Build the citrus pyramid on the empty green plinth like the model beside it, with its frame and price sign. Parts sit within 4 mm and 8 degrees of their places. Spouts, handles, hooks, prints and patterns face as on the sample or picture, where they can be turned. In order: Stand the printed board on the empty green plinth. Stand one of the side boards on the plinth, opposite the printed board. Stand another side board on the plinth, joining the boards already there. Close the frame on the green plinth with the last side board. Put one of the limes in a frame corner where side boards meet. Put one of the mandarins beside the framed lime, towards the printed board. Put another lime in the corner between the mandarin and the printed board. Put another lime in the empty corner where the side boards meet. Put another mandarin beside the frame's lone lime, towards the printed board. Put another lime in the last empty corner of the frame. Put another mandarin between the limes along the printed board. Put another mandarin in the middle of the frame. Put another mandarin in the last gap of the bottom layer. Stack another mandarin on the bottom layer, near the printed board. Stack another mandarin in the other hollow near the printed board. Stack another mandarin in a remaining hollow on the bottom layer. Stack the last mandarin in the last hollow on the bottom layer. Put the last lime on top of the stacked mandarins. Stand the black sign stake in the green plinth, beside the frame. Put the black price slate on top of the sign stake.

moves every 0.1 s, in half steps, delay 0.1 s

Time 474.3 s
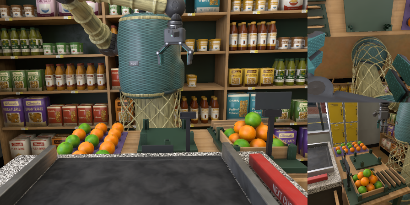C512 R525512502500600500406500533112e408430517

hold
B500500505
B500500517
B500500532
R504500501 B500500546
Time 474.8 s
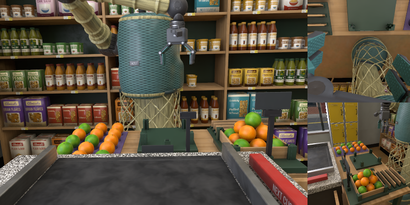C512 R532511504501600500404500528112e414430513

R504500501 B500500558
B500500565
R503500501 B500500568
B500500566
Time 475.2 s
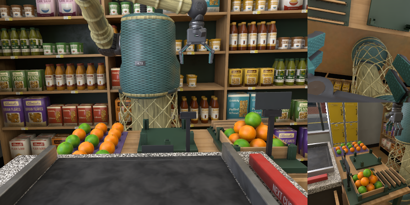C512 R556512515500600501400500509112e439430501

B500500560
B500500551
R497500499 B500500538
B500500522
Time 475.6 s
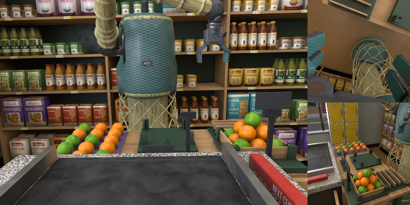C512 R574512526500600500400500494112e460430495

hold
R496498499
hold
hold
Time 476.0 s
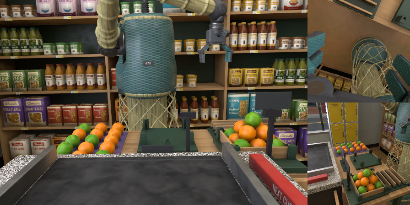C512 R574511527500600500400500492112e461430494

hold
R502504499500506500500
R503510497500512500500
R506520494500522500500
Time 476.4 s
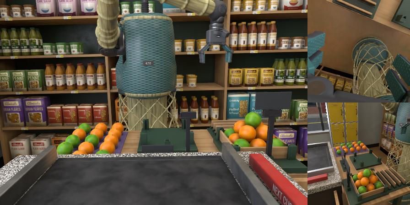C512 R575513527500600500400500497112e462430494

R510528493500530500500
R511532490500534500500
R511534490500538500500
R511534490499538498500
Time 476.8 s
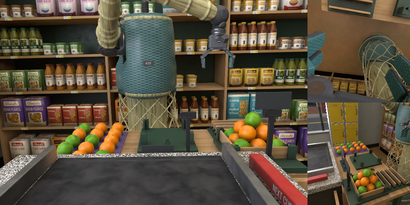C512 R577520525500600501403500523112e465431495

R509534489499538498460
R510534491500538500460
R510536491500538500460
R511534490500538500460
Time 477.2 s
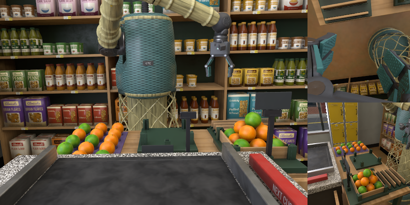C512 R579527523500600501414500550067e468431495

R511534488498538501463
R511534490497536499500
R511534490499536498500
R511534490500538500500
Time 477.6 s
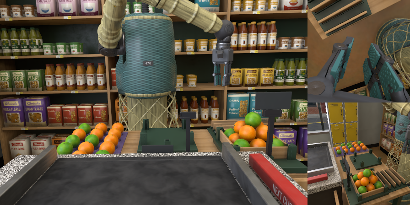C512 R582535520500600500432500573030e473432496

R509534489500538500500e521500508
R511534490499538498500
R511534490500538500500
R510534491500538500500
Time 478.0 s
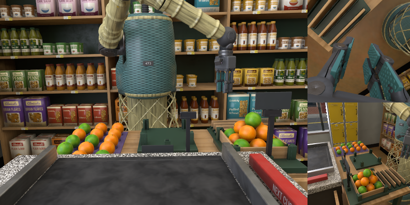C512 R584543518500600500456500590030e478433498

R509536489500538500500
R510534491499538498500
R510534491499536498500
R508530493500532500500
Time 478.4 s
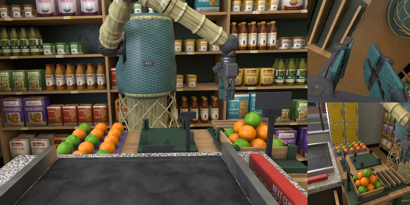C512 R587551516500600500484500599030e482435498

R505528496498528501500
R503518497498522501500
R502510499500514500500
R500506500
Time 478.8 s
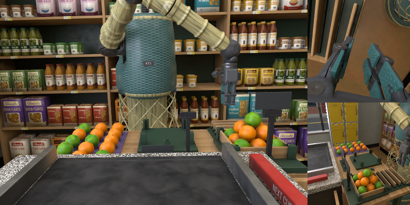C512 R588555515500600500501500600030e485436499

hold
hold
hold
hold
R499508490
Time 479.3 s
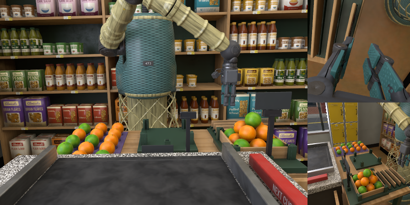C512 R587556515500600500501500600030e485436499

R499520477
R499542465e505528490
R500562460e509538489
R500572473
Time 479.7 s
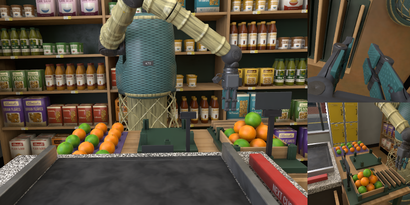C512 R587565508500600500501500600030e486443497

R501568489
R499550498
R498532501
R501514502
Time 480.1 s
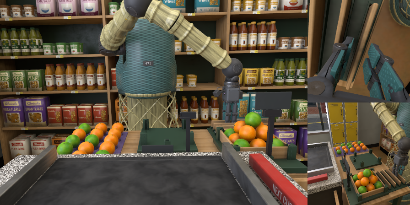C512 R587576506500600500501500600030e489450496

R501504502
hold
R500500500500500500470
hold
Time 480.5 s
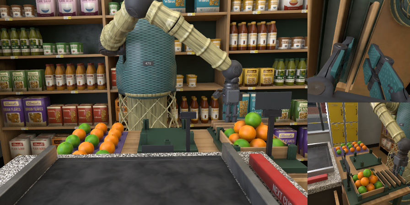C512 R588577506500600500501500600024e489450496

hold
hold
hold
hold
R500486500
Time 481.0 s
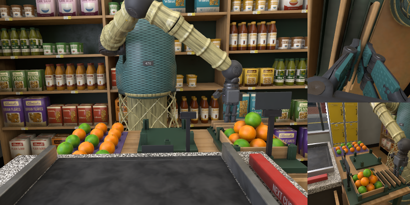C512 R588577506500600500501500600007e489450496

R498470501
R485446500499500498500
R470430497
R441430494501500497500e434440496
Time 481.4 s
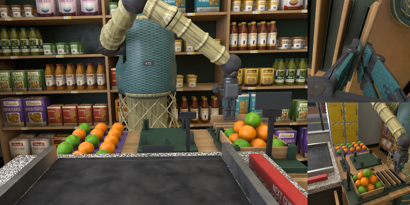C512 R584566506501600500501500600007e483443496

R416444493
R401462492501500497500
R394476492
R393488493
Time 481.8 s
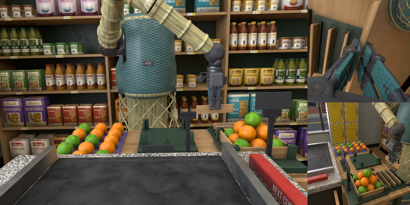C512 R564557504503600500501500600007e463432494

R390494491502502499500
R388498490
R388500492499500498500e403476504
R390502491e404478508
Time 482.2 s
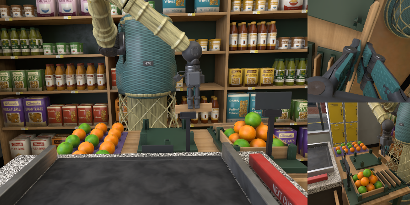C512 R539556502505600500501500600007e441426493

R394500492502500499500e402486510
R403504493502500499500e411490512
R418508493e425496509
R446512496
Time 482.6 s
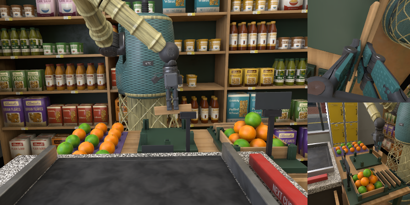C512 R518557500507600500501500600007e421424496

R470516499
R489512499
R498504501500500500500
hold
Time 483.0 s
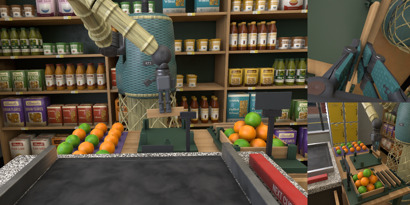C512 R514560500506600500501500600007e418425495

R500498500
hold
hold
R502500499
R504498501
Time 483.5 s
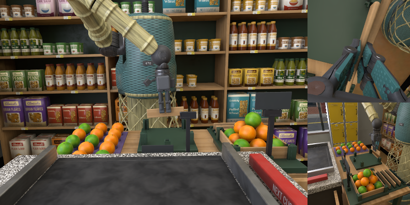C512 R514559500506600500501500600007e418425495

hold
hold
R498500501
hold
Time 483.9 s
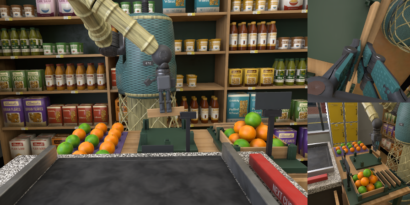C512 R514559500506600500501500600007e418425495

R500506500
R502516499
R497518499
R491512499
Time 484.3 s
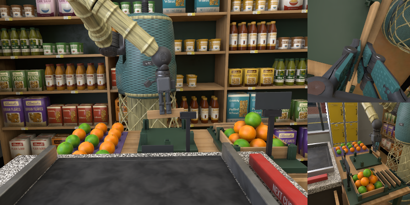C512 R514562500506600500501500600007e419426495

R490508501499500503500
R496510501499500504500
R501516502501500508500
R503524501501500508500
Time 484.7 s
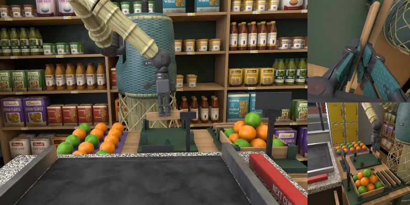C512 R513564500503600500501500600007e421427494

R502530499500500506500
R503536501
R503534501
R502526499
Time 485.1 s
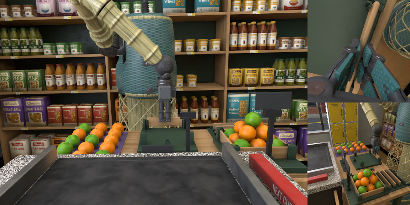C512 R514572500500600500501500600007e427431491

R500516500
R503506501
hold
hold
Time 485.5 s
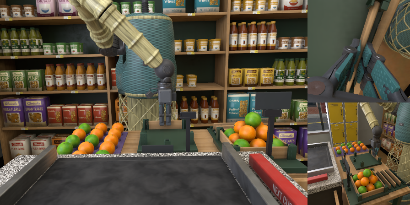C512 R514574500500600500501500600007e428432491

R502500499500500500519
hold
hold
R498500501
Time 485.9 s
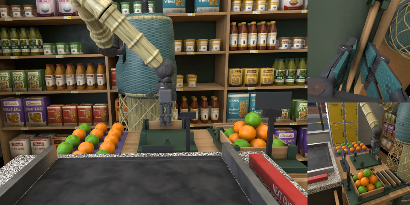C512 R514574500500600500501500600026e428433491

hold
hold
hold
R502484499
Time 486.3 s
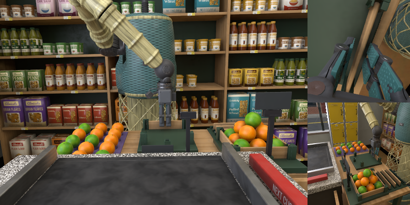C512 R514574500500600500501500600026e428432491

R506468498
R527456491
R554454485
R578470475
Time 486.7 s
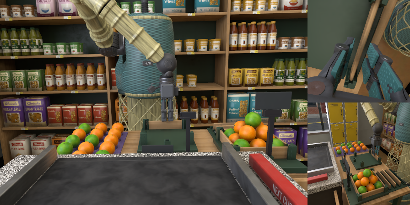C512 R520565498500600500501500600026e429429492

R595490469
R603498467
R602500465500500500504
R602500465
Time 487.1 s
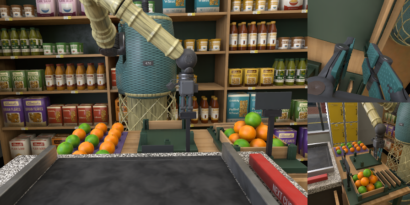C512 R542564491500600501501499600028e445434490

R601500468
R601500468
R603500467
R603500467e582534505
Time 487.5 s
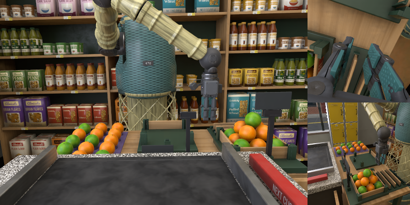C512 R564564484499600501501499600030e462443489

R598502466e578534508
R587504470e570536509
R572508475
R549514482
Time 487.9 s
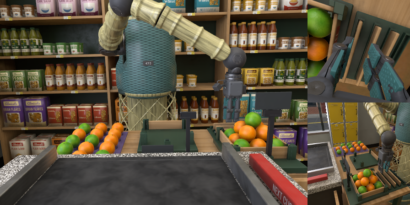C512 R584565478499600501501499600030e478451491

R527516491
R510510497
R504502499
R500500500
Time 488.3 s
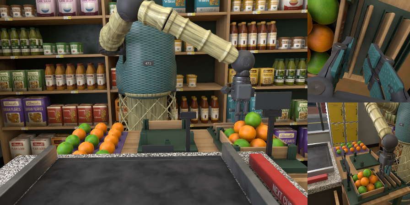C512 R588567476500600500501500600030e482454492

R498500501
R497502499
R497510499
R500522500
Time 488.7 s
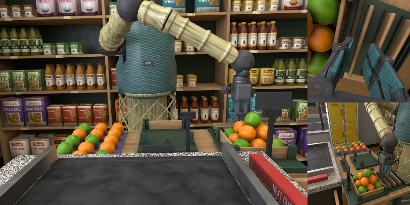C512 R587568476500600500501500600030e481455491

R500534500
R500540500
R501534502
R501524502
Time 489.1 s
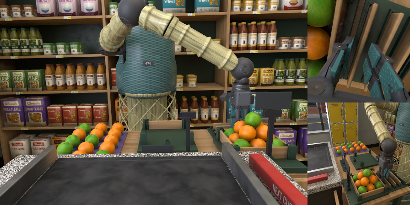C512 R587576476500600500501500600030e483460491

hold
hold
R499500498500502500470
hold
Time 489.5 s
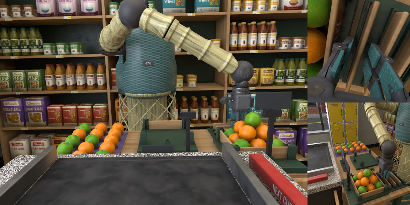C512 R587577476500600500502500600027e483460491

R500500500500500500500
hold
hold
hold
R500488500
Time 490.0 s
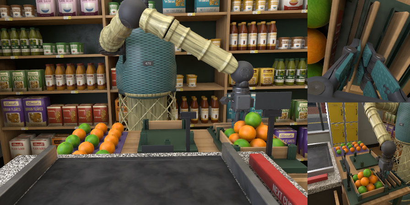C512 R587577476500600500502500600007e483461491

R498474501
R491452499
R480436496499500498500e468452500
R455436489501500497500e446446496
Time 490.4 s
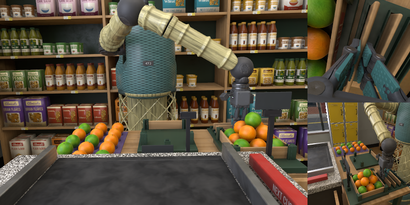C512 R586569476500600500502500600007e479454491

R429444483501500497500
R413458478
R409472477
R407484478502500499500
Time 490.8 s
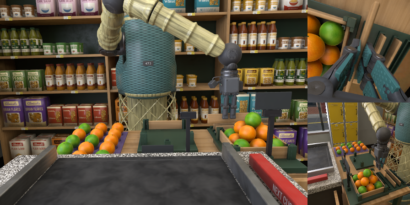C512 R570558472502600500501500600007e461444489

R402492475
R399496474501500497500
R402498475
R402498477e415486502
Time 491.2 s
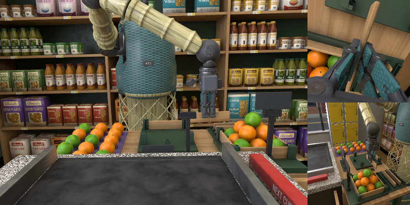C512 R549557466504600500501500600007e440441487

R402500477500500500500e416486506
R404500476
R406502476499500498500
R417504478
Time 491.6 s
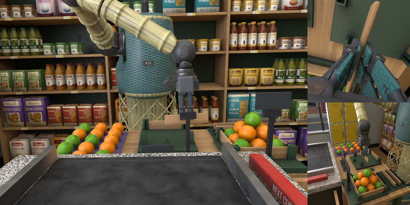C512 R527557461505600500501500600007e421439489

R434508483
R456512489500500500500
R477514493
R491510497
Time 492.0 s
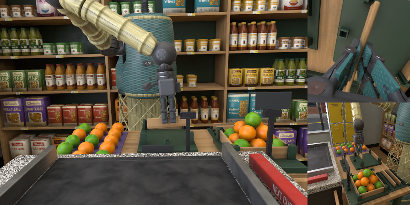C512 R514559457507600500501500600007e411441490

hold
hold
hold
hold
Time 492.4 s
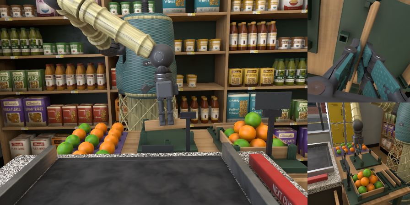C512 R513560457506600500501500600007e411441490

R503510501
R503518501
R498514501
R494508500
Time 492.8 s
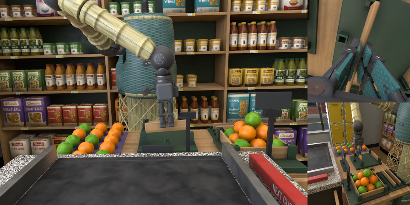C512 R513562457506600500501500600007e412443489

R494508500499500503500
R496512501498500507500
R500520500501500508500
R502528499501500508500
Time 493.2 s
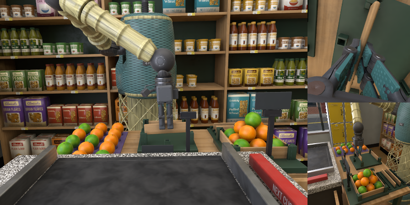C512 R513565457503600499501500600007e415443488

R502534499
R503536501
R503530501
R503522501
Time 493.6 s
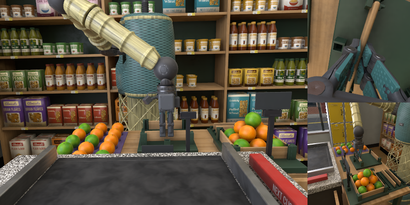C512 R514573457501600500501500600007e418447487

hold
R502502499
R502500499500500500500
hold
R502500499500500500519
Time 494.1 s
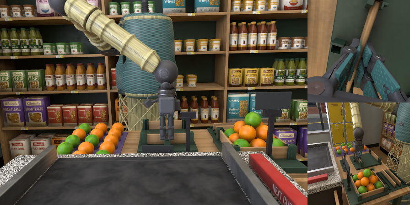C512 R514574457500600500501500600007e419448486

hold
hold
R498498501
hold
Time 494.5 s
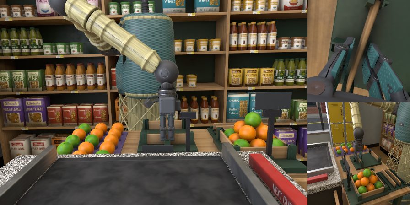C512 R514574457501600500501500600026e419448486

hold
hold
R500484500
R505468503
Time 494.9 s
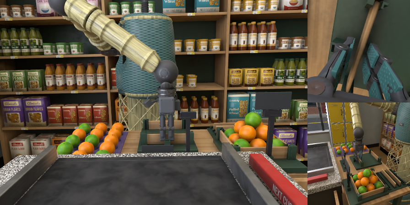C512 R514574457500600500501500600026e418447487

R529456512
R556456524
R582470532
R598488538
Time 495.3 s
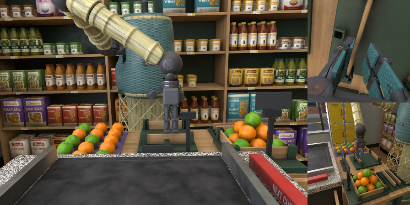C512 R522565460501600499501501600026e426442487

R603498538e593500495
R603500538500500500504e594502499
R603500540e589506501
R603500540e587510503
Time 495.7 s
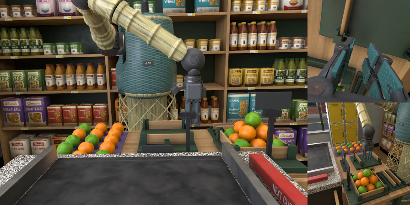C512 R544564469500600500501500600030e446443487

R601500541e588512505
R604500542e589514509
R603498540e588514514
R601500539e583516515
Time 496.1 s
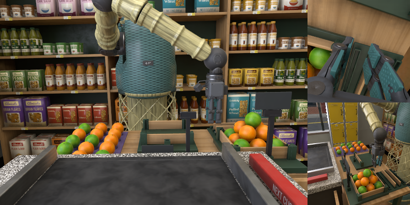C512 R567564478500600500501500600030e466446489

R589502534e576518515
R572508529e566518515
R550514520501500497500e545516511
R529514512e525514505
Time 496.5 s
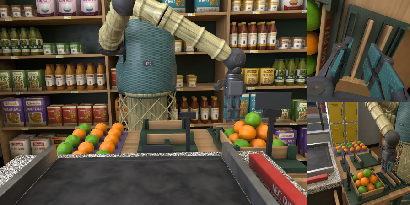C512 R585565486500600500501500600030e481450492

R512508505
hold
hold
hold
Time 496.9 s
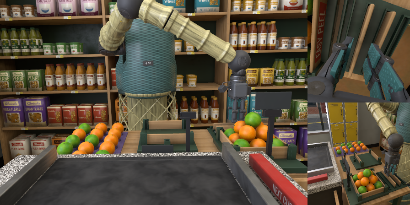C512 R588567486501600500501500600030e482451493

R498500501
R497506499
R497516499
R498528501501500502500
R498538501
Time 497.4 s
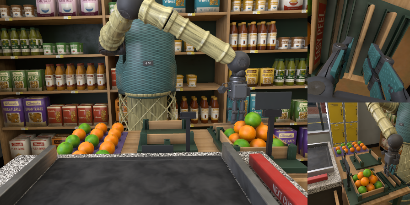C512 R587569486501600500501500600030e483453492

R500538500
R500530500
R500516500
hold
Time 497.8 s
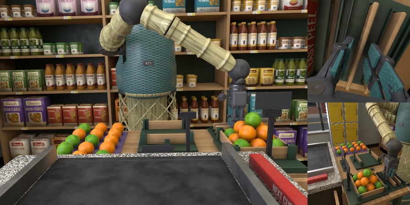C512 R587577486500600501501499600030e484458492

hold
R500500500500500500470
hold
hold
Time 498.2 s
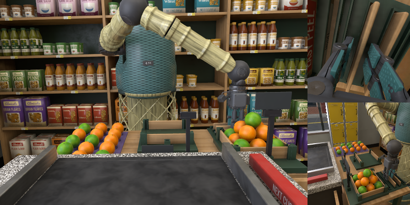C512 R587577486500600501501499600016e484458492

hold
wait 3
R499500503
hold
hold
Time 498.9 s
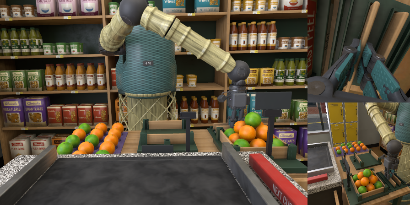C512 R587577487500600501501499600007e484457492

hold
R500486500
R498472501500498500500
R498462501500488500500
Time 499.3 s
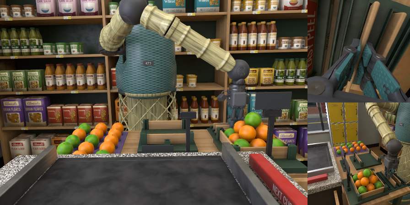C512 R587574487500600501501499600007e483456492

R496458499500476500500
R487456498502468499500
R479456499502464499500
R469460495501462497500
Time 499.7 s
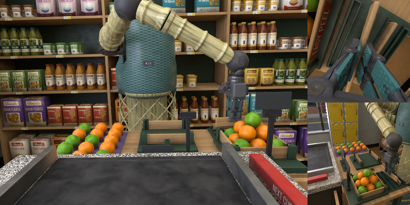C512 R584565486501600501478499598007e477452491

R461466496502462499500
R456472493502462499500
R453478492502462499500
R451484493502462499500
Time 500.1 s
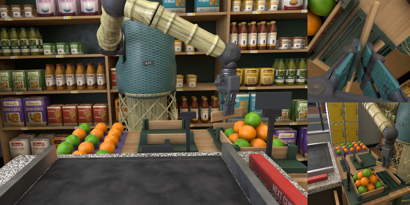C512 R575558485502600502450499587007e465450488

R449490493502464499500e449496491
R448494494502464499500e449496493
R447496492502462499500
R449498493502462499500
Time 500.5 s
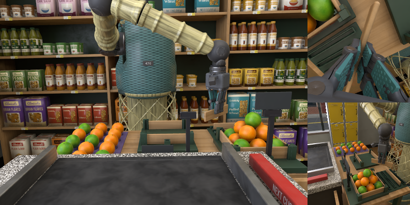C512 R563557483502600503428499569007e453449486

R449500493502462499500
R449500493500464500500
R448500494500464500500
R447500492502462499500
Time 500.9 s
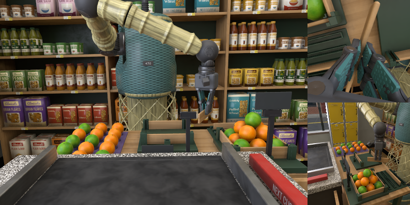C512 R552557481502600504411500546007e441451484

R448500494502462499500
R449502493502464499500
R451504493502464499500
R456506493502466499500
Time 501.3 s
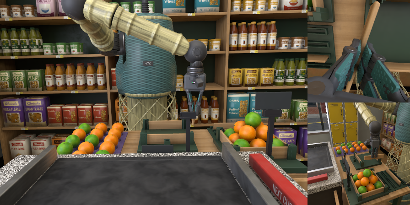C512 R541557479501600506402500518007e429453484

R463508495500472500500
R476510497501480502500
R489510499501488502500
R497508499500494500500
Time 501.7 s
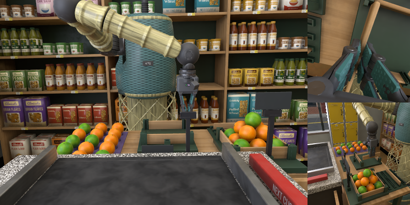C512 R535559479500600507400500502007e424455484

R500502500
hold
hold
R502510499
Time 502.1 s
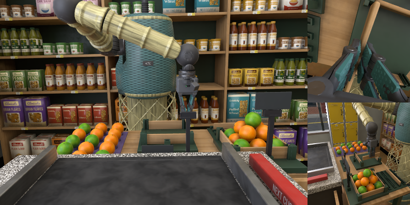C512 R535559479500600507400500501007e424455484

R504518499
R503516495
R501508489
R500508494496500499500
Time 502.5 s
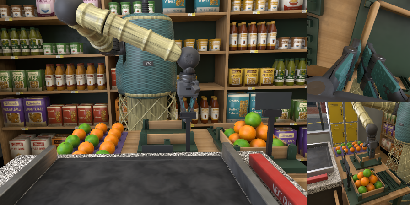C512 R535563477500600507400500501007e425457483

R500512500492500501500
R501520502492500501500
R501526502494500500500
R501534502
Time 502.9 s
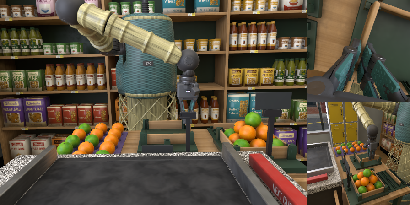C512 R535567478500600501400500501007e427457483

R501536502
R501532502
R501522502
R501510502
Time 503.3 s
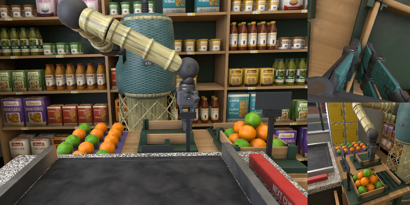C512 R535574478500600501400500501007e428461482

hold
R500500500
hold
R500500500500500500519
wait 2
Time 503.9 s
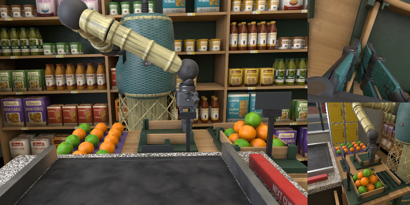C512 R535574478501600501400501501011e428461482

hold
hold
hold
R500484500
R503468501500504500500
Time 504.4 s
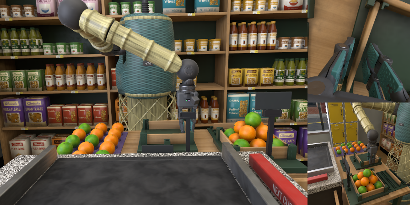C512 R535574478500600501400500501026e428460482

R509460503500514500500
R517462507500524500500
R531472511500532500500
R542484514500536500500
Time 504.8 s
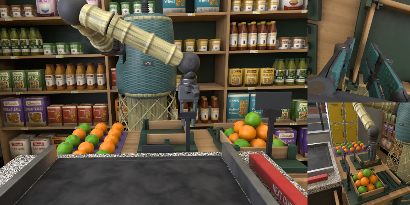C512 R538565479501600500401501514026e430455483

R547494516500538500500
R547496516500538500504
R547498516500538500500
R547498516500538500500
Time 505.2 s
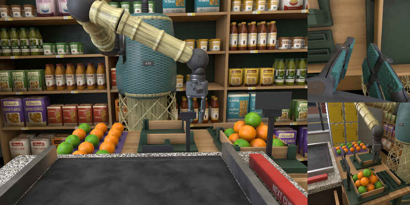C512 R548564482500600500409500542030e441454483

R547500514500536500500
R545500517500536500500
R545500517500538500500
R547498514500538500500
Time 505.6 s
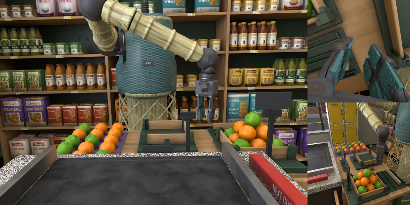C512 R558564486500600501425500566030e452453484

R547500516499536498500
R545500517497536499500
R545500517500538500500
R547500516500538500500
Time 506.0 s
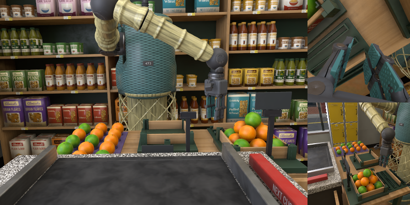C512 R569564490500600500447500585030e462452486

R547500514500538500500
R545500515500536500500
R545502517499536498500
R545504517499536498500
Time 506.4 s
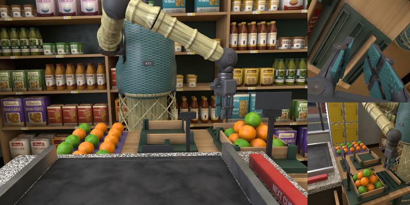C512 R579564493500600501474499597030e473452489

R540506514500532500500
R533510510500528500500
R519510507499520498500
R509510503499512498500
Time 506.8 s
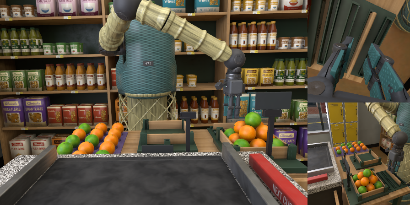C512 R587566496500600501497499600030e480453491

R503506501500506500500
hold
hold
R498510501
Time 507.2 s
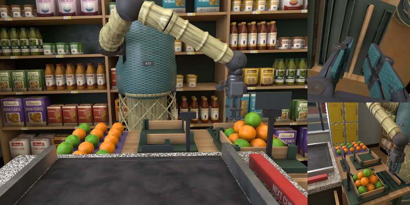C512 R588567496500600501501499600030e481454492

R498520501
R500534500
R500542500e511514501
R501536502e511514501
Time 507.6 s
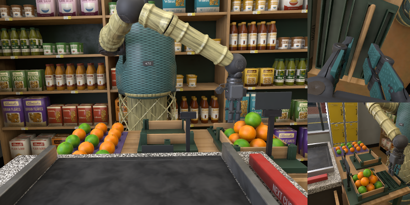C512 R587573496500600501501499600030e483457491

R501522502
R498510501
hold
hold
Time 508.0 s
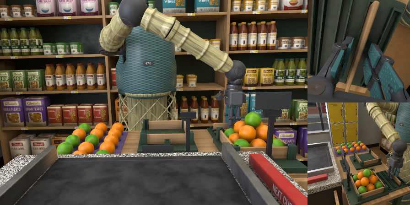C512 R587577497500600501501499600030e483459491

R500498500500500500470
hold
R500500500
hold
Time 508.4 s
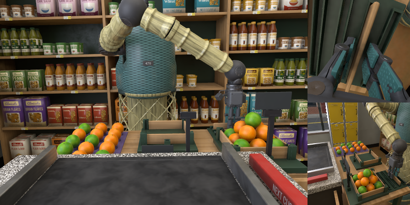C512 R587577496500600501501499600007e483459491

hold
hold
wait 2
R500486500
R500472500500498500500
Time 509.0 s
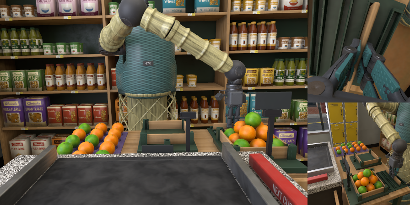C512 R587576496500600501501499600007e483458491

R491452499500488500500
R479440499500476500500
R460440492502468499500
R438448489502464499500
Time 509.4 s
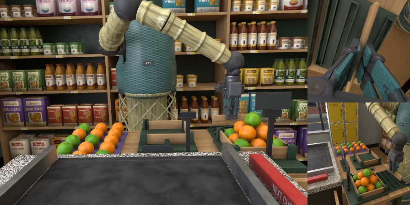C512 R583564496500600500485500599007e475451490

R424460487502462499500
R420472486502462499500
R416484487502462499500
R413490486502462499500
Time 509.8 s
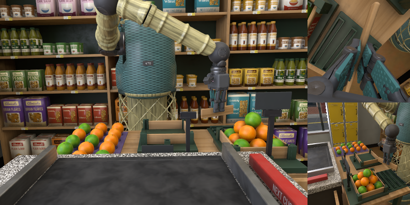C512 R565557492502600501457500590007e456448487

R411494485503464501500
R411496485503464501500
R413500486502462499500
R413500486502462499500
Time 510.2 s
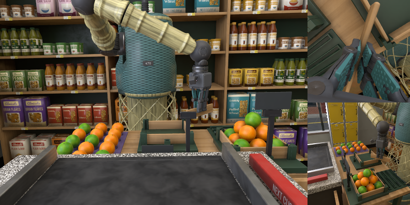C512 R546557489502600503433499574007e435448485

R413500484502462499500
R413500484502462499500
R413500486501464502500
R413500486501464502500
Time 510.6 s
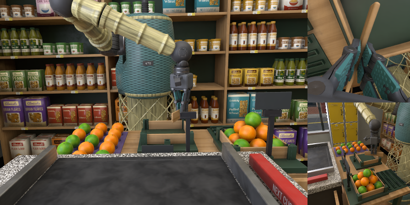C512 R526557485502600504415499552007e416449486

R415500485502462499500
R413500486502462499500
R411500485502462499500
R415502485502464499500
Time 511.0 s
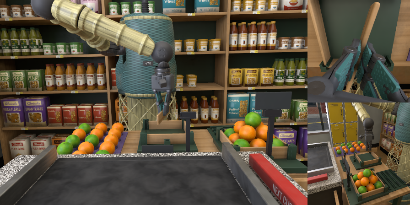C512 R507557482502600506403500525007e396451491

R424504487500468500500
R438508490500472500500
R460512494501480502500
R478514497501486502500
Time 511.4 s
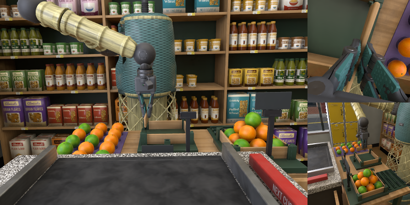C512 R493558479501600506400501504007e384453495

R492510496
hold
R501498502
R501498502
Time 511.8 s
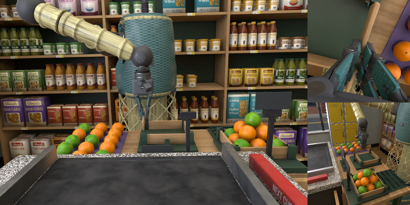C512 R492560479500600506400500501007e383454495

R500500500
R502510499
R504516499
R504512494
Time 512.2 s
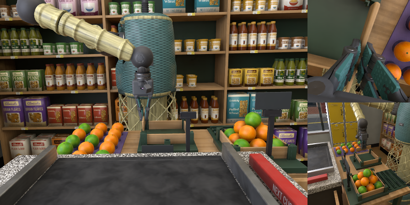C512 R492562479500600507400500501007e384455495

R501506489
R499508492496500501500
R500512500494500500500
R501520502491500499500
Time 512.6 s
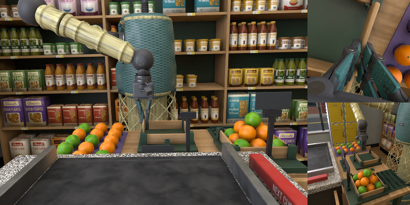C512 R492564478500600504400500501007e385455494

R501526504492500501500
R499534503
R501536502
R501532502
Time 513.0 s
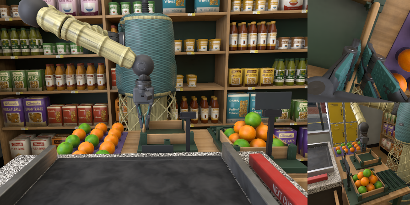C512 R492571478500600501400500501007e386458493

R501522502
R501510502
hold
hold
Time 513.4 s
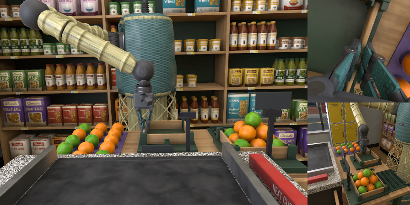C512 R492574478500600500400500501007e387459492

R500500500500500500519
hold
hold
hold
hold
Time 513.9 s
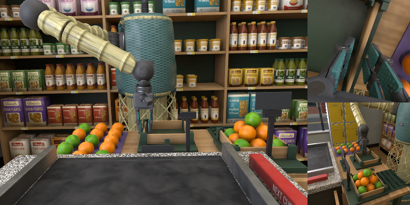C512 R492574478500600500400500501026e387459492

hold
R501486502
R496470501
R479456507
R458452513
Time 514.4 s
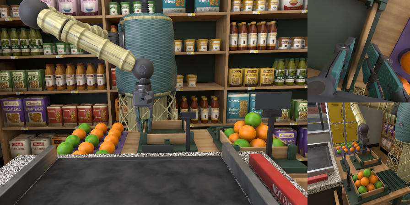C512 R491570479500600500400500501026e384456494

R431468520e423488542
R413486524
R405498526
R404500529500500500536
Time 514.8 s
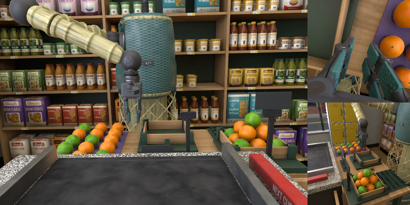C512 R475564483500600500400500501026e366454505

R404500529
R402500527
R402500527e412516579
R404500529e412522585
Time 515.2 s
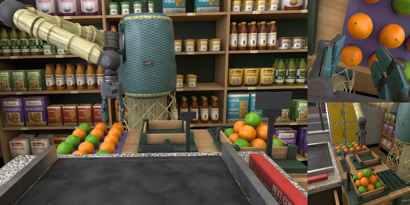C512 R453564489501600500400501501062e345456521

R405500526e421522586
R407500526e428524588
R418504524
R435508519
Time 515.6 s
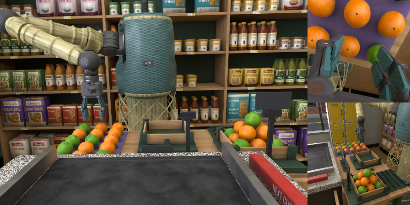C512 R433564495501600500400501501062e328462541

R458512512
R477514505
R492510502
hold
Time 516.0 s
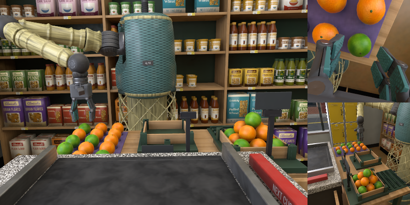C512 R424567497501600500400501501062e324464547

hold
hold
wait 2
R503498497
hold
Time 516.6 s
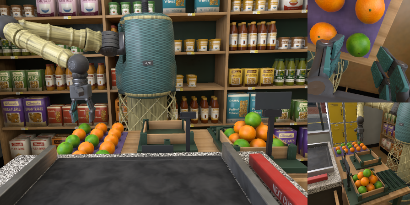C512 R424567497500600500400500501062e324464547

hold
hold
R500510500
R502522499
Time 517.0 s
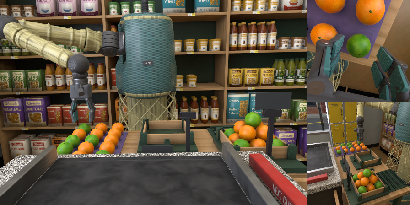C512 R424568497500600500400500501062e325464546

R502534499
R502542499
R500536500
R501522502
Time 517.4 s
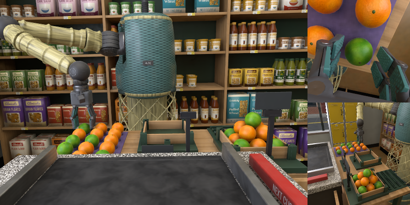C512 R424576496500600500400500501062e326466543

R501510502
hold
hold
R502498499500500500484
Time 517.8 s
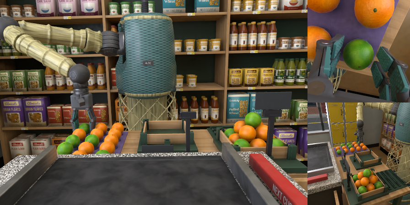C512 R424577496500600500400500501062e326466543

hold
hold
hold
hold
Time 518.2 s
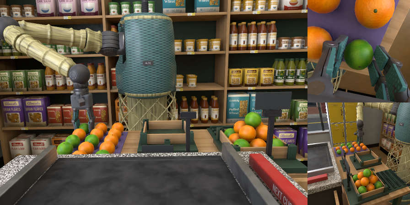C512 R424577496500600500400500501050e326466543

hold
R501484502
R504466501499500498500e489498518
R515444495500500494500
R530430490500500487500
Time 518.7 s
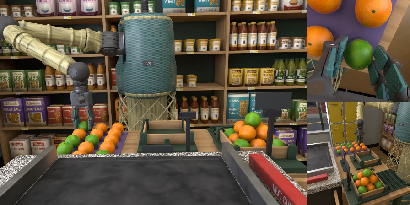C512 R425572496502600500400502501050e325465545

R557432482499500484500
R581448476499500484500
R595466467497500484500
R600480466498500482500e543486438
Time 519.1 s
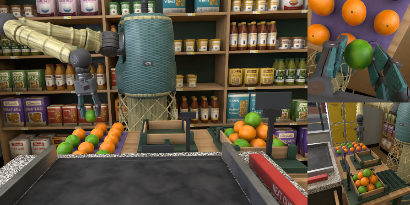C512 R439559492513599499401513501050e331459538

R603490467498500480500e545496437
R601496468496500480500e551504435
R603500467496500480500
R603502467498500480500
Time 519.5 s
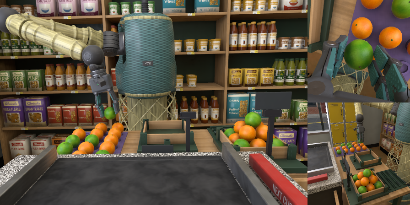C512 R461557485526597497403526501050e342459524

R603502469498500480500
R605500466496500480500
R603502467496500482500
R601502468496500482500
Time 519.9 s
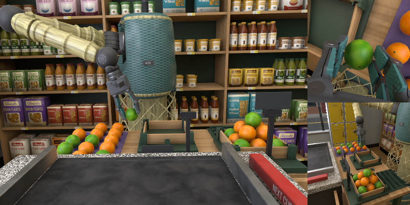C512 R484557478539592496408539500050e356460511

R601502468498500480500
R603500467498500480500e557528454
R601502468496500480500e559532456
R600504470496500482500e562530457
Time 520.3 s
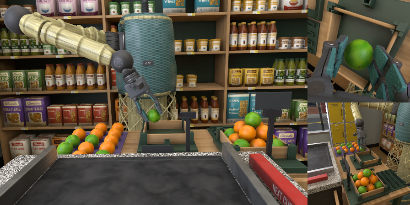C512 R506557471551586495414551499050e369465500

R588508472497502484500e557528463
R572514477498502486500
R546518485498500488500
R523520493498500492500
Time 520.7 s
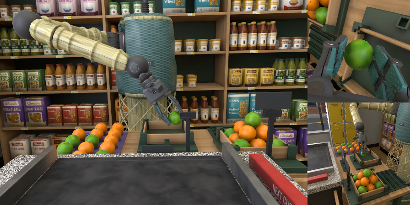C512 R524559465560580494420560499050e380471494

R508514498
R504504501
hold
R498500501
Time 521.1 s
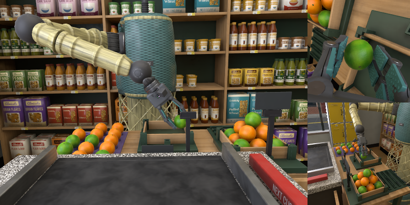C512 R526561465562578493421562499050e381472493

R497502499
R498514501
R501526502
R501538502
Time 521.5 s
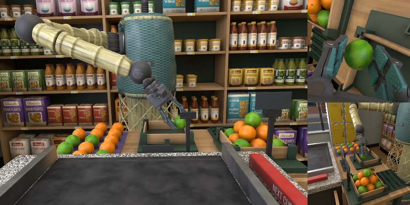C512 R525563465562578493421562499050e381474493

R501546502
R500538500
R500524500500500500510
R501510502500500500506
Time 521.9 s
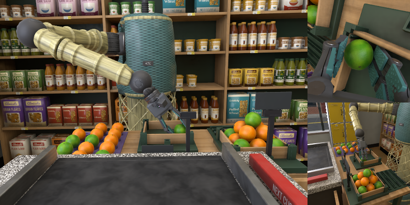C512 R525572465562578493422562499051e382478492

hold
hold
R500500500
hold
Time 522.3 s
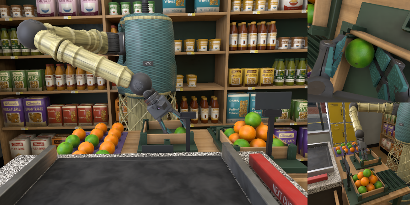C512 R525573465562578493422562499056e382478492

hold
hold
hold
hold
R501500502
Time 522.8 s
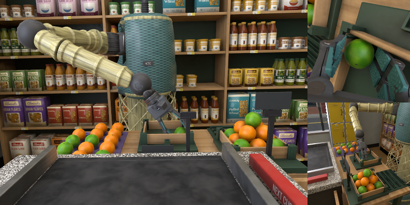C512 R525573465562578493422562499056e382478492

hold
hold
hold
R490486501
R476472504
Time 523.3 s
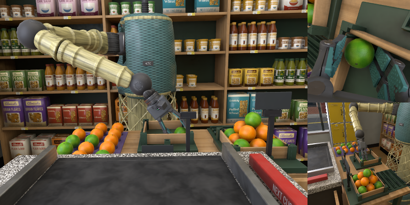C512 R525573465562578493422562499056e381477492

R453458511501500508500
R433452521504500518500e456450527
R417460535504500526500e453446532
R406476547503500530500
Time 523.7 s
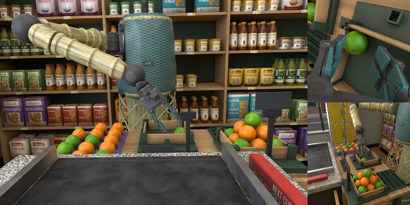C512 R513563468555583494417555500056e372468498

R401490553504500532500
R402496555506500532506
R403502557506498532500
R400502555504498532500
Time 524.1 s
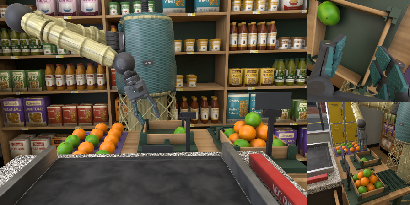C512 R492561479535594496406535501059e363458506

R401500557504500532500
R403502557506500532500e471472533
R413508549505500530500e477480526
R427516540504500526500e487486517
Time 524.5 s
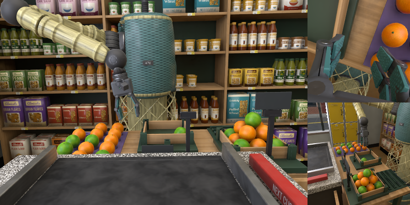C512 R470562492513599499401513501062e356452513

R454522527502500520500e500494500
R477524514502500514500
R491516505
hold
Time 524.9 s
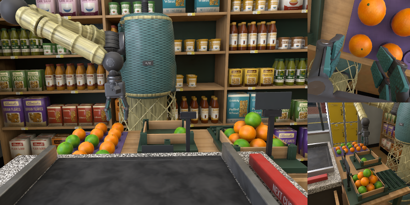C512 R461566496501600500400501501062e356451513

R501500502
hold
R502502499
R502510499
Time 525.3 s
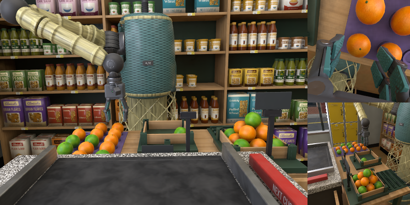C512 R461567496501600500400501501062e356451513

R500522500
R500536500
R502544499
R502538499
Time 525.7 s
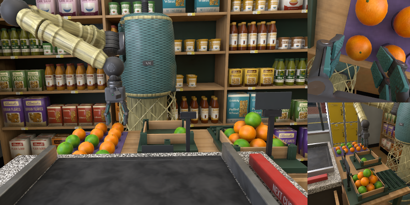C512 R461573496501600500400501501062e358455510

R500524500
R501510502
R501502502
hold
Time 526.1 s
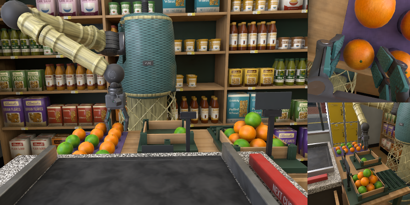C512 R461577496501600500400501501062e359457509

R500500500500500500484
hold
hold
hold
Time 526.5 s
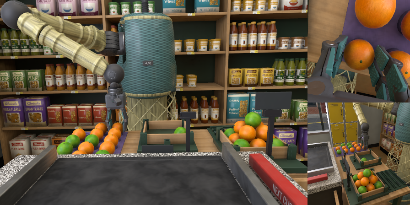C512 R461578496501600500400501501050e359457509

hold
hold
R502484499
R504468499
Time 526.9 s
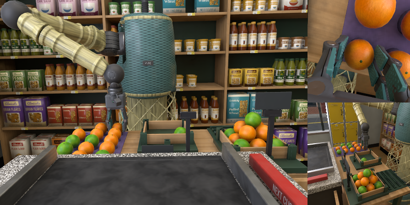C512 R461576496501600500400501501050e359456509

R512446498500500494500e481482521
R527430493500500485500e475482527
R552434485500500481500e493486511
R577446477500500479500
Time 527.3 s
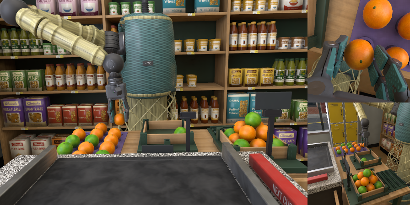C512 R467563495510599500401510501050e356452513

R594464472499500477500
R598478473499500477500
R599490474499500477500
R601498474500500475500
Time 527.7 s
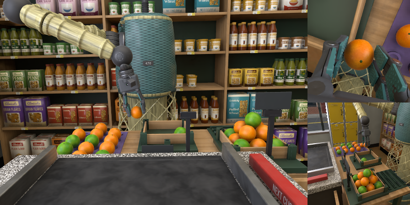C512 R488558489526597500403526501050e365452506

R602500471500500475500e545534463
R600502472498500475500e541540464
R598502473498500475500
R598502473499500477500
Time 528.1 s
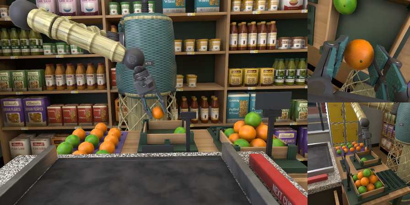C512 R510558483542591501409542501050e376460497

R587508476498500480500
R567516480498500482500
R542518488500500485500
R522520495499500492500
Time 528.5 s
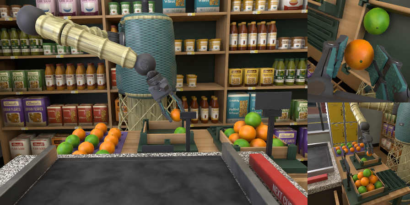C512 R525560479553585500415553501050e384467492

R508514499
hold
R500500500
hold
R500502500
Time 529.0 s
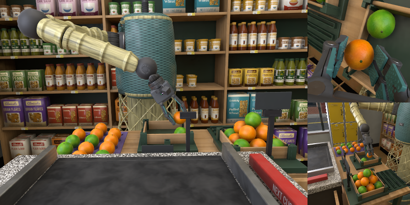C512 R527562479555584500416555501050e384468492

R498514501
R498528501
R498542501499502498500
R500548500
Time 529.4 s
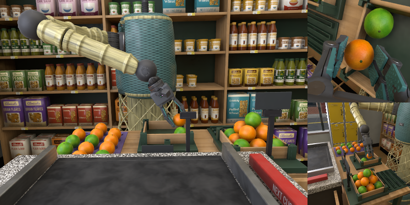C512 R526566478555584500416555501050e385471491

R500540500
R500524500500500500510
R501512502501500502507
hold
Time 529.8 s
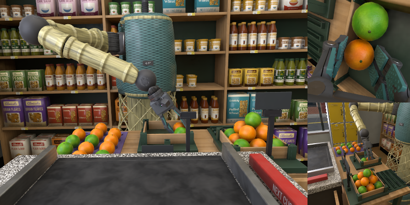C512 R526574478555583500417555502060e386475490

hold
hold
hold
R492486501
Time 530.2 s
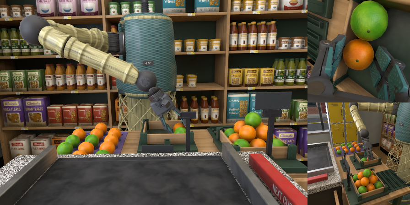C512 R526574478555584500416555502057e386474490

R481472500e475488512
R463454495499500504500e466474519
R445444486499500511500e462458525
R432448465501500516500e458458526
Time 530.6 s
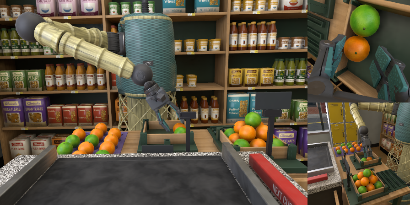C512 R518565477552586499414552501057e379468494

R424464447502500518500e464466524
R420480433500500521500e473474519
R420490427500500521505e482482514
R421496425502500520500
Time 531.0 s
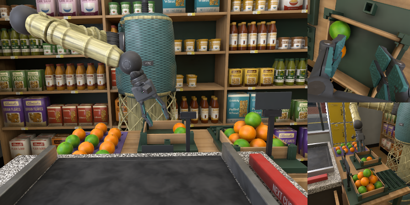C512 R501560463539592500408539501060e372463499

R423500424500500521500
R423500424500500521500
R423500424500500521500
R423502424499500521500
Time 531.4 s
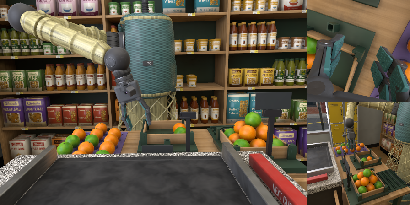C512 R484559446525597500403525501062e371461500

R423502424499500523500
R425502423501500523500
R427504425500500521500
R435516435500500519500
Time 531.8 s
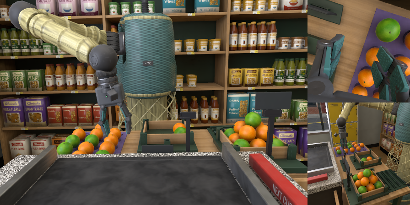C512 R468560430510599501401510501062e374459499

R448526449499500515500
R469530470498500513500
R487526487
R497516497499500504500
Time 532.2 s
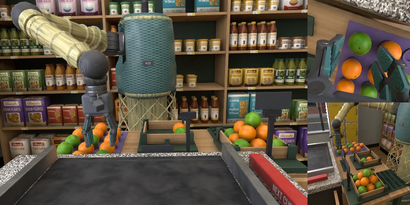C512 R460566422502600501400502501062e377461496

hold
hold
R502510499
R504522499498500501500
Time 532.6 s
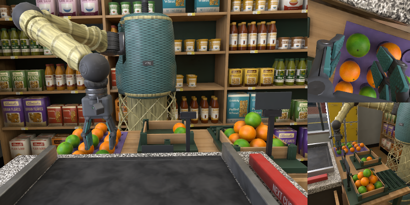C512 R460567422501600501400501501062e378462496

R504536499
R502542499
R501536502
R501524502
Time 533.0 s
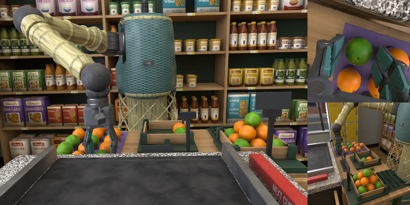C512 R461576422500600500400500501062e379466494

R500510500
hold
hold
R500500500500500500484
hold
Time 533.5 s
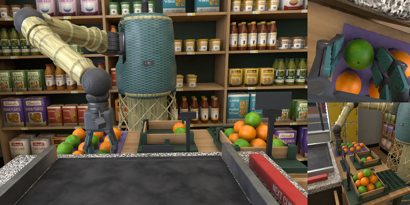C512 R461577422501600500400501501062e380467494

hold
hold
hold
hold
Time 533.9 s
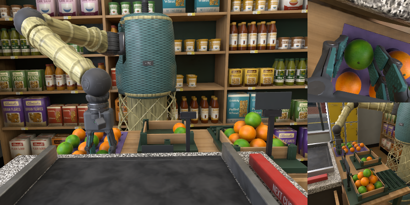C512 R460577422501600500400501501050e380467494

hold
hold
R503482501
R503464503
R512442511500500494500
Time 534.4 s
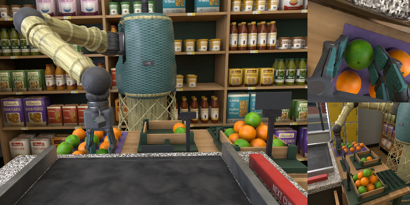C512 R461574422501600500400501501050e379465495

R525428526501500485500
R542432545503500482500
R558448561502500480500
R571468572502500480500
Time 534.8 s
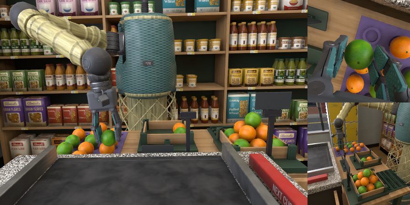C512 R469560431513599500401513501050e373460499

R575480577504500480500
R578490578503500478500
R576496579503500478500
R575500577504500480500
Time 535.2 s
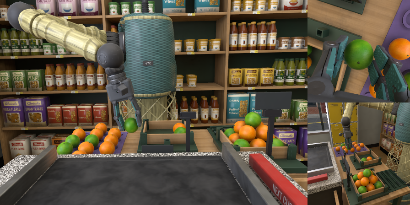C512 R485557448528596502404528502050e370460501

R575500577502500480500
R578502578501500479500
R576502581501500479500
R576502579503500478500
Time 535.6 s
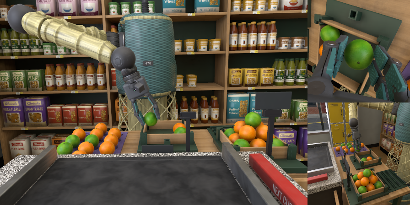C512 R502557466541591503409541502050e371463499

R578502578503500478500
R578502578502498480500
R575504577502498480500
R566508567503500482500
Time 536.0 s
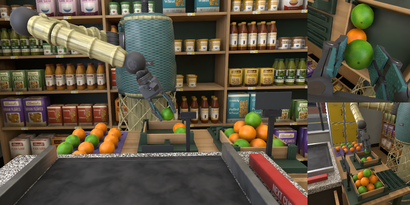C512 R518558483554584505416554503050e376466496

R554514556501500485500
R535518537500500487500
R519520521501500491500
R507512508
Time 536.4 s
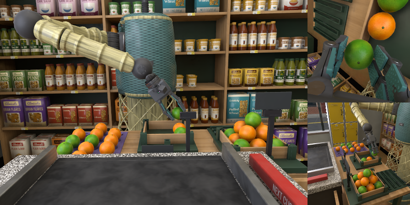C512 R526561491562578506421562504050e380470494

R503504501
hold
hold
R496514501
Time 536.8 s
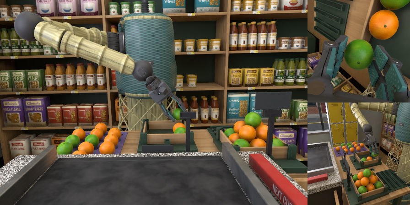C512 R527562491562578506422562504050e380470494

R494528500
R496540499
R498546501
R501538502
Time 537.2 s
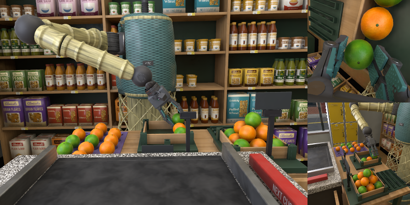C512 R526570491562578506422562504050e381475493

R501524502498500501510
R500510500498500501507
hold
hold
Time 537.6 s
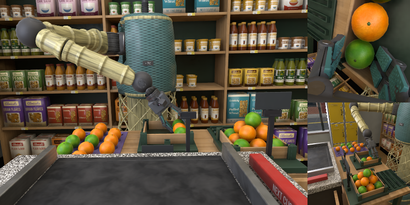C512 R526573492562578506422562503057e381476492

hold
hold
R492488501
R479474499e475490514
R458458493500500506500e463472522
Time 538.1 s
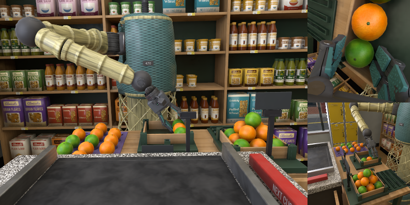C512 R524570491562578505421562504057e378475494

R438448489500500513500e453450530
R420452480499500517500e451448537
R409466472499498521500e452456539
R405480465499498523500e453466536
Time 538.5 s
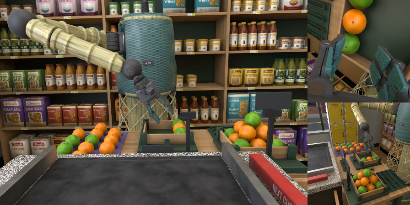C512 R507561487552585505415552503057e367465501

R399488461499500523505e457468537
R399494459498500526500e460474534
R399498459498500526500
R401500458499500523500
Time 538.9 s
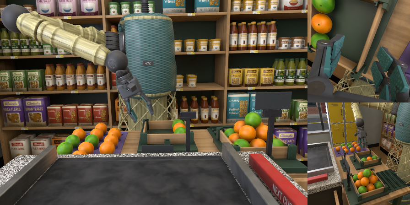C512 R485559478536593503407536502062e358460509

R400502457499500523500
R400500457498500526500
R401500458498500526500
R401502458498500526500
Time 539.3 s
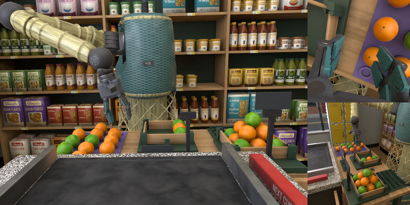C512 R463559469520598502402520501062e352456515

R401506458497500524500
R415516464499500521500
R434526471498500520500
R458530482499500515500
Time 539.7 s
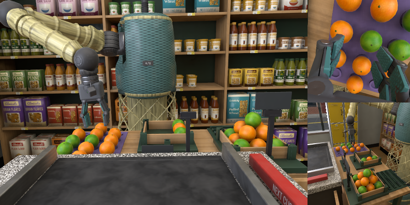C512 R444563461505600501400505501062e349454518

R483526493499500509500
R496516499
R500504500499500503500
hold
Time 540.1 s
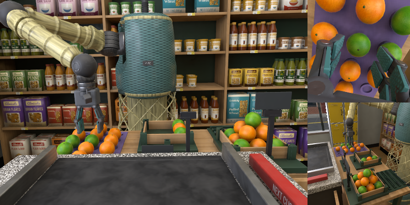C512 R442567460501600500400501501062e350455517

hold
hold
R502510499
R503522497
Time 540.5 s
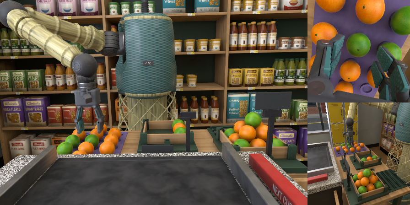C512 R442567460501600500400501501062e351455516

R503536497
R502542499
R500536500
R500524500
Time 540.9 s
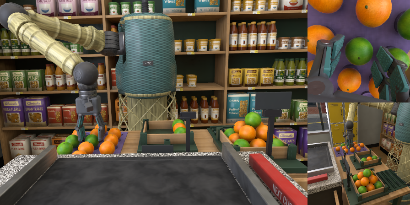C512 R442575459501600500400501501062e353458514

R501512502
hold
hold
R502498499500500500484
Re498506501
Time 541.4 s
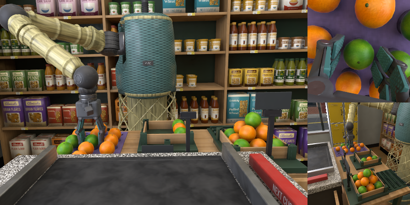C512 R442577459501600500400501501062e353459513

hold
hold
hold
hold
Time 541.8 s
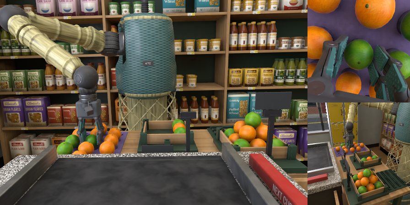C512 R442577459501600500400501501050e353460513

R501484502
R503464501499500503500
R515440501500500513500
R535424504499500523500
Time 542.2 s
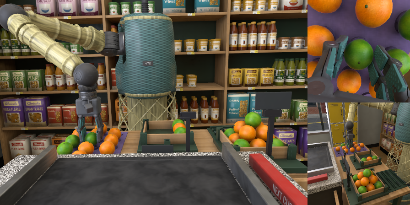C512 R443572459499600500400499501050e354455514

R566430504498500528500
R590446507497500530500
R604466509497500530500e639454430
R607482507497500530500e648470431
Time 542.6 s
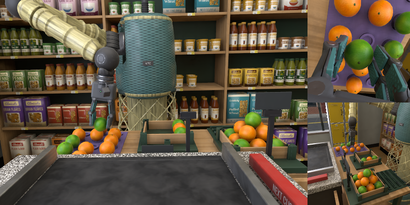C512 R458558461478598498402479501050e378442502

R607494507499500530500
R608498509498500528500
R608500509497500528500
R606502510497500528500
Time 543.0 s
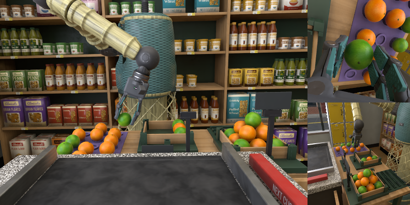C512 R481557463457590496410457502050e413439490

R595506509498500526500
R578512507497498522500
R548518506496498514500
R524520503499500509500
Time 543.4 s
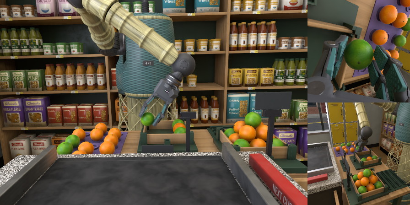C512 R501559465441581494419441503050e440443487

R508510499
R502502499
hold
hold
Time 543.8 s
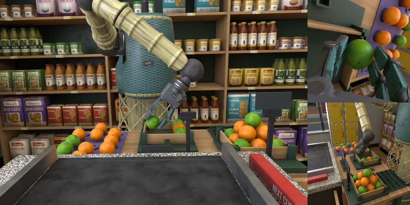C512 R503562465439579494421439503050e443444486

R498500501
hold
R497500499
R497500499
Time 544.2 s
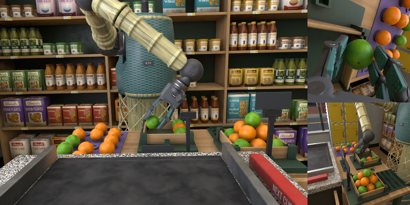C512 R502562465439579494421439503050e443444486

R498500501
hold
hold
R501512502
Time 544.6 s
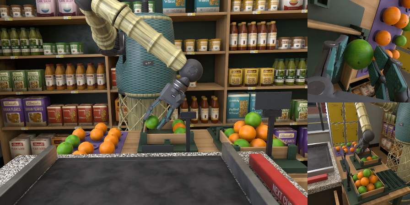C512 R502562465439579494421439503050e442444486

R499528504
R499542504501500502500
R501548502
R500538500
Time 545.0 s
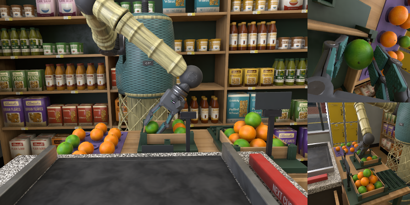C512 R502570465438579495421438503050e445450485

R501524502500500500510
R501510502499500498507
hold
R500500500500500500500
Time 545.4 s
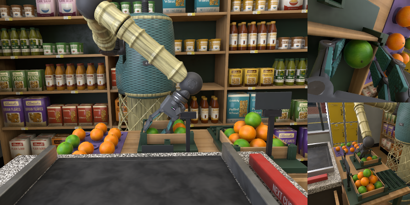C512 R502574465439579494421439503057e445452484

hold
hold
hold
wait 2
R503498501
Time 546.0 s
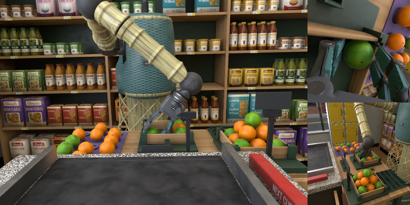C512 R502574465439579495421439503057e445452484

hold
hold
hold
R511486501
R521470501
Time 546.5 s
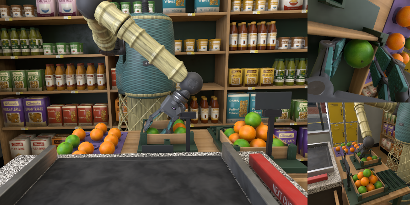C512 R502573465439579495421439503057e446451484

R535446499501500496500
R534432495501500489500
R489442478501500479500
R435462460503500472500
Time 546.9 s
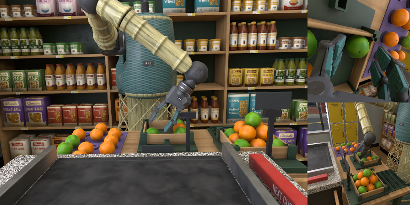C512 R509561465443582495418443503057e440444486

R403482453504500467500
R401496452502500468505
R404500455502500468500
R404500457502500468500
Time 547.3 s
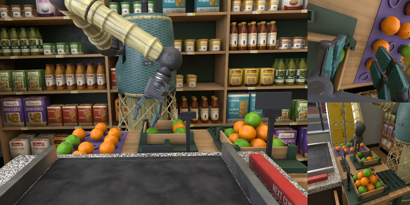C512 R489558454465594497406465501062e406444490

R400504457502502468500
R400512457505502469500
R417526464503500472500
R438536472501500477500
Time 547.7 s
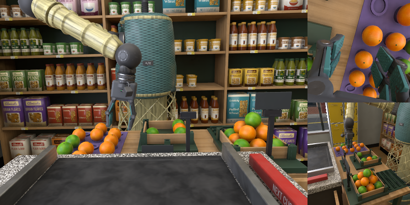C512 R467560444489599500401489502062e377451499

R465536484501500483500
R487528492501500489500
R499516498
hold
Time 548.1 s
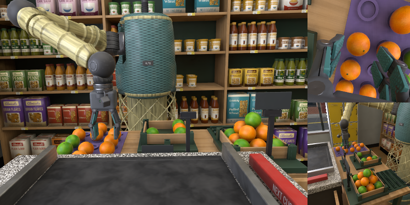C512 R460567441500600501400500502062e370458501

hold
hold
R500510500
R504524499
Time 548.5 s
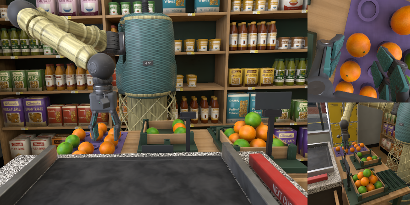C512 R460567441500600501400500502062e370458501

R506536498499500498500
R504542499
R500536500
R500524500e503518495
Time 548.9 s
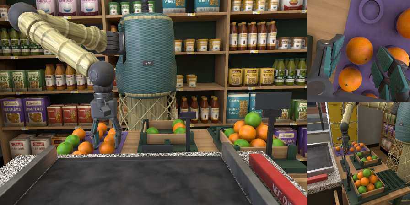C512 R461575441501600501400501501062e372462499

R501512502e499512498
R499502503e498504501
Re500500500
R500498500498500501484
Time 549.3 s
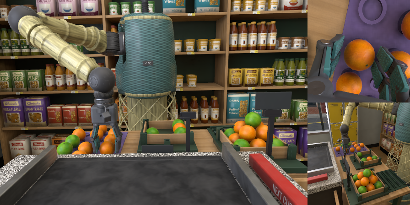C512 R461577441501600500400501502062e371464499

hold
hold
hold
hold
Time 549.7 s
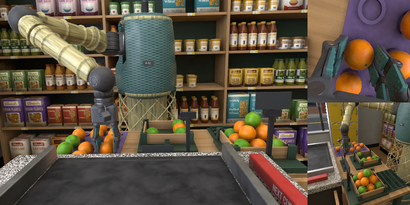C512 R461577441501600500400501501050e371463499

hold
R500484500
R503466501501500502500
R511444509501500510500
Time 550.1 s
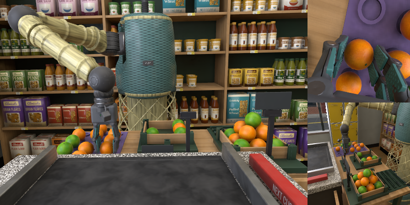C512 R461575440500600500400500501050e371461500

R523428520502500518500
R543428535501500523500
R561444552500500527500
R571464563500500527500
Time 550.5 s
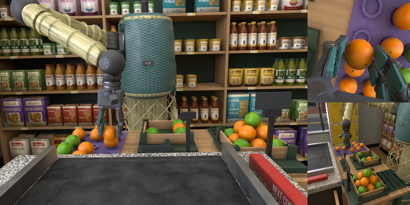C512 R467561446487599500401487502050e382449497

R576480568502500527500
R577492570502500527500
R577498570502500527500
R577500570502500527500
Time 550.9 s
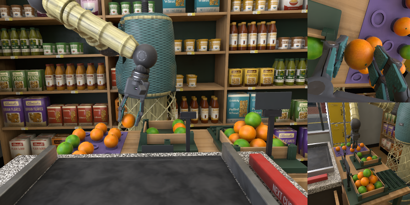C512 R483558461467594500406467501050e406442491

R576502568502500525500
R567506558500500521500
R555512547500500519500
R535518531500500513500
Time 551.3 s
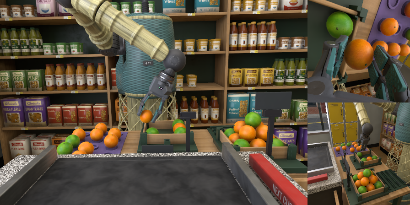C512 R499558475451587500413451501050e431441487

R518520517501500508500
hold
R500502500
hold
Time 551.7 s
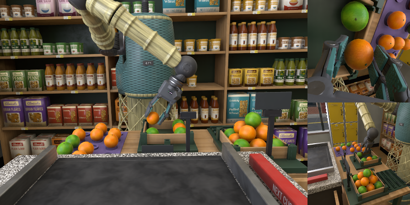C512 R502562478446584501416446501050e436443487

hold
R500514500
R496530501
R496544501
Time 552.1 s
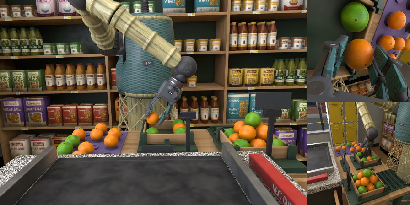C512 R502564478446584501416446501050e436445486

R499550503
R501540502
R500524500500500500510
R500512500500500500507
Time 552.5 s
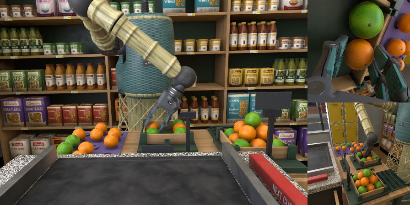C512 R502573479446584501416446501050e438450484

hold
hold
hold
hold
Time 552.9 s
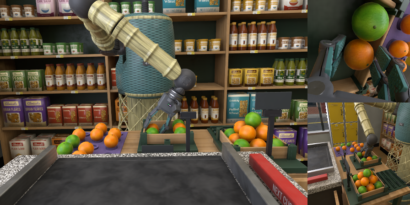C512 R502574479446584501416446501057e439451484

R508488499
R516472499
R520448498501500496500
R513432496501500491500
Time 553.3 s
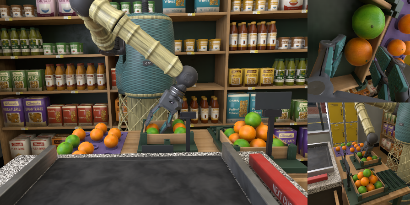C512 R505568478447585501415447501057e439447485

R470440486500500487500
R429458481499500484500e383474516
R407478478500500481500e364488521
R401492479501500483505
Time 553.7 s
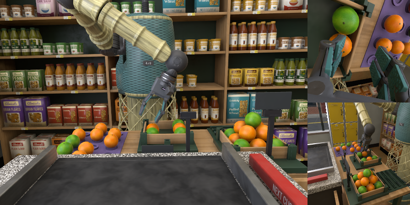C512 R492558474458591501409458501057e416441489

R402498481501500483500
R402498481501500483500
R399500480499500484500
R397500481499500484500
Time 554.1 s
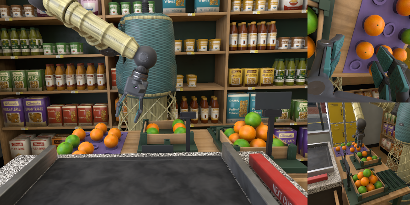C512 R470558470470595501405470501062e388441497

R400500482501500483500
R403498481501500483500
R402500481499500484500
R401502479499502484500e394534570
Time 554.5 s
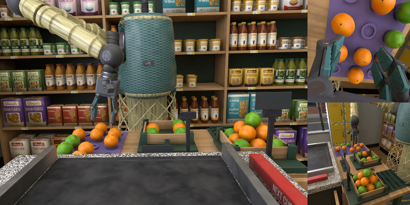C512 R448558465484599501401484501062e361445511

R402506481499502484500
R406514482500500485500
R422526485500500487500
R444534489500500487500
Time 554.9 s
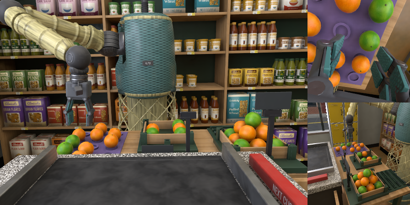C512 R428561461496600501400496501062e342454525

R468534493499500492500
R487526498499500496500
R499512498
R502502499
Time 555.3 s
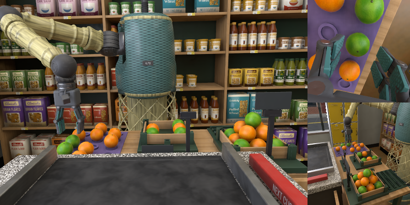C512 R423567460500600500400500501062e339458528

R503500501500500500500
hold
hold
R504508499
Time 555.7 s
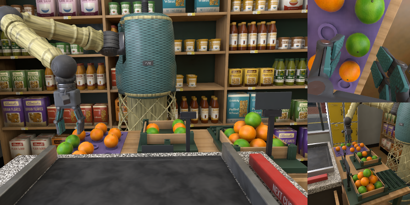C512 R423567460501600501400501501062e339458528

R505520496
R505534496
R502542499
R499536503
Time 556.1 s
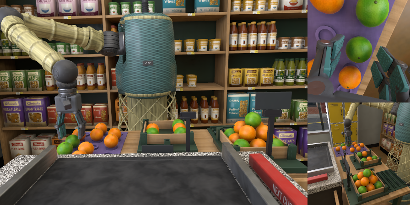C512 R424574459500600501400500501062e341460525

R499522503
R501510502
hold
hold
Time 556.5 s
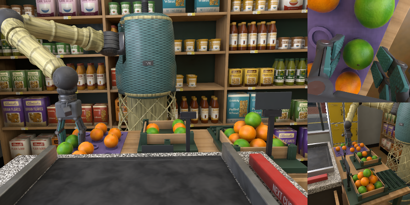C512 R424577459500600501400500501062e341461524

R502498499500500500484
hold
hold
hold
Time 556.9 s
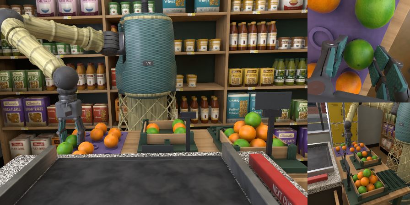C512 R424577459501600501400501501050e341461524

hold
hold
R501482502
R503464501
R517440507501500508500e506474500
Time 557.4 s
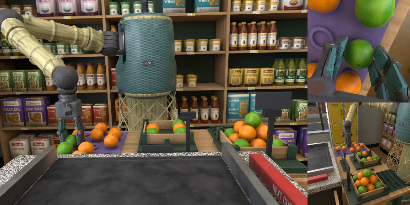C512 R424575459501600501400501501050e340460526

R537426516501500516500
R564432523502500520500
R586450531503500522500
R598466536504500524500
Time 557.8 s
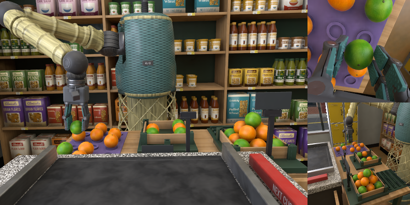C512 R434561463489599501401489501050e351449518

R601480539504500524500
R601490539503500522500
R599496542504500520500
R599498542504500520500e621488438
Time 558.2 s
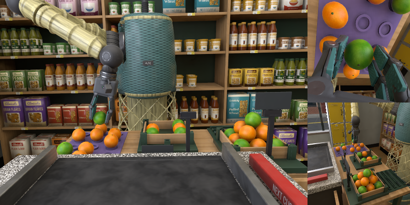C512 R455557472472596503404471501050e377441503

R601498541502500520500
R603500540503498522500
R603500540503498522500
R601500539502500520500
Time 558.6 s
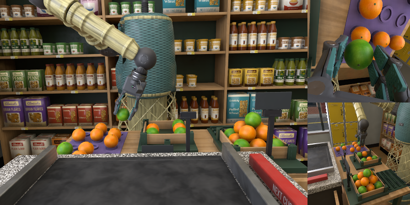C512 R478557482456590505410456499050e408439491

R594502539502502520500
R585506536504500518500
R572512529503500516500
R548518520501500510500
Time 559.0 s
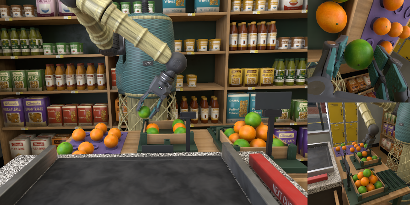C512 R498558490443582506418443499050e435441487

R525520511500500506500
R508512504
hold
hold
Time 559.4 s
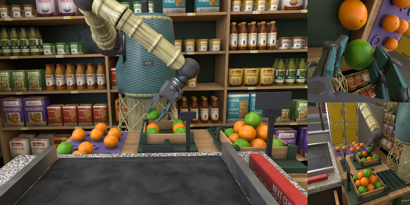C512 R503562492439579507421439499050e441444486

hold
hold
R497514499
R496528499501500502500
R497542499
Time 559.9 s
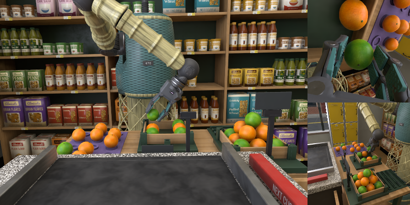C512 R502564492439579507421439499050e442446486

R500546500
R500538500
R500524500500500500510
R500510500500500500507
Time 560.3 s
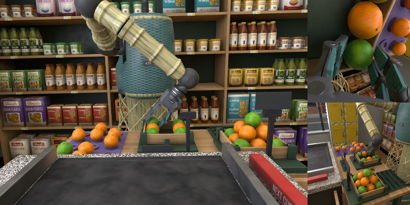C512 R502573492439579507421438498050e444452484

hold
hold
hold
hold
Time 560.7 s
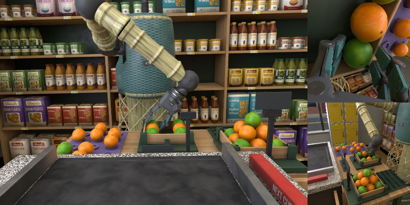C512 R502573492439579507421438498057e444452484

R508488499
R518474498499502498500
R523452495498506494500
R516436491495512491500
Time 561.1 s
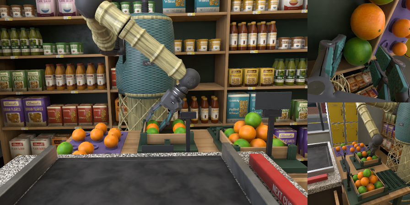C512 R504569491440579508420439499057e444449485

R474442485491518486500
R427460483490522482500
R405478484490522482500
R401490486490522482505
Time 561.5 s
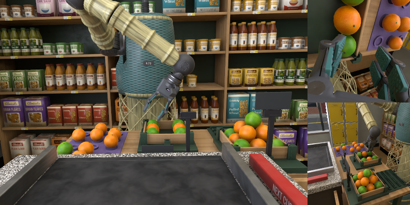C512 R496558488450586510415449515057e422440488

R401496486490524482500
R399498486490524482500
R396500489492522482500
R398500489491522484500
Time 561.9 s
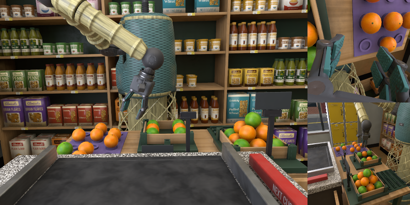C512 R474558485465593511413463533062e390438497

R400500488491524484500
R401500488490524482500e366520573
R400500488490522482500e370528580
R399502486491522484500e378528585
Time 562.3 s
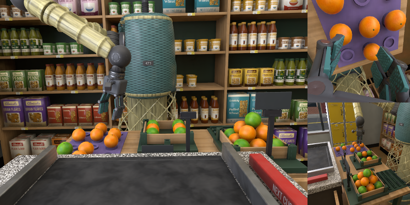C512 R451558482480598509417478551062e360442513

R401506486491522484500e385532592
R406512488491522484500e395540592
R422524492491520486500
R441534494492516488500
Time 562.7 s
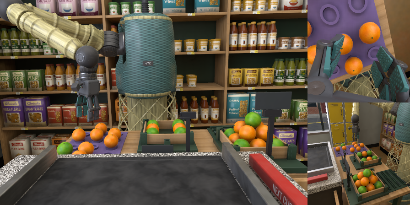C512 R430560479494600504425493565062e338451532

R467536496493512492500
R489526497496508495500
R500512500
hold
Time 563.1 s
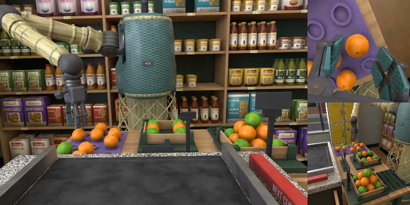C512 R423567478501600501430500572062e333455537

hold
hold
R504510501
R508524499
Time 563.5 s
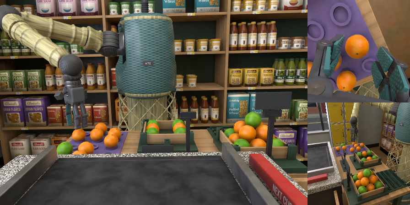C512 R423568478501600501430500571062e333455536

R506536500498500501500
R503544501
R500536500
R500524500
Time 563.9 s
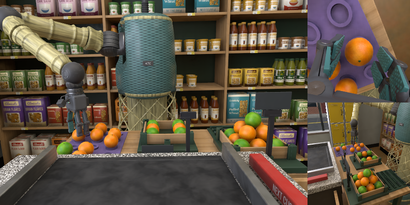C512 R424576478500600500430500571062e335458532

R500510500
hold
hold
R502498499500500500484
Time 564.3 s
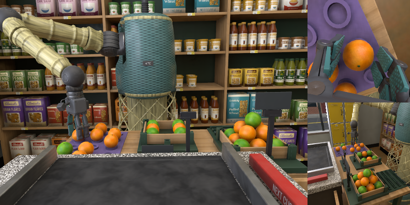C512 R424577478501600500430501571062e335458532

hold
hold
R501500502
hold
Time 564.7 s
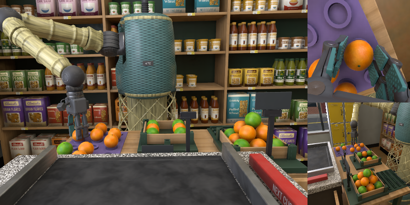C512 R424578478501600500430501571050e336458532

hold
hold
R502484499
R504466501501502502500
R515444501505508503500e504480501
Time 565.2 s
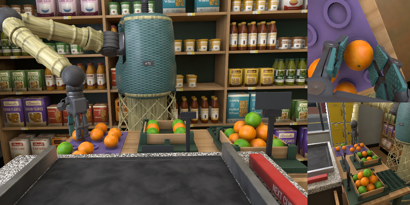C512 R424575478500600500430500572049e335457533

R530430503512514505500
R557436507516520505500
R583448509517522507500
R596464511517522507500
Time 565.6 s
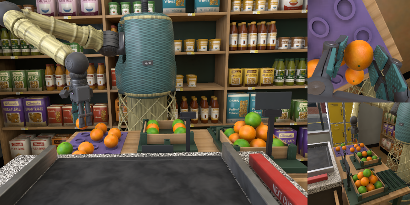C512 R433562479498600509440492579049e344449525

R601478514516522505500
R602488516516522505500
R603494513516522505500
R605498512516524505500
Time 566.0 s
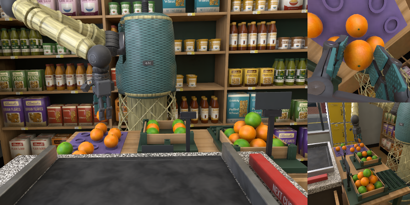C512 R455557482494597522454478586049e364444510

R603500513516524505500
R603500513516522505500
R603502513516522505500
R603502513516522503500
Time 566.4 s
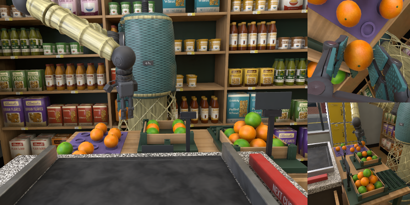C512 R478557485494593535471465589049e385445497

R603502513516524503500
R603500513514524506500
R599502512514522506500
R588508512514520504500
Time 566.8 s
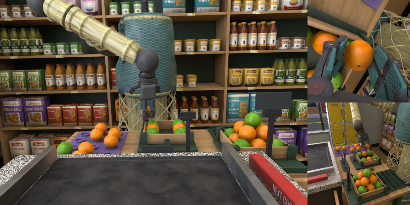C512 R501558489497588547489453588049e403449489

R570514509511518503500
R544518505509512501500
R520518502504508501500
R507512502
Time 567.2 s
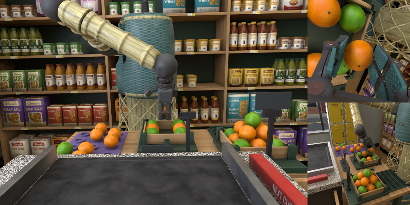C512 R514561490500584554500446584049e412454486

R503504501
R500500500500500500500
hold
hold
R498512501
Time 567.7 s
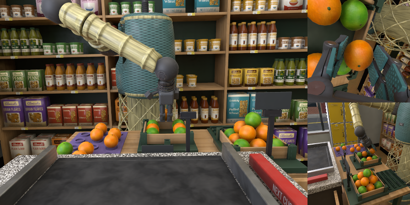C512 R514562490501584554501446584049e412455485

R496528501
R498542501
R500548500
R500540500
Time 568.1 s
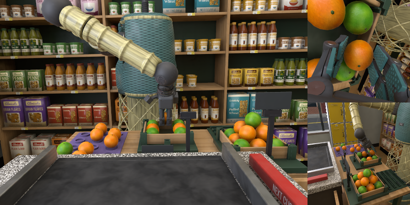C512 R514569491501584555501445584049e413460484

R500526500500500500510
R500512500500500500507
hold
hold
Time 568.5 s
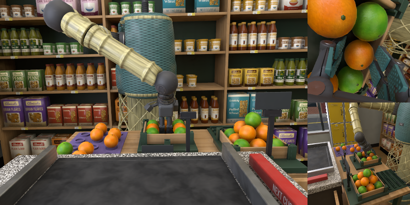C512 R514574490500584555501445584057e414463484

hold
hold
R500488494
R499472484
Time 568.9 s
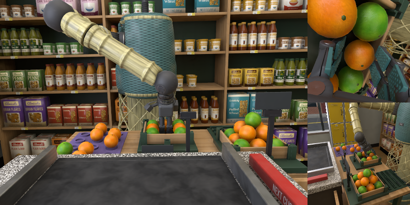C512 R514573490501584555501445584057e414462484

R498452469498500501500
R492438463496500499500
R462440472489500499500
R429452487482500502500e435438532
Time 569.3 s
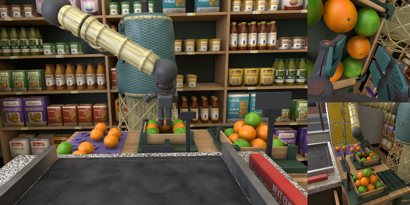C512 R510561483501586551501449586057e409454486

R409472504479500500500e422438540
R402488517479500500505
R402496523480500502500
R402498523480500502500
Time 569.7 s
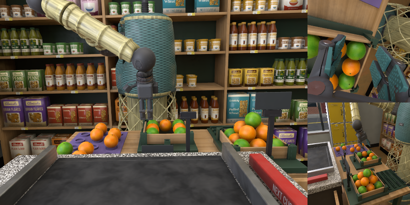C512 R489558485501593536501464593062e390442496

R400500524479500500500
R401500526479500500500
R401500526480500502500
R401500526482500502500
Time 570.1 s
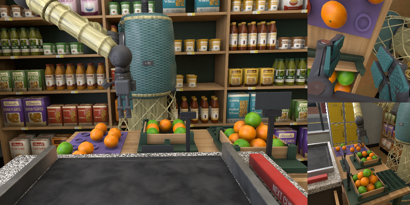C512 R467558491501598521501479598062e370436509

R402504523482500502500
R407512524480500502500
R422526519482498504500
R444536514486500502500
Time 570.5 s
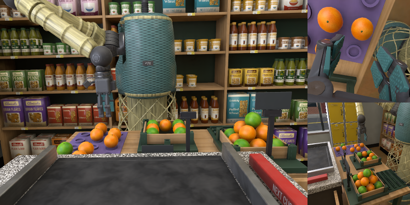C512 R447561496501600506501494600062e352435523

R468534506490500501500
R486526502492500502500
R496514501
hold
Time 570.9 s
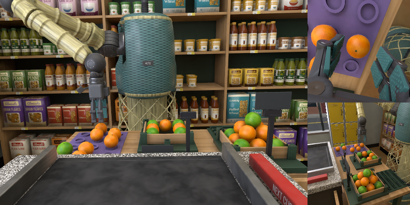C512 R442567496500600500501500600062e349438525

hold
hold
R502510499
R504524499
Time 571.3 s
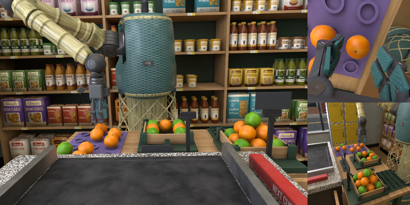C512 R442567496500600500501500600062e350438524

R506536498
R504544499
R500536500
R498524501
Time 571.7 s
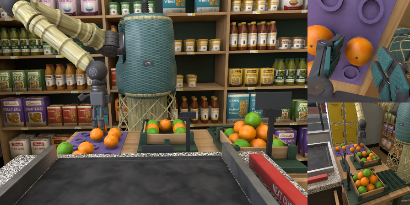C512 R443576496500600501501499600062e353442520

R501510502
hold
R500500500
R500500500500500500485
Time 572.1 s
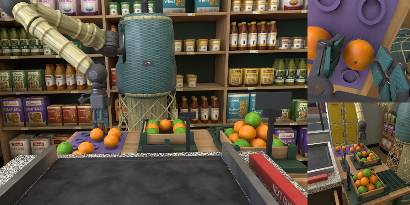C512 R443577496500600500501500600062e353443519

hold
hold
hold
hold
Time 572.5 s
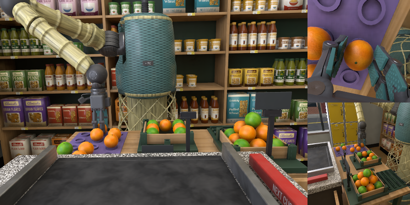C512 R443577496500600500501500600050e353443519

hold
R500484500500500500496
R504464499502500499500
R518440496508500499500e500474513
R537426490517500501500e516468499
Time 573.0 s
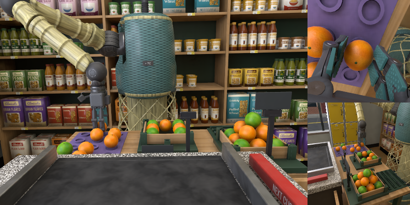C512 R443572496500600502501498600050e352439521

R565434481521500500500
R588450474523500499500
R602468469525498500500
R606480470525500498500
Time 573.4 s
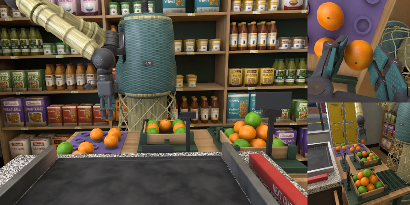C512 R458559492500598518501482598050e367435511

R606492470523500499500
R604496471521500500500
R606500470522500497500
R608502471522500497500
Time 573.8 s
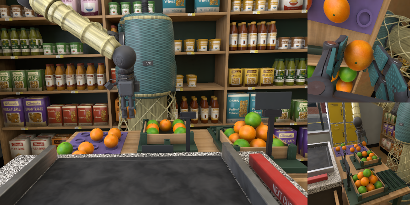C512 R482557485500594535501465594050e387441497

R607502472523500499500
R602502471521500500500
R593508474518502498500
R575514480516502499500
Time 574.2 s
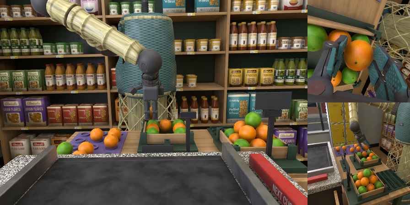C512 R505558479500586551501449586050e408452487

R546518487512500498500
R523520493506500498500
R508512499502500499500
R503504501
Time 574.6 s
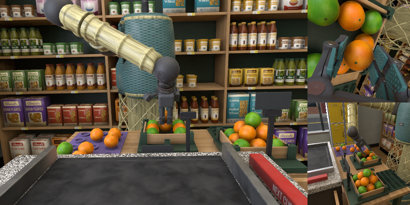C512 R514562477501582558500442582050e415459484

hold
hold
R497514497
R495530497500502500500
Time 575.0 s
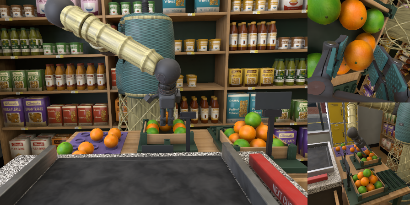C512 R514562477500582557500443582050e415459484

R497542499
R500548500
R500540500
R500524500500500500510
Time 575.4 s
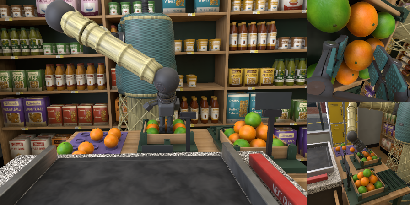C512 R514572476501582558501442582050e416465483

R500512500500500500507
hold
hold
hold
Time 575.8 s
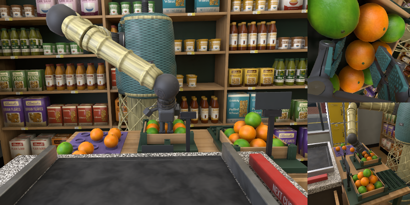C512 R514574476501582558501442582057e417466482

hold
R500488494
R500472481e503478503
R498452467496500501500e502466506
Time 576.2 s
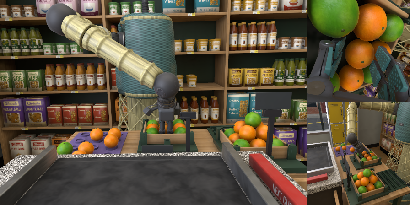C512 R513571474501582558501442582057e417464483

R490438457492500501500e492458509
R457446457483500499500
R422464466475500500500
R402482477471500501500
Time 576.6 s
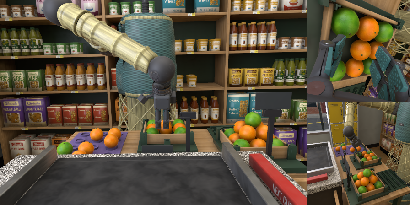C512 R504560465501588547501453588057e408454487

R400492484469500502505
R399498486469500502500
R397500487469500502500
R394502490469500502500
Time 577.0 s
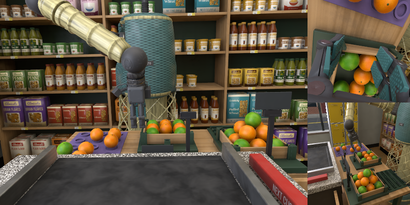C512 R482560462501597525501475597062e389443496

R398506489471500501500
R415516490475500502500
R434526492478500503500
R463528495484498503500
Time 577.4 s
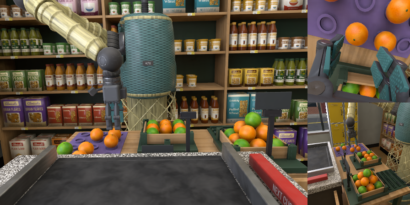C512 R462563459501600505502495600062e374439505

R485524499490498501500e499496503
R498514501
hold
hold
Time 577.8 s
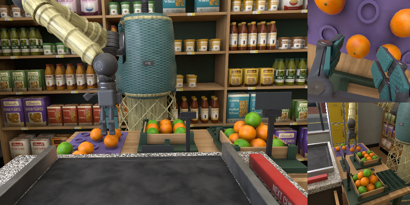C512 R461567459500600500501500600062e374439505

hold
R499514498
R501530497500502500500
R504534499
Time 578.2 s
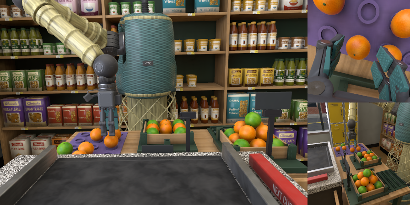C512 R460570459500600501501499600062e375440504

R504528499
R502514499
R498504501
hold
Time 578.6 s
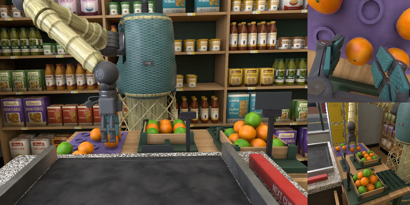C512 R461574459500600501502499600062e376443503

R501500502500500500480
hold
hold
hold
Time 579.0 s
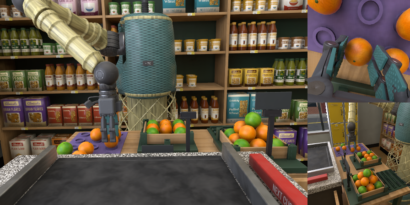C512 R461574459500600501502499600048e376443503

hold
hold
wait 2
R502484499
R502468499
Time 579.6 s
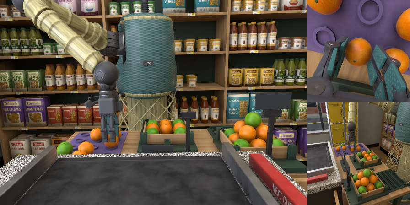C512 R461574459500600501502499600046e376442503

R509446501502500499500
R522430503504500501500
R550432505506500500500
R575442505506500500500
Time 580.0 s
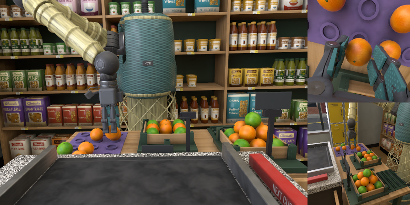C512 R464561459501600502502498600046e377436505

R590464507507500502500
R597478507506500500500
R599490508506500498500
R599496508506500498500
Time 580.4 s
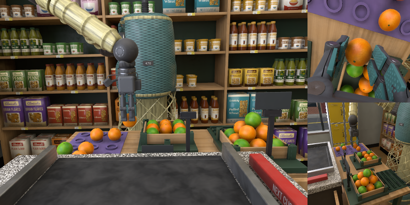C512 R484554461500600507502493600046e393434498

R599500508506500500500
R597502509506500500500
R585508508506500498500
R569512505
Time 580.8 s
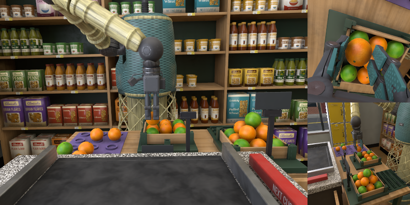C512 R506554463500599512502488599046e410437492

R543516503502500499500
R521516501
R507512502
hold
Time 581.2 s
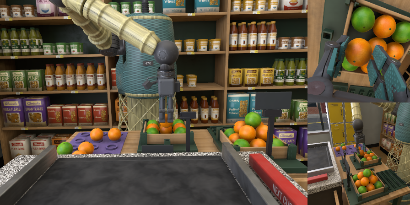C512 R514558464500599514502486599046e416440489

hold
hold
R498512501
R496526501
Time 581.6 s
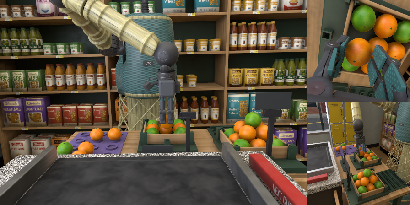C512 R514558464500599514502486599046e416440489

R498536501502500499500
R501540502
R501534502
R500522500498500501510e510506497
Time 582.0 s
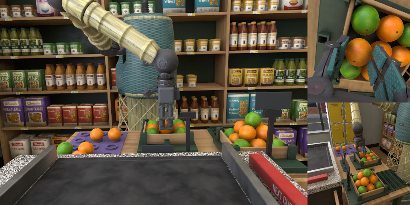C512 R513566464500599515501485599046e417445487

R500510500498500501505e508498499
Re502500499
hold
hold
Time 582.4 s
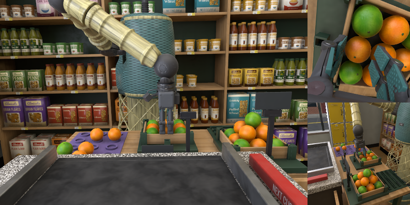C512 R513568464500599514502486599052e418445487

R501502502502498499500
hold
hold
R500488500
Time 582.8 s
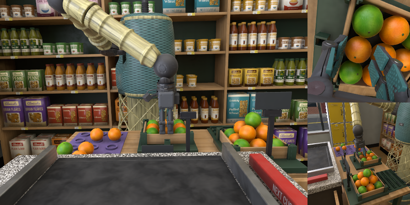C512 R513568464500599514501486599052e417445487

R495474497500500500500
R466468505498500501500
R430472518494500500500
R407484526494500500500
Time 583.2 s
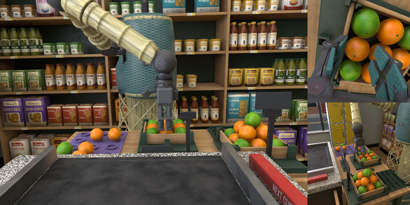C512 R508563464500599513501487599051e409440491

R402494529494500500500e419468536
R400500530494500502500e420470538
R398500531494500502511e417474541
R396500529494500500500e414480547
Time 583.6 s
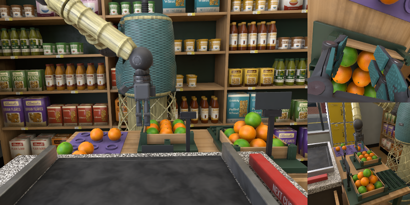C512 R486562470500600507501493600052e390434499

R398502529492500501500e415486548
R412508526494500502500
R431514520496500501500
R456522512
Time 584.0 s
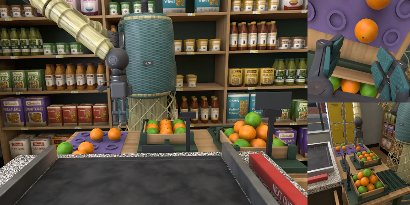C512 R465563476501600502501498600062e374432508

R479522507499500503500
R494514502
hold
hold
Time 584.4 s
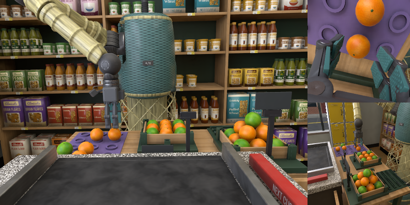C512 R461567478500600501501499600062e372433509

hold
hold
hold
R504510501
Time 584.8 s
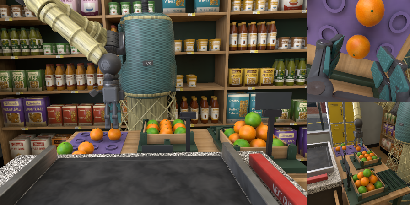C512 R461567478500600501501499600062e372433509

R504524501
R502540499
R498548501498502501500
R498540501
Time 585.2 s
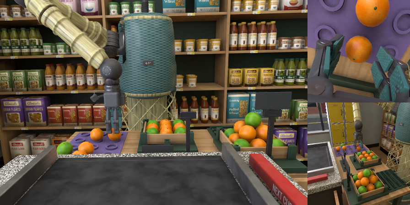C512 R461575477500600500501500600062e375437505

R501524502499500498500
R503510501
hold
R500500500
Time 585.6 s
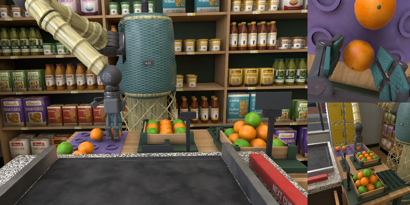C512 R461578478501600500501500600062e376439504

R500500500500500500484
hold
hold
hold
hold
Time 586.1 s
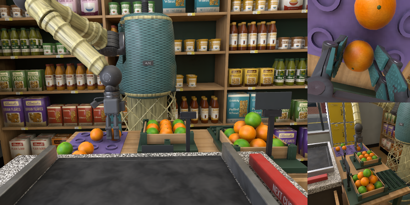C512 R461578477501600500501500600050e376439504

hold
R500486500
R502468499
R507444502
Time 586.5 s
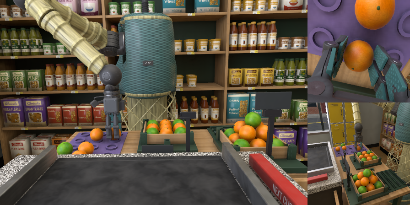C512 R461575477501600500501500600050e375438505

R514424504
R533416504
R554422506
R576438507
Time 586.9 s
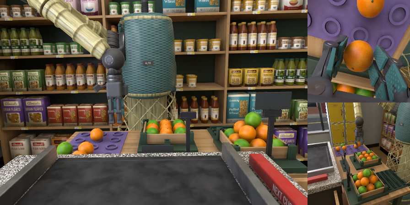C512 R468558478501600500501500600050e376428509

R589456509
R596474511
R598486511
R600494512
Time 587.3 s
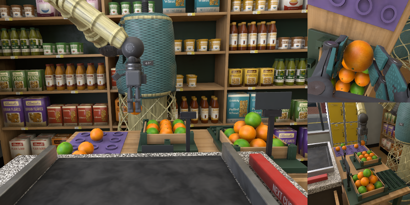C512 R488551481500600500501500600050e393423503

R600498512
R600500512
R596502511
R585506510
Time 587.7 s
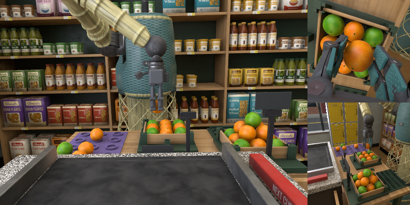C512 R510551484500600501501499600050e413424497

R568512510
R544516505
R521518501
R506510500
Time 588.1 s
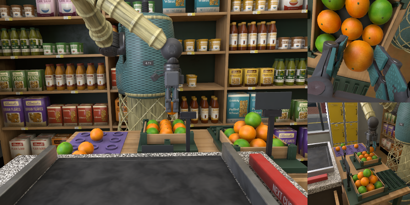C512 R521555485500600500501500600050e424426494

hold
hold
hold
R496512501
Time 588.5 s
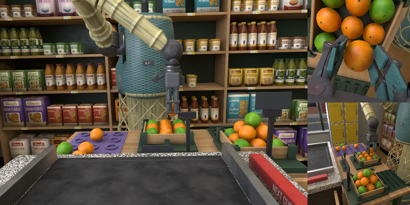C512 R521555485501600500501500600050e424426494

R497524503
R499534503
R500538500
R500532500
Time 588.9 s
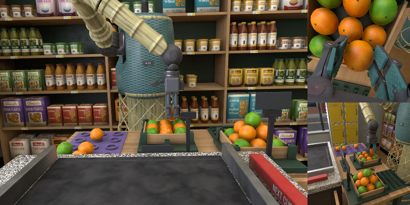C512 R521562485500600501501499600050e426430492

R500520500500500500510
R498508501500500500507
R500502500
hold
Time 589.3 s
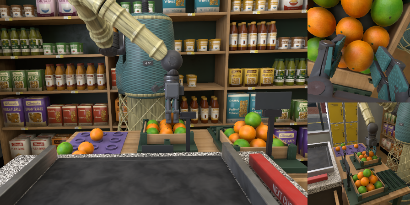C512 R520565485500600501501499600057e427432491

hold
hold
R500486500
R496470501
R479458500
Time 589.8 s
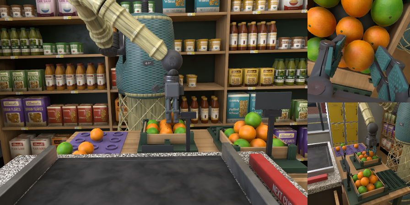C512 R520563485500600501501499600057e425430492

R457458497
R429470494
R410490493
R401498492501500502500
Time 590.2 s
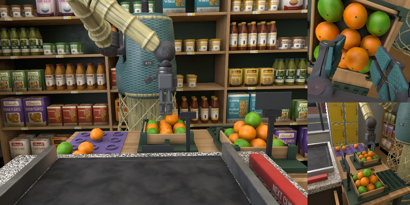C512 R508556484501600500501500600057e410426497

R399500493501500502505e416490531
R396500491
R398498491
R399500493
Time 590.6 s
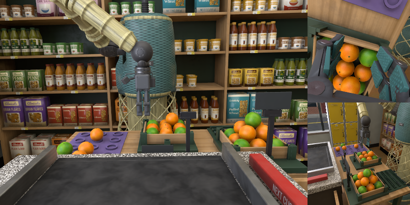C512 R486556482501600500501500600062e390425504

R399500493
R399500493
R401504492
R403512491
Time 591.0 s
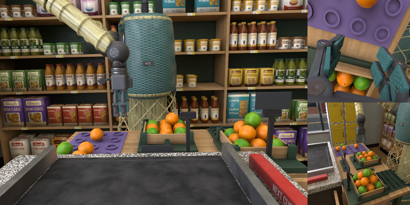C512 R463556480501600500501500600062e370427514

R407520492
R424532493
R446540494
R472538497
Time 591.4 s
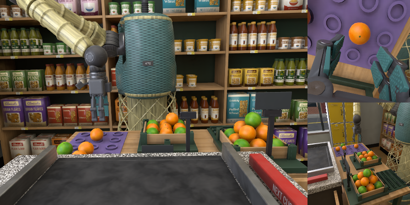C512 R445562478501600501501499600062e357433521

R491528499
R500514500
hold
hold
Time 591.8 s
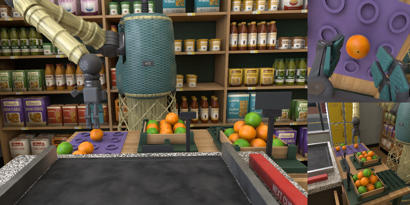C512 R442567478500600501501499600062e357434519

hold
hold
R504500501
R504498499
R502498499
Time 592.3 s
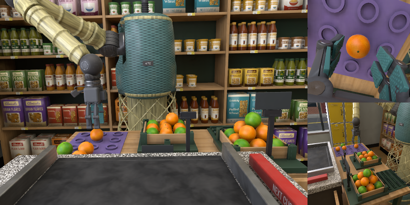C512 R443567478500600500501500600062e358434519

hold
hold
R500500500
R500506500
R502516499
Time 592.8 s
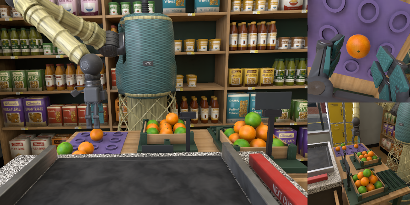C512 R442567478500600500501500600062e358435519

R502532499
R502546499
R501544502
R501532502
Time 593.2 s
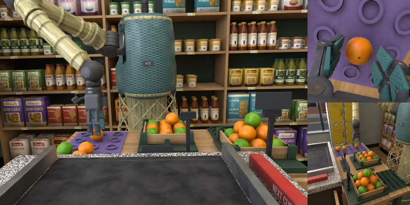C512 R443576478500600501501499600062e360439515

R500518500
hold
hold
R501500502500500500484
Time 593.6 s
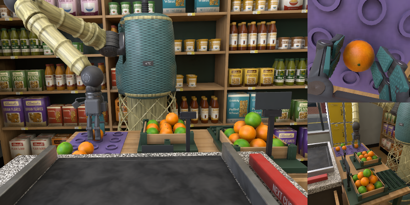C512 R443578478500600501501499600062e361440514

hold
hold
R502498499
hold
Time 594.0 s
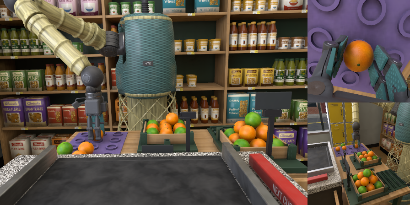C512 R443578478500600501501499600049e361440514

hold
hold
R500484500
R502466499
R509440501
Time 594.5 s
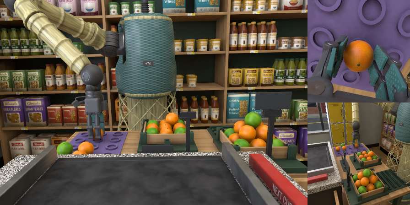C512 R443575477500600500501500600049e360438515

R518420505
R540416506500500500500
R563424507
R582442507
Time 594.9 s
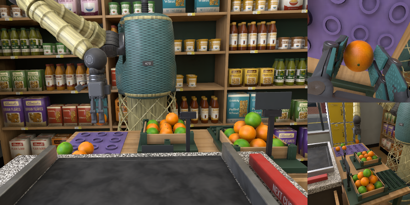C512 R451558479500600500501500600049e362429518

R597460509
R602476511
R605486512
R604494511
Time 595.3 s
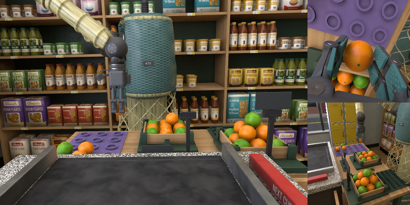C512 R473551481500600500501500600049e380423510

R604500511
R605500512
R604500511
R594506510
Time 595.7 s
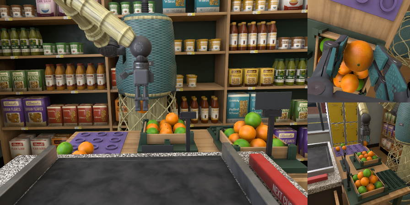C512 R496551484500600501501499600049e401421502

R574512508
R547516504
R522520503
R507512502
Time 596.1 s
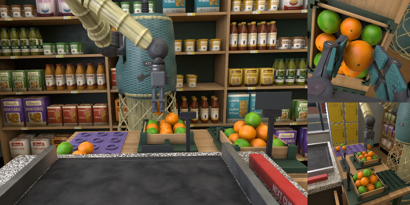C512 R507555485500600501501499600049e413424497

hold
R500498500
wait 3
R498500501
hold
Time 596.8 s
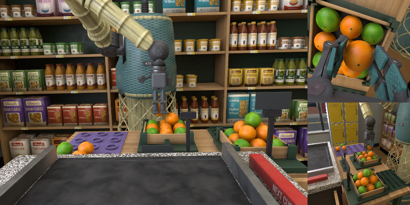C512 R507555485500600501501499600049e413424497

hold
hold
R498510501
R496524501
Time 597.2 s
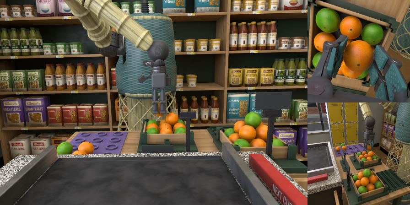C512 R507556485500600500501500600049e413424497

R498534501
R500538500
R500530500
R501520502498500501510
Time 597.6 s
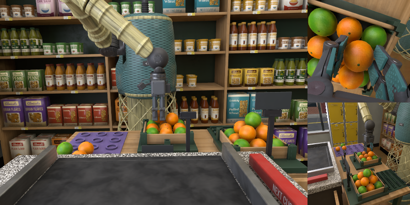C512 R507564485500600501501499600049e415428494

R501510502498500501507
hold
hold
hold
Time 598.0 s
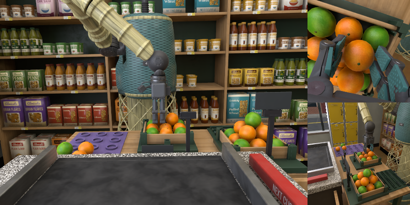C512 R507565485500600500501500600056e416429494

hold
R501484502
R496468501500498500500
R474460498500492500500
R446460496502488499500
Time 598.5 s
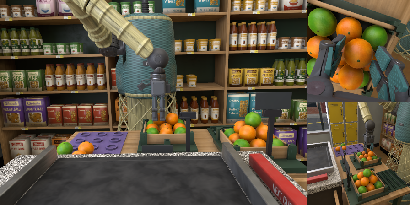C512 R506561485500600500500500600056e412426496

R418478495502482499500
R399498495500478500500
R393506493500476500500
R394506492500476500506
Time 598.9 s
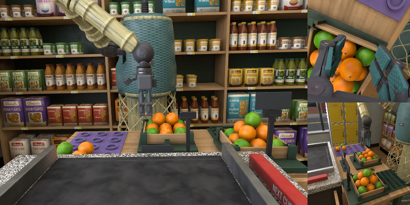C512 R487557484501600500485500599056e390426503

R391506495501478502500
R391506493501478502500
R393506493501476502500
R393506493501476502500
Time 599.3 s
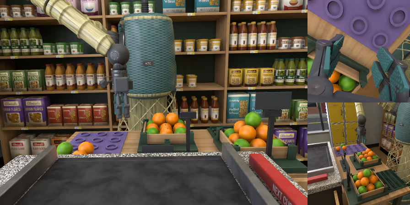C512 R463558482501600500468500595062e368430514

R393506493501478502500
R393506493499478503500
R393506493499476503500
R393506493500476500500
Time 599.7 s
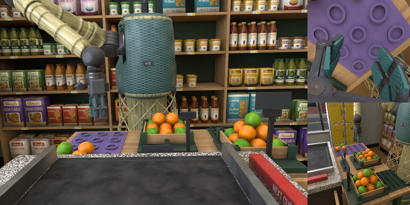C512 R439560480501600500451500587062e348435528

R393506493501476502500
R395508494501478502500
R408514494501480502500
R424518493499482503500
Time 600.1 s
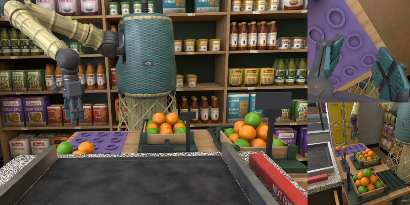C512 R416562479501600501437501577062e333443543

R452522494499488503500
R478522497501492502500
R495514497
hold
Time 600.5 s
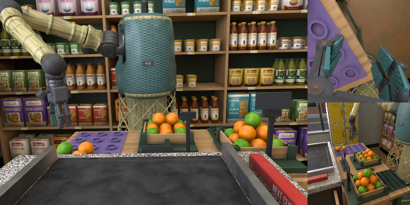C512 R406567478501600501430500571062e330446546

hold
hold
hold
hold
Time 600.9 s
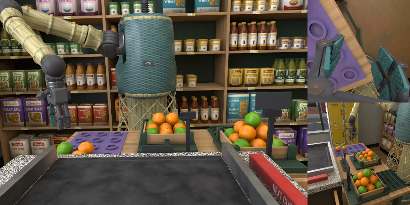C512 R406567478500600500430500571062e330446546

R504498499
hold
hold
R501500502
hold
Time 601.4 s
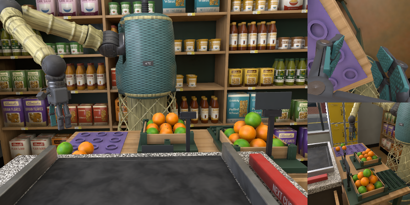C512 R407567477500600500430500571062e330446546

hold
R507492496498496501500
R513486487498490501500
R527484472500482500500
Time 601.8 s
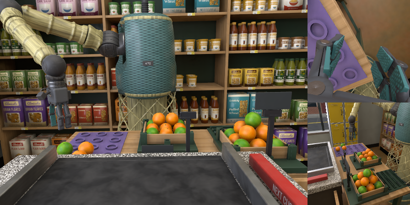C512 R407566477500600500428501570062e331445545

R542488459500474500500
R551494448500470500500
R553498443500468500500
R555498442500466500500
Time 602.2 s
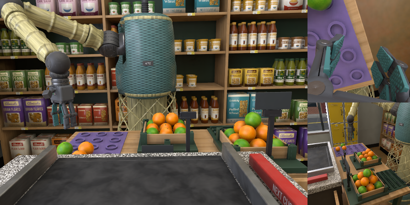C512 R417564467500600500416500554062e341442532

R557498442500466500500
R557498442499466498500
R556498444497466499500
R556500444498466501500
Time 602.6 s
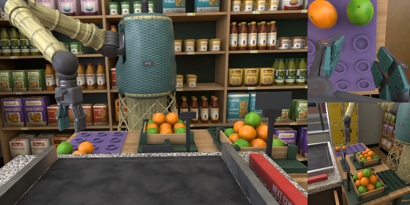C512 R429564454501600501405500530062e353442520

R556500444498468501500
R547506451499472498500
R536508463499478498500
R522510476498484501500
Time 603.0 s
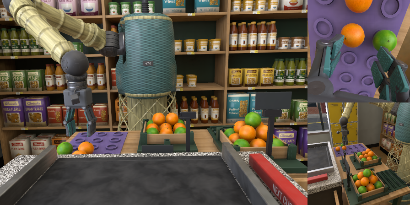C512 R440565443501600501400501508062e363444510

R511512488498490501500
R505508496
hold
hold
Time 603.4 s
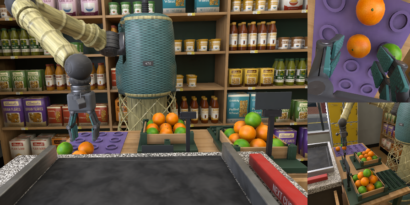C512 R442567441500600500400500501062e365446508

hold
hold
R500510500
R500524500
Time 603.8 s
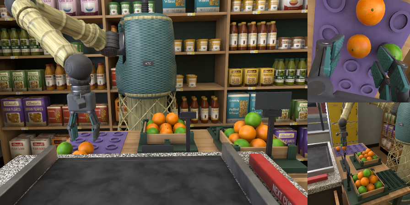C512 R442568441501600500400501501062e365446508

R500540500
R502546499
R501538502
R501526502
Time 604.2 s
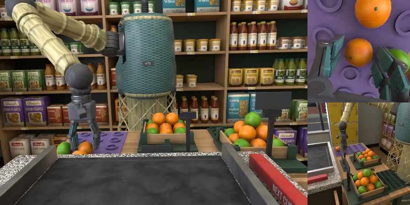C512 R442577441501600500400501502062e367451505

hold
R501502502
R501500502500500500484
hold
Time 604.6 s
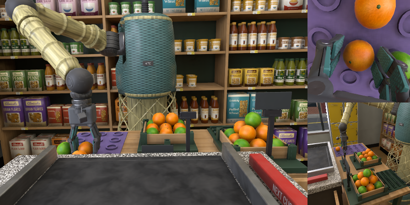C512 R442578441501600500400501502062e367451505

hold
hold
hold
hold
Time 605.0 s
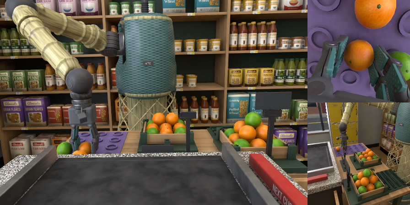C512 R442578441501600500400501502050e367451505

hold
R502482499
R503462501
R512434505
R526416510
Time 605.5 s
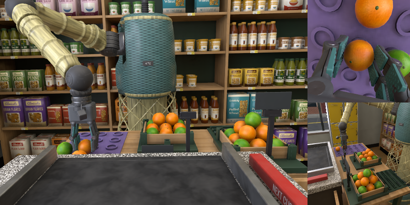C512 R442573441501600500400501502050e366447507

R550416520
R574428529
R590448532
R598464536
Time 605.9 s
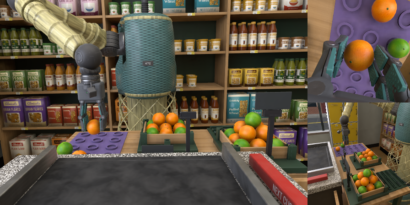C512 R455556446500600499400500502050e372438507

R600478537
R603486538
R605492540e573478472
R605498540
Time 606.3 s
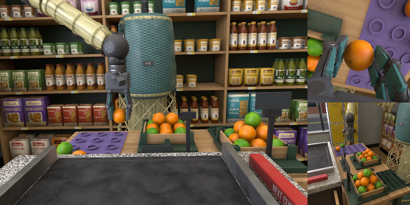C512 R477551454500600500400500502050e387433501

R605498540
R603500540
R603500540
R603500538
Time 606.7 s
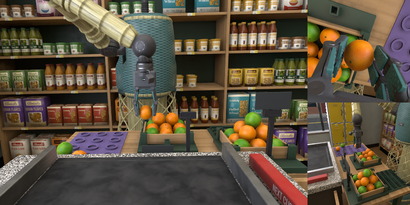C512 R500551463500600500400500501050e405431495

R593504533e579496483
R577510530e569500486
R550516520e545506490
R526518510e525510492
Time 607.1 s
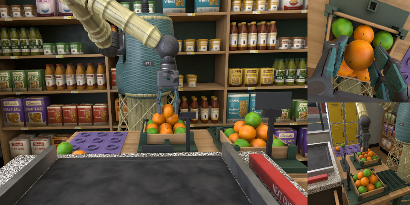C512 R519553471500600500400500501050e421431492

R509512503e509508495
Re501502497
R500498500
R501498502500498500500
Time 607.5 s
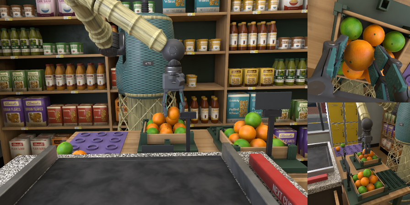C512 R521555471500600500400500501050e422432492

R498500501
hold
hold
hold
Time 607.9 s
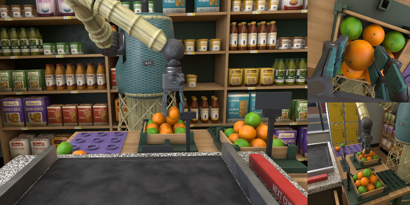C512 R521555471500600500400500501049e422432491

hold
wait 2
R499510503
R497522503
R498534501
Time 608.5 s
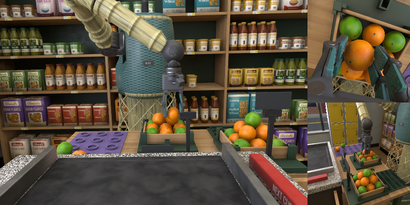C512 R520558472500600500400500501049e422433491

R500538500
R501532502
R500520500500502500510
R500508500500500500507
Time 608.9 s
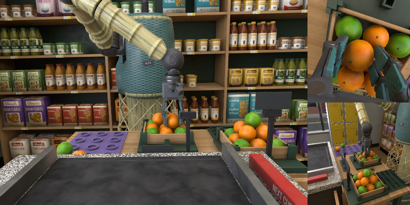C512 R520565472500600500400500501049e424437489

hold
R501500502
hold
hold
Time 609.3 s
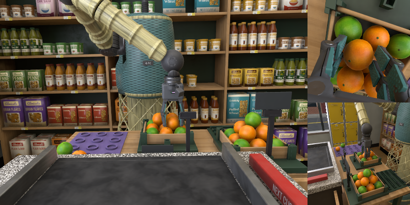C512 R520565472500600500400500501057e424437489

hold
hold
R500484500
R497466499500502500500
R487446492500508500500e478466517
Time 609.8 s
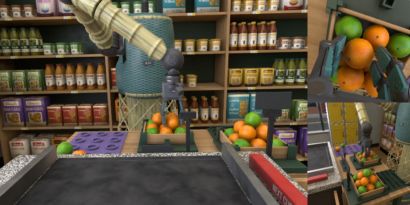C512 R520561472500600500400500501057e422436490

R469436481500512500500e461460523
R440454465500518500500e442476521
R417480451500522500500e430492518
R408496443500524500500e430502516
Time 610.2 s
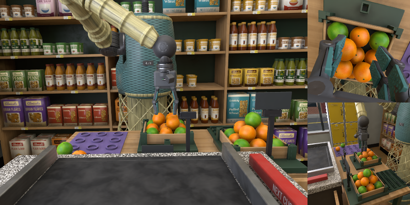C512 R508552464501600500401501514057e410430494

R410498443500524500505e432506516
R409498445501524502500e436506516
R409498445501524502500e440506517
R406500444500524500500e445506518
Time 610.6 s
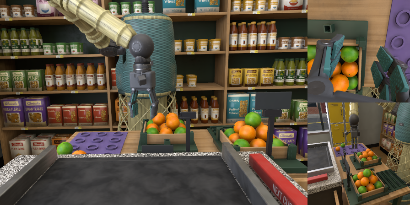C512 R488551451501600500405500532062e396432498

R409502445500522500500
R409500445501522502500
R409500445499524503500
R408506443498524501500
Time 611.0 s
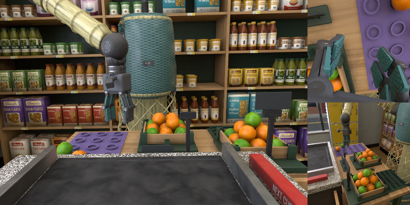C512 R468552439501600501413500549062e384434502

R409510445500524500500
R411520447500524500500
R418532449499522503500
R435546460499520503500
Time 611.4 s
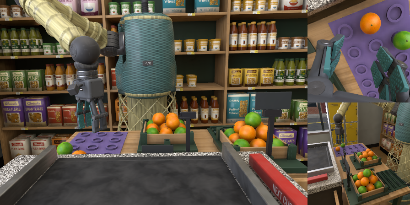C512 R448556426501600501423500564062e376440503

R458554474498518501500e501526489
R479546486498512501500
R492530496498508501500
R500514500
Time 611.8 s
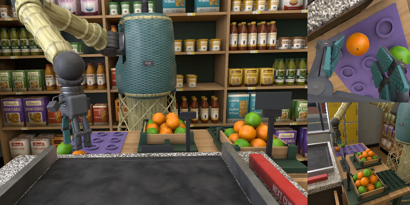C512 R441566423501600500430500571062e376445502

hold
hold
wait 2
R504498501
hold
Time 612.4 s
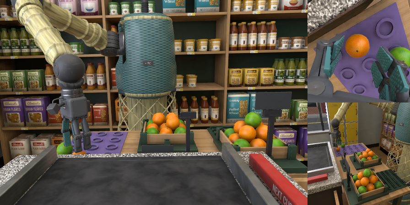C512 R441567423501600500430501572062e376445501

hold
hold
R500510500
R501522497
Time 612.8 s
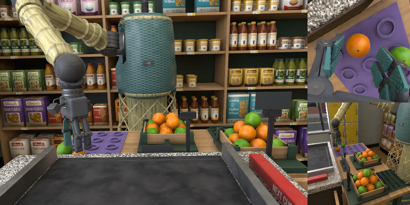C512 R442567422501600500430501571062e376446501

R501536497
R502542499
R500536500
R500524500500500500500
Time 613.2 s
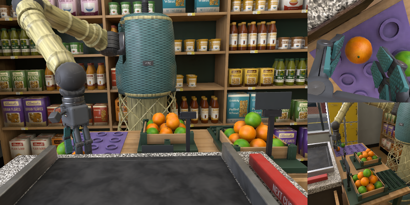C512 R442575422501600500430500571062e378450499

R501510502
hold
hold
R500498500500500500485
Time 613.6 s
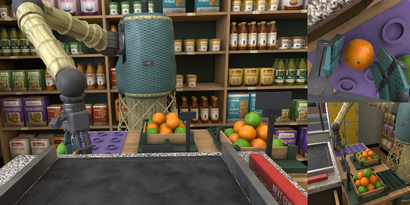C512 R442577422501600500430500571062e378451498

hold
hold
hold
hold
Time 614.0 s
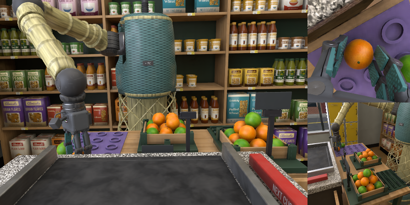C512 R442577422501600500430500571050e378451498

hold
R500484500500500500496
R503466501502500499500
R508438506507502496500
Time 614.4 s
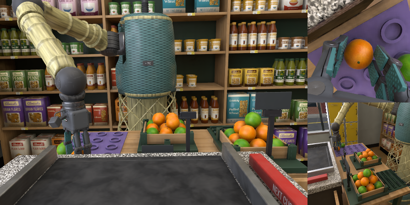C512 R442574422501600501430500571050e377450499

R519420513513504489500
R538418526518504484500
R557426540520506483500e491482511
R572444553520506483500e501486504
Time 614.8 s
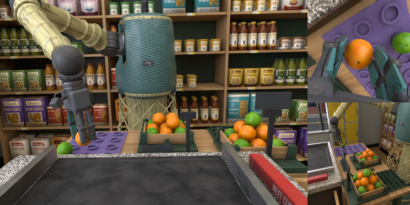C512 R449557428511599512433499574050e374445503

R582460560520506483500
R588476564522506483500
R588486564522506483500
R588494564521506481500
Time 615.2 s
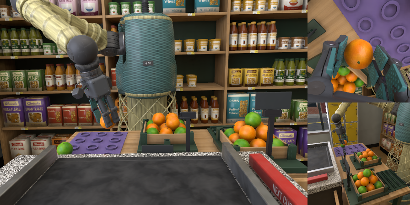C512 R468551441523594526436495576050e375446502

R590500565521506481500e510524486
R591502567519504481500e514524485
R590502565520506483500e515530482
R588502566522506483500e513532483
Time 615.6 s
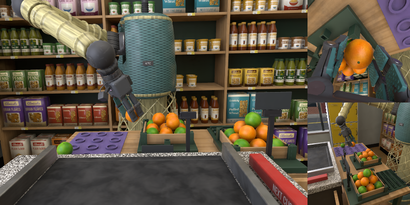C512 R487551456536585538438492578050e378451499

R585504563519506481500
R577510557518506484500
R564514549515504487500e504550486
R542518533511504490500e495556491
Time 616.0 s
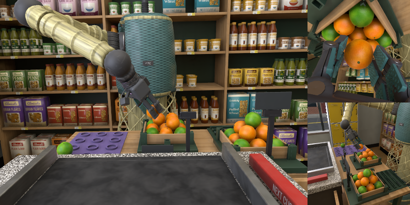C512 R503552468546575547439489579050e381459495

R520522517508502493500e492552494
R508514506
hold
hold
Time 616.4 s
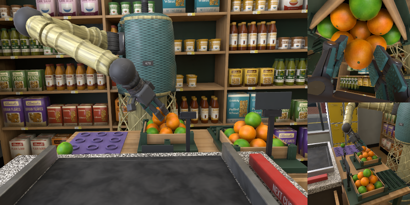C512 R506555470549572549440487579050e380466494

R501500502
hold
hold
R500500500
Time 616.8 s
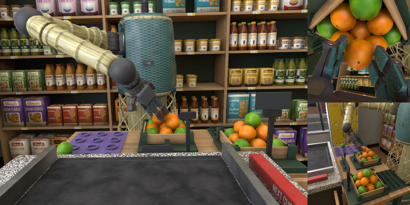C512 R506555470549572549440487579050e380466494

R498500501
hold
R500500500
hold
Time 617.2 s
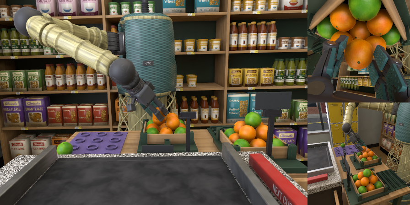C512 R505555470549572549440488579050e380466494

hold
R500510500
R498520501499502498500
R498528501
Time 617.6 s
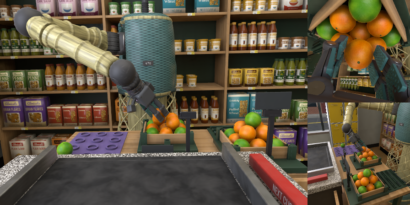C512 R505557470550572549440488579050e379468494

R500532500
R502526499
R502516499500500500510
R501508502500500500506
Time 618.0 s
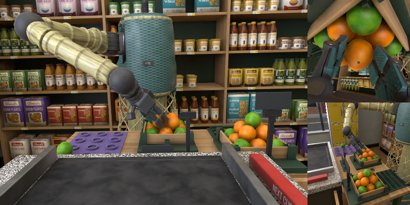C512 R505563470550572549440488579050e380471493

hold
R500500500
hold
hold
hold
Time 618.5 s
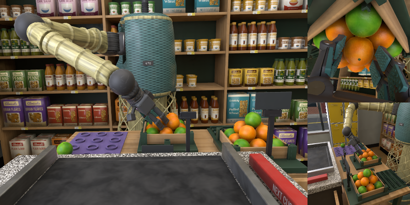C512 R505563470550572548440488579056e380471493

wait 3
R501498502
hold
hold
R502500499
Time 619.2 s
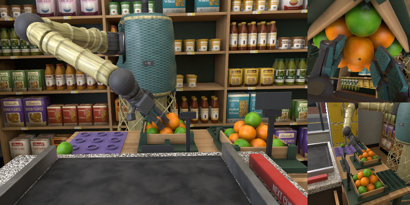C512 R505563470550572548440488579056e380471493

R499498498
R493488492
R481478485499500503500
R454476475497506509500
R426480467493514517500e468448525
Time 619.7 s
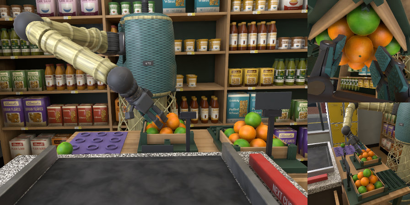C512 R502560467549573548441488580056e377468495

R407490465488518523500e459438534
R399502465487520525500e461442536
R395508467486522528500
R392508465486522528506
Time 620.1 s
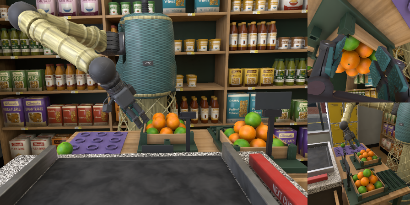C512 R481559459542584534456486589056e368455503

R391508468486522528500
R391508468486522530500e483446531
R392508465486522530500e490446526
R395508467486522530500e492450526
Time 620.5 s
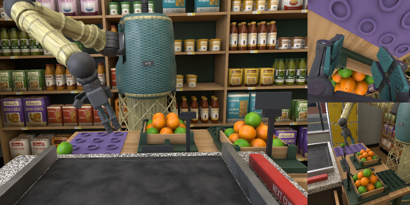C512 R457561452529594519474489596062e362445510

R393508467486522530500e497456522
R395508469488522529500e500460519
R405510472488520527500e506468511
R421512475488516523500e510472505
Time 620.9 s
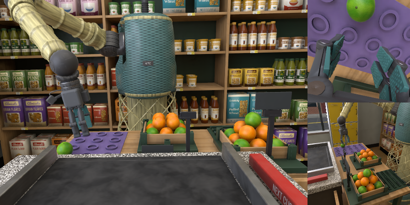C512 R434563444511599506493495600062e361437515

R446514484493512517500
R472516490495508512500
R488512495
hold
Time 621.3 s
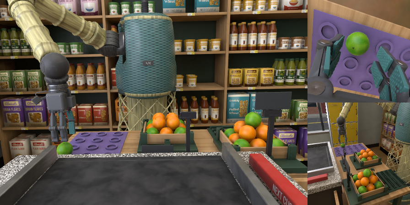C512 R424566441501600501501499600062e363435515

hold
hold
R502512499
R504526499
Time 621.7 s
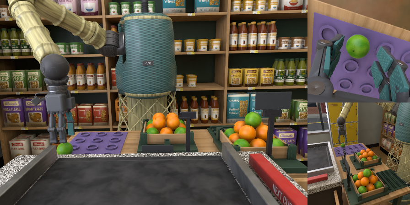C512 R423567441501600500501500600062e363435514

R502542499
R503550501
R503542501
R501526502
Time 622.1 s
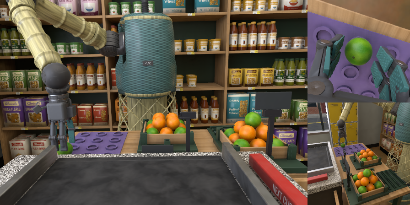C512 R424576441501600501501499600062e365440510

R501510502498500501500
hold
R502500499
R502500499500500500484
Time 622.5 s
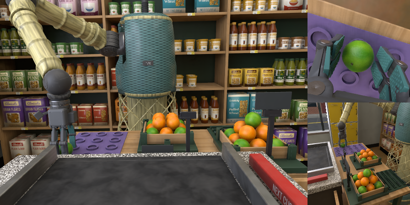C512 R424579441500600500501500600062e365441510

hold
hold
hold
hold
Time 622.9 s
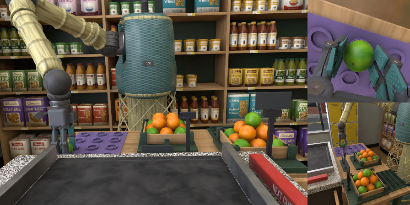C512 R424579441500600500501500600050e365441510

hold
R500484500
R501466502
R508440504
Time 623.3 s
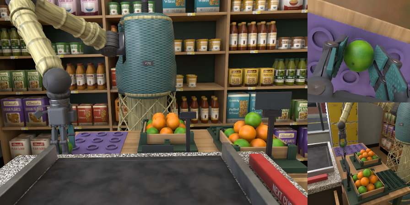C512 R424575441500600500501500600049e365439511

R517418507
R536410514e507448523
R555416520e520444517
R572430527
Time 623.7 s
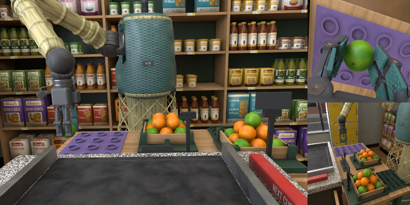C512 R431557444500600499501501600049e366428516

R584446532
R591462536
R594472537
R596480538
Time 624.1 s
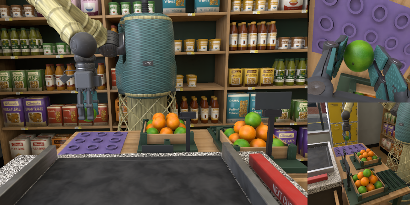C512 R450548452500600500501500600049e375420515

R598486538e563474480
R599492540e570476477
R598496538e570480477
R599500540e572484477
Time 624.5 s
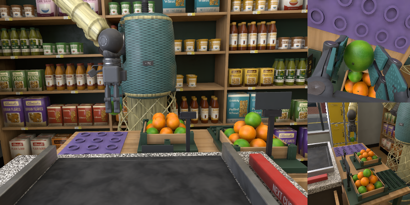C512 R472546460500600500501500600049e391414510

R596500538e573486479
R598498538e576488482
R599500540e577490484
R597500540e579490485
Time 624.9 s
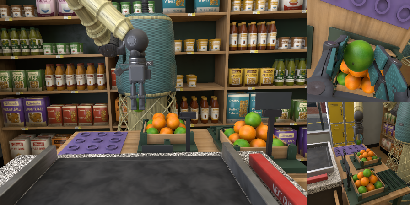C512 R493546469500600500501500600049e408411506

R594500539e578492488
R584504534e572498487
R570512528e561502489
R543516518
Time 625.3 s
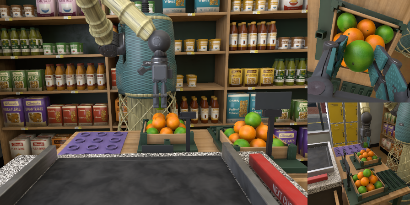C512 R512548477500600500501500600049e425410503

R521518508
R507510502
R503502501
hold
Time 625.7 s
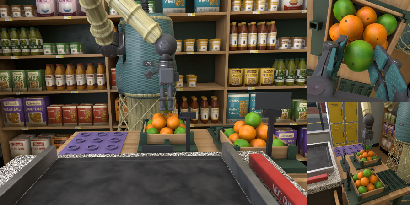C512 R514550478500600500501500600049e428412502

hold
R498512501
R496524501
R496528501
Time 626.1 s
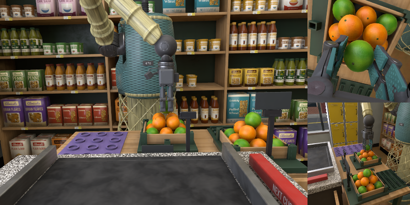C512 R514553478500600500501500600049e429413501

R498522501500500500510
R500512500500500500507
hold
hold
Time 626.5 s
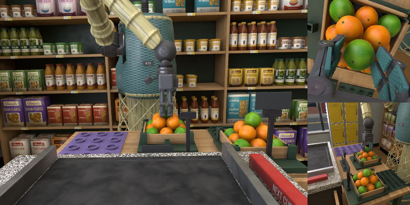C512 R514556478500600500501500600057e430415500

hold
hold
R501484502
R500464500
R502438493
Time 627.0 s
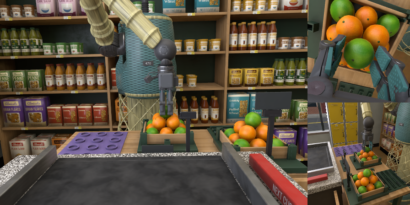C512 R514552478500600500501500600057e428413501

R503422484e476470523
R511422456e482482514
R518438427e493504498
R522460407
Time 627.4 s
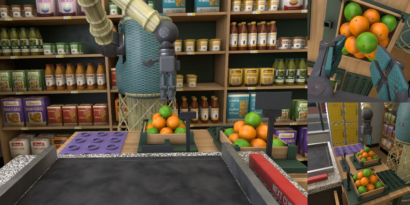C512 R517536469500600500501500600056e424409504

R524478398500500500479
R525490395
R525496395
R528502397e543546471
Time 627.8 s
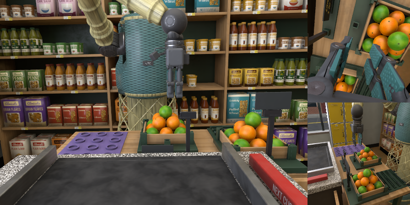C512 R522533446500600501501499600035e428419497

R528504397
R523506409498500501500
R520508424
R513514448
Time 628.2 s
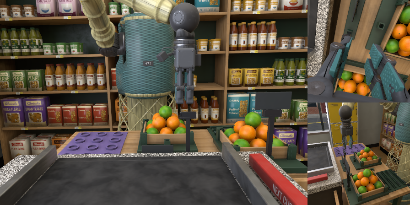C512 R527534426500600501501499600035e438430492

R507518470
R503512489
R503502497
R503500501
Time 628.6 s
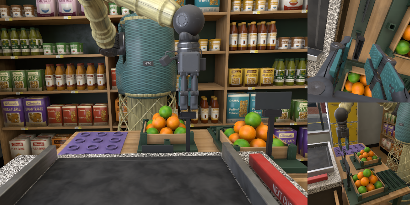C512 R528536422500600501501499600035e440433490

R501500502
R498500501
hold
hold
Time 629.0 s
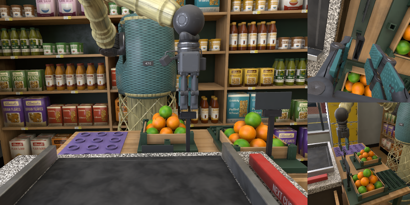C512 R528536422500600500501500600035e440433490

R500500500
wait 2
R500508500
R502518499
R502530499
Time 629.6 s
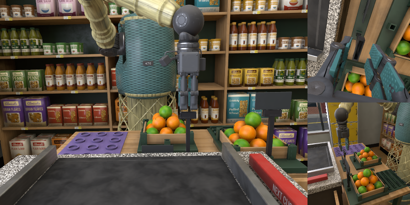C512 R528537422500600500501500600035e440434490

R500536500e508514493
R500530500
R503518501
R501508502
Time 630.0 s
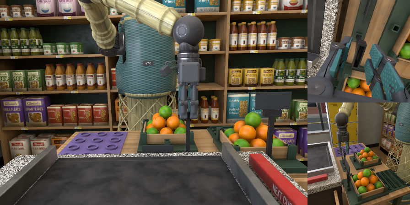C512 R528544422500600500501500600035e441437489

hold
hold
R500500500500500500464
hold
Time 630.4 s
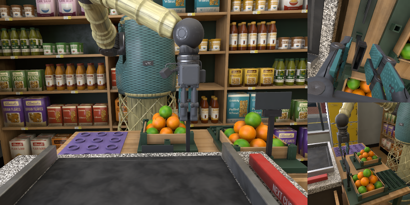C512 R528545422500600500501500600035e441437489

hold
hold
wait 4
R503500501
hold
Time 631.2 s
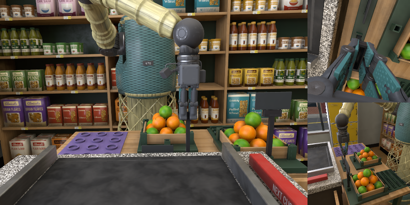C512 R528545422500600500501500600012e441437489

hold
hold
R500488500
R500474500
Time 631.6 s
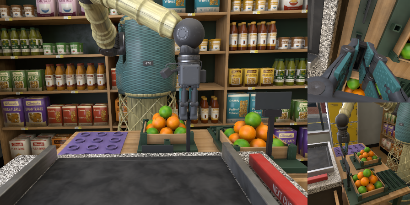C512 R528545422500600500501500600012e441437489

R499454503
R497438509
R481438533
R465454562e453438530
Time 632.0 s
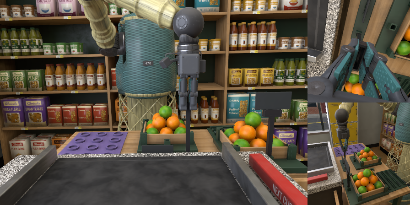C512 R528534424500600500501500600012e437429492

R455474575
R454490580
R460502572
R466508559
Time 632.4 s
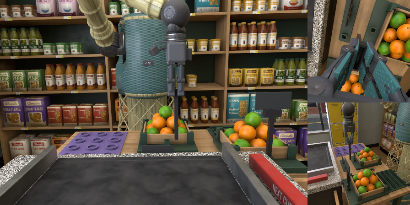C512 R518529440500600499501501600012e425418498

R477514541
R488516523
hold
hold
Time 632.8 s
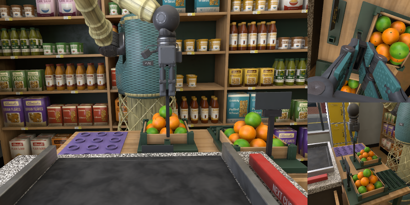C512 R514532447500600500501500600012e421417499

R500500500
hold
hold
R500506500
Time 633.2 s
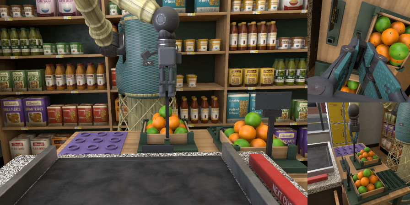C512 R513532447500600500501500600012e421417499

R498512501
R498514501e510500499
R500514500e510500499
R503518501e509506495
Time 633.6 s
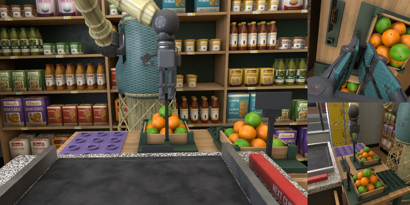C512 R513535447500600500501500600012e422418499

R501524502e506510494
R500524500e506512492
R500522500e506512492
R500516500e504508494
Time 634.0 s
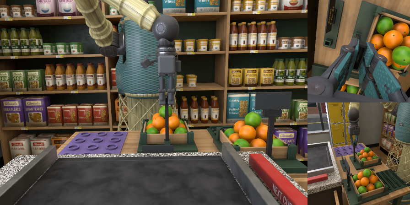C512 R513540447500600500501500600012e424420497

R501510502e503506497
R501504502e504502499
Re502502499
hold
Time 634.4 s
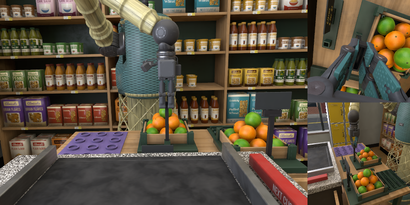C512 R513542447500600500501500600012e424420497

hold
R500500500501500502517
hold
hold
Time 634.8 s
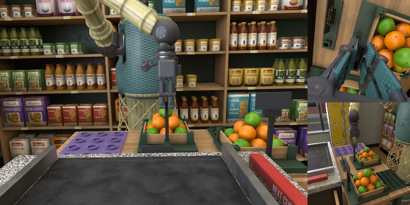C512 R513542447499600500501500600030e424420497

hold
hold
hold
R502500499
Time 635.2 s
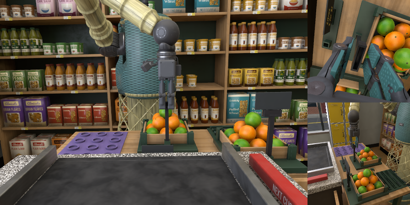C512 R513542447499600500501500600030e424420497

hold
R500490500
R500476500
R496460487
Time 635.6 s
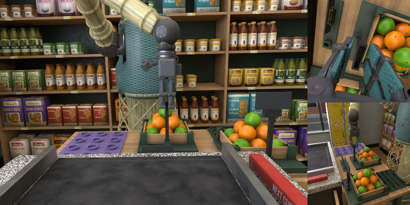C512 R513539447499600500501500600030e424420498

R486450464
R476464438
R469488417
R470526419
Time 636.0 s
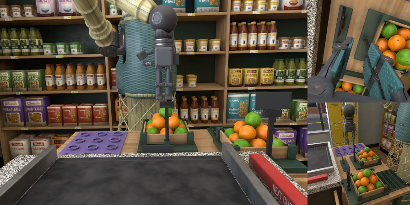C512 R509532434499600501501499600030e421422497

R476560432
R483582455e512554471
R489592472497500499500e513552475
R495590485e512548479
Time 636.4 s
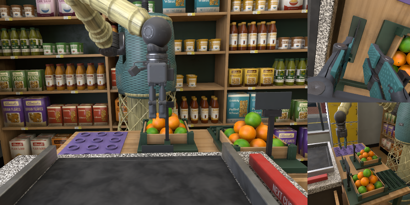C512 R505548423500600501501499600030e423434491

R498580494e511544482
R499558498e508530487
R500538500e506520492
R501518502e503508497
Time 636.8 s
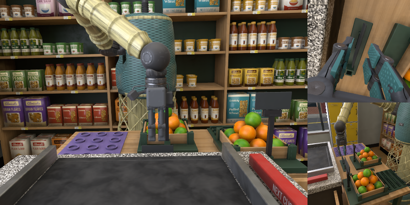C512 R504562422500600500501500600030e424442487

hold
hold
R502508499
R502518499
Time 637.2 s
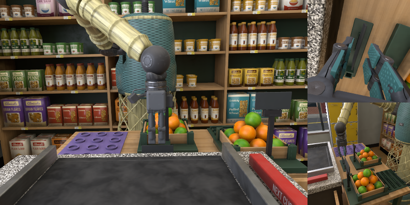C512 R504563422500600500501500600030e425442487

R502530499
R500534500
R500528500
R500518500
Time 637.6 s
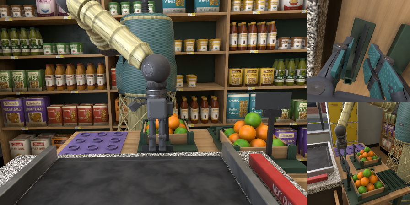C512 R505570422500600500501500600030e426447486

R501510502
hold
hold
R500498500500500500470
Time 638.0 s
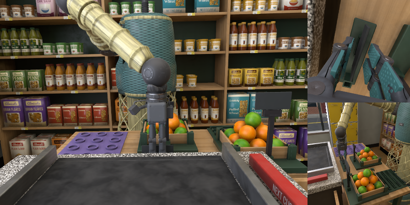C512 R505571422500600500501500600030e426447485

hold
hold
hold
hold
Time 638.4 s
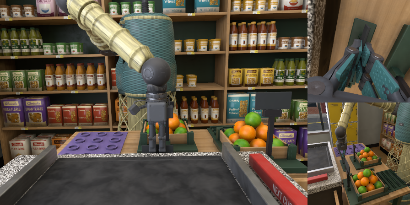C512 R505571422500600500501500600003e426447485

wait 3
R500488500
R500472500
R501446502
R501424504e490456516
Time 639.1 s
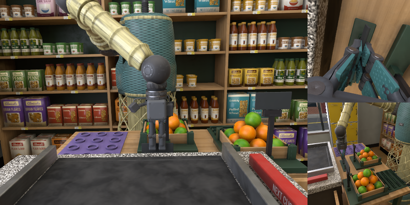C512 R504567422500600500501500600003e425444487

R501406504e490446520
R504398505e488446523
R505396509e487444525
R505398515e488444527
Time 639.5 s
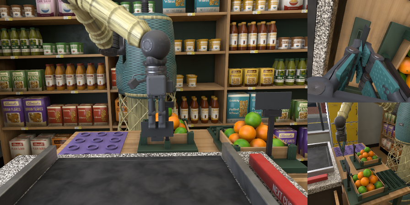C512 R505546423500600500501500600003e422431492

R509398522e488444529
R513404534e489446531
R522426554e493448530
R528452573e497452528
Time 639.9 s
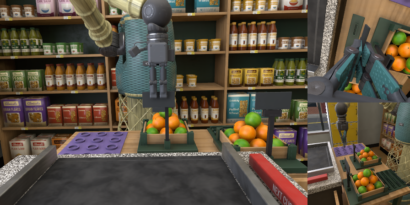C512 R507525429500600500501500600003e419419499

R529482577e501462523
R526502569e505476515
R519514546e506488506
R510516524e504498501
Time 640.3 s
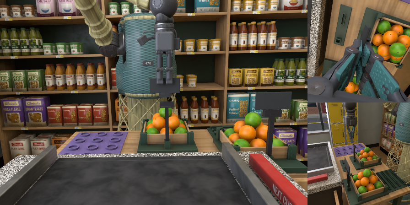C512 R513521445500600500501500600003e420413502

R505510509e501502497
R501504504e499502498
Re498500501
hold
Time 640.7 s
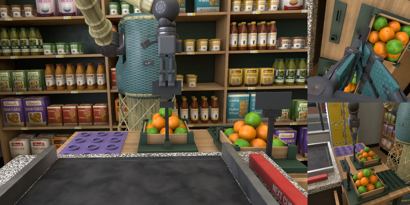C512 R514523447500600500501500600003e420413502

R500500500
R500506500
R500510500
R500510500
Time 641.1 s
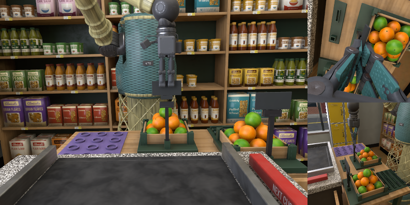C512 R513524447500600500501500600003e421413502

R500508500
R501506502
R501506502
R500506500
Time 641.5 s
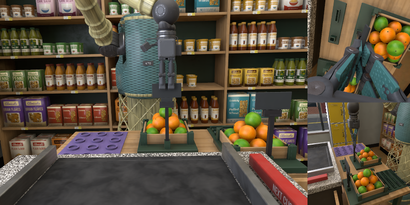C512 R514526447500600500501500600003e421414501

R500506500
hold
hold
hold
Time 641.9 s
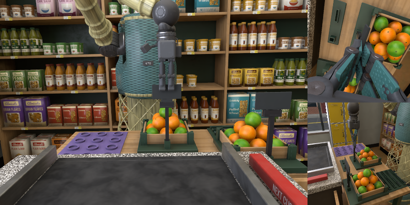C512 R513527447500600500501500600003e421414501

R500506500
R500510500
R502512499
R502512499
R500514500
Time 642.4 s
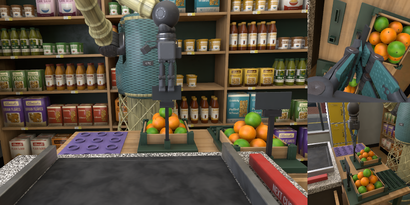C512 R514528447500600500501500600003e421415501

R500514500
hold
R502508499502500499500
hold
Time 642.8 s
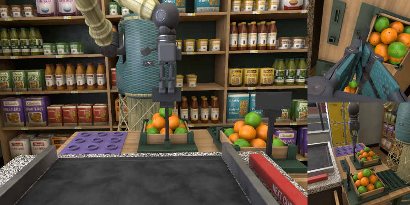C512 R513529447500600500501500600003e421416500

R500508500
hold
R500500500
R502492499500500500500
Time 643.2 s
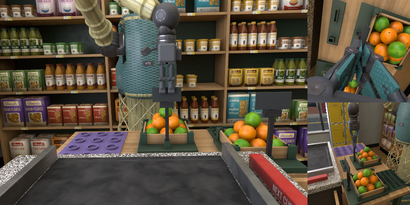C512 R513529447500600501501499600003e421416500

hold
R501494502
hold
hold
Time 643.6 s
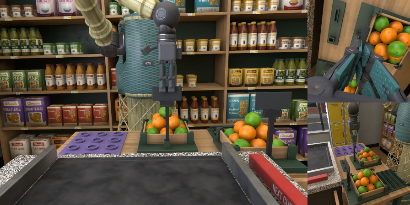C512 R514528447500600501501499600003e421415501

R500504500
R500508500
R501506502
hold
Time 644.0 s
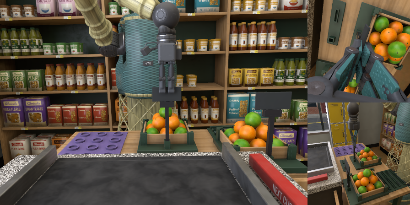C512 R513529447500600501501499600003e421416500

R502502499
hold
hold
R501502502500500500518
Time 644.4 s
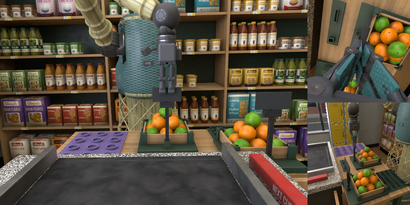C512 R514529447500600501501499600003e421416500

hold
R500502500
hold
hold
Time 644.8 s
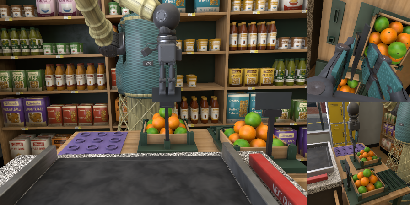C512 R514529447500600501501499600024e421416500

hold
hold
R500484500
R501464502e496480514
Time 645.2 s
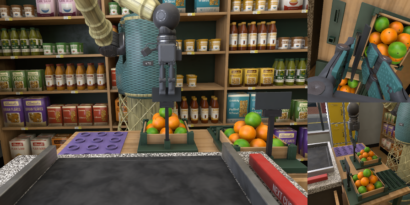C512 R514529447500600501501499600024e421416500

R500436506e492468521
R501418516500500500540e486462528
R501424535500500500540e483458533
R501446550500500500540e485460532
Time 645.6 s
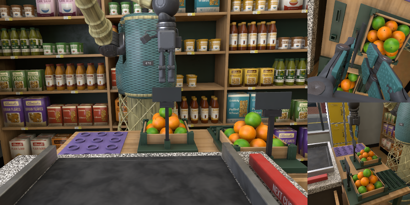C512 R514515449500600500501500600036e418407506

R502466546500500500540
R502482531502500499540
R500494515503500501533
hold
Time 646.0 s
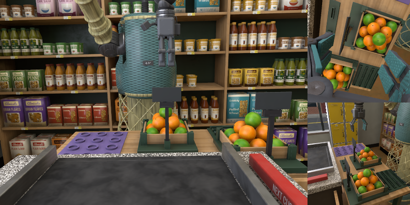C512 R514508458500600501501499600111e416403510

R503500501500500500500
hold
hold
hold
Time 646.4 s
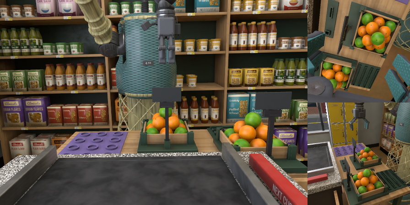C512 R514508458500600501501499600112e416403510

hold
R500500500
hold
hold
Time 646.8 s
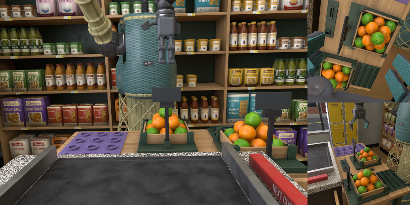C512 R514508458500600501501499600112e416403510

hold
hold
hold
hold
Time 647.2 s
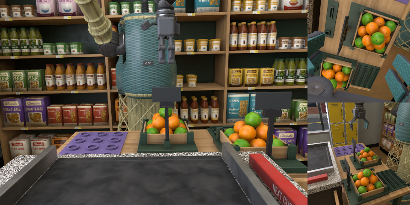C512 R514508458500600501501499600112e416403510

done
